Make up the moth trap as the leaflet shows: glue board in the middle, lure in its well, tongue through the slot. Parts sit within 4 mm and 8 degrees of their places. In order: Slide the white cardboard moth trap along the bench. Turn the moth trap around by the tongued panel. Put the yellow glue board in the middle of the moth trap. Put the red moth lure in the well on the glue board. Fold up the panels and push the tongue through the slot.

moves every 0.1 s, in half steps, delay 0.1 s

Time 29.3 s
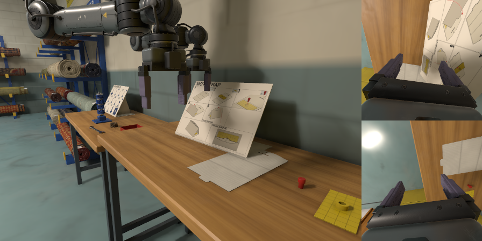C513 R492521379500600500581500559094e408464413 L518520471500600500581500559094e451462528

hold
L500482500
L500456500
L500444502
L500448500
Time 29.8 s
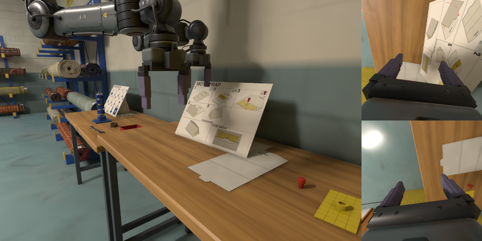C513 R492521379500600500581500559094e408464413 L519514471500600500581500559094e453461531

L500464500
hold
L500498500
hold
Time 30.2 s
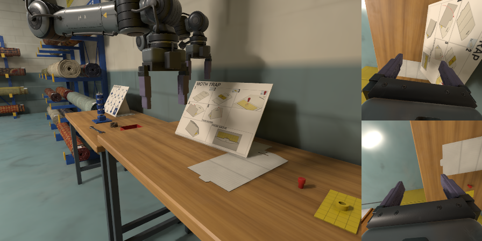C513 R492521379500600500581500559094e408464413 L518508471500600500581500559094e457461535

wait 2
B500500501
B500499506
B501499516
B501498527
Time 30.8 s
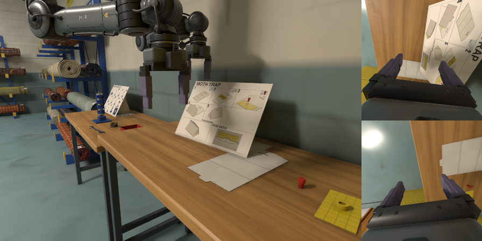C513 R493521380500600500580500560094e408464413 L518508472500600500580500560094e457461535

B501497537
B501496546
B502495555
B502495562
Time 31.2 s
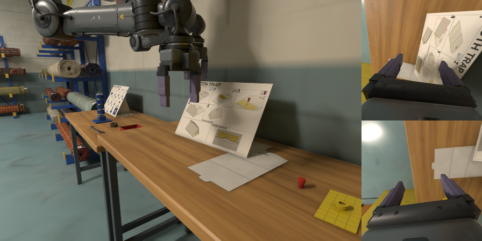C513 R503521388500600500572500570094e414464411 L516508483500600500572500570094e449461537

B503495568
B503494572
B503494575
B503494577
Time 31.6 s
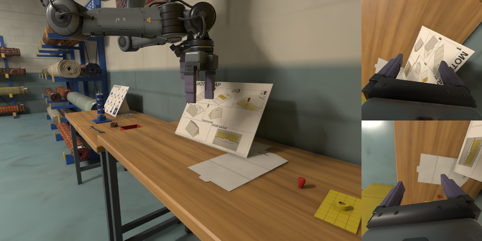C513 R517520405500600500555500583094e425464408 L511508501500600500555500583094e433461539

B503494577
B502494576
B502494573
B503494569
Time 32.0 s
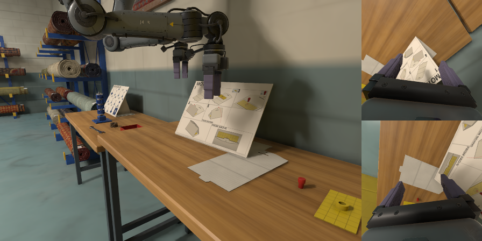C513 R529521427500600500534500594094e438464409 L499508519500600500534500594094e415461537

B503495563
B502496556
B501496548
B501497539
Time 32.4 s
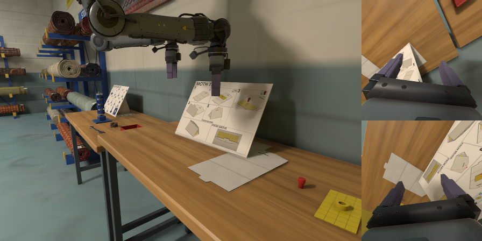C513 R534521446500600500516500599094e449464411 L488508531500600500516500599094e401461533

B501497530
B501498519
B500499508
hold
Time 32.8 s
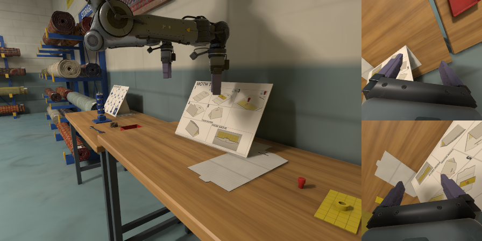C513 R535521454500600500508500600094e454464413 L482508535500600500508500600094e394461529

hold
hold
hold
R504502496500496500500 L504502500507518492460
R507502490500490500500 L508504502517536481460
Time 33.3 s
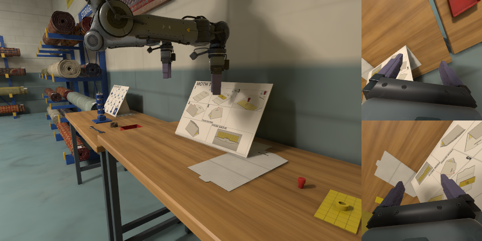C513 R535521454500600500508500600094e454464413 L482508535500600500508500600094e394461530

R507504488500488500500 L510506501522546475460
R509504487500488500500 L514506501524550472500
R509504487500488500500 L516504501524550472500
R509502487500488500500 L516502497522552473460e500444624
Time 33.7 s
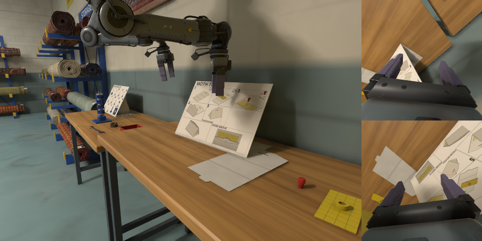C513 R536521452500600500499500600094e455464412 L484509535519597513538481591086e386453541

R509504485500486500500 L516502495522552473460e521444621
R511504481500486500500 L513504491522552473473e526450597
R513504483500486500500 L514502495524554472500
R513504483500484500500 L512504493524554472500
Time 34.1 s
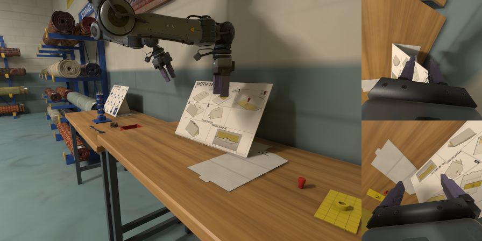C513 R539522448500600500489500599094e456463411 L488510534545588517563456564030e389441567

R513504481500484500500 L512502493524552470500
R513504483500486500500 L511502491524552470500
R511506483500486500500 L513502491524554472500
R511504483500484500500 L511502491524554472500
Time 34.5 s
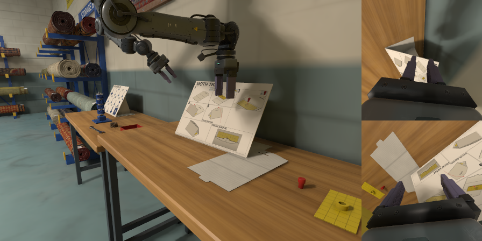C513 R541523445500600500478500597094e458463410 L491510533568573509569432525030e391434576

R511504483500484500500 L511502489524552472500
R513504481500484500500 L509502487524552472500
R513504481500484500500 L509502487522554473500
R511504485500486500500 L507504488522554473500
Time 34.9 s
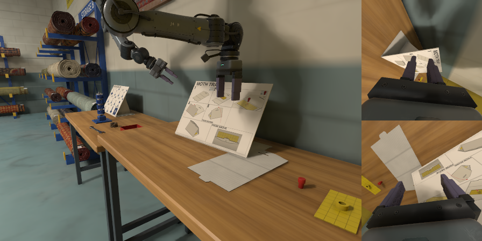C513 R544524441500600500466500594094e460462409 L493511530582557491555418484030e397428585

R511504485500486500500 L507504488524554472500
R511504483500488500500 L507506486524554474500
R511504485500488500500 L507506486524552474500
R509502487500488500500 L503506488524552474500
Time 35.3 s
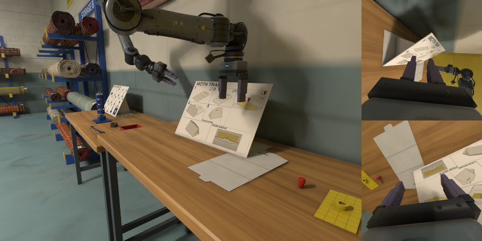C513 R547525437500600500456500590094e462461408 L495512527583544465524416452030e407425591

R507502488500488500500 L501508486524554474500
R507504490500490500500 L503508488524554474500
R507502490500490500500 L503510488524554474500
R507502492500492500500 L501510488524554474500
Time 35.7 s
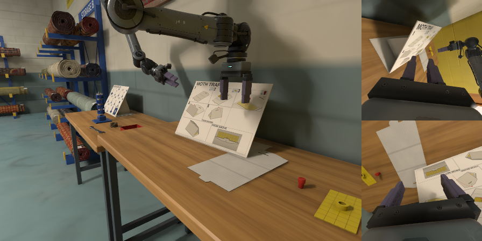C513 R548526434500600500448500585094e464460407 L495514524571537441484426434030e417423595

R507502492500492500500 L499510488523552477500
R505502492500494500500 L499510490521548479500
R505502492500494500500 L500508494519542481500
R504502492500492500500 L500506496515532487500
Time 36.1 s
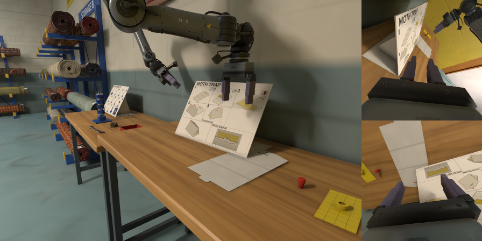C513 R550526433500600500443500582094e466460406 L495516522551538423445445437030e428421598

L500502498508518494500
R502500498
hold
R500500500
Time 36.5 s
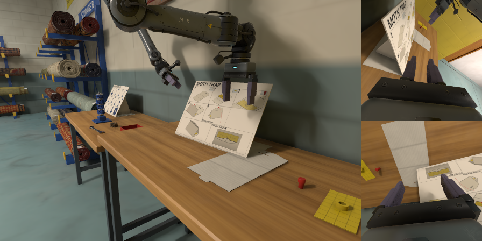C513 R551526431500600500440500580094e466459405 L495517521541540418433453443030e432420598

hold
R500506500e500506500 L500506500e494510498
R500516500e500518500 L500518500e494520498
R500528500e500530500 L498530498e498530500
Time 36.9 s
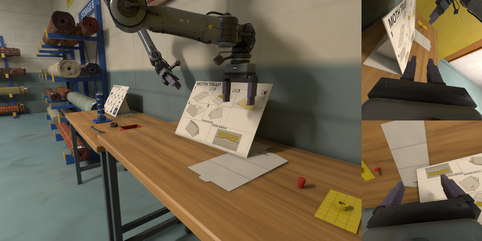C513 R551527431500600500440500580094e466460405 L495518521541540418433453443030e432421598

R500540500e500538500 L500538498e500538500
R500548500e502540498 L500548500e500546498
R500550500e502540498 L500550500e500550496
R500544500e500540500 L500544498e500544498
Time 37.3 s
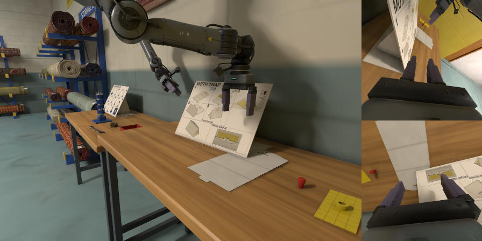C513 R551537431500600500440500580094e466467405 L495527521541540418433453443030e431429598

R500540500e500540500 L500540500e500540500
R500540500e500540500 L500540502e500540500
R500540500e500540500 L500540500e500540500
R500540500e500540500 L500540500e500540500
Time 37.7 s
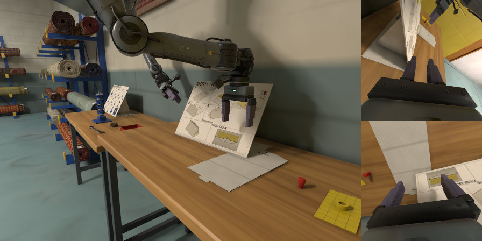C513 R551546431500600500440500580094e467476405 L495537521541540418433453443030e431439597

R500540500e500540500 L500540500e500540500
R500540500e500540500 L500540500e500540500
R500538500e500540500 L500538500e500538502
R500538500e500540500 L500538500e500538502
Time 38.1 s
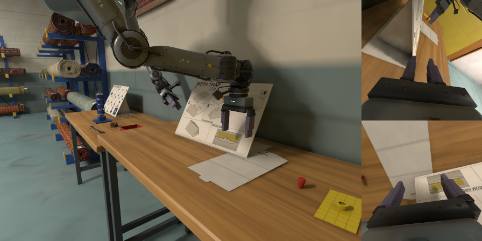C513 R551555431500600500440500580094e467485405 L495546521541540418433453443030e431448597

R500540500e500540500 L500540500e500540500
R500540500e500540500 L500540500e500540500
R500536500e498540502 L500536500e500536502
R500528500e498540502 L500528500e500530504
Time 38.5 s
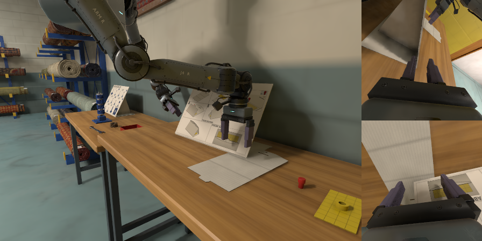C513 R551564431500600500440500580094e467494405 L495555521541540418433453443030e431457597

R500518502e498530502 L500516500e500518506
L500506500
R500500500
hold
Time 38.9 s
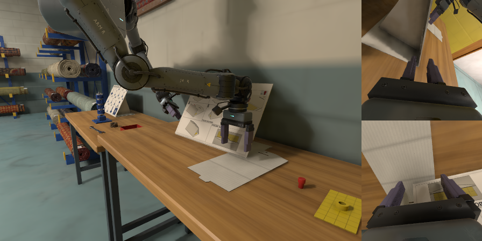C513 R551567432500600500440500580094e466500405 L495557521541540418433453443030e431461598

hold
hold
R502518500498500498500 L511512483
R502534498 L520522467500500498500
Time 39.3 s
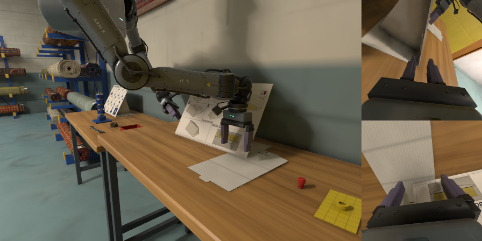C513 R551568432500600500440500580094e466500405 L496558521541540418433453443030e431461598

R502536496496500498500 L522522461
R502530500 L516518467
R500524502500500498500 L514514475
R500516500 L514512473
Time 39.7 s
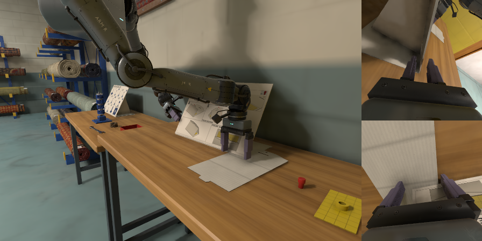C513 R551575431501600498440503580094e468499404 L500562513542540418432453443030e432469594

R500512498 L514514471
R500508500 L512514473502500500470
R500504500 L509508485
R500504500
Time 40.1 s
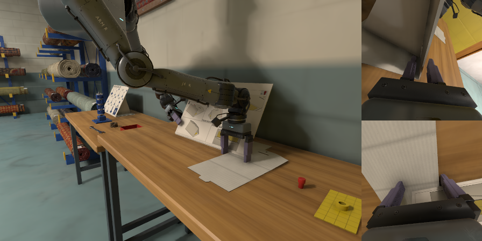C513 R551577431502600498440503580094e468499403 L503565507542540418432454443030e433475591

R500506502
L500500500
R498506500
L500502502500500500500
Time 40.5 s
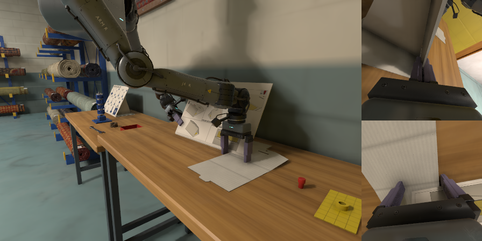C513 R551577431502600498440503580094e469499403 L503565507542540418433453443007e433475590

L502502502
hold
hold
hold
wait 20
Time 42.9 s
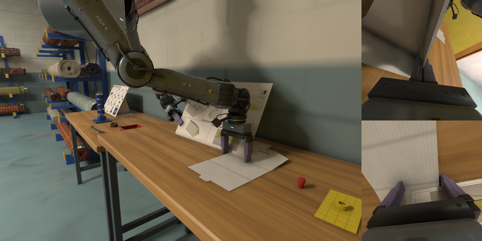C513 R551577431502600498440503580094e469499403 L503565507542539418433452443007e433476590

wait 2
R498506500 L498502502
R498506498 L498502504
R500506498
R500506496 L496500506
R500506496498500500500
R500506496 L495500508
L495500508
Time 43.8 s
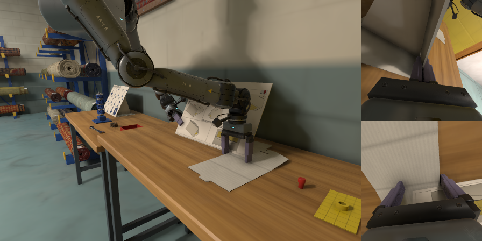C513 R552577431502600497440504580094e469499403 L503565507542539418433453443007e433475590

R500508496 L495500508
R502508494
L493500510
R504506492
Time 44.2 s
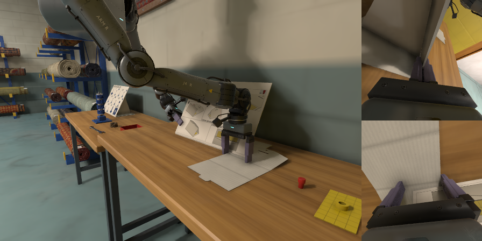C513 R552577431502600498440503580094e469498403 L503565507542539418433453443007e433475590

hold
L493500512
R503508490498502498500
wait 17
L491498513
R503508490
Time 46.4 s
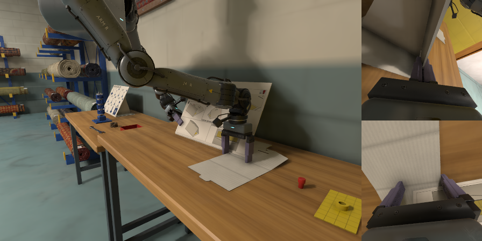C513 R552577431502600498440503580094e469498403 L503565507542539418433453443007e433475590

R503508490498502500500
L491500515
R503508488
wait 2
R505510488 L489500515
hold
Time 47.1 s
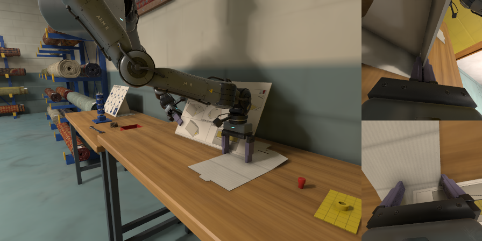C513 R552577431502600498440503580094e470498403 L502565507542539418433453443007e433475591

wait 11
R503510486
hold
hold
hold
hold
hold
hold
R505510486
hold
hold
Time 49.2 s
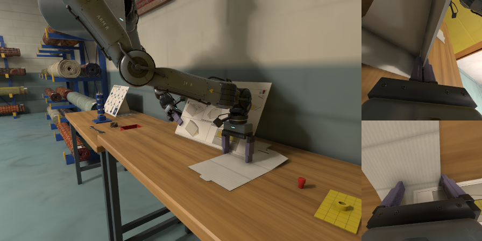C513 R552577431502600498439503579094e470498404 L502565507542539418433453443007e433475591

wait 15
R503510484
hold
hold
hold
hold
hold
hold
hold
hold
R503510484
hold
hold
hold
hold
hold
hold
hold
hold
R505510484
hold
L491500515
hold
hold
hold
hold
hold
hold
hold
hold
hold
hold
hold
hold
R503510482
hold
hold
hold
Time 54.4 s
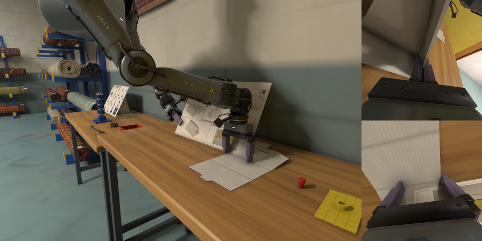C513 R553577431502600498439503579094e470498403 L502565507542539418433453443007e433475591

hold
hold
hold
hold
hold
R503510482
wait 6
R505510482
hold
hold
R503510482
hold
L489500515
R503510480
hold
hold
hold
R501510480
hold
R501510478 L489500517
hold
hold
hold
hold
hold
R499510478
hold
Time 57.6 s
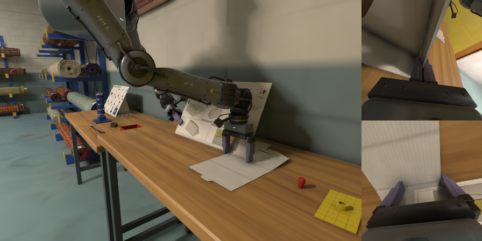C513 R553577431502600499439502579094e470498403 L503565508542539418433453443007e433475591

R501510478
R501510478
hold
hold
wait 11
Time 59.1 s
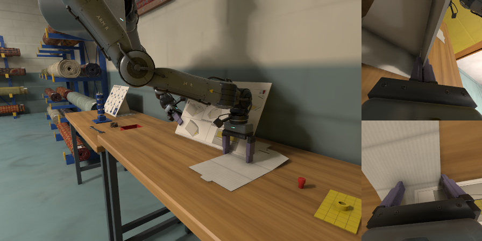C513 R553577430502600499439502579094e470498403 L502565508542539418433453443007e433475591

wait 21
L487500517
hold
R501510478
hold
hold
hold
hold
hold
R501510478494504498500
hold
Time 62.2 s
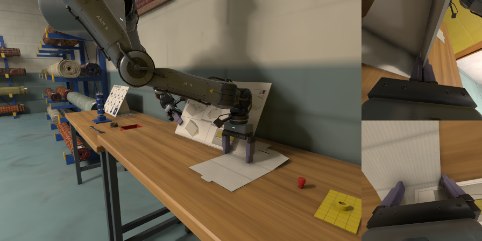C513 R552577430502600499439502579094e469498403 L502564508542539418433453443007e433475591

hold
R501510478
hold
hold
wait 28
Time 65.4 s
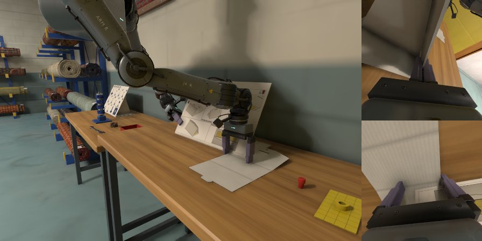C513 R552577430503600499439502579094e469499403 L502564508542539418432453443007e433475591

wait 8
L487502517
hold
R501510478
hold
hold
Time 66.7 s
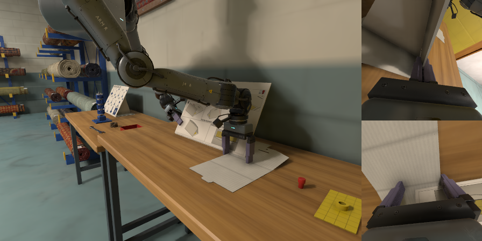C513 R552577430503600499439503580094e469499403 L502565508542539418432453443007e433475591

hold
hold
hold
hold
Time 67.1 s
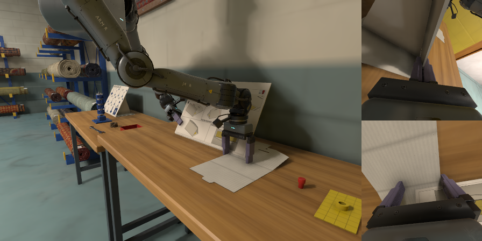C513 R552577430503600498440503580094e469499403 L502565508542539418433453443007e433475591

hold
hold
hold
hold
hold
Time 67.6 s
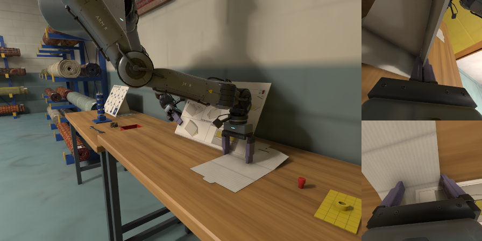C513 R552577430503600498440503580094e469499403 L502565508542539418433453443007e433475591

hold
hold
hold
hold
hold
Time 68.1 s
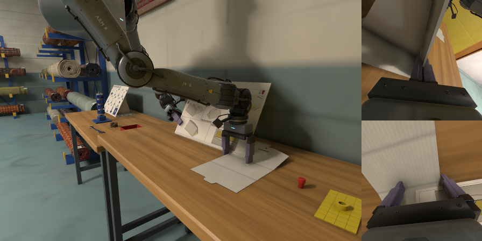C513 R552577429503600498440503580094e469499402 L502565508542539418433453443007e433475591

hold
hold
hold
hold
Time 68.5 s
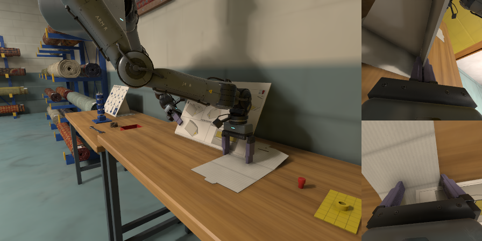C513 R552577429503600498440503580094e469499402 L502565508542539418433453443007e433475591

hold
R505510482
hold
hold
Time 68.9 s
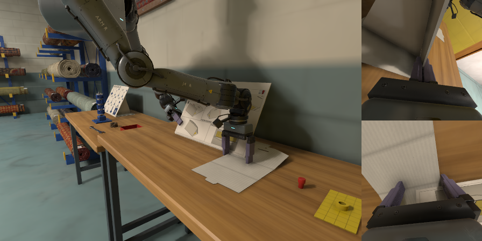C513 R552577429502600498439503580094e469499402 L502565508542539418433453443007e433475591

hold
hold
hold
hold
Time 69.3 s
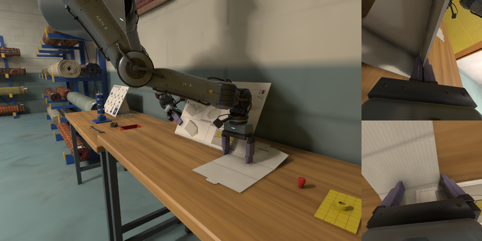C513 R552577429502600498439503579094e469499402 L502565508542539418433453443007e433475591

hold
R505510482
hold
hold
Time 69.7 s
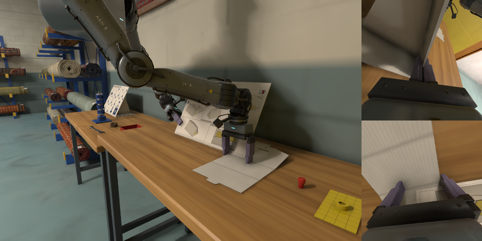C513 R552577429502600498439503580094e469499402 L502565508542539418433453443007e433475591

hold
hold
hold
hold
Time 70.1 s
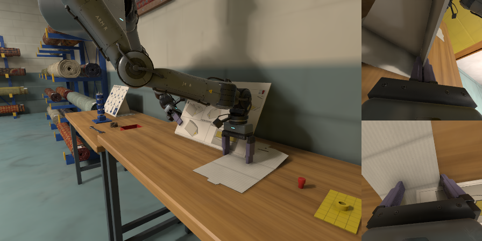C513 R552577429502600498439503580094e469499402 L502565508542539418433453443007e433475591

hold
hold
hold
hold
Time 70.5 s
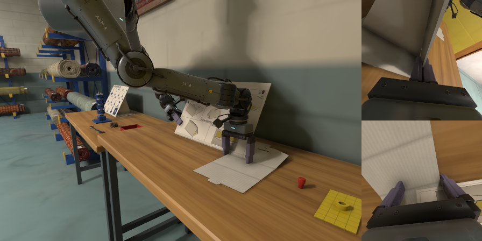C513 R552577429503600498439503580094e469499402 L502565508541539418433453443007e433475591

hold
hold
R505510484
hold
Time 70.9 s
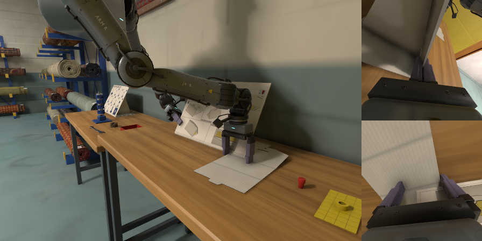C513 R552577429502600498439503579094e469499402 L502565508541539418433453443007e433474591

hold
hold
hold
hold
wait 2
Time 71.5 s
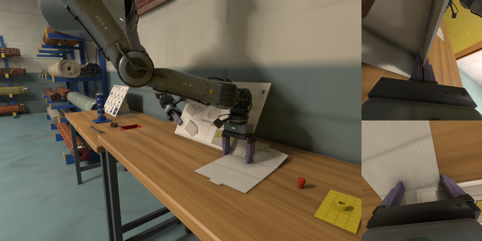C513 R552577429503600498439503579094e469499402 L502565508541540418433453443007e433474591

R503512484
R503512484498504500500
hold
hold
R503514484
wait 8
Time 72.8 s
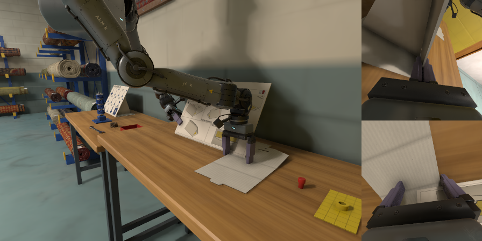C513 R552577429503600498439503579094e469499402 L502565508541540418433453443007e433474591

hold
hold
hold
hold
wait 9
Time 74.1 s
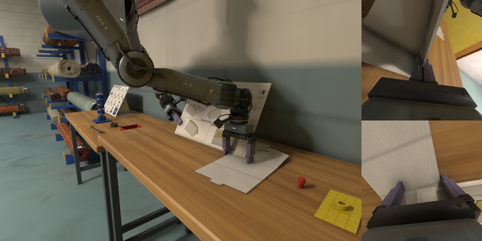C513 R552577429503600498439503579094e469499402 L502565508541540418432453443007e433474591

hold
R501514484498504502500
hold
hold
hold
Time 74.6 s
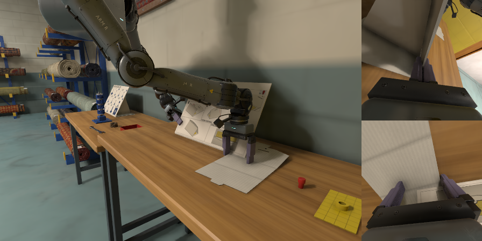C513 R553577429503600498439503579094e469498402 L502565508541540418433453443007e433474591

hold
hold
hold
hold
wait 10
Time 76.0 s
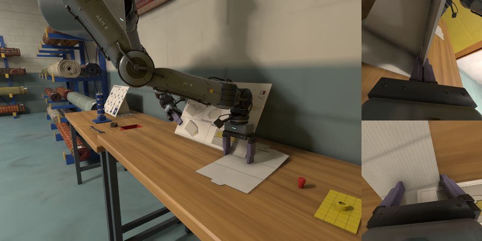C513 R553577429503600498439503579094e469498402 L502565508541540418432453443007e433474591

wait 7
L491500513
hold
hold
hold
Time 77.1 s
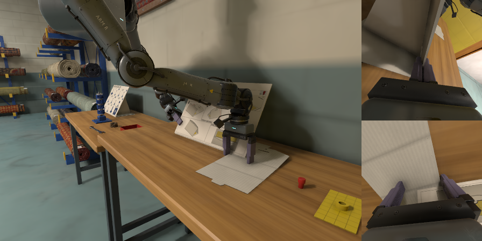C513 R553577428503600498439503579094e469498402 L502565508541540418432453443007e433474591

hold
hold
hold
hold
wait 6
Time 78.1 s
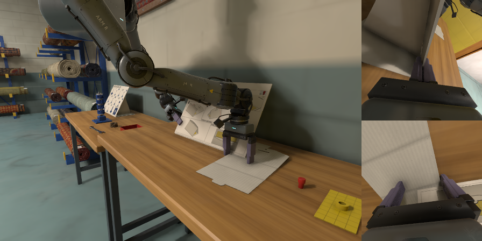C513 R553577428503600498439503580094e469499402 L502565508541540418432453443007e433474591

hold
hold
R499514486
hold
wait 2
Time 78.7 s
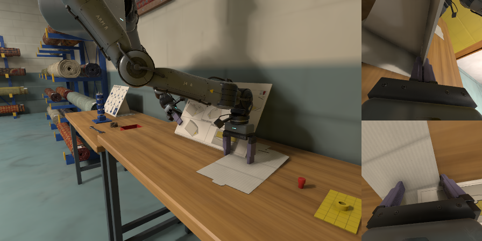C513 R553577428503600498439503580094e470498402 L502564508541540418432453443007e433474591

hold
R501514484
hold
hold
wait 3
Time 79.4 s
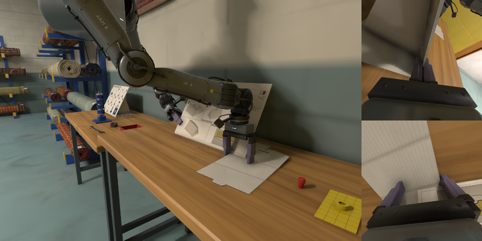C513 R553577428503600498439503579094e470498402 L502565508541540418432453443007e433474591

hold
hold
hold
hold
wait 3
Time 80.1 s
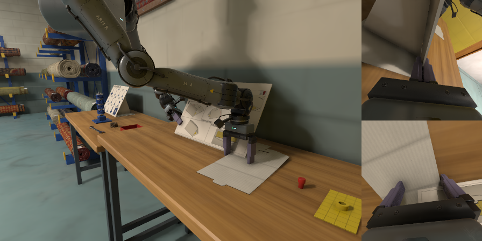C513 R553577428503600498439503579094e470498402 L502565508541540418432453443007e433474591

hold
hold
hold
hold
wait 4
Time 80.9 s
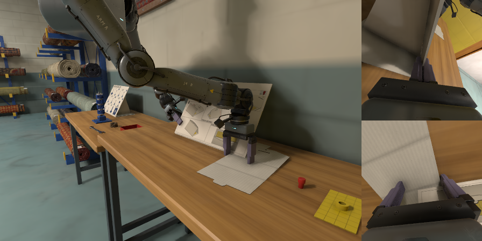C513 R553577428503600498439503579094e470498402 L502565508541540418432453443007e433474591

hold
hold
hold
hold
hold
R499514484
hold
hold
hold
hold
hold
R499514484
hold
hold
hold
hold
hold
R499514484
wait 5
R499514484
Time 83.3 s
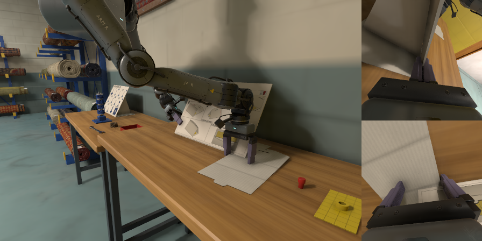C513 R553577428503600498439503579094e470498402 L502565508541540418432453443007e433474591

hold
hold
hold
hold
R499514484
hold
hold
hold
hold
hold
hold
R499514484
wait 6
R499514484
hold
hold
hold
hold
R499514482
hold
hold
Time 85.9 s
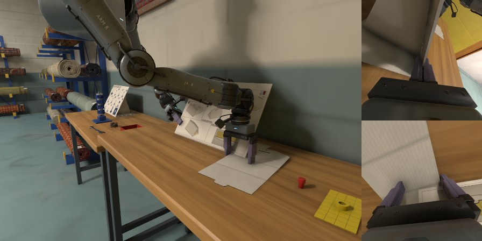C513 R553577428503600498439503579094e470498402 L502564508541540418432453443007e433474591

hold
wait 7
R499514484
hold
hold
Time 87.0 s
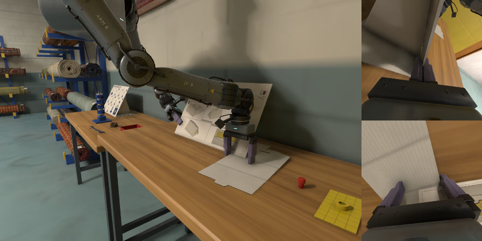C513 R553577428503600498439503579094e470498402 L502564508541540418432453443007e433474591

hold
hold
hold
hold
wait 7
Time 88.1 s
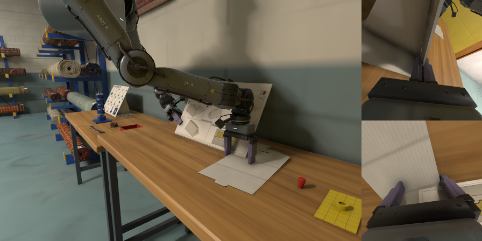C513 R554577428503600498439503579094e470498402 L502565508541540418432453443007e433474591

hold
hold
R499514484
hold
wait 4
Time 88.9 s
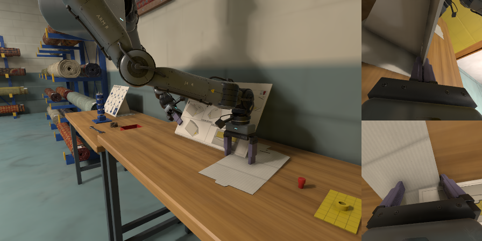C513 R554577428503600498439503579094e470498402 L502565508541540418432453443007e433474591

hold
hold
hold
hold
R499514484
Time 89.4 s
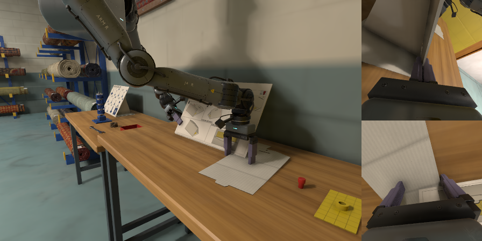C513 R554577428503600498439503579094e470498402 L502565508541540418432453443007e433474591

hold
hold
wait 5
R499514484
hold
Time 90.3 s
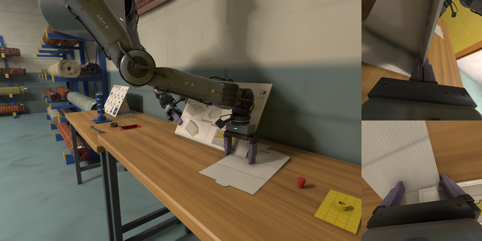C513 R554577428503600498439503579094e470498402 L502565508541540418432453443007e433474591

hold
hold
hold
hold
R499514484498504502500
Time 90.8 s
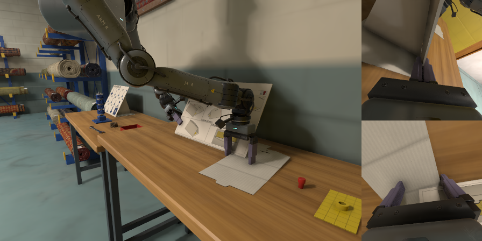C513 R554577427503600498439503579094e470498402 L502565508541540418432453443007e433474591

hold
hold
hold
hold
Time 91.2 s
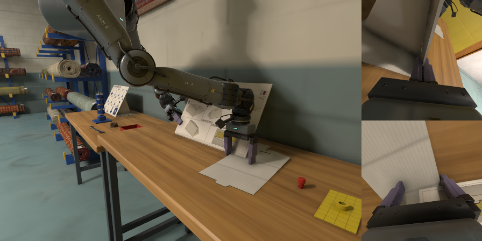C513 R554577427503600498439503579094e470498402 L502565508541540418432453443007e433474591

hold
hold
hold
hold
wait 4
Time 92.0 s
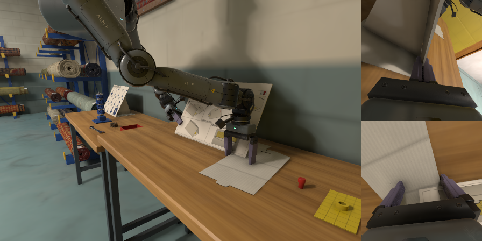C513 R554577427502600498439503579094e470498402 L502565508541540418432453443007e433474591

hold
hold
hold
hold
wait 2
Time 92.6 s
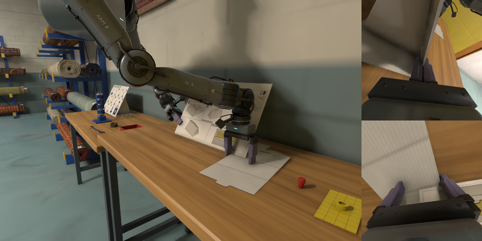C513 R554577427503600498439503579094e470498402 L502565508541540418432453443007e433474591

hold
hold
hold
hold
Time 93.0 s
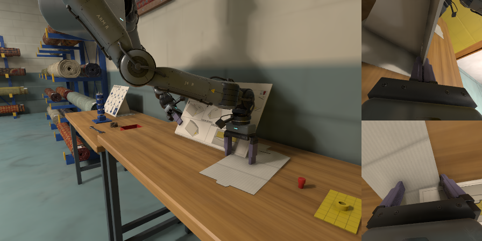C513 R554577427503600498439503579094e470498402 L502565508541540418432453443007e433474591

hold
hold
hold
hold
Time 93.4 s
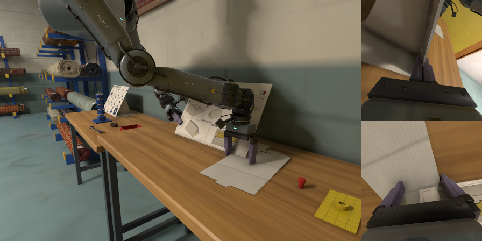C513 R554577427503600498439503579094e470498402 L502565508541540418432453443007e433474591

hold
hold
hold
R499514484
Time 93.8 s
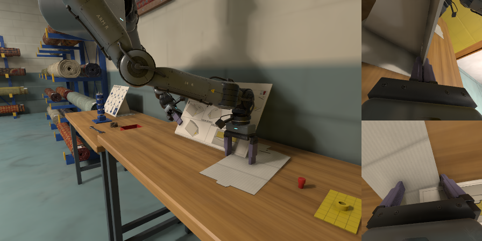C513 R554577427503600498439503579094e470498402 L502565508541540418432453443007e433474591

hold
hold
hold
hold
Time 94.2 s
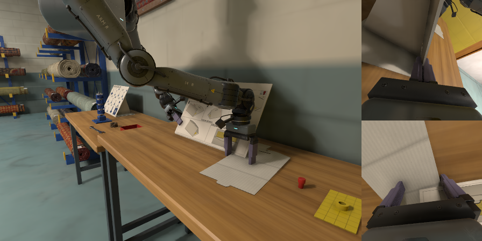C513 R554577427503600498439503579094e470498402 L502565508541540418432453443007e433474591

hold
hold
hold
hold
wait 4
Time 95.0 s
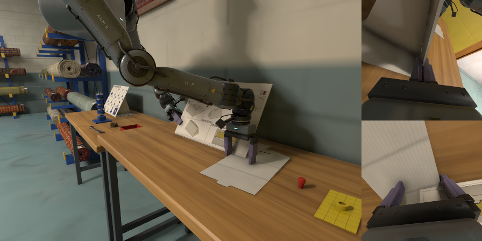C513 R554577427502600498439503579094e470498402 L502565508541540418432453443007e433474591

hold
hold
hold
hold
R499514484
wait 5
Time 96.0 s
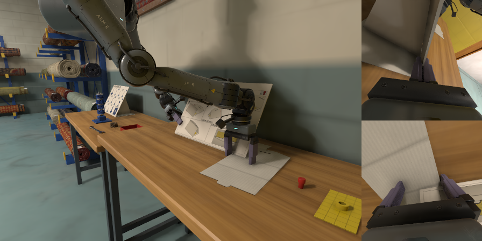C513 R554577427502600498439503579094e471498402 L502565508541540418432453443007e433474591

hold
hold
hold
hold
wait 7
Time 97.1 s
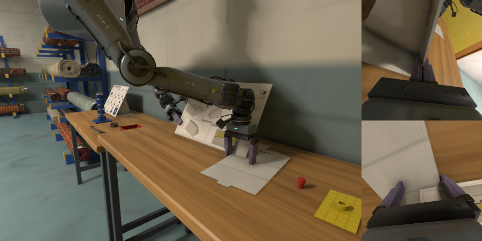C513 R554577427502600498439503579094e471498402 L502565508541540418432453443007e433474591

hold
hold
hold
hold
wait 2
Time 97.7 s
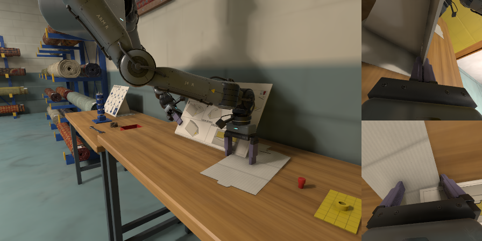C513 R554577427503600498439503579094e470498402 L502565508541540418432453443007e433474591

R499512486
hold
hold
hold
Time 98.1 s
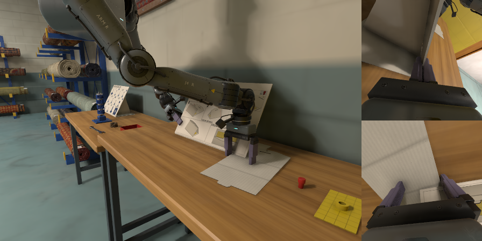C513 R554577427503600498439503579094e470498402 L502565508541540418432453443007e433474591

hold
hold
hold
hold
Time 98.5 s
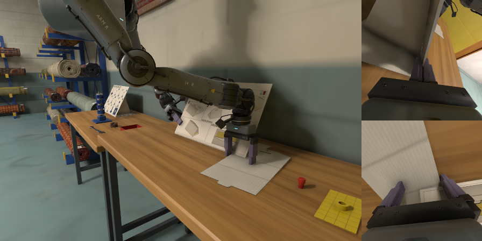C513 R554577427503600498439503579094e470498402 L502565508541540418432453443007e433474591

hold
hold
hold
hold
hold
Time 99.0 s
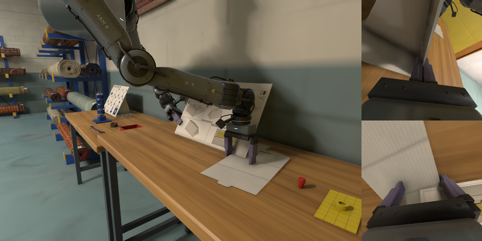C513 R554577427502600498439503579094e470498402 L502565508541540418432453443007e433474591

hold
hold
hold
hold
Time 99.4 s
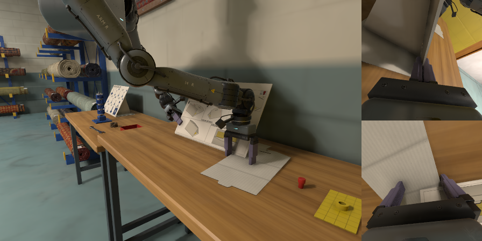C513 R554577427502600498439503579094e470498402 L502565508541540418432453443007e433474591

R501512486
hold
hold
hold
hold
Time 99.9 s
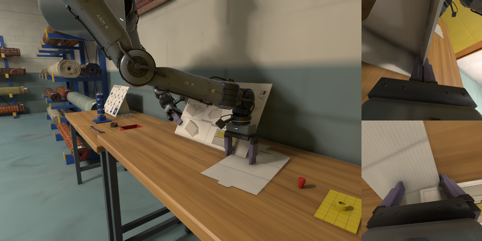C513 R554577427503600498439503579094e470498402 L502565508541540418432453443007e433474591

hold
hold
hold
hold
hold
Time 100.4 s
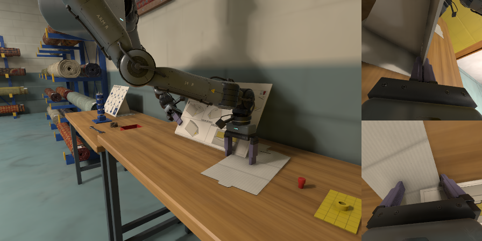C513 R554577427503600498439503579094e470498402 L502565508541540418432453443007e433474591

hold
hold
hold
hold
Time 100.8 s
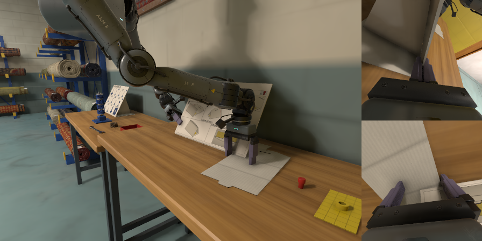C513 R554577427502600498439503579094e470498402 L502565508541540418432453443007e433474591

hold
hold
hold
hold
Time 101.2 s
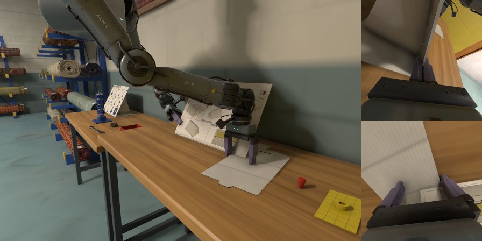C513 R554577427502600498439503579094e471498402 L502565508541540418432453443007e433474591

hold
R501512486
hold
hold
hold
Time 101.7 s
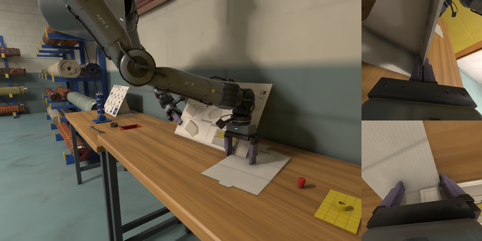C513 R554577426503600498439503579094e470498402 L502565508541540418432453443007e433474591

hold
hold
hold
hold
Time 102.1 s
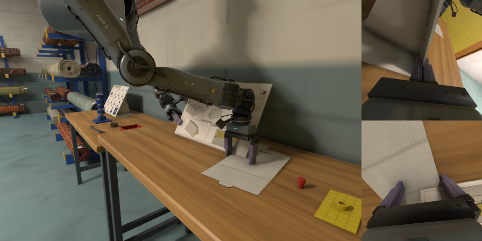C513 R554577426503600498439503579094e470498401 L502565508541540418432453443007e433474591

hold
hold
hold
hold
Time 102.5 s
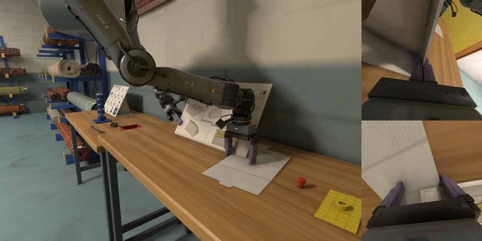C513 R554577426503600498439503580094e470498402 L502565508541540418432453443007e433474591

R501512488
hold
hold
hold
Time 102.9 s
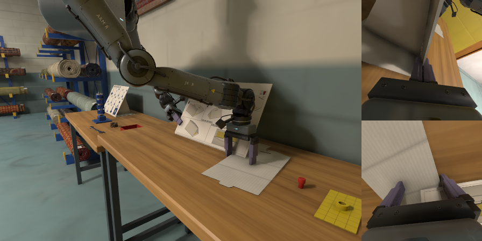C513 R554577426503600498439503580094e471498402 L502565508541540418432453443007e433474591

hold
hold
hold
hold
hold
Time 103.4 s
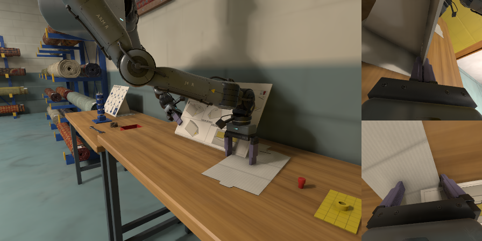C513 R554577426503600498439503579094e471498402 L502565508541540418432453443007e433474591

hold
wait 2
R501512488
hold
hold
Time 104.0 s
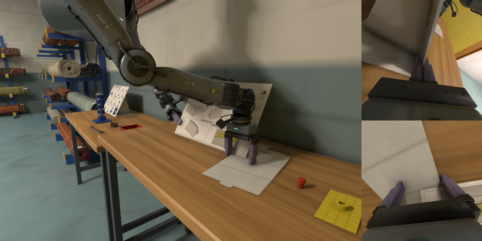C513 R554577426503600498439503579094e471498402 L502565508541540418432453443007e433474591

hold
hold
hold
hold
hold
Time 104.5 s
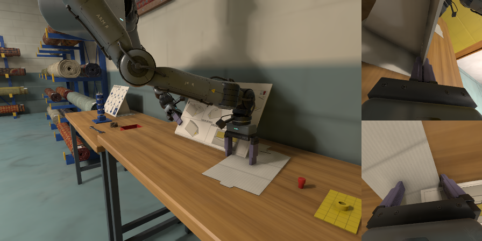C513 R554577426503600498439503579094e471498402 L502565508541540418432453443007e433474591

hold
R501512488
hold
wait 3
R501512488
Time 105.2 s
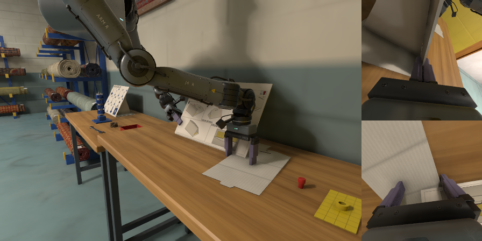C513 R554577426502600498439503579094e471498402 L502565508541540418432453443007e433474591

hold
hold
hold
hold
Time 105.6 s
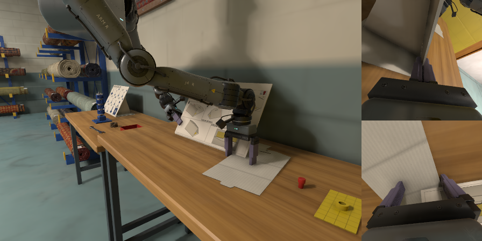C513 R554577426502600498439503579094e471498402 L502565508541540418432453443007e433474591

hold
hold
R501512488
hold
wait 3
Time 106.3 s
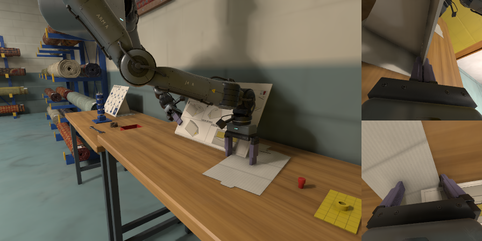C513 R554577426502600498439503579094e471498402 L502565508541540418432453443007e433474591

hold
R501512488
hold
hold
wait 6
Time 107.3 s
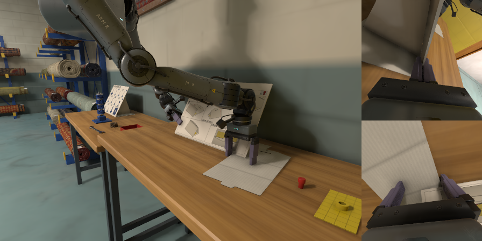C513 R554577426502600498439503579094e471498402 L502565508541540418432453443007e433474591

hold
R501512488
hold
hold
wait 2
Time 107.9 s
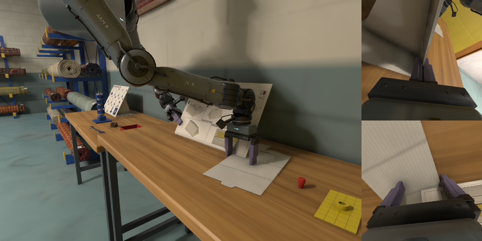C513 R554577426503600498439503579094e471498401 L502565508541540418432453443007e433474591

hold
hold
hold
hold
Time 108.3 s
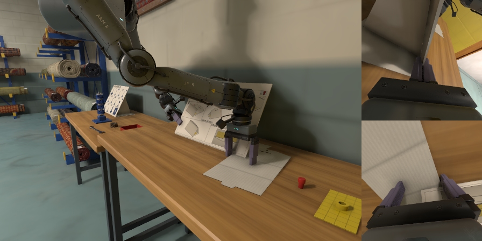C513 R554577426503600498439503579094e471498401 L502565508541540418432453443007e433474591

hold
hold
hold
hold
hold
hold
hold
hold
hold
hold
hold
hold
R501512488
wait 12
R501512488
hold
hold
hold
hold
hold
hold
hold
hold
R501512486
hold
hold
hold
hold
hold
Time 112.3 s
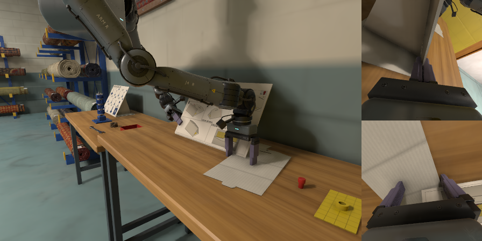C513 R554577426503600498439503579094e471498401 L502565508541540418432453443007e433474591

hold
hold
hold
hold
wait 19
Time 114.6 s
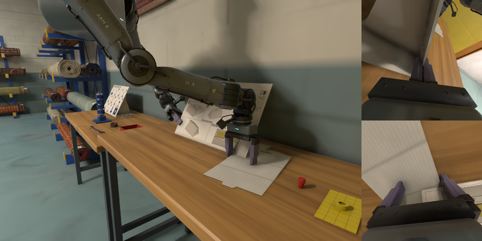C513 R555577426502600498439503579094e471497401 L502565508541540418432453443007e433474591

hold
hold
hold
hold
R501512486
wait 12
R501512486
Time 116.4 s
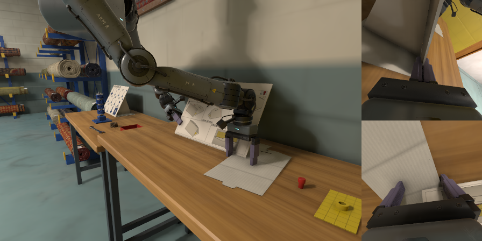C513 R555577426503600498439503579094e471497401 L502565508541540418432453443007e433474591

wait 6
R501512486
hold
hold
R503512484
hold
hold
R503514484
hold
hold
R503514482
hold
hold
R505514482
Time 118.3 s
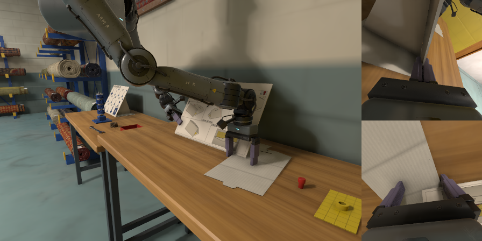C513 R555577425502600498439503579094e471497401 L502565508541540418432453443007e433474591

hold
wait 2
R505516480
hold
hold
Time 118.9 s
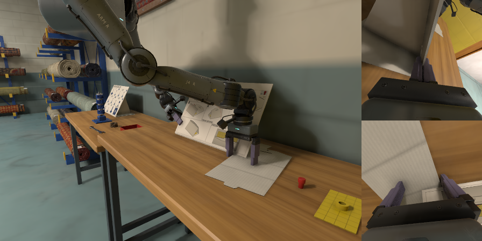C513 R555577425503600497438504579094e471497401 L502564508541540418432453443007e433474591

hold
hold
hold
hold
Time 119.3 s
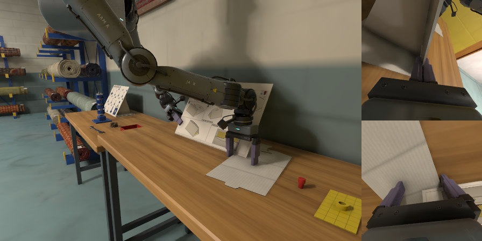C513 R555577425503600498438504579094e472497401 L502565508541540418432453443007e433474591

hold
hold
hold
hold
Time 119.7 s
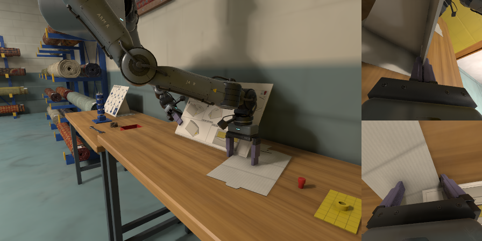C513 R555577425503600498438504579094e472497401 L502565508541540418432453443007e433474591

R501516482500508502500
hold
hold
hold
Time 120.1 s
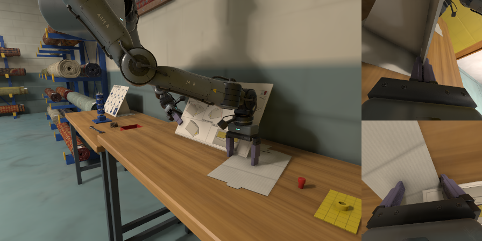C513 R555577425503600498439503579094e472497401 L502565508541540418432453443007e433474591

hold
hold
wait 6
R501516482498508502500
hold
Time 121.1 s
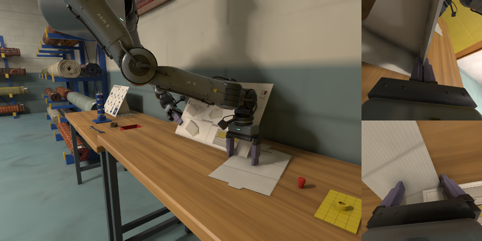C513 R555577425503600498438503579094e472497401 L502564508541540418432453443007e433474591

hold
hold
hold
hold
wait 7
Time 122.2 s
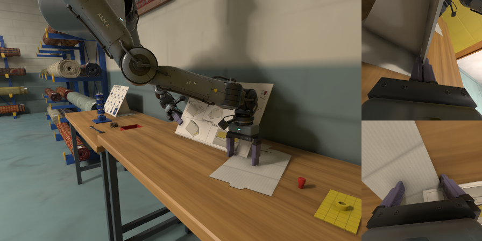C513 R556577425503600498438503579094e472497401 L502565508541540418432453443007e433474591

hold
hold
hold
hold
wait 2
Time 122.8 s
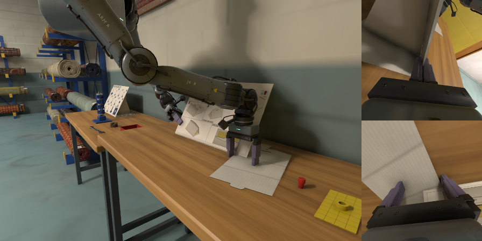C513 R556577425503600498439503579094e472497401 L502564508541540418432453443007e433474591

hold
hold
hold
hold
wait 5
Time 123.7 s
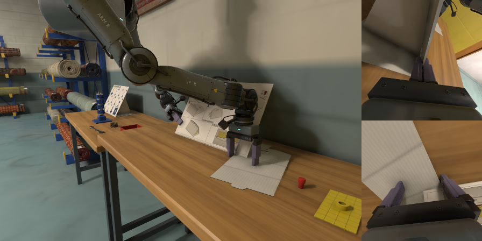C513 R556577425503600498439503579094e472497401 L502565508541540418432453443007e433474591

hold
hold
hold
hold
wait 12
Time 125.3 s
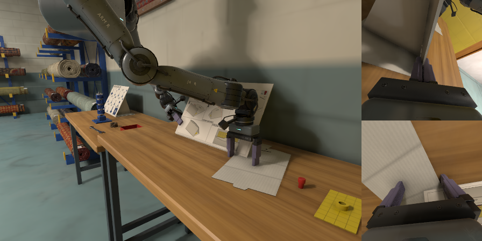C513 R556577425503600498439503579094e472497401 L502565508542540418432454443007e433474591

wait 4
R497510488 L491502509
R495506490 L494502506
R496502494 L496500504
R496496496 L500500500
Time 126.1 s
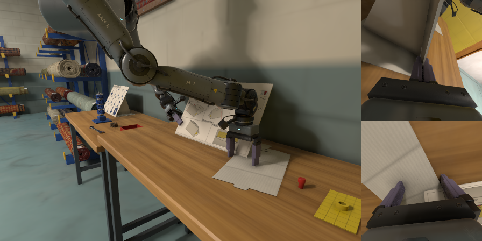C513 R555577424503600498440503580094e472497401 L502565508542540418432453443007e433474591

R494476494 L502500496
R489458487500500500460 L506500494
R482464461500494500460
R474480435500488502460
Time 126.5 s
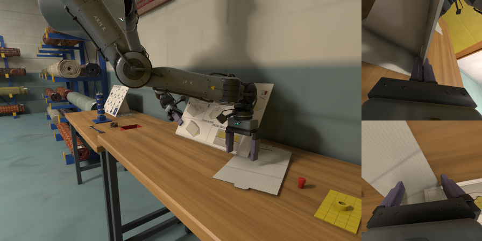C513 R553571422502600498440503580094e469499400 L503565508542540418433453443007e433475591

R469496418500484502500
R466504408502482502500
R466506404502480502471
R466504406502480502500
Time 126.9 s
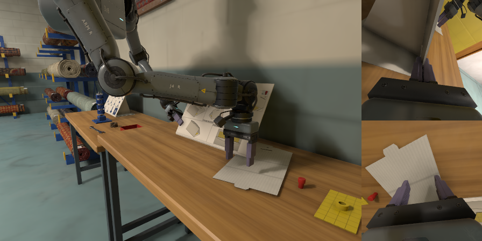C513 R546570403501600499430502572057e460504395 L503565508542540418433453443007e434475590

R468504410500482502500
R471506418500482502500
R476504431500486502500
R481504449500490502500
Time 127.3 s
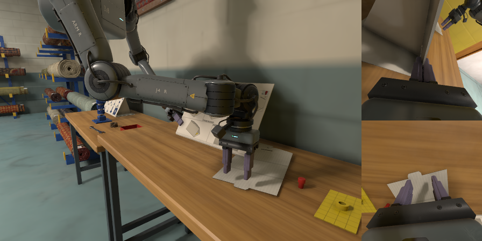C513 R540571384500600500421500561050e455506389 L503565508542540418433453443007e434475590

R490502475
R498500492500498500500
R502500500
hold
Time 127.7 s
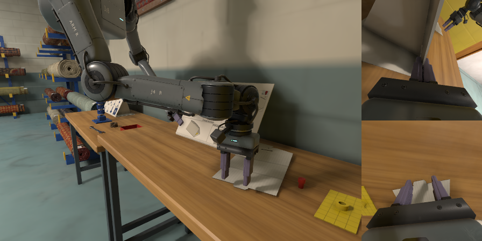C513 R538571379500600500419500558050e454506387 L503565508542540418433453443007e434475590

hold
hold
hold
hold
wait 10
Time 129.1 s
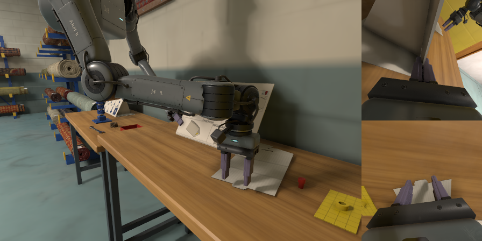C513 R538571379500600500419500558050e454506387 L503565508542540418433453443007e434475590

hold
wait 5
R508516504500498500500
R514530505
R510528501500498500500
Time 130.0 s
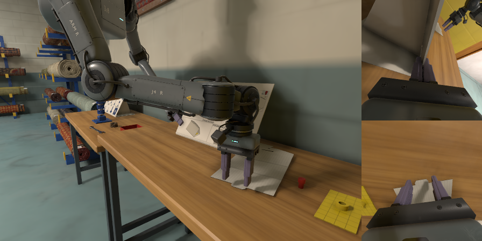C513 R539573379500600500418500558050e454505386 L503565508542540418433453443007e434475590

R504518500
R500512500
R500510500
hold
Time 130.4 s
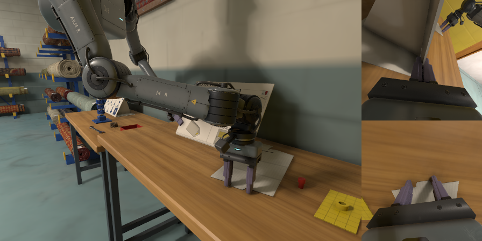C513 R540577379500600500418500557049e456504383 L503565508542540418433453443007e434475590

hold
R496508502500500500460
R496508502500500500460
R496508502500500502460
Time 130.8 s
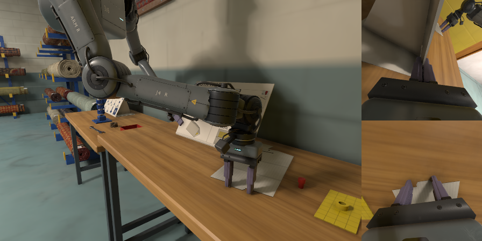C513 R540577379501600500418500557050e456504383 L503565508542540418433453443007e434475590

hold
hold
hold
R496508500
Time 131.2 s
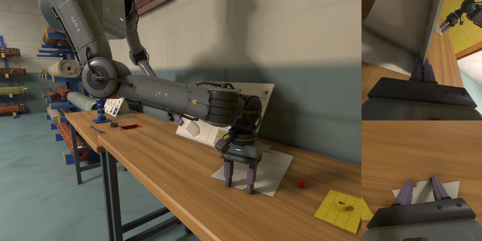C513 R540577379500600500418500557050e456504383 L503565508542540418433453443007e434475591

R496508500500500500460
R498508500500500500471
R496508500
R500500502500500500511
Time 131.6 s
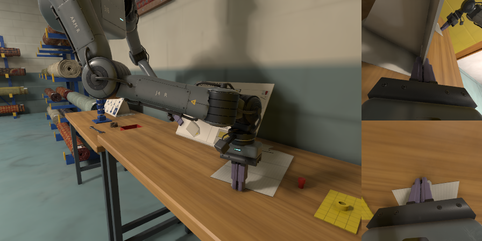C513 R540577379500600500418500557000e456504383 L503565508542540418433453443007e434475590

hold
R502500500
hold
hold
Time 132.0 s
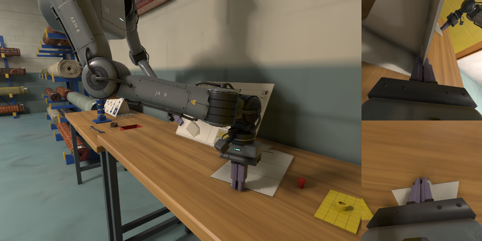C513 R540577380500600500418500557011e456504383 L503565508542540418433453443007e434475590

hold
hold
hold
hold
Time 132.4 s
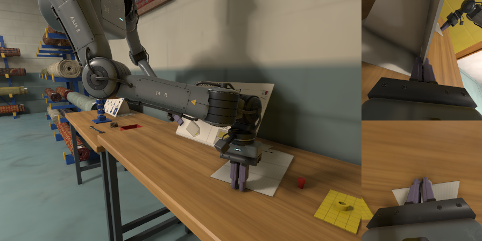C513 R540577379500600500418500557011e456504383 L503565508542540418433453443007e434475590

hold
hold
hold
hold
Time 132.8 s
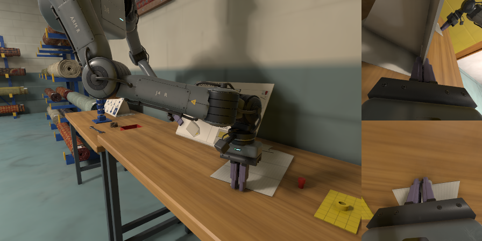C513 R540577379500600500418500557011e456504383 L503565508542540418433453443007e434475590

hold
hold
hold
hold
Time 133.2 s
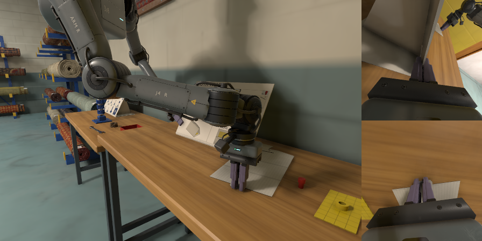C513 R540577379500600500418500557011e456504383 L503565508542540418433453443007e434475590

hold
hold
hold
hold
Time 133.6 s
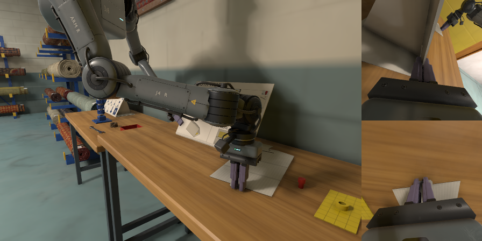C513 R540577379500600500418500557011e456504383 L503565508542540418433453443007e434475590

hold
hold
hold
hold
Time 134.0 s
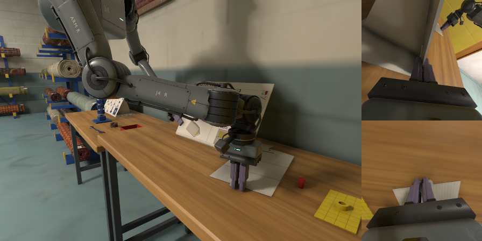C513 R540577379500600500418500557011e456504383 L503565508542540418433453443007e434475590

hold
hold
hold
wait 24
R500494500500500500540
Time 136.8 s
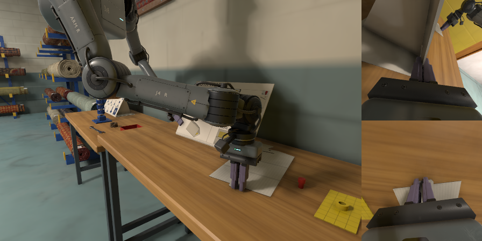C513 R540577379500600500418500557011e456504383 L503565508542540418433453443007e434475590

R500488500500500500540
R496492500500502500540
R492496500500502500540
R492498502500504500530
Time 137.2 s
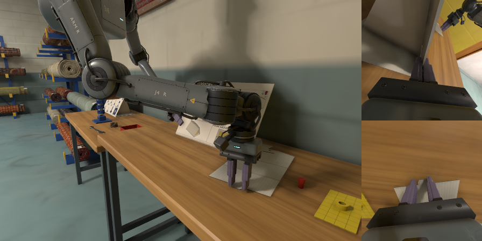C513 R540576379500600500419500558035e455505384 L503565508542540418433453443007e434475590

R492500502
R490500501500504500500
R492498500500504500500
R496500500
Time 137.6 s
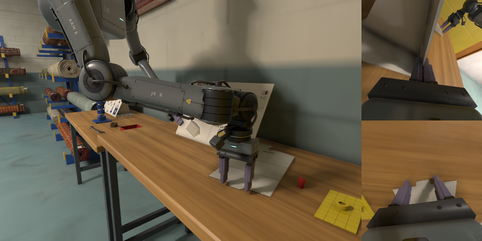C513 R538575380501600500420500560058e453506385 L503565508542540418433453443007e434475590

hold
hold
hold
hold
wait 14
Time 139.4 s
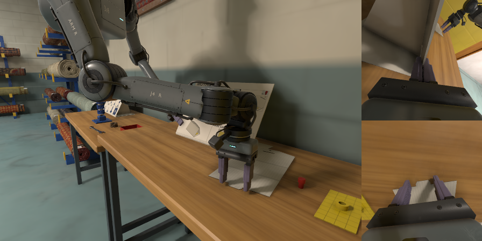C513 R538575380500600500421500561058e453506385 L503565508542540418433453443007e434475590

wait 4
R498502500500502500500
R496506502
R498508502
R500510500
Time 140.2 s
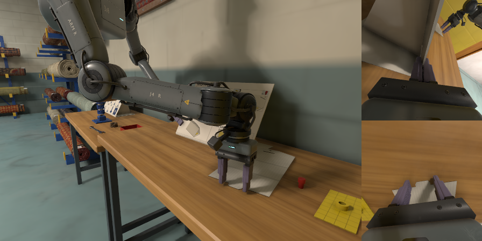C513 R537576380500600500421500561058e452506385 L503565508542540418433453443007e434475590

R500510498
R500508500
R500504500
R500504502
R500504502500500500460
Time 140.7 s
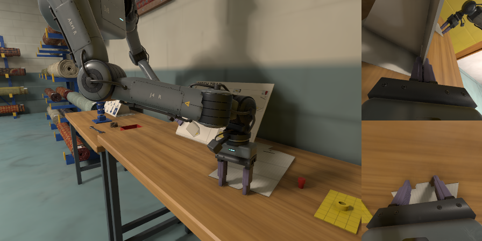C513 R537578380500600500421500561058e453506384 L503565508542540418433453443007e434475590

R500504502500500500460
R500504502500500500460
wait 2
R498504500500500500460
R500504498500500500490
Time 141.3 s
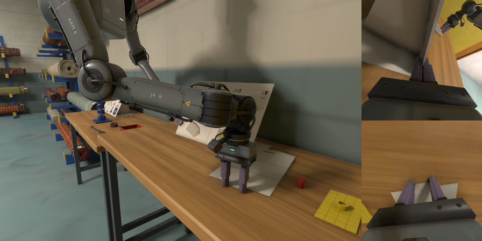C513 R537578380500600500421500561039e453506384 L503565508542540418433453443007e433475590

R500504498500500500490
R500504500500500500490
hold
hold
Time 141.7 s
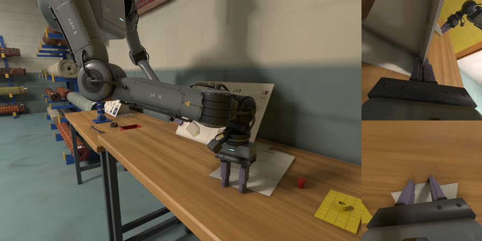C513 R537578380500600500421500562039e453506384 L503565508542540418433453443007e433475590

hold
hold
hold
hold
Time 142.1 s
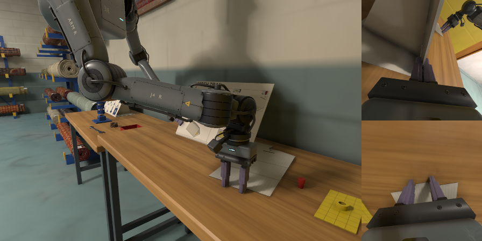C513 R537578380500600500421500562039e453506384 L503565508542540418433453443007e434475590

hold
hold
hold
hold
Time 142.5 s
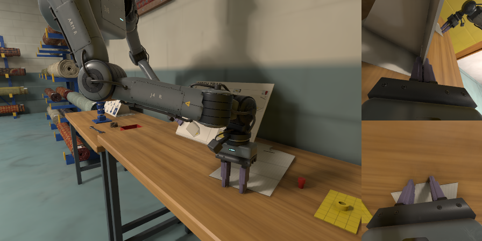C513 R537578380500600500421500562039e453506384 L503565508542540418433453443007e434475591

hold
hold
hold
R498504500
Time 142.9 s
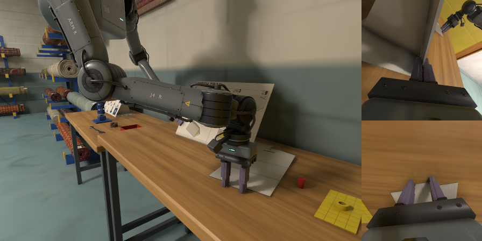C513 R537578380500600500421500562039e453506384 L503565508542540418433453443007e434475590

R498504500500500500500
R496502502500502500500
R492502502
R490500505500504500500
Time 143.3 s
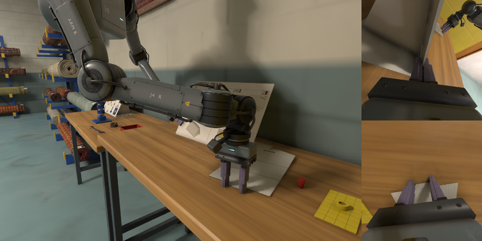C513 R537578380501600500422501562039e452506384 L503565508542540418433453443007e434475590

R490498505
R492500504500504500500
R494500504
R496500504502502500500
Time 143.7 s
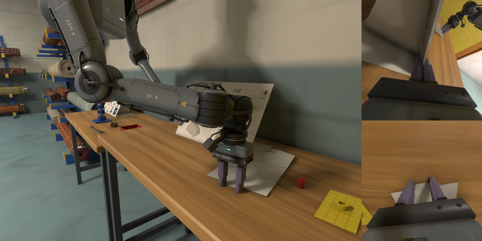C513 R535578380500600500424500565039e450507385 L503565508542540418433453443007e434475591

R496500504
R496500504500502500500
hold
R498500504
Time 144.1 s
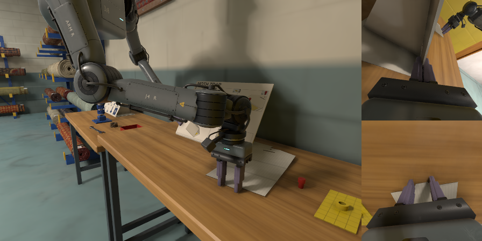C513 R534578381500600500425500566039e450507386 L503565508542540418433453443007e434475591

R496500504
R496500504500502500500
hold
R498500504
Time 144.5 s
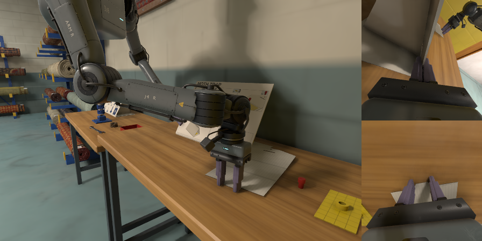C513 R534578381500600500425500566039e449507386 L503565508542540418433453443007e434475591

R496500504502502500500
hold
R496500504500502500500
hold
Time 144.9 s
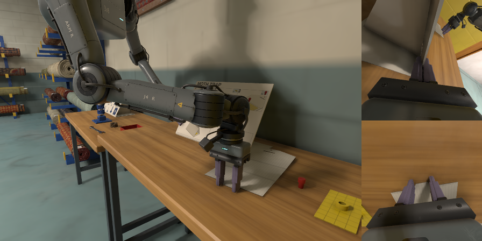C513 R533578381500600500426500567039e449507386 L503565508542540418433453443007e434475591

R498500504
hold
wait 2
R498500504500502498500
R496500504
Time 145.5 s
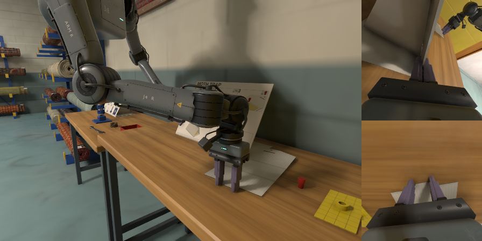C513 R533578381500600500426500568039e448508387 L503565508542540418433453443007e433475591

R496500504500502500500
R496500504500502500500
R496500506
R494500506502504500500
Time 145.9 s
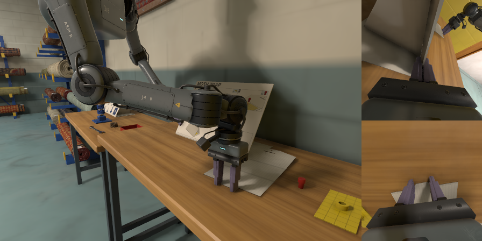C513 R532578382500600500427500569039e447508387 L503565508542540418433453443007e434475591

R494500506
R494500506500504500500
R496500506
R496500508
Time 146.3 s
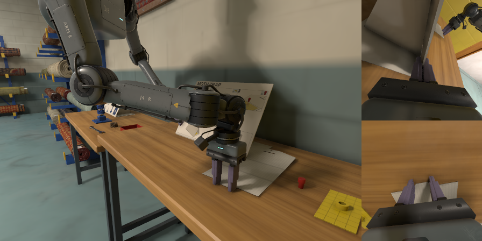C513 R531578382500600499429500570039e446508388 L503565508542540418433453443007e434475591

R495500508502502498500
R495500508502504498500
R496500508
R496500508
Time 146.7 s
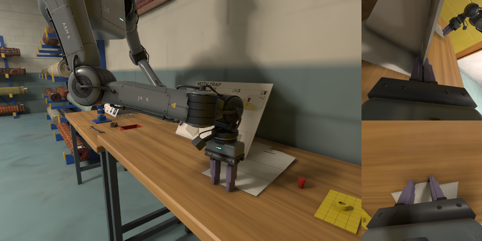C513 R530578382500600500430500572039e445509388 L503565508542540418433453443007e434475591

R496500508500502500500
R495500508500502500500
R495500508502502500500
R495502508502504500500
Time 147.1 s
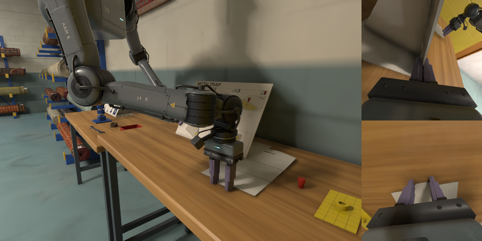C513 R529578383500600499431501573039e444509388 L503565509542540418433453443007e433475591

R495500508
R495500510
R497500510502502498500
R497500510502502498500
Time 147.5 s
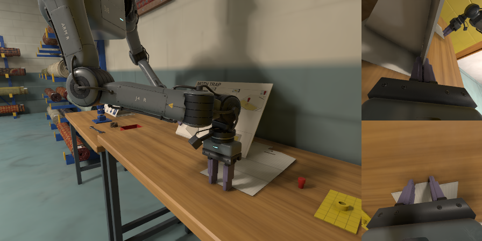C513 R528578383500600499433500574039e443509389 L503565509542540418433453443007e434475591

R495500510500502500500
R495500510500502500500
R495500510502502500500
R495502510502502498500
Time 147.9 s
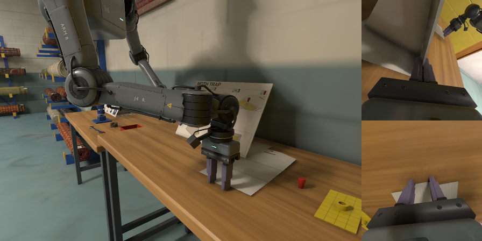C513 R527578384500600499434500575039e442509389 L503565509542540418433453443007e434475591

R495502510502502498500
R497500510502502500500
R497500510500502500500
R497500510500502500500
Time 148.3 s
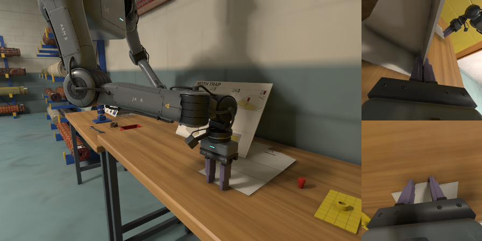C513 R526578384500600500435500576039e441510390 L503565509542540418433453443007e434475591

R495500510502504500500
R495500510
R497500510
R497500510500502498500
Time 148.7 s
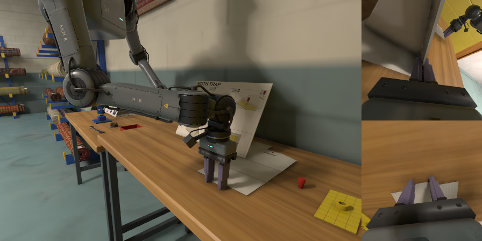C513 R525578385500600500437500578039e440510390 L503565509542540418433453443007e433475591

R495500512502502498500
R495500512502504500500
hold
R497500512
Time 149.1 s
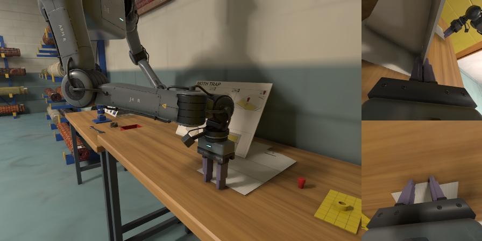C513 R524578385500600499438500579039e439510391 L503565509542540418433453443007e433474591

R497500512502502498500
R497500512502502498500
R497500512500502498500
R497500512500502500500
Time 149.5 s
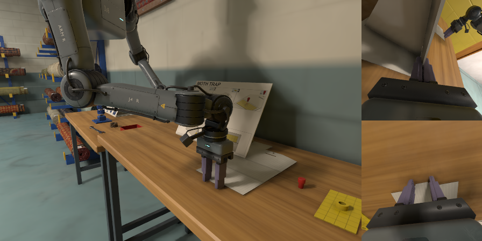C513 R524578386500600500440500580039e438510391 L503565509542540418433453443007e433474591

R497500512502502500500
R495500512502502498500
R495500512502502498500
R497500512502502500500
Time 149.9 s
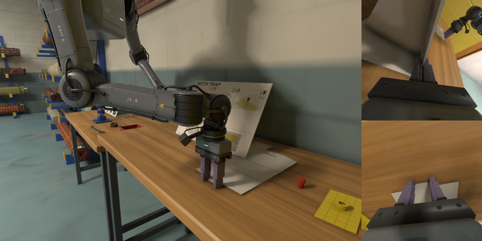C513 R523578386500600499441501581039e437511392 L503565509542540418433453443007e433474591

R497500512502502500500
R497500510
R497502510502502498500
hold
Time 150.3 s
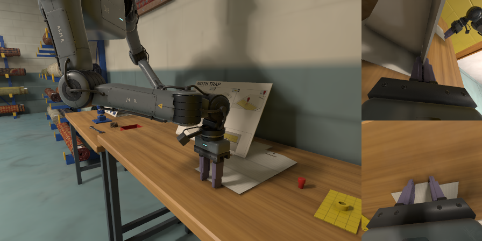C513 R522578387500600499443500582039e436511392 L503565509542540418433453443007e433474591

R500500508
hold
hold
R500498506500500500500
R498498508
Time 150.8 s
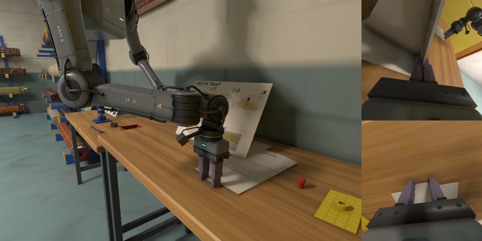C513 R522578388500600500443500582039e435511392 L503565509542540418433453443007e433475591

R496500508500502500500
R497500510
R495500510502502498500
R495500510502502498500
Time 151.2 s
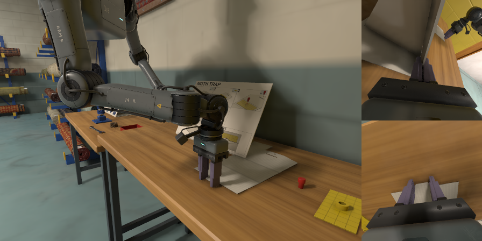C513 R521578388500600499445500583039e435511392 L503565509542540418433453443007e433475591

R495500510500504500500
R497500512
R495500512
R495500512502504498500
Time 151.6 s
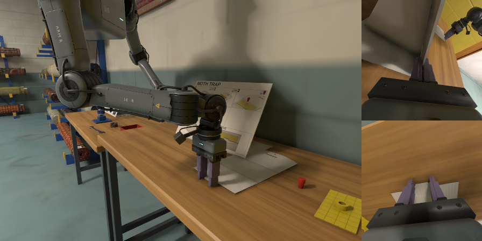C513 R520578389500600499446501584039e434511393 L503565509542540418433453443007e433475591

R495500512
R497500512502504500500
R497500512
R497500512502504500500
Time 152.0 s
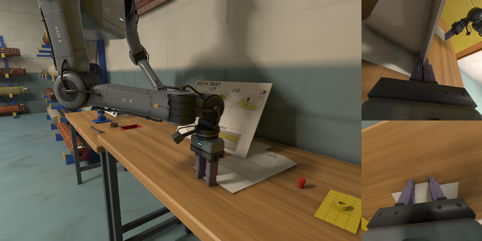C513 R519578389500600499448501586039e432511393 L503565509542540418433453443007e433474591

R497500512
R495500512502504498500
R495500514
R495500514500504500500
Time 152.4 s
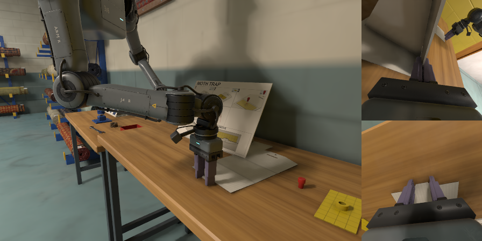C513 R518578390500600500450501587039e431511394 L503565509542540418433453443007e433474591

hold
R497500512502502500500
R497500512502504498500
R497500512
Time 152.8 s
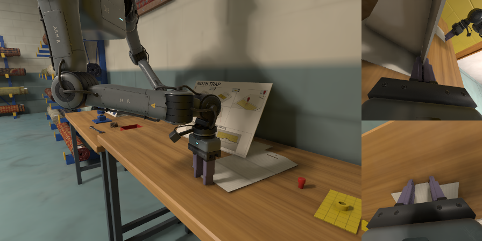C513 R517578391500600499452501588039e430511394 L503565509542540418433453443007e433475591

R497500512502502500500
R497500512502502500500
R497500514502502500500
R497500514502502500500
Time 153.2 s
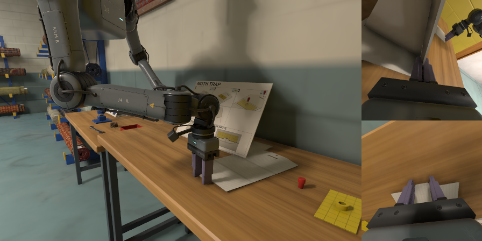C513 R516578392500600499454501589039e429512394 L503565509542540418433453443007e433475591

R495500514502504500500
hold
R497500512502502500500
R497498514502502498500
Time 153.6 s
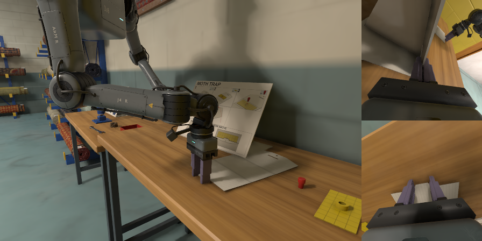C513 R516578393500600499456501590039e428512394 L503565509542540418433453443007e433475591

R495498514502504498500
R495500514
R497500514502502500500
R497500514502502500500
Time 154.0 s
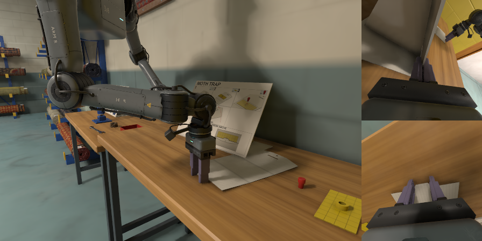C513 R515578394500600499458501591039e427512395 L503565509542540418433453443007e433474591

R497500514502504500500
R497500516
R495500516502504500500
R495500516
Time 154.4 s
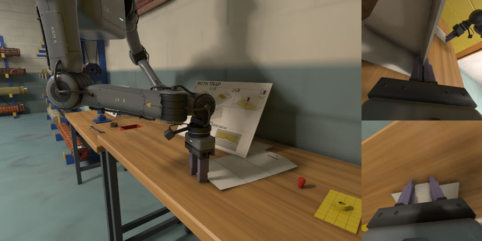C513 R514578394500600499460501592039e426512395 L503565509542540418433454443007e433474591

R495500516502504500500
R497500516502504500500
R497500518502504500500
R495500518502504500500
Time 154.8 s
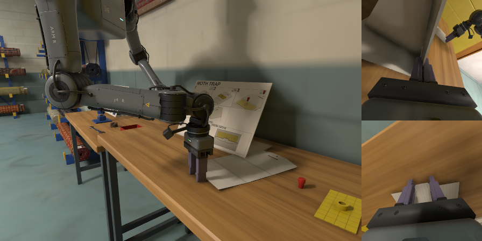C513 R513578395500600499462501592039e426512395 L503565509542540418433454443007e433474591

R495500520502504500500
R497500520504504498500
R497500520504504498500
R497500520502504500500
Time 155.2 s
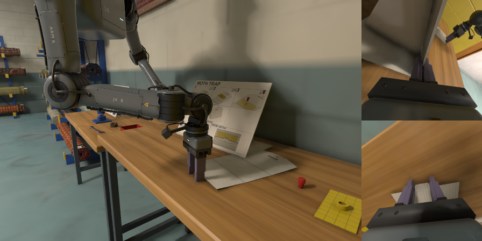C513 R512578396500600499464501593039e424512395 L503565509542540419433454443007e433474591

R497500520502504500500
R497500520504504500500
R497500518504504500500
hold
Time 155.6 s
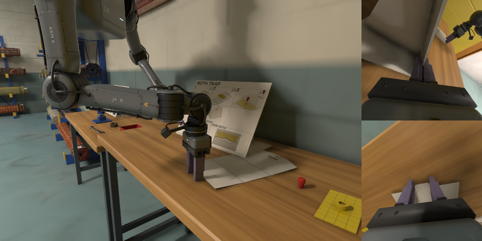C513 R512578397500600499465501594039e424512395 L503565509542540419433454443007e433474591

hold
hold
R501500516
R499500516
hold
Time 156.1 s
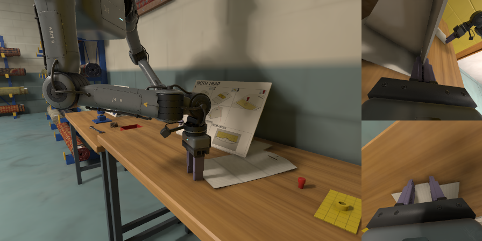C513 R511578397500600499466501594039e424512395 L503565509542540419433454442007e433474591

R499500516
R499500516502500500500
R499500516
R497500516
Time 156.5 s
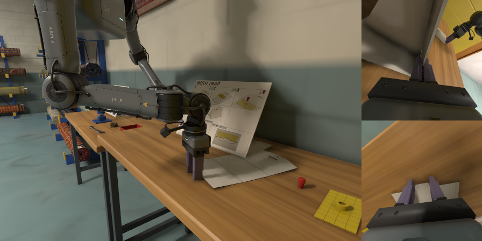C513 R511578398500600499467501594039e423512395 L503565509542540419433454442007e433474591

R497500516
hold
R499500516
R499500516
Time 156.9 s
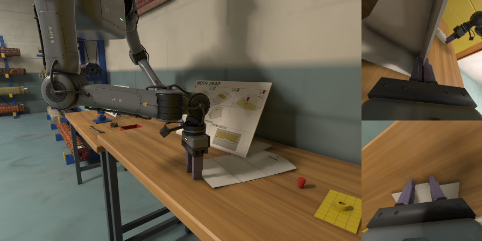C513 R511578398500600499468501595039e423512395 L503565509542540419433454442007e433474591

R497500516
R497500516504498500500
R497500516
R497500516504498500500
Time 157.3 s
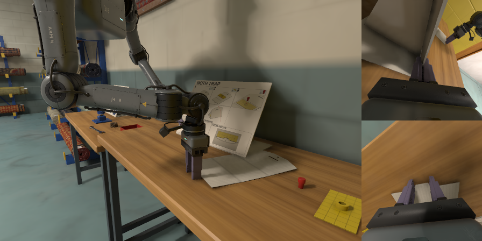C513 R510578399500600499468501595039e422512395 L503565509542540419433454442007e433474591

R497500518
R497500518502500500500
hold
R499500518
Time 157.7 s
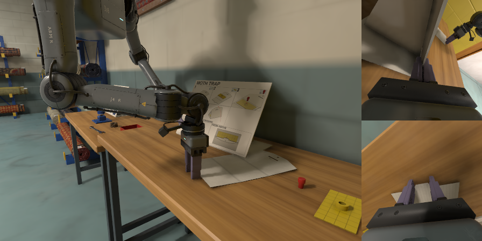C513 R510578399500600498470502595039e422512395 L503565509542540419433454442007e433474591

hold
R497500518504500500500
hold
R497500518
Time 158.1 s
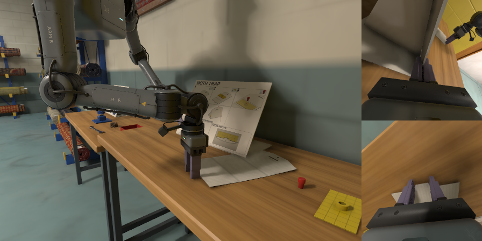C513 R510578400500600498471502596039e422512395 L503565509542540419433454442007e433474591

hold
R497500518504500500500
hold
R499500518
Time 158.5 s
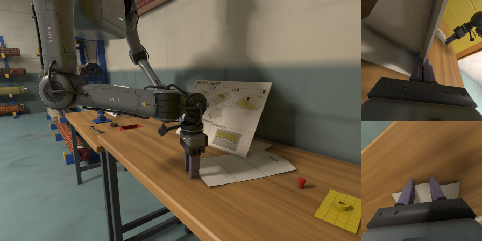C513 R509578400500600498472502596039e421512395 L503565509542540419433454442007e433474591

R499500518
R497500518504500500500
hold
R497500518
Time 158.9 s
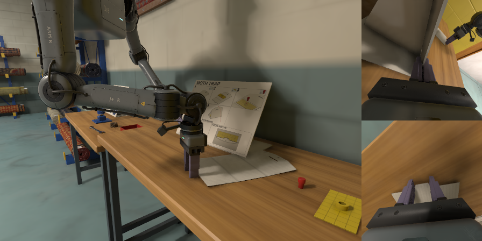C513 R509578401500600498473502596039e421512395 L503565509542540419433454442007e433474591

hold
R497500518504500500500
hold
R497500518
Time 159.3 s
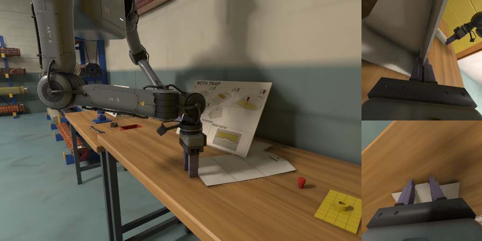C513 R508578402500600498474502597039e420512395 L503565509542540419433454442007e433474591

hold
R497500518504500500500
hold
R497500518
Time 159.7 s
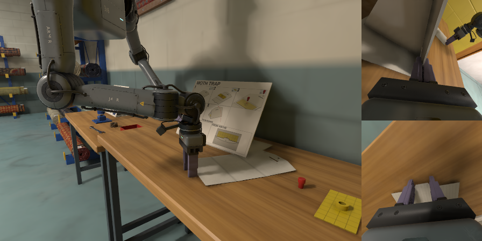C513 R508578402500600499475502597039e420512395 L503565510542540419433454442007e433474591

hold
R497500518502500500500
hold
R497500518
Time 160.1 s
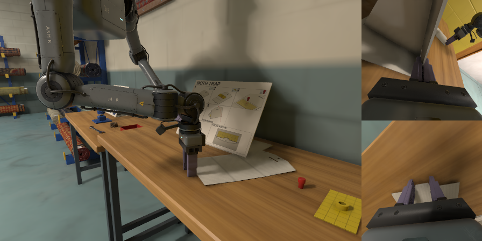C513 R508578403500600498476502597039e419512395 L503565510542540419433454442007e433474591

hold
R499500518504498500500
R497500518504500500500
hold
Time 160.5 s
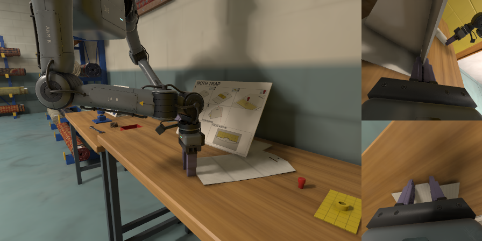C513 R507578403500600498477502597039e419512395 L503565510542540419433454442007e433474591

R497500518
hold
hold
hold
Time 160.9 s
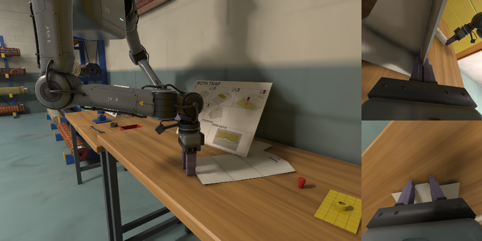C513 R507578404500600498479502598039e419512395 L503565510542540419433454442007e433474591

hold
hold
R497500514504498500500
R497500514
R497500514
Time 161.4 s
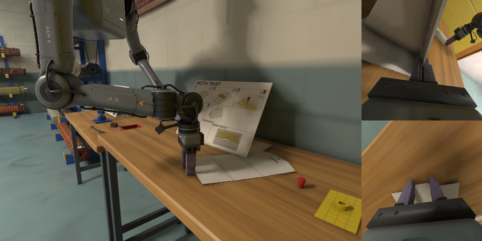C513 R507578404500600498479502598039e419512395 L503565509542540419433454442007e433474591

R497500514
R497500516
hold
R495500516502498500500
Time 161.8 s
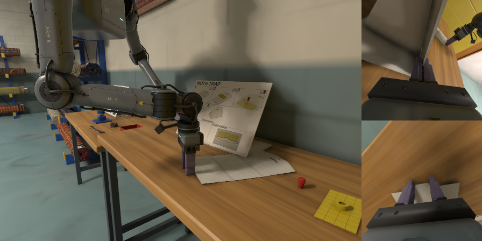C513 R507578405501600498480502598039e418512395 L503565509542540419433454442007e433474591

hold
R495500516
hold
R497500516504498500500
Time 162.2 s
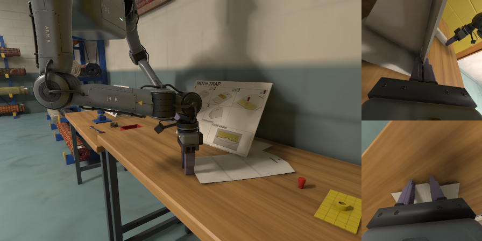C513 R506578405501600498480502598039e418512394 L503565509542540419433454442007e433474591

R497500516
R495500516
R495500516504498500500
R495500516
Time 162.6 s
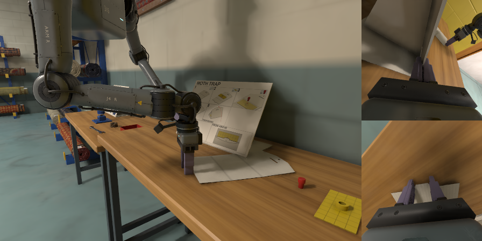C513 R506578406501600498481502598039e418512394 L503565509542540419433454442007e433474591

R497500518504498502500
R497500518
R497500518504500500500
R495500518
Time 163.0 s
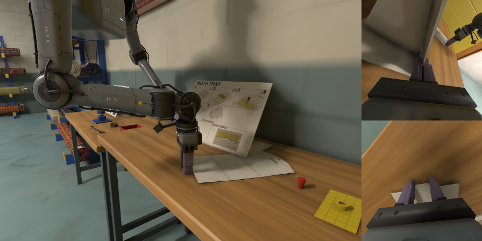C513 R505578406500600498482502598039e417512395 L503565509542540419433454442007e433474591

hold
R497500518
R497500518504500500500
R497500518
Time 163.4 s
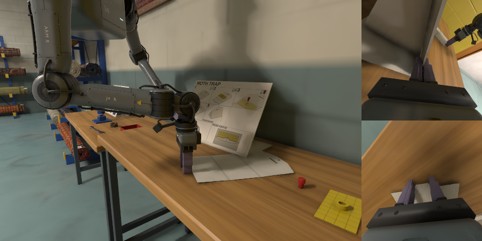C513 R505578407500600498484502599039e417511394 L503565509542540419433454442007e433474591

R497500518
R497500518
R497500518504500500500
R495500518
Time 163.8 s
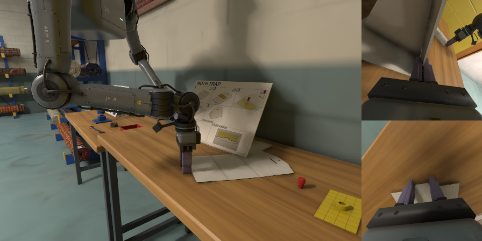C513 R505578408500600498485502599039e417511394 L503565509542540419433454442007e433474591

hold
R497500518
R497500518504498500500
R497500518504500500500
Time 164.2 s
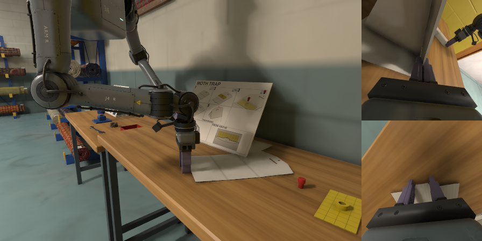C513 R504578408500600498486502599039e416511394 L503565509542540419433454442007e433474591

R495500518
hold
R497500518
R497500518504500500500
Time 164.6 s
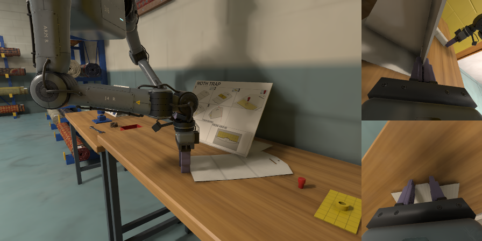C513 R504578409500600498487502599039e416511394 L503565509542540419433454442007e433474591

R495500518
hold
R497500518504500500500
R497500518
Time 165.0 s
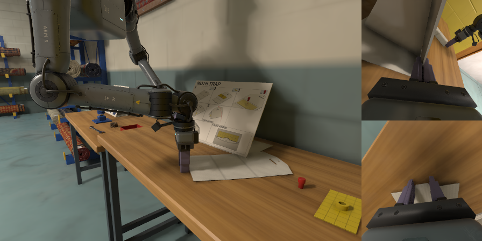C513 R503578410500600498489502599039e415511394 L503565509542540419433454442007e433474591

R497500518
R495500518504500500500
R495500518
R497500518
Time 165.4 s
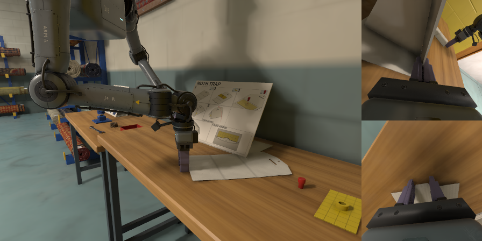C513 R503578410500600498490502599039e415511394 L503565509542540419433454442007e433474591

R497500518504500500500
R497500518
R497500518
R497500518
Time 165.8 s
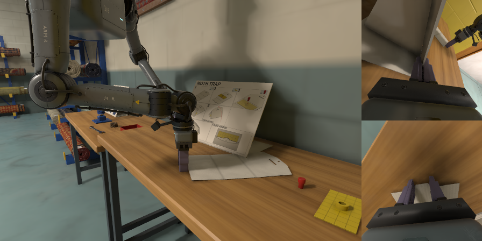C513 R503578411500600498491502600039e415511394 L503565509542540419433454442007e433474591

R497500518
R497500516504498500500
hold
hold
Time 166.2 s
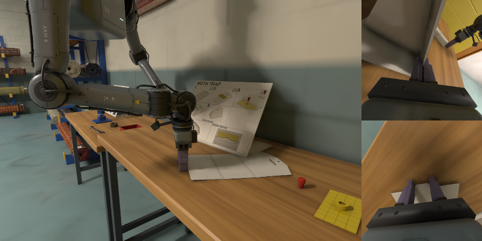C513 R502578411500600498492502600039e415511394 L503565509542540419433454442007e433474591

R497500514
R497500516502498500500
hold
R497500516504500500500
R497500516
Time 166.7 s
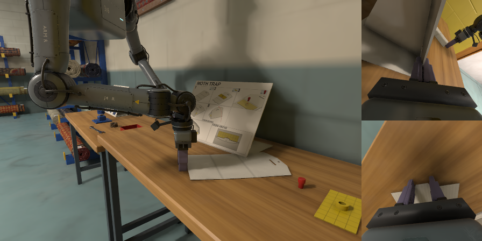C513 R502578412500600498493502600039e415511394 L503565509542540419433454442007e433474591

R497500516
R497500518
R497500518502500500500
hold
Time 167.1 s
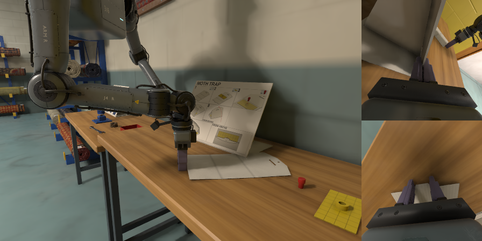C513 R502578412500600499494501600039e414511394 L503565509542540419433454442007e433474591

R497500518
R497500518504500500500
R497500518
R497500518
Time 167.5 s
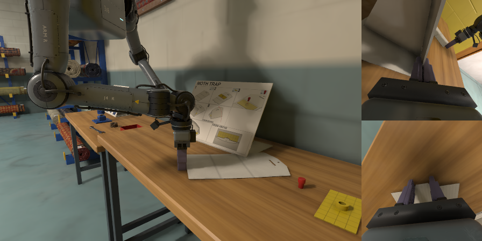C513 R501578413500600498495502600039e414511394 L503565509542540419433454442007e433474591

R497500518504500500500
R497500518
R497500518
R497500518
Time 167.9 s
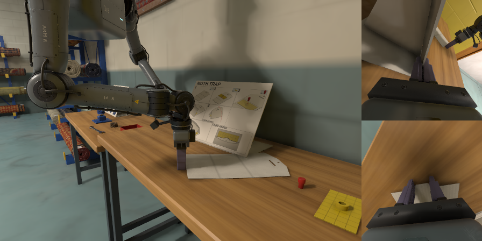C513 R501578414500600498497502600039e414511393 L503565509542540419433454442007e433474591

R497500518504500500500
R495500518
hold
R497500518
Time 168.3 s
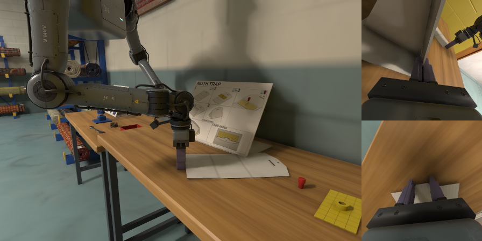C513 R501578414500600498498502600039e414511393 L503565509542540419433454442007e433474591

R497500518504500500500
hold
R497500518
hold
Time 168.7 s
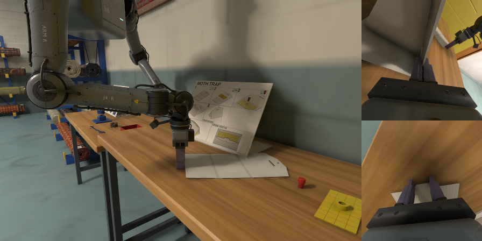C513 R500578415500600498499502600039e414511393 L503565509542540419433454442007e433474591

R497500518504500500500
R497500518
R497500518
R497500518502500500500
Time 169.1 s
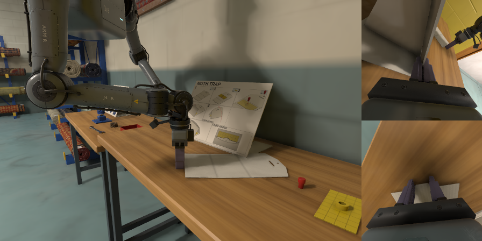C513 R500578416500600498500502600039e413511393 L503565509542540419433454442007e433474591

hold
R497500518504500500500
R497500518
R497500518
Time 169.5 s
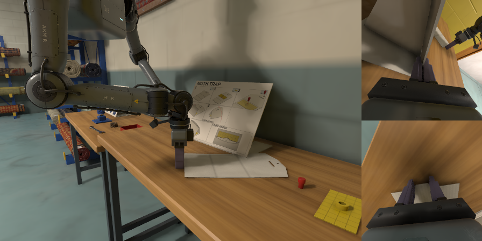C513 R500578416500600498502502600039e413511393 L503565509542540419433454442007e433474591

R497500518504500500500
R497500518
R497500518504500500500
R497500518
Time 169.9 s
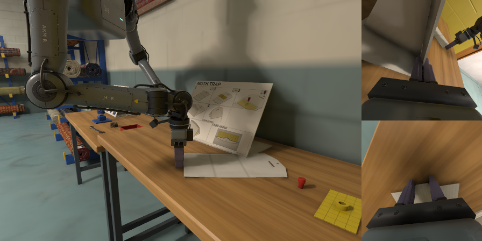C513 R499578417500600498503502600039e413511393 L503565509542540419433454442007e433474591

R497500518504500500500
R497500518
R497500518
R497500518504500500500
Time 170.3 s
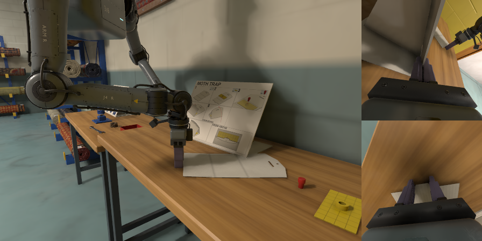C513 R499578418500600498504502600039e413511393 L503565509542540419433454442007e433474591

R497500518
R497500518504500500500
R497500518
R497500518502500500500
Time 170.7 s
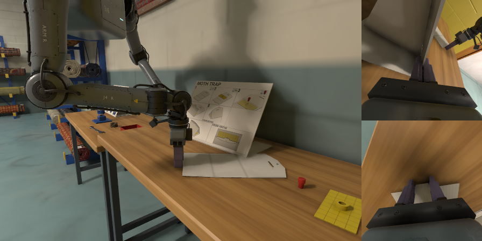C513 R499578418500600498505502600039e413511393 L503565509542540419433454442007e433474591

R497500518
R497500518504500500500
R497500518
hold
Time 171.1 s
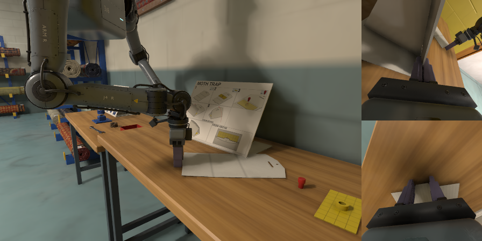C513 R499578419500600498507502600039e413511393 L503565509542540419433454442007e433474591

hold
hold
R499500516504498500500
hold
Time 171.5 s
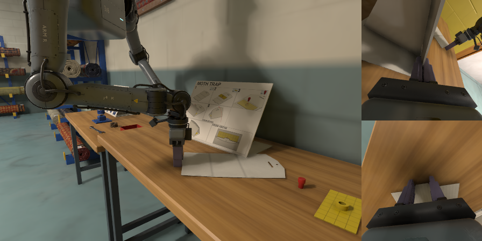C513 R498578419500600498507502600039e413511393 L503565509542540419433454442007e433474591

R497500516
R497500516502500500500
R497500518
hold
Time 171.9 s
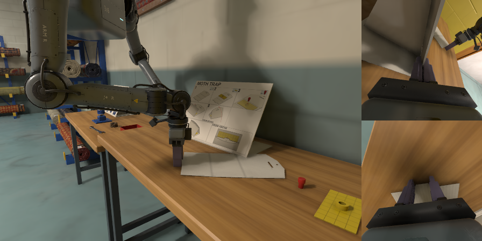C513 R498578420500600498508502600039e413511393 L503565509542540419433454442007e433474591

R497500516504500500500
R497500516
R499500516
R499500518504500500500
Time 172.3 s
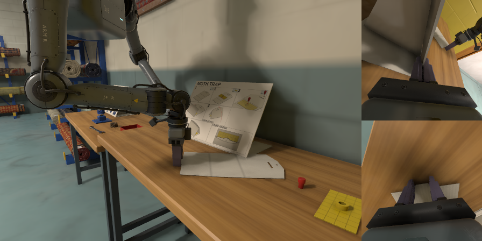C513 R498578421500600498510502600039e413511392 L503565509542540419433454442007e433474591

hold
R497500518
R497500518502500500500
hold
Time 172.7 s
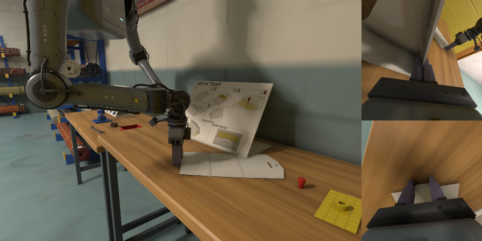C513 R498578421500600498511502599039e413511393 L503565509542540419433454442007e433474591

R497500518504500500500
hold
R499500518
R499500518504500500500
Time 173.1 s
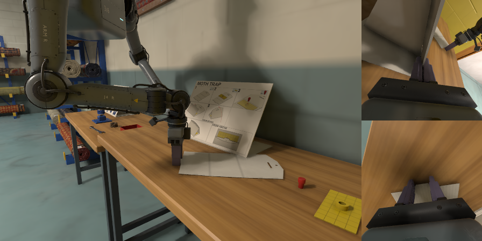C513 R498578422500600498512502599039e413511392 L503565509542540419433454442007e433474591

hold
R497500518
R497500518504500500500
hold
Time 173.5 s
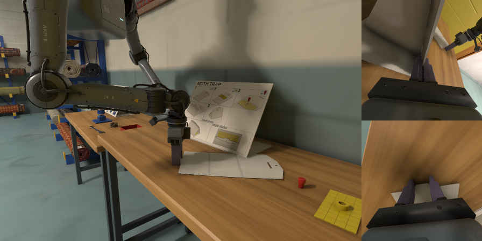C513 R497578422500600498513502599039e413511392 L503565509542540419433454442007e433474591

R499500518504500500500
R499500518
R499500518
R497500518504500500500
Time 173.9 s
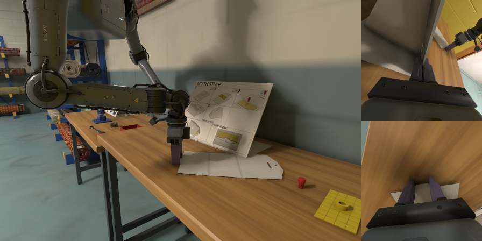C513 R497578423500600498514502599039e413511392 L503565509542540419433454442007e433474591

R497500518
R499500518504500500500
R499500518
R499500518
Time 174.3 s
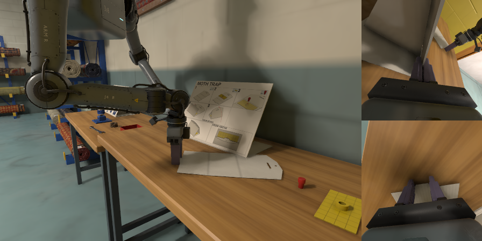C513 R497578424500600498516502599039e413511392 L503565509542540419433454442007e433474591

R497500518502500500500
R497500518
R497500518504500500500
R499500518
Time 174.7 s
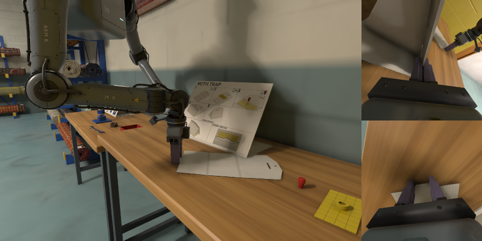C513 R497578424500600498517502599039e413511392 L503565509542540419433454442007e433474591

R499500518504500500500
R499500518
R497500518
R497500518504500500500
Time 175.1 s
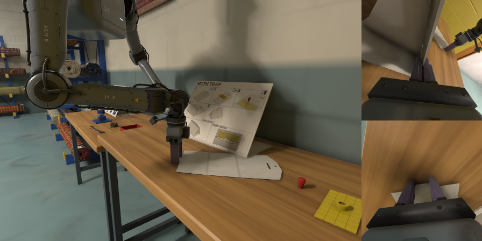C513 R497578425500600498518502598039e414511392 L503565509542540419433454442007e433474591

R497500518
R499500518504500500500
R499500518
R499500518
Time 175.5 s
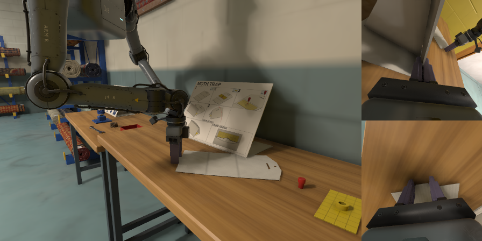C513 R496578426500600498519502598039e414511392 L503565509542540419433454442007e433474591

R499500518504500500500
R497500520
R497500520504500500500
hold
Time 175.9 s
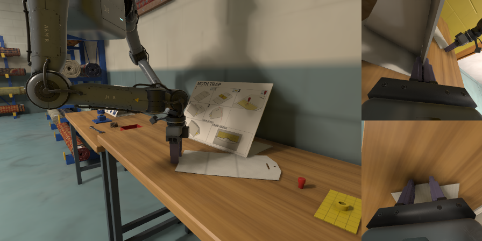C513 R496578426500600498520502598039e414511392 L503565509542540419433454442007e433474591

R499500518504500500500
R499500518
hold
hold
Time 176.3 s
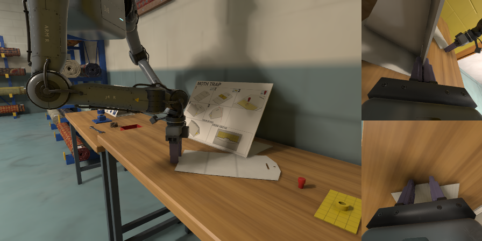C513 R496578427500600498521502598039e414511392 L503565509542540419433453442007e433474591

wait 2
R499500516
R499500516502498500500
R499500516502500500500
R499500516
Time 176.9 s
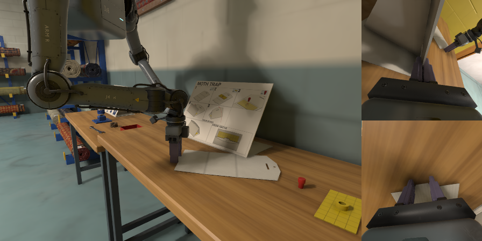C513 R496578428500600498522502598039e414511392 L503565509542540418433453443007e433474591

R499500516
R499500516
R499500516504500500500
R499500518
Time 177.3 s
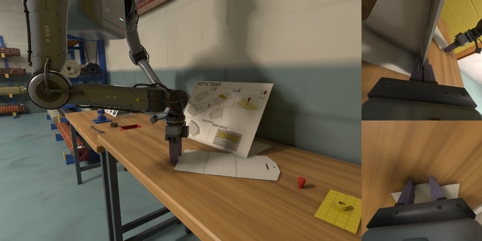C513 R496578428500600498523502597039e414511392 L503565509542540418433453443007e433474591

hold
R499500518502500500500
hold
R499500518
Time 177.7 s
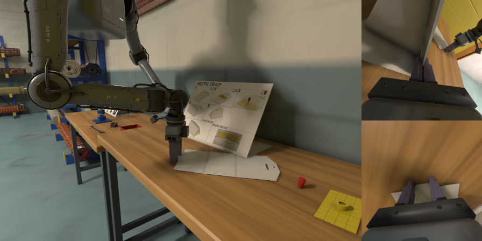C513 R496578429500600498524502597039e415511392 L503565509542540419433453443007e434474591

R499500518504500500500
hold
R499500518
R499500518504500498500
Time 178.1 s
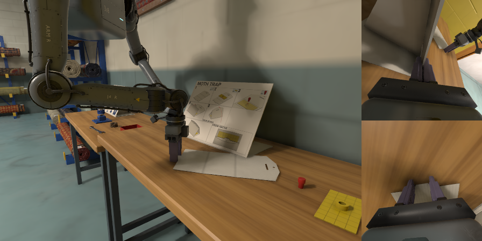C513 R496578429500600498525502597039e415511392 L503565509542540419433453443007e433474591

hold
R497500518504500500500
hold
R497500518504500500500
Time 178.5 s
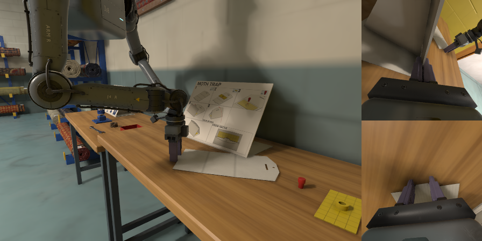C513 R496578430500600498526502596039e415511392 L503565509542540419433453443007e433474591

R499500518
R499500518504500500500
R499500518
R499500518
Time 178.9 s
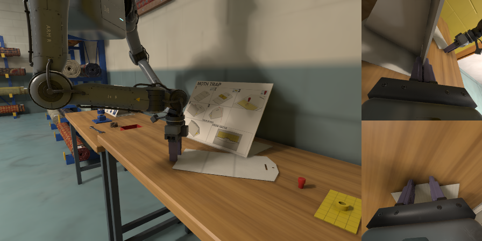C513 R496578431500600498527502596039e415511392 L503565509542540419433453443007e433474591

R499500518504500500500
R499500518
R499500518504500500500
R499500518
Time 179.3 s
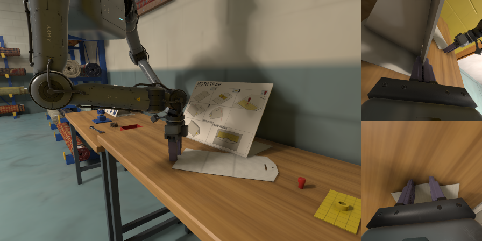C513 R495578431500600498528502596039e415511392 L503565509542540418433453443007e433474591

R499500518504500500500
R499500518
R499500518504500498500
R499500518
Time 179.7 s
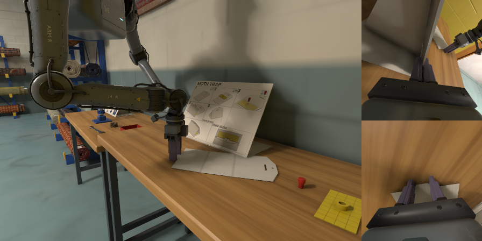C513 R495578432500600498529502596039e415511392 L503565509542540418433453443007e433474591

R499500520504500500500
hold
R499500520504500500500
hold
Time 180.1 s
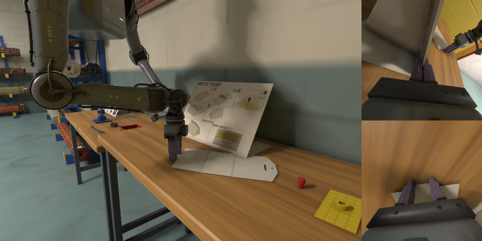C513 R495578432500600498530502595039e416511392 L503565509542540418433453443007e434474591

R499500520504500500500
hold
R499500520504500498500
hold
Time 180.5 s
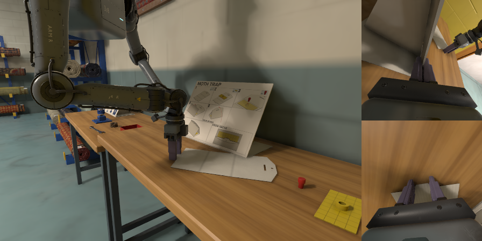C513 R495578433500600498532502595039e416511392 L503565509542540418433453443007e434474591

R499500520504500500500
hold
R499500520504500500500
hold
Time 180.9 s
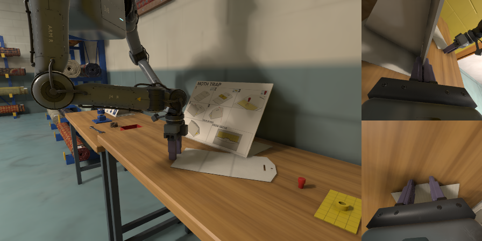C513 R495578434500600498533502595039e416511392 L503565509542540418433453443007e433474591

R501500520504500500500
hold
R499500520504502498500
hold
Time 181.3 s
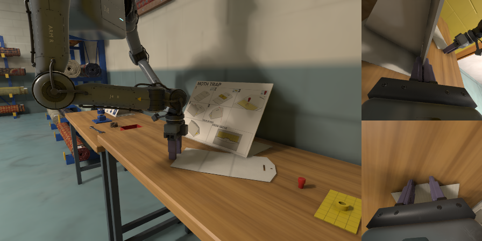C513 R495578434499600498534502594039e416511393 L503565509542540419433453443007e433474591

hold
hold
R501500518
R501500518504500500500
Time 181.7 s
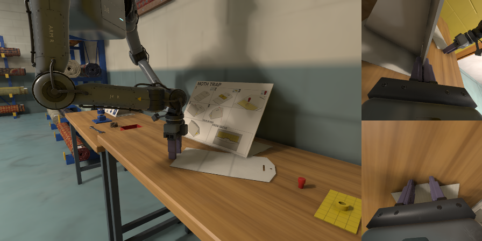C513 R495578435500600498535502594039e416511392 L503565509542540418433453443007e433475591

hold
R499500518
hold
R499500518
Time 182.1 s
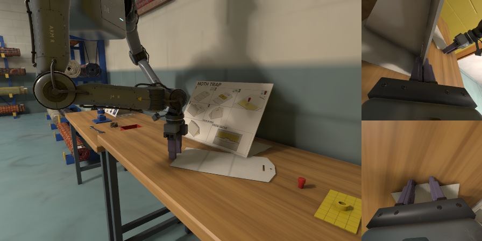C513 R495578436500600498536502593039e417511393 L503565509542540418433453443007e433475591

R499500518504500500500
hold
R501500516
R501500516502500498500
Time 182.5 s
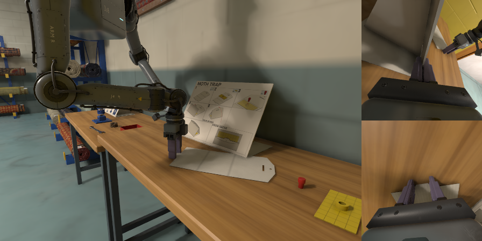C513 R495578436500600498536502593039e417511393 L503565509542540418433453443007e433475591

R499500518
R499500518504500500500
hold
R499500516
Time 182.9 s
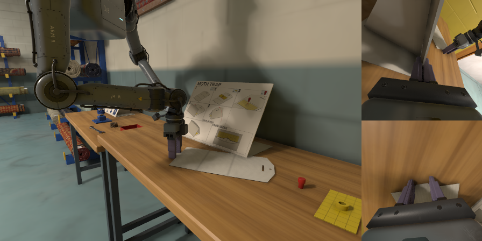C513 R495578437500600498537502593039e417511393 L503565509542540418433453443007e433475591

R499500516
R499500516502500500500
R499500516
R499500516
R499500516
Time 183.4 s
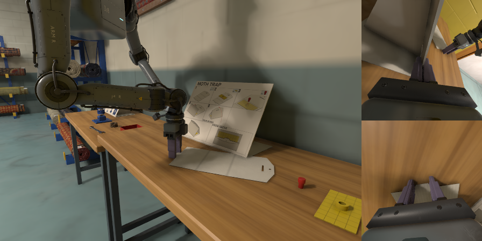C513 R495578437500600498538502592039e418511393 L503565509542540418433453443007e433475591

R499500516504500500500
R499500516
R501500516
R501500516502500498500
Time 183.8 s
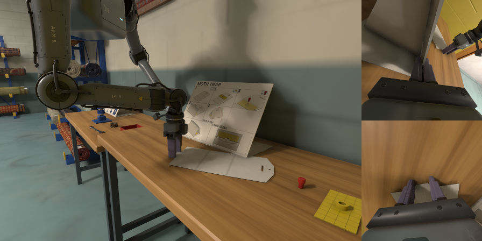C513 R495578438500600499539502592039e418511393 L503565509542540418433453443007e433475591

R501500516
R501500516
R501500516504500500500
R501500516
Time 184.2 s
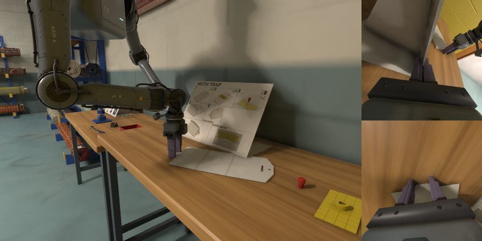C513 R495578438500600498540502592039e418511393 L503565509542540418433453443007e433475591

R501500516
R501500516
R499500518502500500500
hold
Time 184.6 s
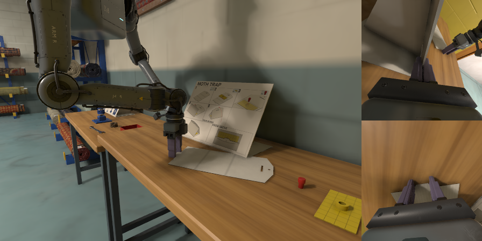C513 R495578439500600498541502591039e418512393 L503565509542540418433453443007e433475591

hold
R501500516502500500500
R501500516
R501500516
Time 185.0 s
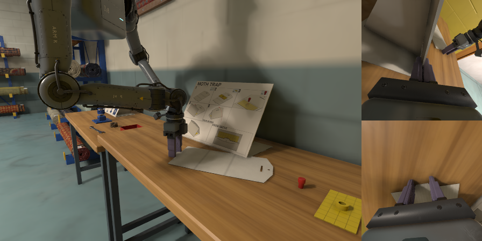C513 R495578440499600498542502591039e419512394 L503565509542540418433453443007e434475591

R501500516502500498500
R501500516
R501500516
R501500516504500500500
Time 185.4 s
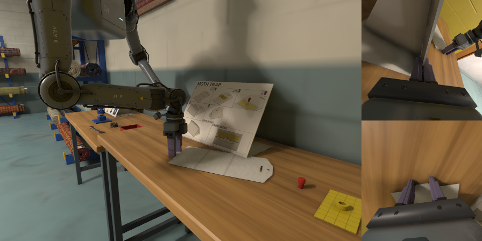C513 R495578440500600498542502591039e419512393 L503565509542540418433453443007e433475591

R501500516
R501500516
R501500516
R501500516504500498500
R501500518
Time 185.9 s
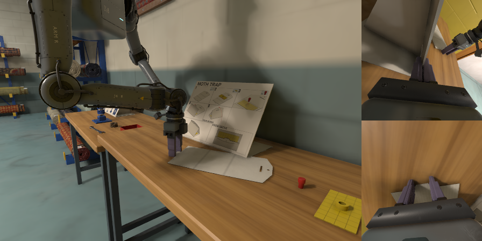C513 R495578441500600498543502590039e419512394 L503565509542540418433453443007e433475591

R501500518504500500500
hold
R501500516
R501500516502500498500
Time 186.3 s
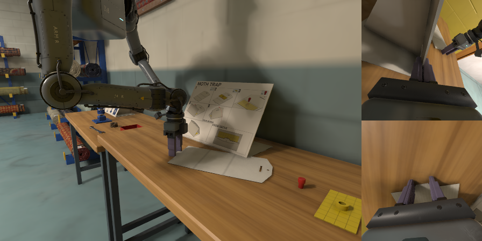C513 R495578441499600499544502590039e419512394 L503565509542540418433453443007e434475591

hold
hold
hold
R501500514
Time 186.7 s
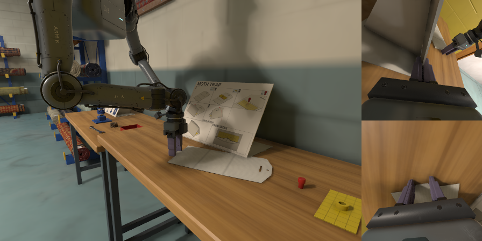C513 R495578442500600498545502589039e420512394 L503565509542540418433453443007e433475591

hold
R499500516504500500500
hold
hold
R501500514
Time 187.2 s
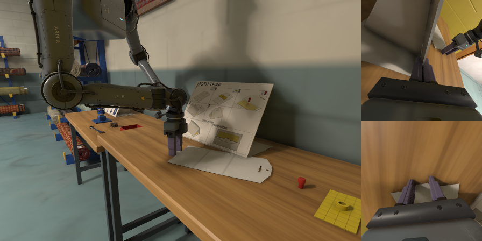C513 R495578442500600498546501589039e420512394 L503565509542540418433453443007e434475591

R501500516502500500500
hold
R501500516
hold
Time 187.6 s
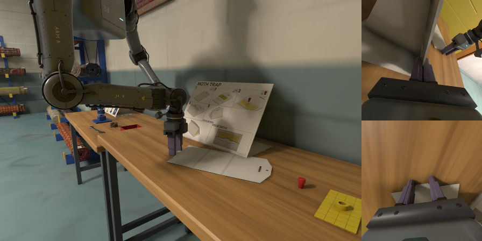C513 R495578443500600498546502589039e420512394 L503565509542540418433453443007e433475591

R501500516502500500500
hold
R501500516
R501500516502500498500
hold
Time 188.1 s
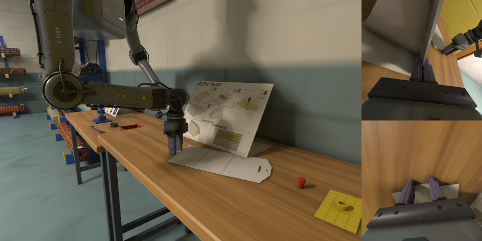C513 R495578443499600498547502588039e421512395 L503565509542540418433453443007e434475591

R501500516504500500500
hold
R501500516
R501500516502500498500
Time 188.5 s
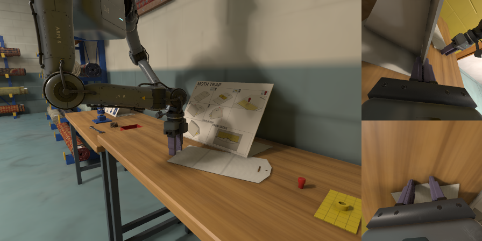C513 R495578444500600498548502588039e421512395 L503565509542540418433453443007e433475591

R501500518
R501500518504500500500
R501500518504500500500
hold
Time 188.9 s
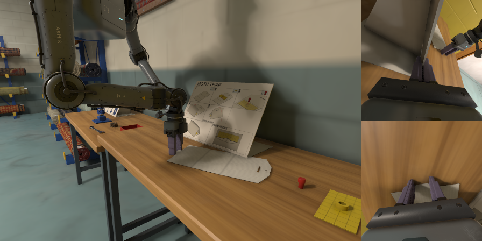C513 R495578444500600498549502587039e421512395 L503565509542540418433453443007e434475591

R501500516502500500500
R501500518
R501500518502502498500
hold
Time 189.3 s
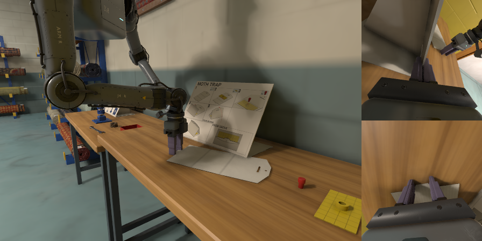C513 R495578445500600498550502587039e421512395 L503565509542540418433453443007e434475591

R501500516
R501500518504500500500
hold
R501500518504500500500
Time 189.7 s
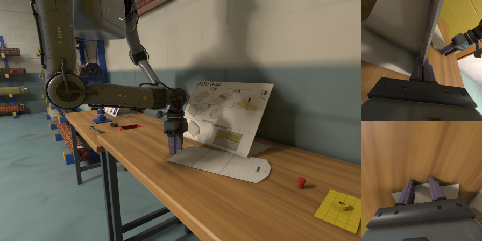C513 R495578445500600498551502586039e422512395 L503565509542540418433453443007e434475591

hold
R501500518504502500500
hold
R501500516
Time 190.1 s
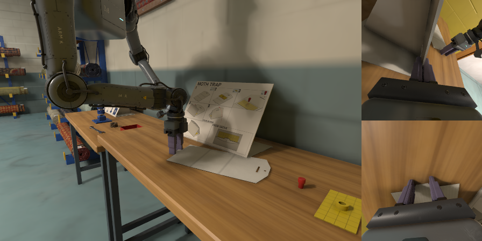C513 R496578446499600499551502586039e422512396 L503565509542540418433453443007e434475591

R501500516
R501500518502500498500
hold
R501500518504500500500
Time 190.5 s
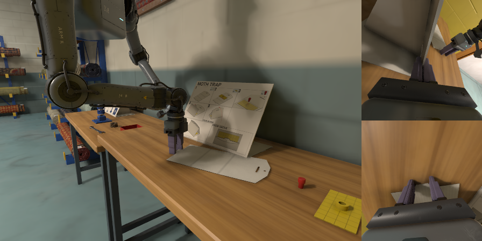C513 R496578446500600498552502585039e422512396 L503565509542540418433453443007e434475591

R501500518504502500500
hold
R501500516
R501500516
R501500518
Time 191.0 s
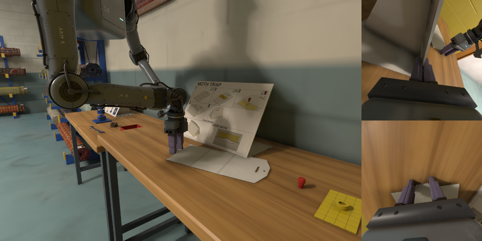C513 R496578447499600498553502585039e423512396 L503565509542540418433453443007e433475591

R501500518502502498500
hold
R501500518
R501500518504500500500
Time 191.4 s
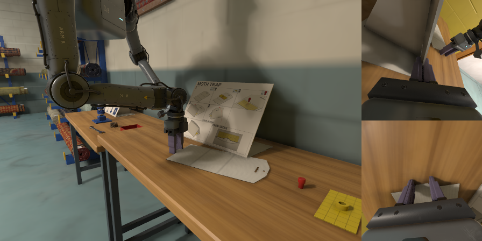C513 R496578448500600498554502584039e423512396 L503565509542540418433453443007e434475591

hold
hold
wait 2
R501500516504500500500
hold
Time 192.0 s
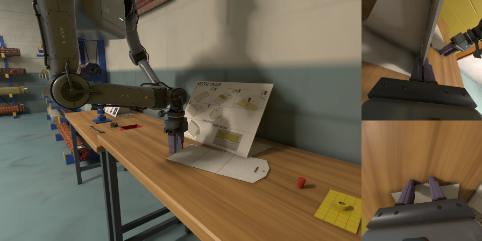C513 R496578448500600498555502584039e423512397 L503565509542540418433453443007e433475591

R501500516
R501500516502500498500
R501500516
R501500516504500500500
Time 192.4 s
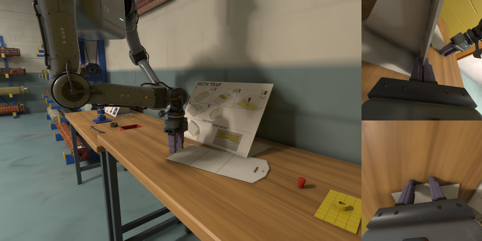C513 R496578449500600498556502583039e424512397 L503565509542540418433453443007e433475591

R501500518504500500500
hold
hold
R501500518504500498500
hold
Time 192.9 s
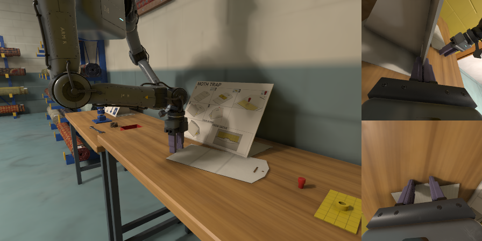C513 R496578449499600498556502583039e424512397 L503565509542540418433453443007e433475591

R501500518504500500500
hold
R501500518504500498500
R501500518502502498500
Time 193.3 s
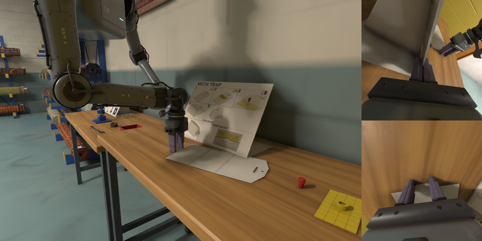C513 R496578450499600498557502582039e424512398 L503565509542540418433453443007e434475591

hold
R503500518
hold
R503500518504500500500
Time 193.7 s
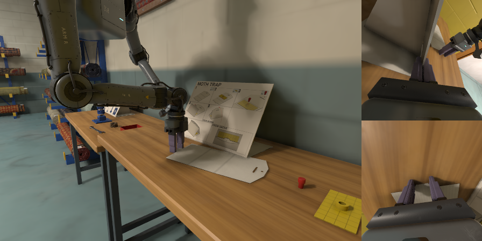C513 R496578450500600498558502582039e425512397 L503565509542540418433453443007e434475591

R501500518504502500500
R501500518
hold
R501500518
hold
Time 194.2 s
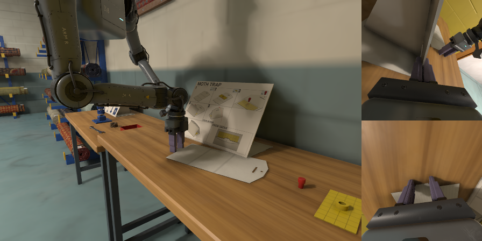C513 R496578451500600498559502581039e425512398 L503565509542540418433453443007e434475591

R501500518
R501500518504502500500
R503500518
R503500518
R503500518502502498500
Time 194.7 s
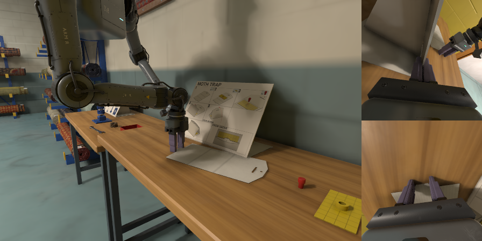C513 R497578451499600499560502580039e425512399 L503565509542540418433453443007e434475591

hold
R501500518
R501500518
R501500518
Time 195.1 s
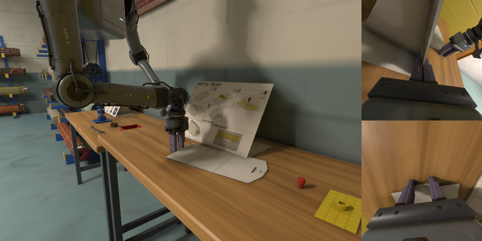C513 R497578452500600498560502580039e426512399 L503565509542540418433453443007e434475591

R503500518504502500500
R503500518
R501500518
R501500518
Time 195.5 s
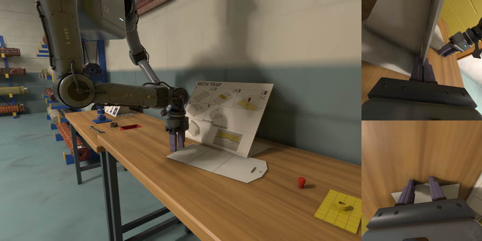C513 R497578453499600498561502579039e426512399 L503565509542540418433453443007e434475591

hold
R501500518
R503500518504502498500
hold
R503500518
R503500520
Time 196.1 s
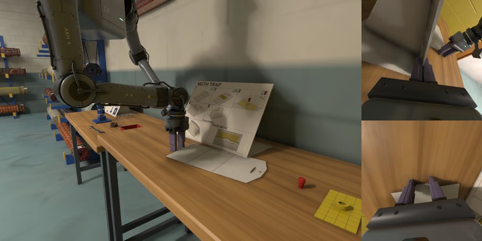C513 R497578453499600498562502578039e426512400 L503565509542540418433453443007e433475591

hold
R503500520504502500500
hold
hold
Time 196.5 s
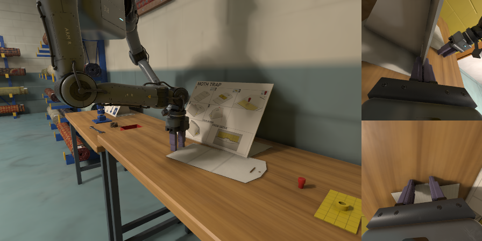C513 R497578454499600499563502578039e427512400 L503565509542540418433453443007e434475591

R501500518
R501500518502500498500
hold
hold
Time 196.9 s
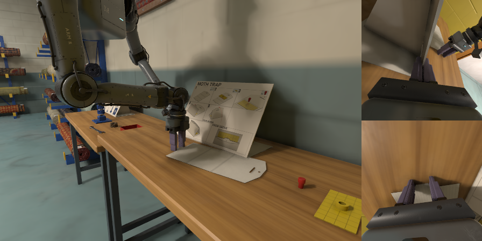C513 R497578454500600498564502577039e427512400 L503565509542540418433453443007e433475591

R501500516
R501500516504500500500
R501500516
R501500518
hold
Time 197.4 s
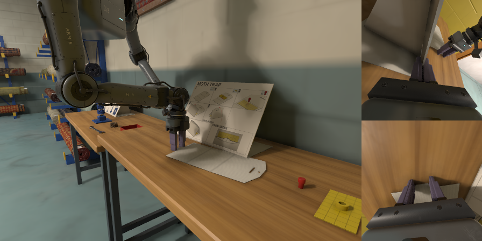C513 R497578455499600498564502577039e427512400 L503565509542540418433453443007e433475591

R503500518504500498500
hold
R503500518
R503500518504502498500
R503500520
hold
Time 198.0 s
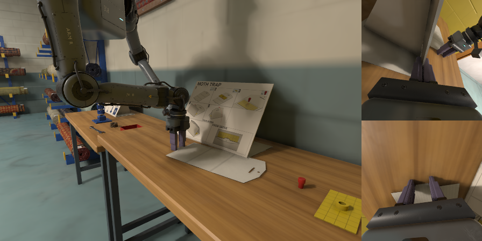C513 R498578455499600498565502576039e428512401 L503565509542540418433453443007e433475591

R503500520
hold
R503500520504502500500
hold
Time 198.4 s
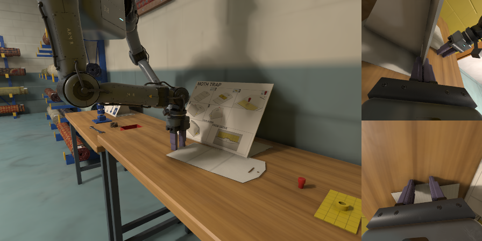C513 R498578456500600498566502575039e428512401 L503565509542540418433453443007e434475591

R503500518
R503500518
R503500518502500498500
R503500518
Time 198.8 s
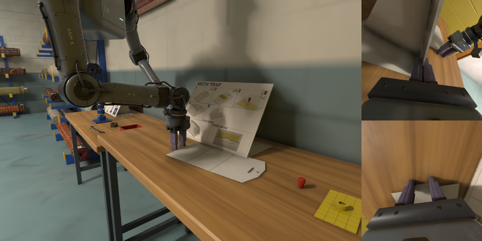C513 R498578456499600498567502575039e428512402 L503565509542540418433453443007e434475591

R503500518504502500500
R503500520
hold
R503500518
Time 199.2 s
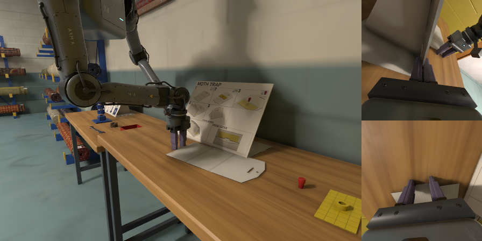C513 R498578457499600499567502574039e429512402 L503565509542540418433453443007e434475591

R503500518
R503500518502502498500
R503500520
hold
R503500520
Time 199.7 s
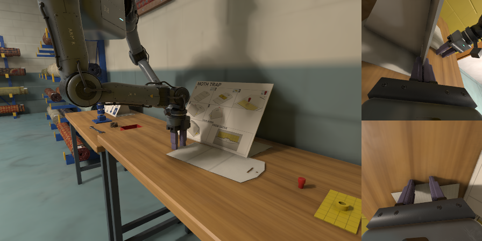C513 R498578457500600498568502573039e429512402 L503565509542540418433453443007e434475591

hold
R503500520504502500500
hold
R503500520
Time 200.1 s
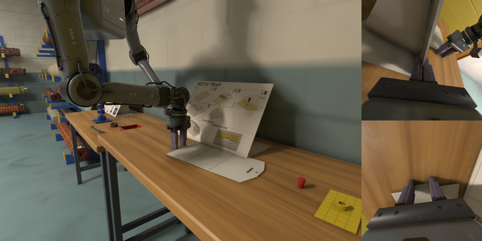C513 R498578458499600498569502573039e429512403 L503565509542540418433453443007e434475591

hold
R503500518
R503500518504502498500
R503500520
hold
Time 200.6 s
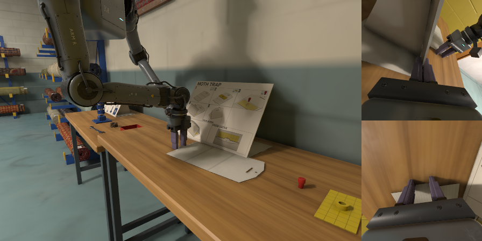C513 R499578458499600498570502572039e430511403 L503565509542540418433453443007e434475591

R503500520
R503500520
R503500520504502498500
R503500520
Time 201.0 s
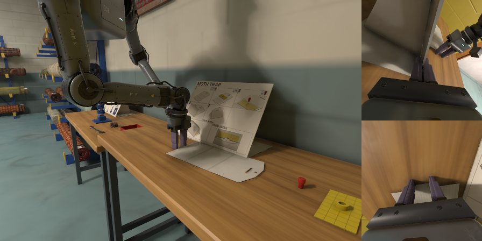C513 R499578459499600498570502571039e430511403 L503565509542540418433453443007e434475591

R503500520
R503500520
R505500520504502500500
R505500520
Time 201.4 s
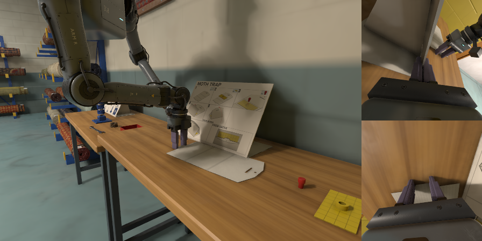C513 R499578459499600498571502571039e430511404 L503565509542540418433453443007e433474591

R503500520
R503500520502502498500
R503500520
hold
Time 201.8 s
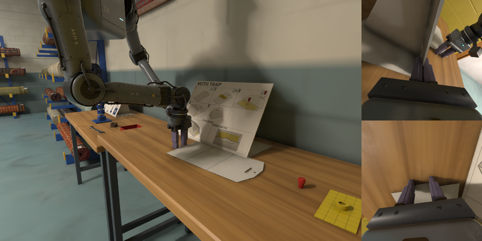C513 R499578460500600498572502570039e431511404 L503565509542540418433453443007e434474591

hold
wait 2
R503500516
R503500516504500500500
R503500518
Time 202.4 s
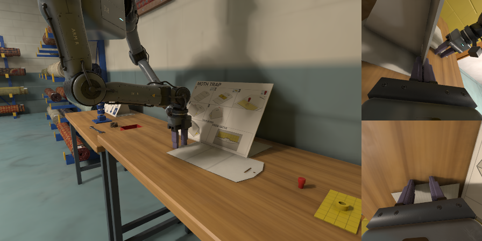C513 R499578460500600498572502569039e431511404 L503565509542540418433453443007e433475591

hold
R503500518
R503500518504500498500
hold
R503500518504500498500
hold
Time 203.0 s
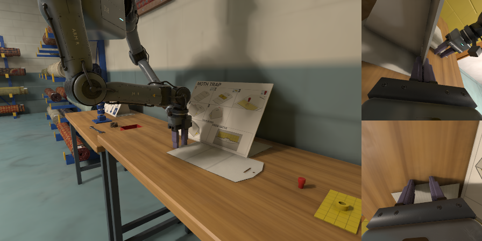C513 R500578461499600498573502568039e431511405 L503565509542540418433453443007e433475591

R503500518504502498500
R503500518
R503500518
R503500518
R503500518
R503500518
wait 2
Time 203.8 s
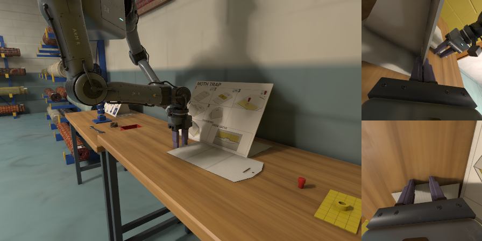C513 R500578462499600498574502567039e432511406 L503565509542540418433453443007e433475591

R503500518504500498500
hold
R503500518
R503500518504500500500
R503500520
R503500520504502498500
hold
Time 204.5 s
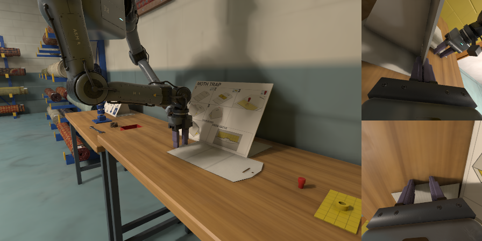C513 R500578462499600498575502567039e432511406 L503565509542540418433453443007e433474591

R505500518
R505500518
hold
R505500518504500498500
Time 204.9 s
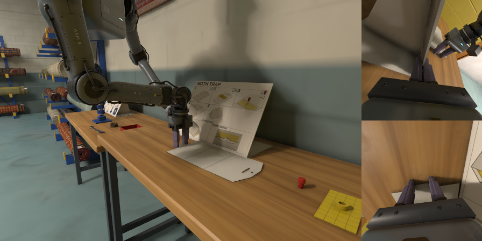C513 R500578463499600498575502566039e433511407 L503565509542540418433454443007e434474591

R505500518
R505500518504500498500
R505500518
R505500518504500498500
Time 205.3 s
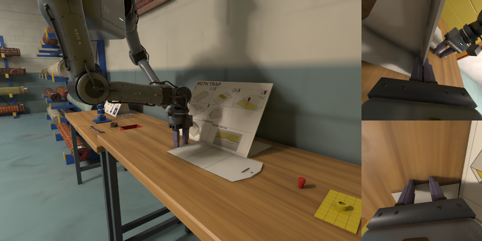C513 R500578463499600498576502565039e433511407 L503565509542540418433454443007e433474591

R505500518
R505500518504502498500
R505500520
hold
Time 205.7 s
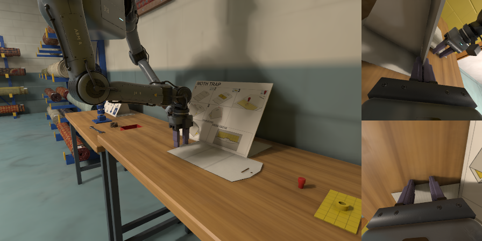C513 R501578463499600498576502565039e433511407 L503565509542540418433454443007e433474591

hold
R505500520
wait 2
R505500520502502498500
hold
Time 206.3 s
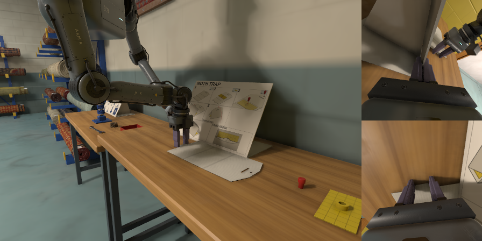C513 R501578464499600498577502564039e433511408 L503565509542540418433453443007e433474591

hold
R507500520
hold
R507500522
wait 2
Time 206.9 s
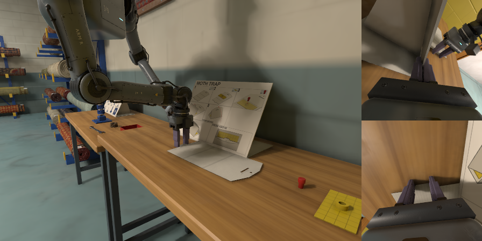C513 R501578464499600498577502563039e434511408 L503565508542540418433453443007e434474591

R505502514
R502500502502500500500
R502500502
hold
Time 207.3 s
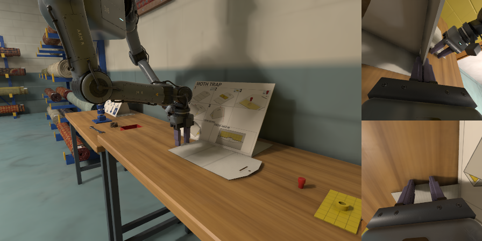C513 R502578467500600499578500563039e434510409 L503565508542540418433453443007e433475591

hold
R502500504500500500500
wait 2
R502500502
R502502504500500500500
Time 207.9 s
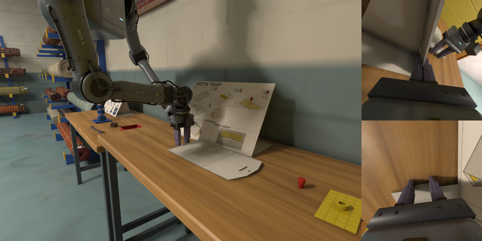C513 R502578467500600499578500562039e435510410 L503565508542540418433453443007e433475590

hold
hold
hold
R495500490 L500500500500502500523
R491500477500500502500
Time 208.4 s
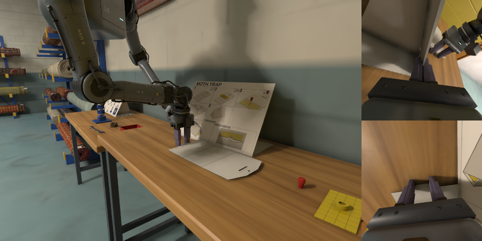C513 R502578468501600499579500562039e435510410 L503565508542540418433453443007e433475590

R490500463500506502500 L500500500500500500500
R493500456500516500500
R505502454500530500500
R519502451500544500500 L498498504
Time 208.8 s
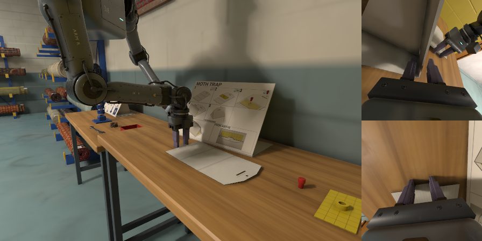C513 R500578461500600499582500557039e431511406 L503565508542540418433453443030e433475590

R529500444500552500500 L489488523
R534500434500556500500 L477478544
R537500424500558500500 L467474546
R541500417500558498500 L460472535
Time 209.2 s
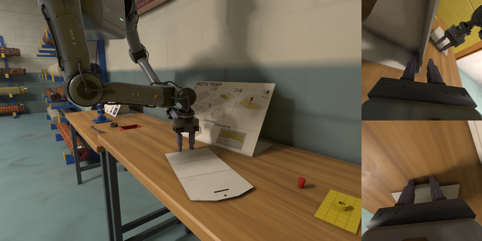C513 R506578448499600500597501523039e430511404 L500562513542540418433453443030e432470594

R547500423498552498500 L444466499
R552500437498544500500 L430464468
R553500455500536500500 L427464452496496504500
R550500467500528500500 L433468450493490510520
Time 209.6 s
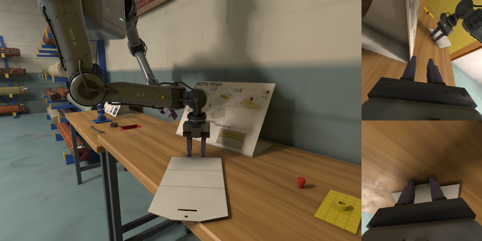C513 R516578431499600500598501483039e434511405 L488555514542540418433453443030e430460599

R539500478498520498500 L455480455487478523500
R527502484498514498511 L482492461480466535500
R513502491 L498502466476460542500
R506500496500502500500 L506508470477458544500
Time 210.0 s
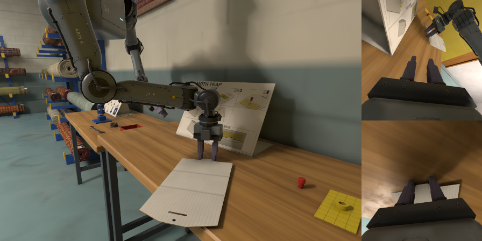C513 R525578426500600500594500466039e441510408 L478550504548540422452438438030e424460598

L508508471477458544500
L508510473477458544500
L508510473477458546500
R500496500 L506510474477458546500
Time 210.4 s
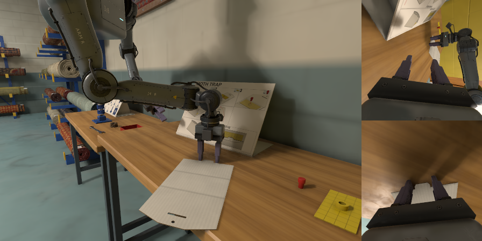C513 R526578425500600500594500465050e442509408 L480552497558545431497418444050e416467593

R504466496500496500500 L506510474477458544500
R509440485498488498492 L506510472479458543500
R529450458494470494500 L506510472479458543500
R546474433492450493500 L504510472477456544500
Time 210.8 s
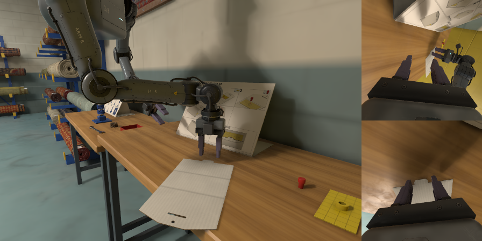C513 R527571424500600499595499469050e442510403 L481555491561554442541416465050e408474586

R555488420490440493500 L504510474477458544500
R557492418490438493500 L504510472477458544500
R559494418489436491500 L504510472477458544500
R557494418487436491500 L502512470477458544500
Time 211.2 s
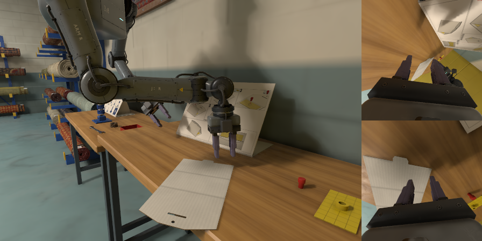C513 R538567408508599493599493512042e446509397 L482557485559565452574432499050e403482578

R557494420487438491500 L502510472477458544500
R559494420489438491500e520492473 L502510470477458544500
R559494420489438491500 L502510472479460543500
R557494418489438491500 L502508472480464539500
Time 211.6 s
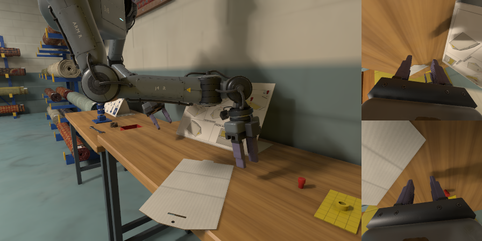C513 R551566390519598491581490558042e451507392 L483559479550575457586463536050e400489568

R557492422489438491500 L501506480484472531500
R557494422489438491500 L499504486487478523500
R557494424489438491500 L499504486489480521500
R554492427489440491500 L499504486489484519500
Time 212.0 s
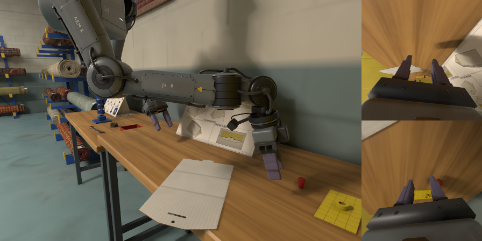C513 R564564372529596494544492590042e459503384 L483561474541581457581490558050e400494561

R546494437492450493500 L502502492493490510500
R537496450494460492500
R530496460494466494500
R524498466494472496500
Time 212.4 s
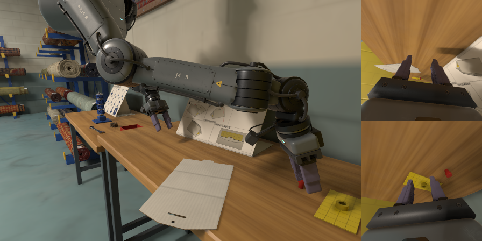C513 R575563358536593501505497600042e470495374 L483561472537582456576500565050e400495558

R515498479496484498500
L500500500
hold
hold
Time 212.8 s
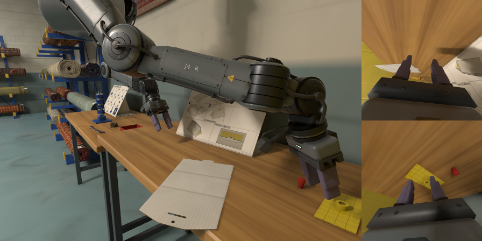C513 R578563353537593503492500600042e474490370 L483561472537582456576500565050e400495558

B501501500
B509504499
B522511496
B534517494
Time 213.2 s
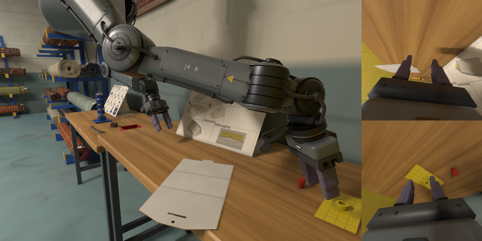C513 R578563353537593503492501600042e475490371 L483561472537582456576500565050e401495559

B539519494
B534516495
R496502498500500500500 B522510497
R494502496
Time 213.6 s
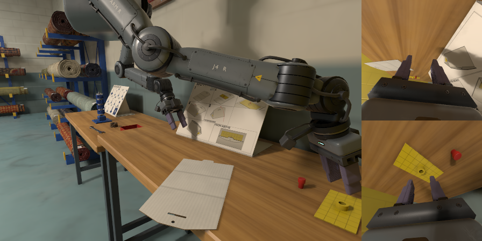C513 R594562357537593502494500600042e490490376 L501561478537582456577500564050e419495565

hold
hold
hold
hold
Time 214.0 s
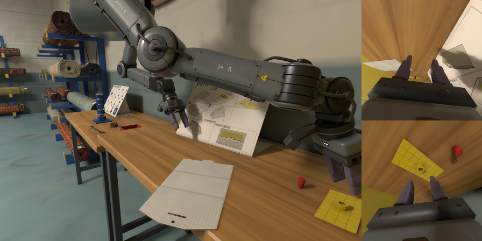C513 R595563357537593502494500600042e492490376 L502561478536582456577500563050e421495566

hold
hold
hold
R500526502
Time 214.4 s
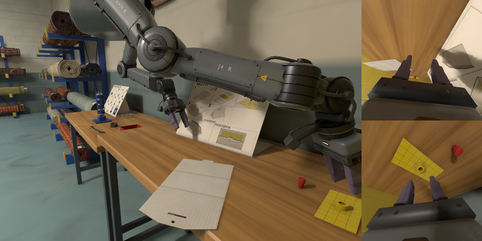C513 R595563357537593502494500600042e491490376 L502561478536582456577500563050e421495566

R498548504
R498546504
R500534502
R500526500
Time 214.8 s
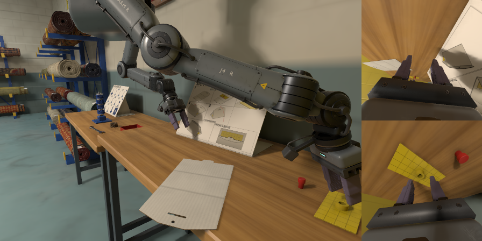C513 R595570358537593502494500600042e494488377 L502561478536582456577500563050e421495566

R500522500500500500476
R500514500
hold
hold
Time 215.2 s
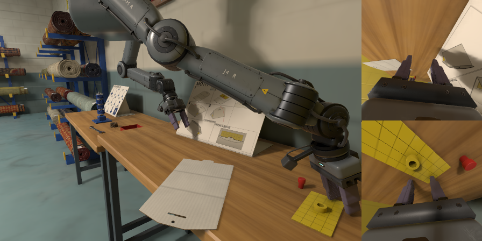C513 R595575358537593502494500600042e497486378 L502561478536582456577500563050e421495566

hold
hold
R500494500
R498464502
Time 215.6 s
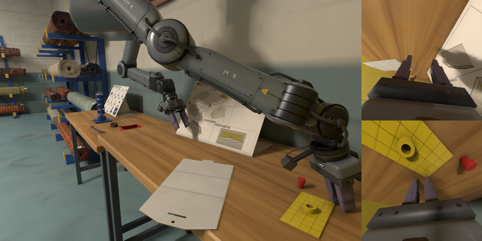C513 R595575358537593502494500600018e497486378 L502561478536582456577500563050e421495566

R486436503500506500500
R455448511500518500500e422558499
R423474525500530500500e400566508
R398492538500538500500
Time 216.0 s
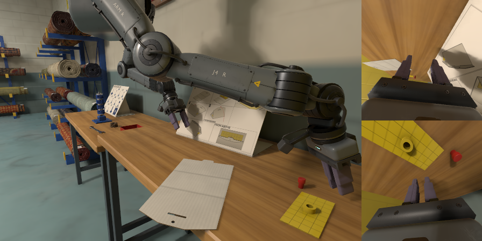C513 R591565359538593500500500600018e486494377 L503561478536582456577500563050e421495566

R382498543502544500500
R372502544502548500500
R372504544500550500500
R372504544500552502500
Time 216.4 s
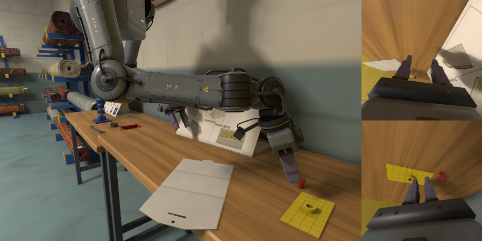C513 R566564368536592488532500595018e458507383 L502561478536582456577500563050e421495566

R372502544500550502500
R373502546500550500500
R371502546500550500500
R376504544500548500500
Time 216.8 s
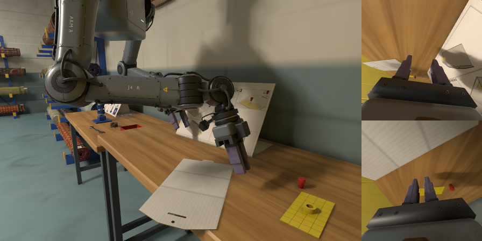C513 R538564378529593476565500576018e433507378 L502561478536582456577500563050e421495566

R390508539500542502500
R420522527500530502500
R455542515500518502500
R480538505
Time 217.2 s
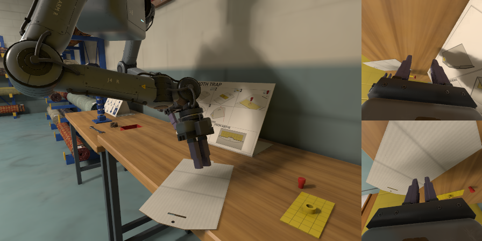C513 R515566386520593468585500553018e427498361 L502561478536582456577500563050e421495566

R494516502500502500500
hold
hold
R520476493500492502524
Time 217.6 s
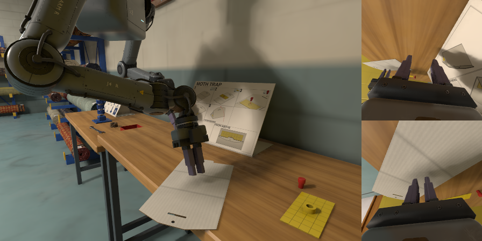C513 R512571386519593467587500549018e427498361 L502561478536582456577500563050e421495566

R543456481502480504500
R574466465504466506500
R593488452504454508500
R603498448505450510500
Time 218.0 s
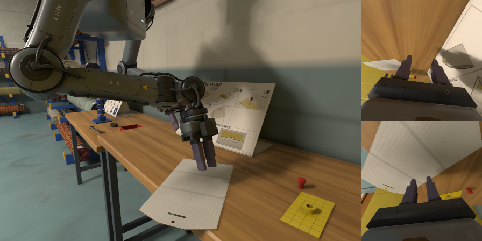C513 R522564382521594472579501562033e425503371 L502561478536582456577500563050e421495566

R607498445505448510500
R607496445505446510500
R605496447505448510500
R601498448504450508500e630484494
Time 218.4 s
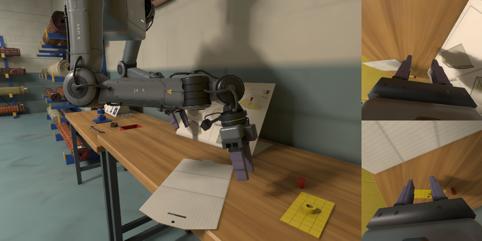C513 R545564370522596484548503588042e443511391 L502561478537582456577500563050e421495566

R597496450504452508500
R580494457504460506500
R564496468504468504500
R549500475502474504500
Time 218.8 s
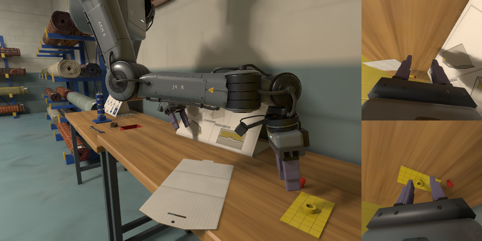C513 R566563360520598496514501599042e470505388 L503561478537582456577500563050e421495566

R539498480502480504500
R521496489
R506498496500498500500
hold
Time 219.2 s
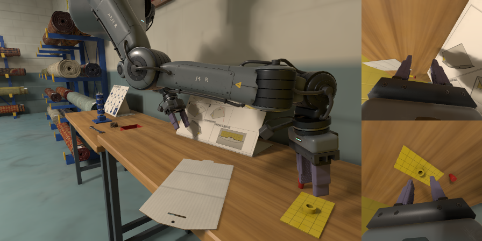C513 R575563355518598500499500600042e482498382 L503561478537582456577500563050e421495566

hold
R502526500
R500550502
R498548502
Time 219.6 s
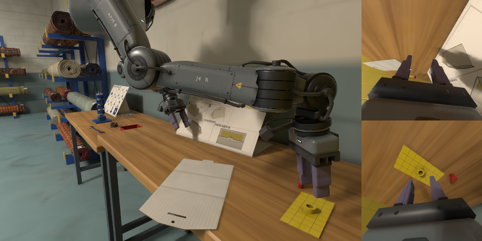C513 R575565355518598500499500600042e482498382 L502561478536582456577500563050e421495566

R500534500
R500526500
R500522500500500500476
R500514500
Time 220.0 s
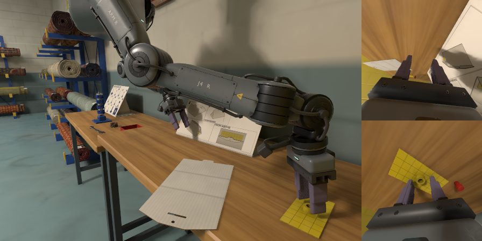C513 R574574355517598500499500600042e483497380 L502561478536582456577500563050e421495566

hold
hold
hold
hold
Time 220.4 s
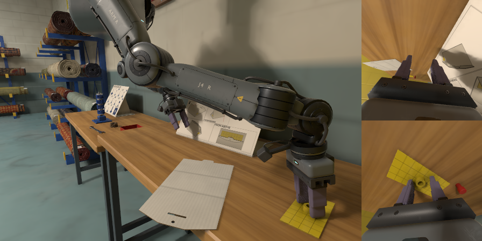C513 R574576355517598500499500600035e483497380 L502561478536582456577500563050e421495566

hold
hold
R500494502500500500493
R498464502500502500504
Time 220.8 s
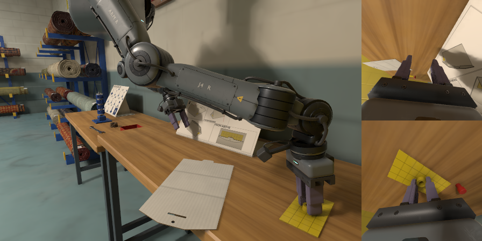C513 R574576355517598500499500600023e483497380 L502561478536582456577500563050e421495566

R488438507500506500500
R455448523500522500500
R418472541500542500500
R391492555500554502500
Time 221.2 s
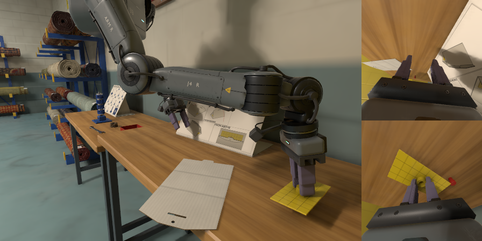C513 R568565359518598498511500599023e477502385 L503561478536582456577500563050e421495566

R383500559500560502500
R383502559500562500500
R381504559500562500500
R381504559500562502500
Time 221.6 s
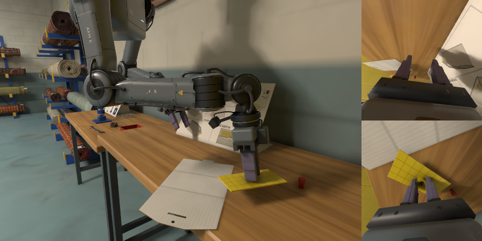C513 R543564371515598490554500584023e450511396 L502561478536582456577500563050e421495566

R383502559500560502500
R393504557502556500500
R407510548502548500500
R440528532500532502500
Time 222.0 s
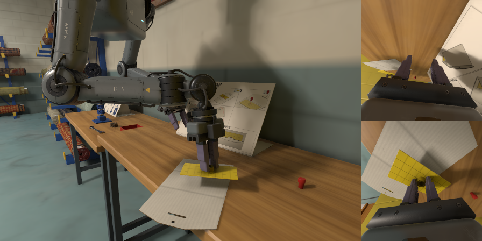C513 R518565384510598485585500553023e424509394 L502561478536582456577500563050e421495566

R471542514500516502500
R492530504
hold
hold
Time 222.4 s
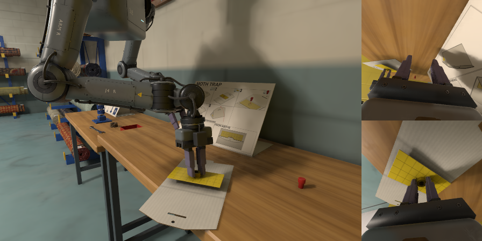C513 R512571387507599484590500543023e418507390 L502561478536582456577500563050e421495566

hold
R500510498
R500520496
R500518498
R500514498500500500519
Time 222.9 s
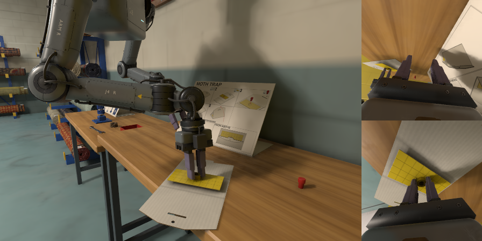C513 R512574387507599484590500543023e418507390 L502561478536582456577500563050e421495566

R500508500
R500502500
hold
hold
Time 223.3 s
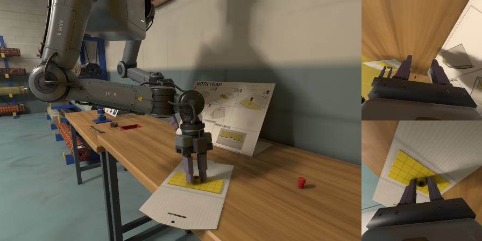C513 R512575387507599484590500543038e419507390 L502561478536582456577500563050e421495566

hold
R500494500
R504464500500498500500
R516436499500496500494
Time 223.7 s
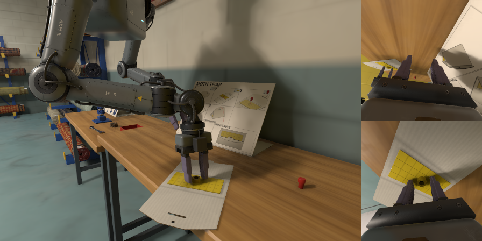C513 R512574387507599484590500544042e419507390 L502561478536582456577500563050e421495566

R554444495500488500500
R594468492500478500500
R622484491500472500500
R632490488500470500500
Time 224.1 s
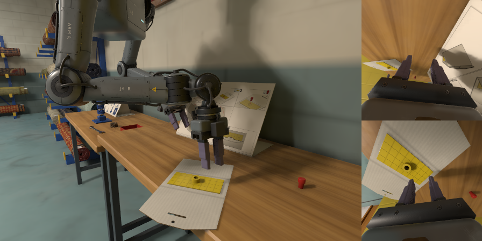C513 R527564385509599485584500554036e428510392 L502561478537582456577500563050e421495566

R632494488500468498500
R632494488500468498500
R630494490500468500500
R626492490500470500500
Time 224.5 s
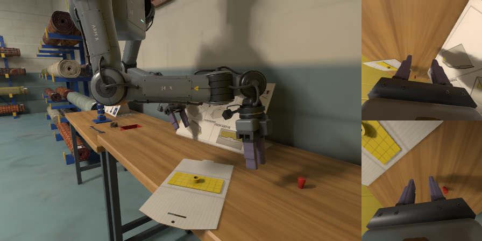C513 R556563383512599488568500573036e455510394 L502561478537582456577500563050e421495566

R608494489500474498500
R588496491500480498500
R566498494500484498500
R550498495500488498500e551470487
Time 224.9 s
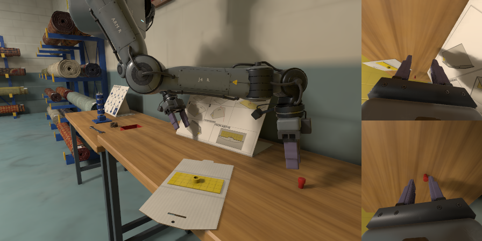C513 R579561381514599491554500584036e479502393 L502561478537582456577500563050e421495566

R526500496500494500500e529482488
R508498498500498500500
hold
hold
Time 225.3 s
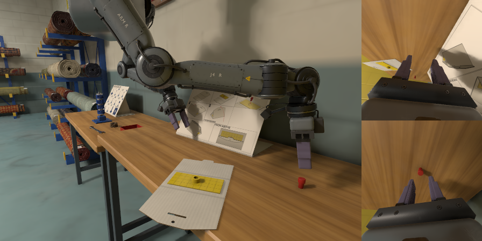C513 R584561380515598491550500587036e486498391 L502561478536582456577500563050e421495566

hold
hold
R500526500
R500550500
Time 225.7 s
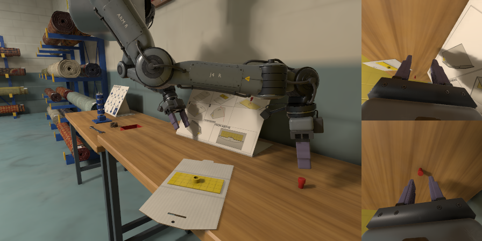C513 R584562380515598491550500587036e486498391 L502561478536582456577500563050e421495566

R500546500
R502532500
R502526500
R500524500500500500476
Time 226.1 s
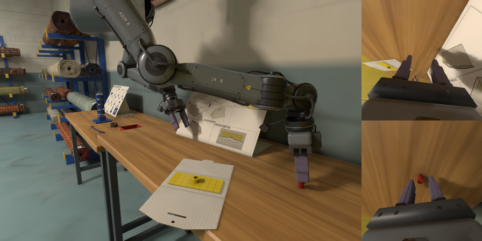C513 R584571380515599491550500587036e488497390 L502561478536582456577500563050e421495566

R498514500
hold
hold
hold
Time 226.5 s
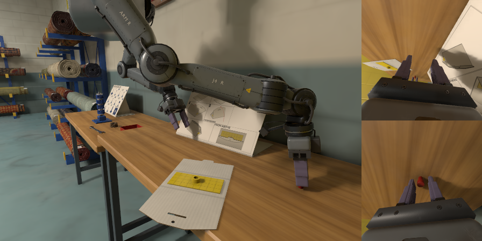C513 R584574380515598491550500587027e489497390 L502561478536582456577500563050e421495566

hold
R498496500
R494466502
R482438503500498500494
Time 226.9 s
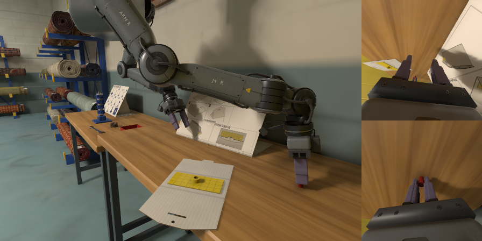C513 R583572380515599491550500587017e488497390 L502561478536582456577500563050e421495566

R444448505
R402476508500496500500
R376494512500494500500
R368498512500492502500
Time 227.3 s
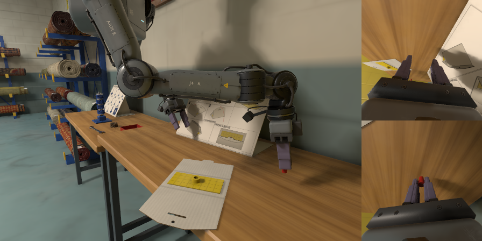C513 R568563382516598492548500588017e474505392 L502561478536582456577500563050e421495566

R368498512500492502500
R366500512500494502500
R366500512500494500500
R368500512500492500500
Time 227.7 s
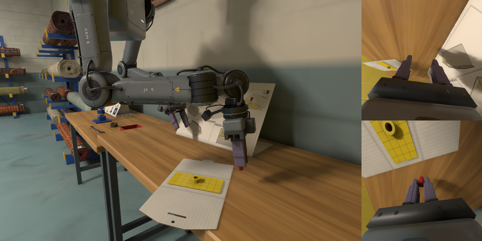C513 R539562385516598492543500590017e445512399 L502561478536582456577500563050e421495566

R380500511500494502500
R398504510500496502500
R434522506500496500500
R466536502
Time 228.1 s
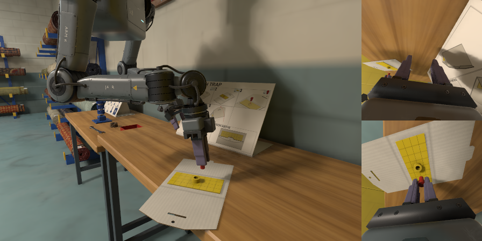C513 R515563387516598493539500592017e420509406 L502561478536582456577500563050e421495566

R488524501
hold
R500502502
hold
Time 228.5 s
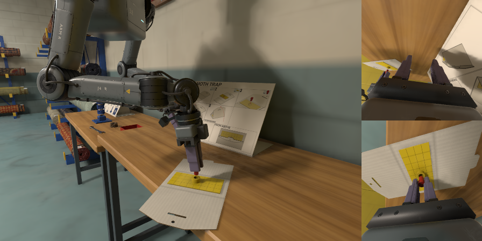C513 R512567387516598493538500592017e415508403 L502561478536582456577500563050e421495566

hold
R502508502
R502516502
R502516500
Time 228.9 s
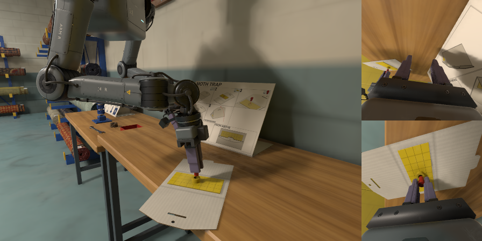C513 R513569388516598493538500592017e415508403 L502561478536582456577500563050e421495566

R500514500
R500518502
R500524502500500502519
R498522502
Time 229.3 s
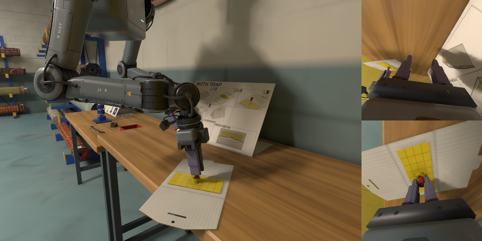C513 R513570387517598493538500592017e415507400 L502561478536582456577500563050e421495566

hold
hold
hold
hold
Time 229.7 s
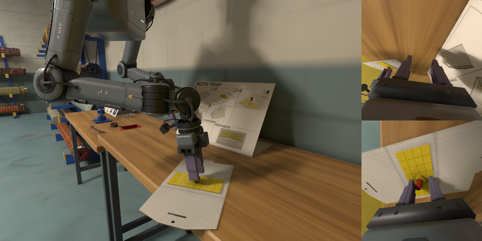C513 R513573387516599493538500592036e416508399 L502561478536582456577500563050e421495566

R500494500
R500466502
R500438502
R500434500
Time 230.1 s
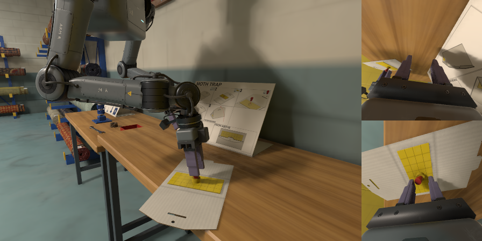C513 R513567388516599493538500592036e416508401 L502561478536582456577500563050e421495566

R500444500
R500468500
hold
hold
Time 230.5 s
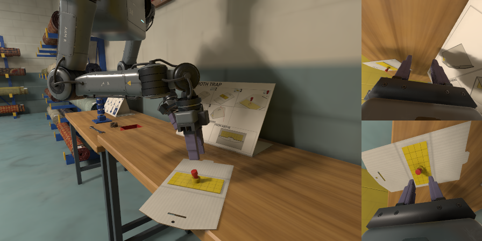C513 R513558388516599493538500592036e417508411 L502561478536582456577500563050e421495566

R502500500
hold
B498501493
B496504482
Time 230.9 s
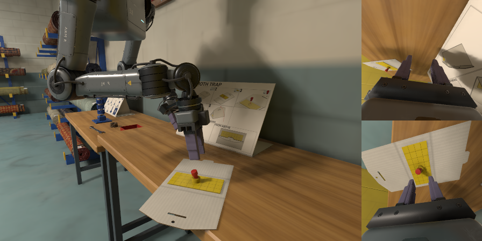C513 R513558387516599493538500592036e417508411 L502561478536582456577500563050e421495566

B494508470
B492511458
R500500502 B491513447
B489515439
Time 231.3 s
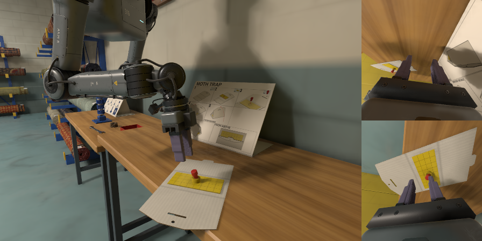C513 R501558384515599492548500588036e410508416 L501561475532582452584500555050e428495570

B488516433
B487517428
B487518426
B486518426
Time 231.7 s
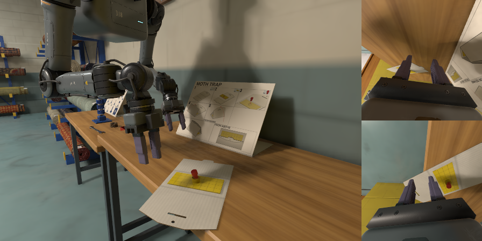C513 R478558380513599489565500576036e396508431 L496561470521582446593500536050e445495578

B487518428
B488517433
B489515440
B490512448
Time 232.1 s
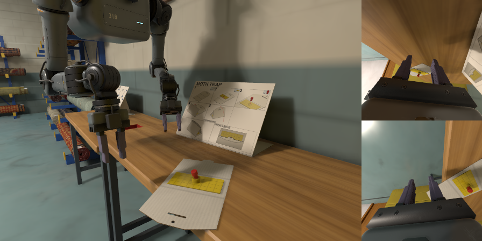C513 R454558383510599486580500560036e385508449 L491561466509582443599500515050e464495582

B492510457
B494508469
B497505481
hold
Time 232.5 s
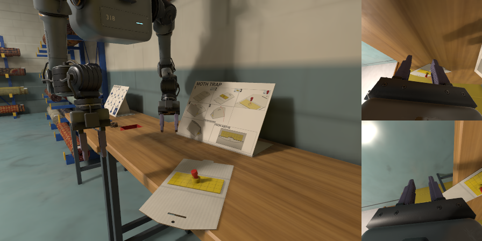C513 R441558386508599485587500550036e380508462 L488561464502582443600500503050e476495583

hold
hold
hold
R502500500498498500490 L502500500
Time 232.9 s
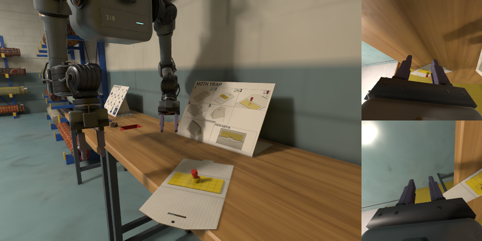C513 R440558386508599485587500549036e379508463 L488561463501582443600500503050e478495583

R505500492486488499500 L507502492504502500500
R509500483474476498500 L515504483508504500500
R511500481470472496500e367462382 L515506479508506500500
R513500485472472496500e384446365 L515506483508506498500
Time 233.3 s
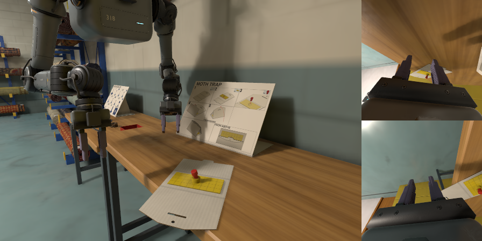C513 R442558383511596473581507559033e366506453 L490562461501584446600500501050e479497580

R515502491472472496500e411434353 L517504487508504498500
R517500489470470494500e442426343 L517504483508504500500
R515500485468468494500e476434363 L519506479508506500500
R513500483464466496500e502454400 L523508477510506499500
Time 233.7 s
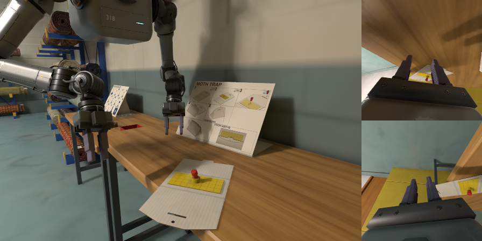C513 R446558381523587456566520572026e346493420 L494563457500587451600498497050e482501573

R515500483458462495500e512476439 L528508474514508497500
R519498481454458495500 L532510470516510497500
R521496481452456495500 L534510466516510499500
R523496483452456495500 L536510466516508499500
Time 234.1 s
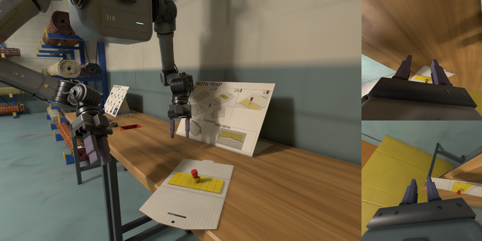C513 R450557377542568440544543579026e348486405 L500565451498592460599497490050e483507561

R523496487452456495500 L536510464518510497500
R525494488451456493500 L536510464518510497500
R523496489453456493500 L536510464516510497500
R523496491454456495500 L534510466516510497500
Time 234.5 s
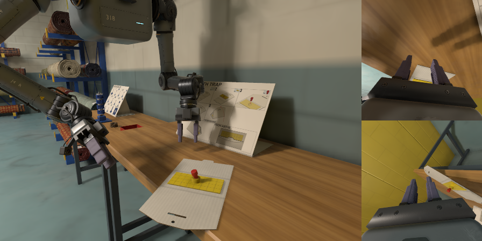C513 R455556374565543437520570569026e349486404 L508567443498596472598497482050e483511541

R524496493454456495500 L536508468516508497500
R524496493453456493500 L534508468516508497500
R522498495451454493500 L532508468516508497500
R522498497452454495500 L530506470514508497500
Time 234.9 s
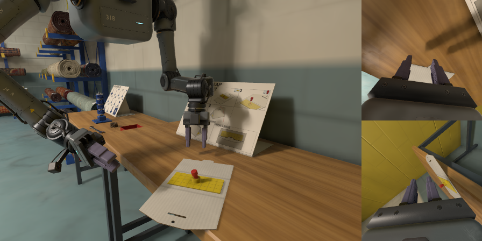C513 R460556372586519452505590543026e351486401 L516570436498599484597498475050e488511525

R522500497454456495500 L526504474512508497500
R522510497456458495500 L523506479512506497500
R528532496464464496500 L521506483510504497500
R536554496474474498500 L519504485508504500500
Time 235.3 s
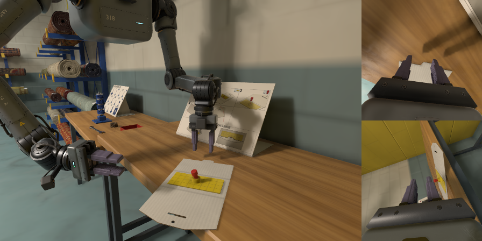C513 R465558371598503479499600509026e358488397 L521571430499600493595499470050e494509513

R540570498486486499500 L515502487506504500500
R536574498 L513502487506504500500
R530568496500500500500 L513504489506504498500
R522556495 L511502489504504498500
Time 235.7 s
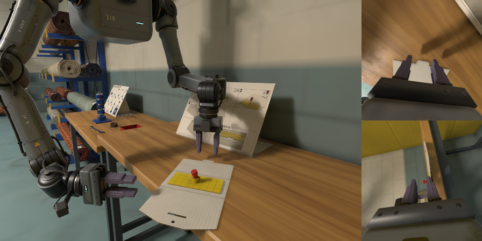C513 R473572370599500488500600500026e376500404 L525572427499600499594500467050e498506507

R512530497 L508500496
L502500498
R496502496
hold
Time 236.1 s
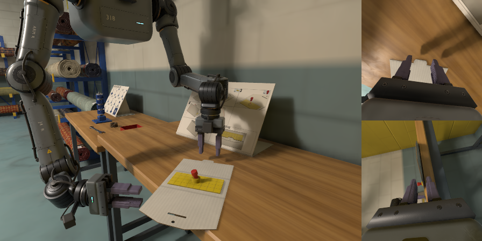C513 R475578370599500488500600500026e388505410 L526572426500600500594500465050e500505505

L502500502502500500500
hold
hold
hold
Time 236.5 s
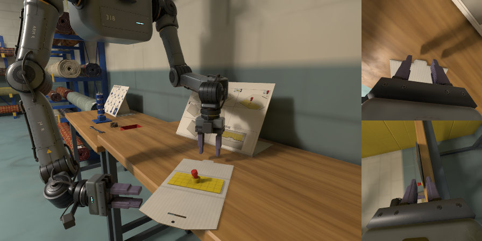C513 R475578370599500488500600500026e388505410 L526572426500600500594500465050e500505505

L488476467498498500494
L474454433496492500500
L467458412490472499500
L468478410484450499500
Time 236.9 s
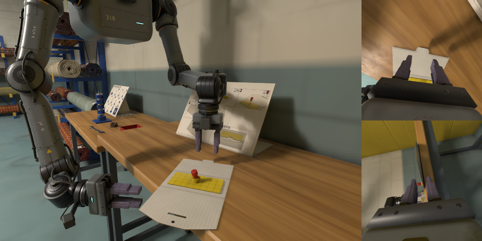C513 R475578370599500488500600500026e388505410 L522566417500600498596499471044e499503500

L471492418480440499500
L473496421478440497500
L475498423478440497500
L477500427478442499500
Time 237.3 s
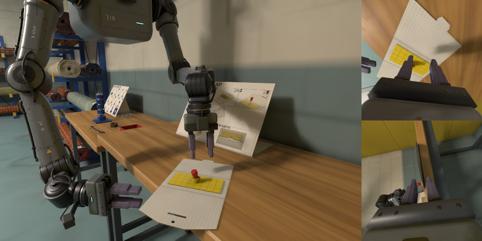C513 R475578370599500488500600500026e388505410 L516564398505599485599497515044e499500494

L482500441482452499500
L487500457486464499500
L493498476492480498500
hold
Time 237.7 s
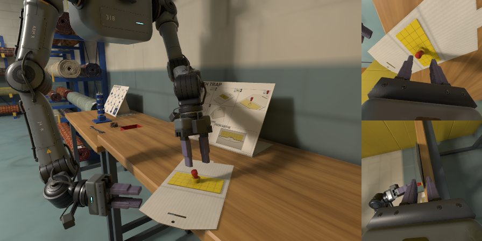C513 R475578370599500488500600500026e388505410 L513564387512596476589500546044e498498489

hold
hold
L500518498
L500534498
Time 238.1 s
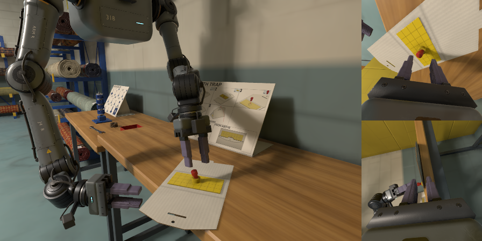C513 R475578370599500488500600500026e388505410 L512564386513596476588500547044e498498489

L500532500
L500524500
L500514500
hold
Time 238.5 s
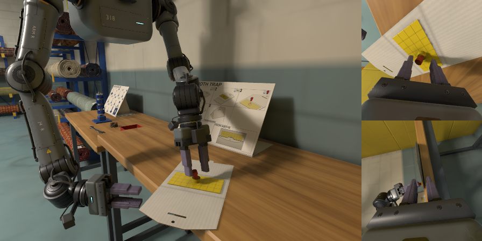C513 R475578370599500488500600500026e388505410 L513571386513596476588500547044e498497487

hold
L500500500500500500482
hold
hold
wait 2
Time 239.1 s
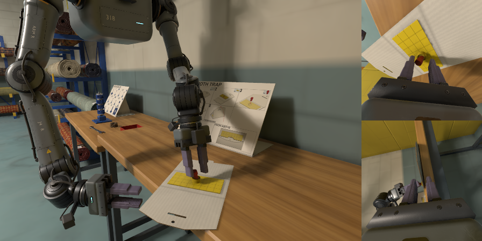C513 R475578370599500488500600500026e388505410 L512571386513596476588500547030e498497487

hold
L500500500500500500486
hold
hold
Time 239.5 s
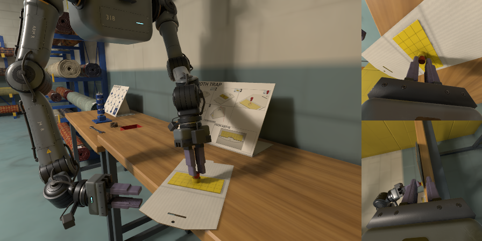C513 R475578370599500488500600500026e388505410 L512571386513596476588500547017e498497487

hold
L500500500500500500494
L500502500
L500504500
L500506500
L500510500
hold
L498512502500500500519
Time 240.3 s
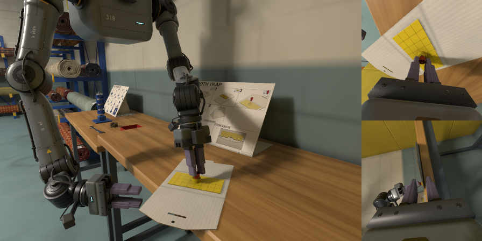C513 R475578370599500488500600500026e388505410 L512571386513596476588500547017e498496487

hold
hold
hold
hold
hold
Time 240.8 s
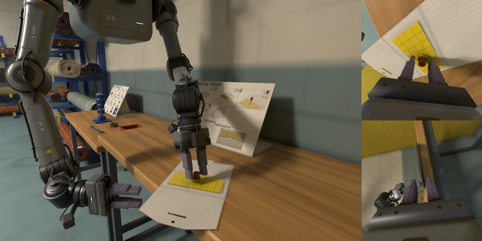C513 R475578370599500488500600500026e388505410 L512573386513596476588500547036e498496486

L500498500
L500482500
L502466500
L502460500
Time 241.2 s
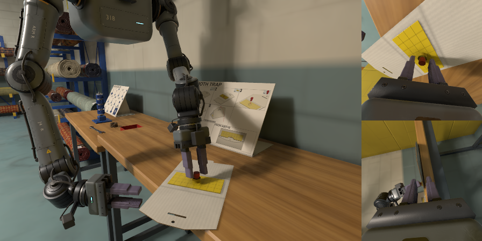C513 R475578370599500488500600500026e388505410 L512571386513596476588500547036e498497487

L500464502
L500480502
L500494500
hold
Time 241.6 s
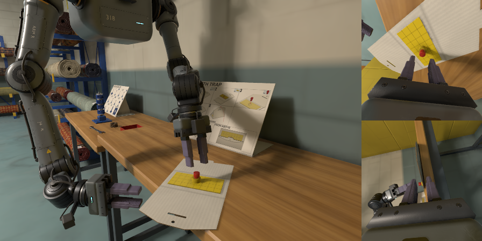C513 R475578370599500488500600500026e388505410 L512563386513596476588500547036e498498489

hold
L508502526508522500514
L515502551514544501500
L522502567518556503500
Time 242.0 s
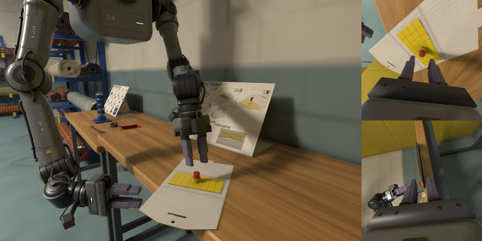C513 R475578370599500488500600500026e388505410 L513563388511597477591499541036e498498490

L522502571522560503500
L524502573522562501500
L525504575522562501500
L527516584520554503500
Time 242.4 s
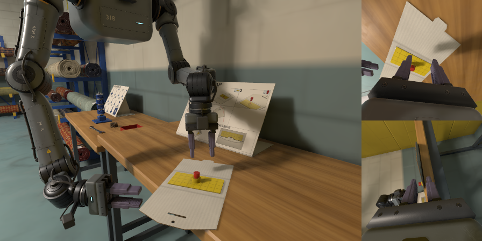C513 R475578370599500488500600500026e388505410 L518564403503599489600497497050e499501495

L531528586516542503500
L527536577510524501500
L522534559e514512537
L510522531
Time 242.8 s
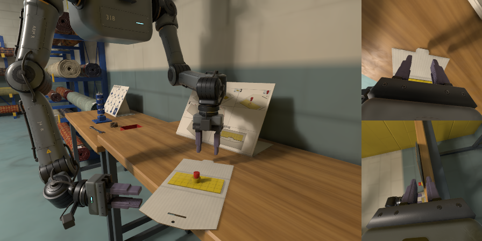C513 R475578370599500488500600500026e388505410 L524569421500600500594500466050e499504501

hold
L500500498500500500500
hold
R502500500 L500502500
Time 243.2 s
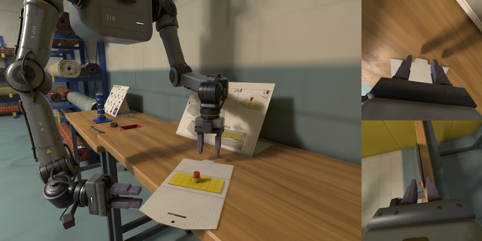C513 R475578370599500488500600500026e388505410 L526572425500600500594500466050e501504504

R520498495498500500500 L500516500
R537496488496500502500 L500528500
R543496489 L502524500
R538498494 L500516498
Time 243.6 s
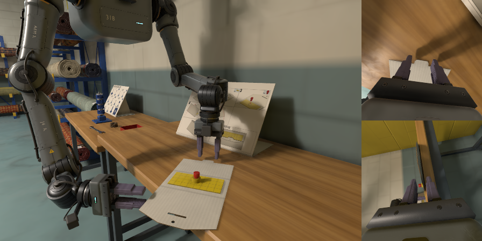C513 R479577369599500488499600499026e391505409 L526575426500600501594500466050e503504504

R528500496 L498514500
R518500497 L500510502
R510500499
hold
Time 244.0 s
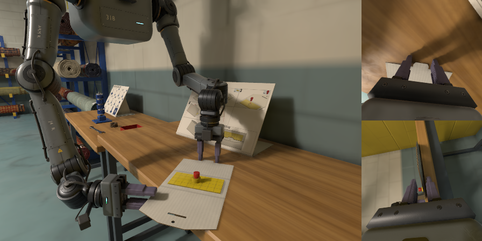C513 R486577367599501488499600498026e396505409 L526578425500600500594500466049e504504505

hold
R498500500500500500474 L500502500500500500486
hold
hold
hold
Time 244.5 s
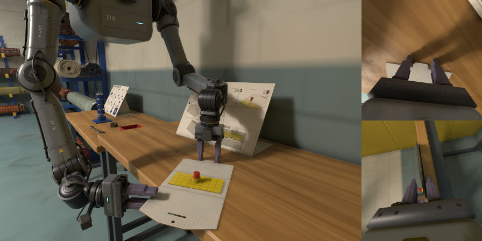C513 R486577368599501488499600499020e396505409 L526578425500600500594500466050e504504505

L498502500
hold
hold
hold
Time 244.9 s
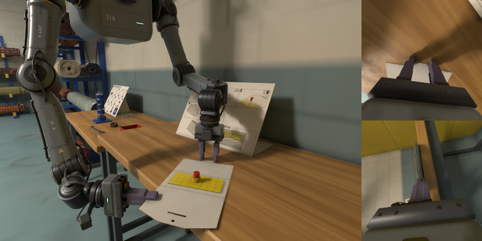C513 R486577368599501488499600498001e396505409 L526578425500600500594500466039e504504505

R500500500496500502500 L498492498494500502496
R500498500492500502500 L498482498488500505500
R502492500486500505500 L498470494480500507500
R504488500480500507500 L497460490473500510500
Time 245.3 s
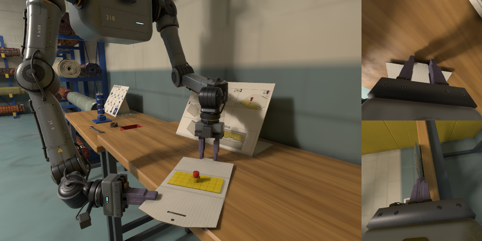C513 R486577368599502488498600494001e396505408 L525575425498600494594500466039e503505507

R502486502475500510500 L493454482467500512500
R502486504471500510500 L488450475467500512500
R502484506469498512500 L486448465475500510500
R504482508467498512500 L483450457482500507500
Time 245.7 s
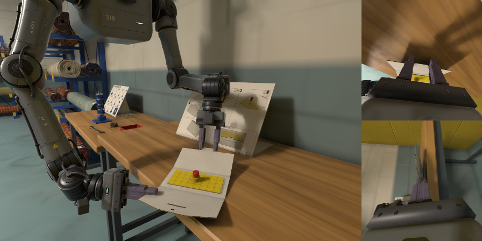C513 R486574368599506486490596474001e389501402 L524565422490595472594500466040e497508511

R505484510465498512500e484474461 L479456447484500505500
R505484512465498512500e488474463 L479464445486500505500
R505484510467498512500 L478470441
R505486512467498514500 L476478435
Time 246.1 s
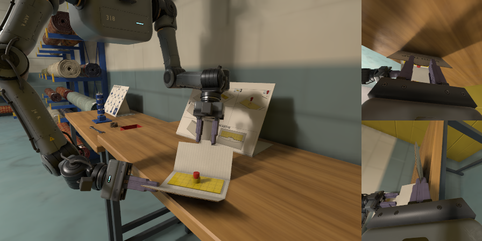C513 R487570369598512484482585450001e384496394 L520556411486592462594500466040e494507506

R507486514465498514500 L476492435
R507488514467498512500 L476502439
R507488514467498512500 L479510447
R507488516467498514500 L481516455
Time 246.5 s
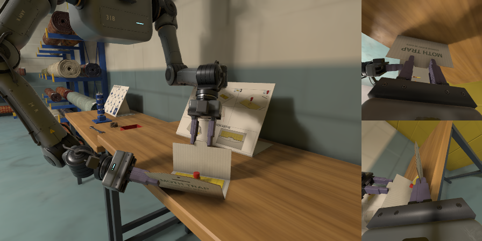C513 R487567372597516480474567430001e382491389 L515553397486591462594500466040e496503498

R507490516467498514500 L486518465
R507492516467498514500 L488518473
R507494518467498514500 L493518482
R507494518465498514500 L495516488
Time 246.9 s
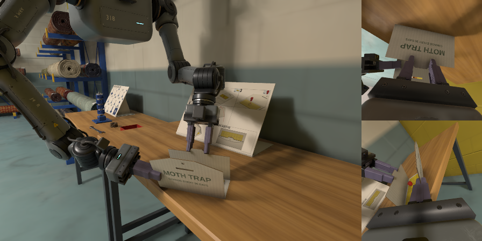C513 R489565375595520475469543415001e381489387 L512556389486591462594500466040e499500493

R507494518467498514500
R507496518467500514500 L500508502502500500510
R505498518467500514500
R505498518467498514500
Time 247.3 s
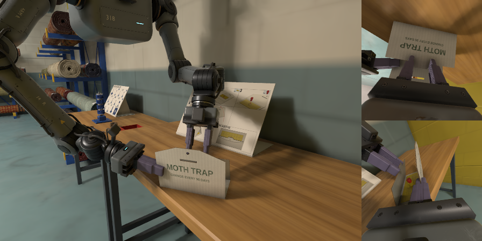C513 R490563379593522469466516407001e383489386 L512557387486591462594500466039e500499492

R505500516467498514500e518504501
R505502516467500514500
R505502514473500512500
R505502510481500509500 L500506504500500500500
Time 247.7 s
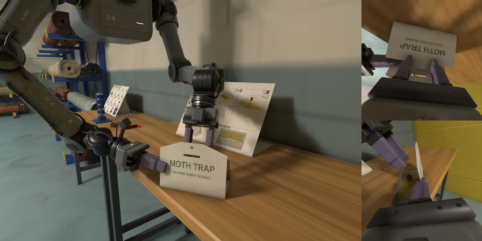C513 R491563382591522464466489407001e386490387 L512557388486591462594500466050e500499492

R502502506486500507500 L500512506494500502500
R502502504492500504500 L500520508490500503500
R500502502496500502500 L503524512490500503500
L505522512490500505500
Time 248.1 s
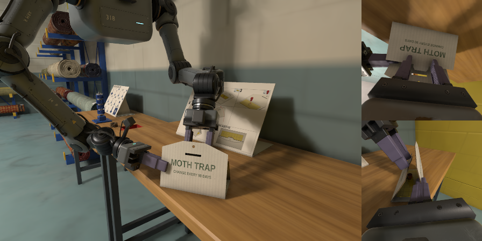C513 R492563383590521462466480408001e387492388 L512559388484589456594500466050e500500494

L504514506
R500500500 L502504500498500500500
hold
hold
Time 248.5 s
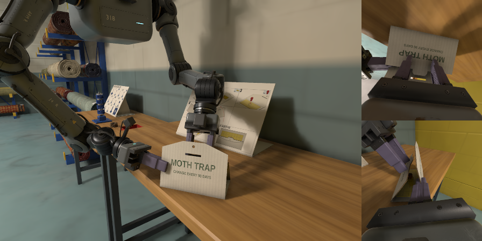C513 R492564383590522462466479408001e387492389 L513561389483587453594500466050e500502497

R502502506490500505500
R505504510481500509500 L500502500
R505504512481500509500 L500502502500502500500
R503504510482500507500 L500500502
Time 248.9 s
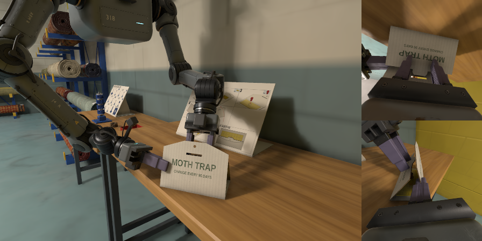C513 R492564385589521460467470411001e389493389 L513562389483587453594500465050e500502497

R502504508486500505500 L500498502
R502502506490498505500 L500498502
R502502506490498505500 L500498502
R502504506488500505500 L500498504
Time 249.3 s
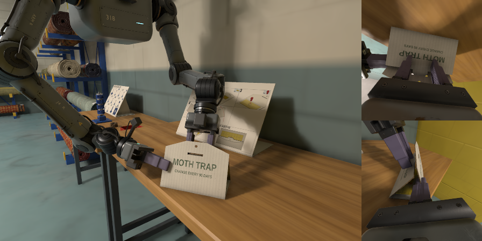C513 R493564386588520458469460414001e390494391 L513561390482587453594500465050e500502498

R502504508486500505500 L502498506
R502504508484500507500 L502498506
R502504506486500507500 L502496506
R502504504490498505500
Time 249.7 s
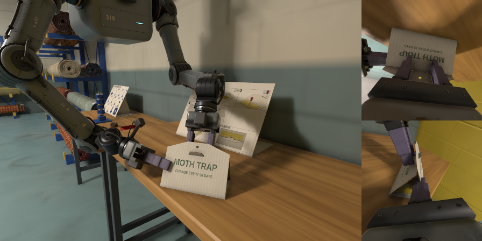C513 R493565388587519455470449419001e392496393 L513561391482587453594500465050e500502498

R500502500498498502500
R498502498506500500515 L500500498
L498500498
L498500498
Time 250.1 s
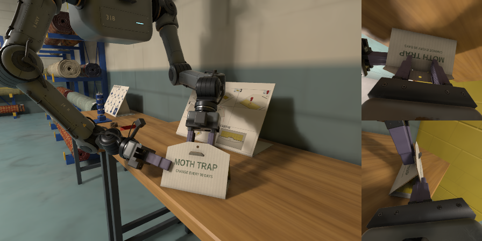C513 R494565388588519456470450419001e392496394 L513560391482587453594500465050e500503499

R500500498
R498498500 L502498502
R482496507 L507492516
R465492516 L512488531
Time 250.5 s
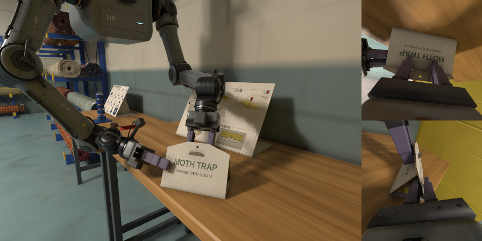C513 R493565388588519456470449419016e392496393 L513560392482587453594500465050e500503499

R455492523 L512486539498500500500
R453490521500500500524e476492493 L515486543496500502500
R447488517 L517486547492500504500
R438486510 L519488549490500505500
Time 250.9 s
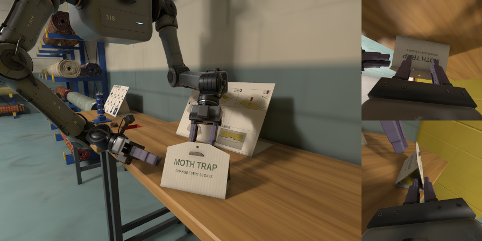C513 R483563392587520456471449419016e386494392 L517557401482585451594500465050e499505505

R436490508 L510494531494500502500
R444490505 L503498510
R468492502
hold
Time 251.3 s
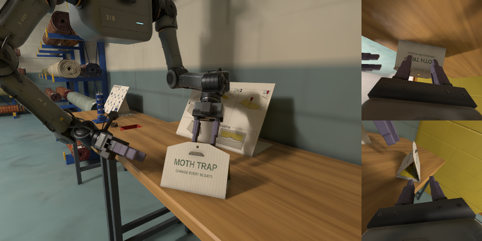C513 R470560394587520456471449419040e378491391 L519555406481583448594500465050e497507510

hold
R500500500
hold
hold
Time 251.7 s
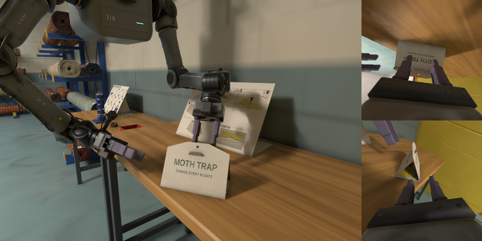C513 R470560394588520456470449419040e377491391 L519555406481583448594500465050e497507510

hold
hold
hold
hold
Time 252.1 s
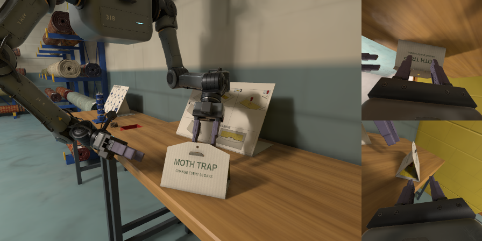C513 R470560394588520456470449419040e377491391 L519555406480583448594500465050e497507510

hold
hold
hold
hold
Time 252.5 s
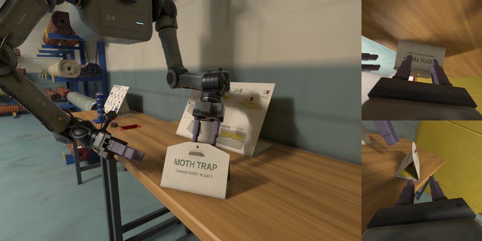C513 R470560394588520456470449419040e377491391 L519555406480583448594500465050e497507510

done
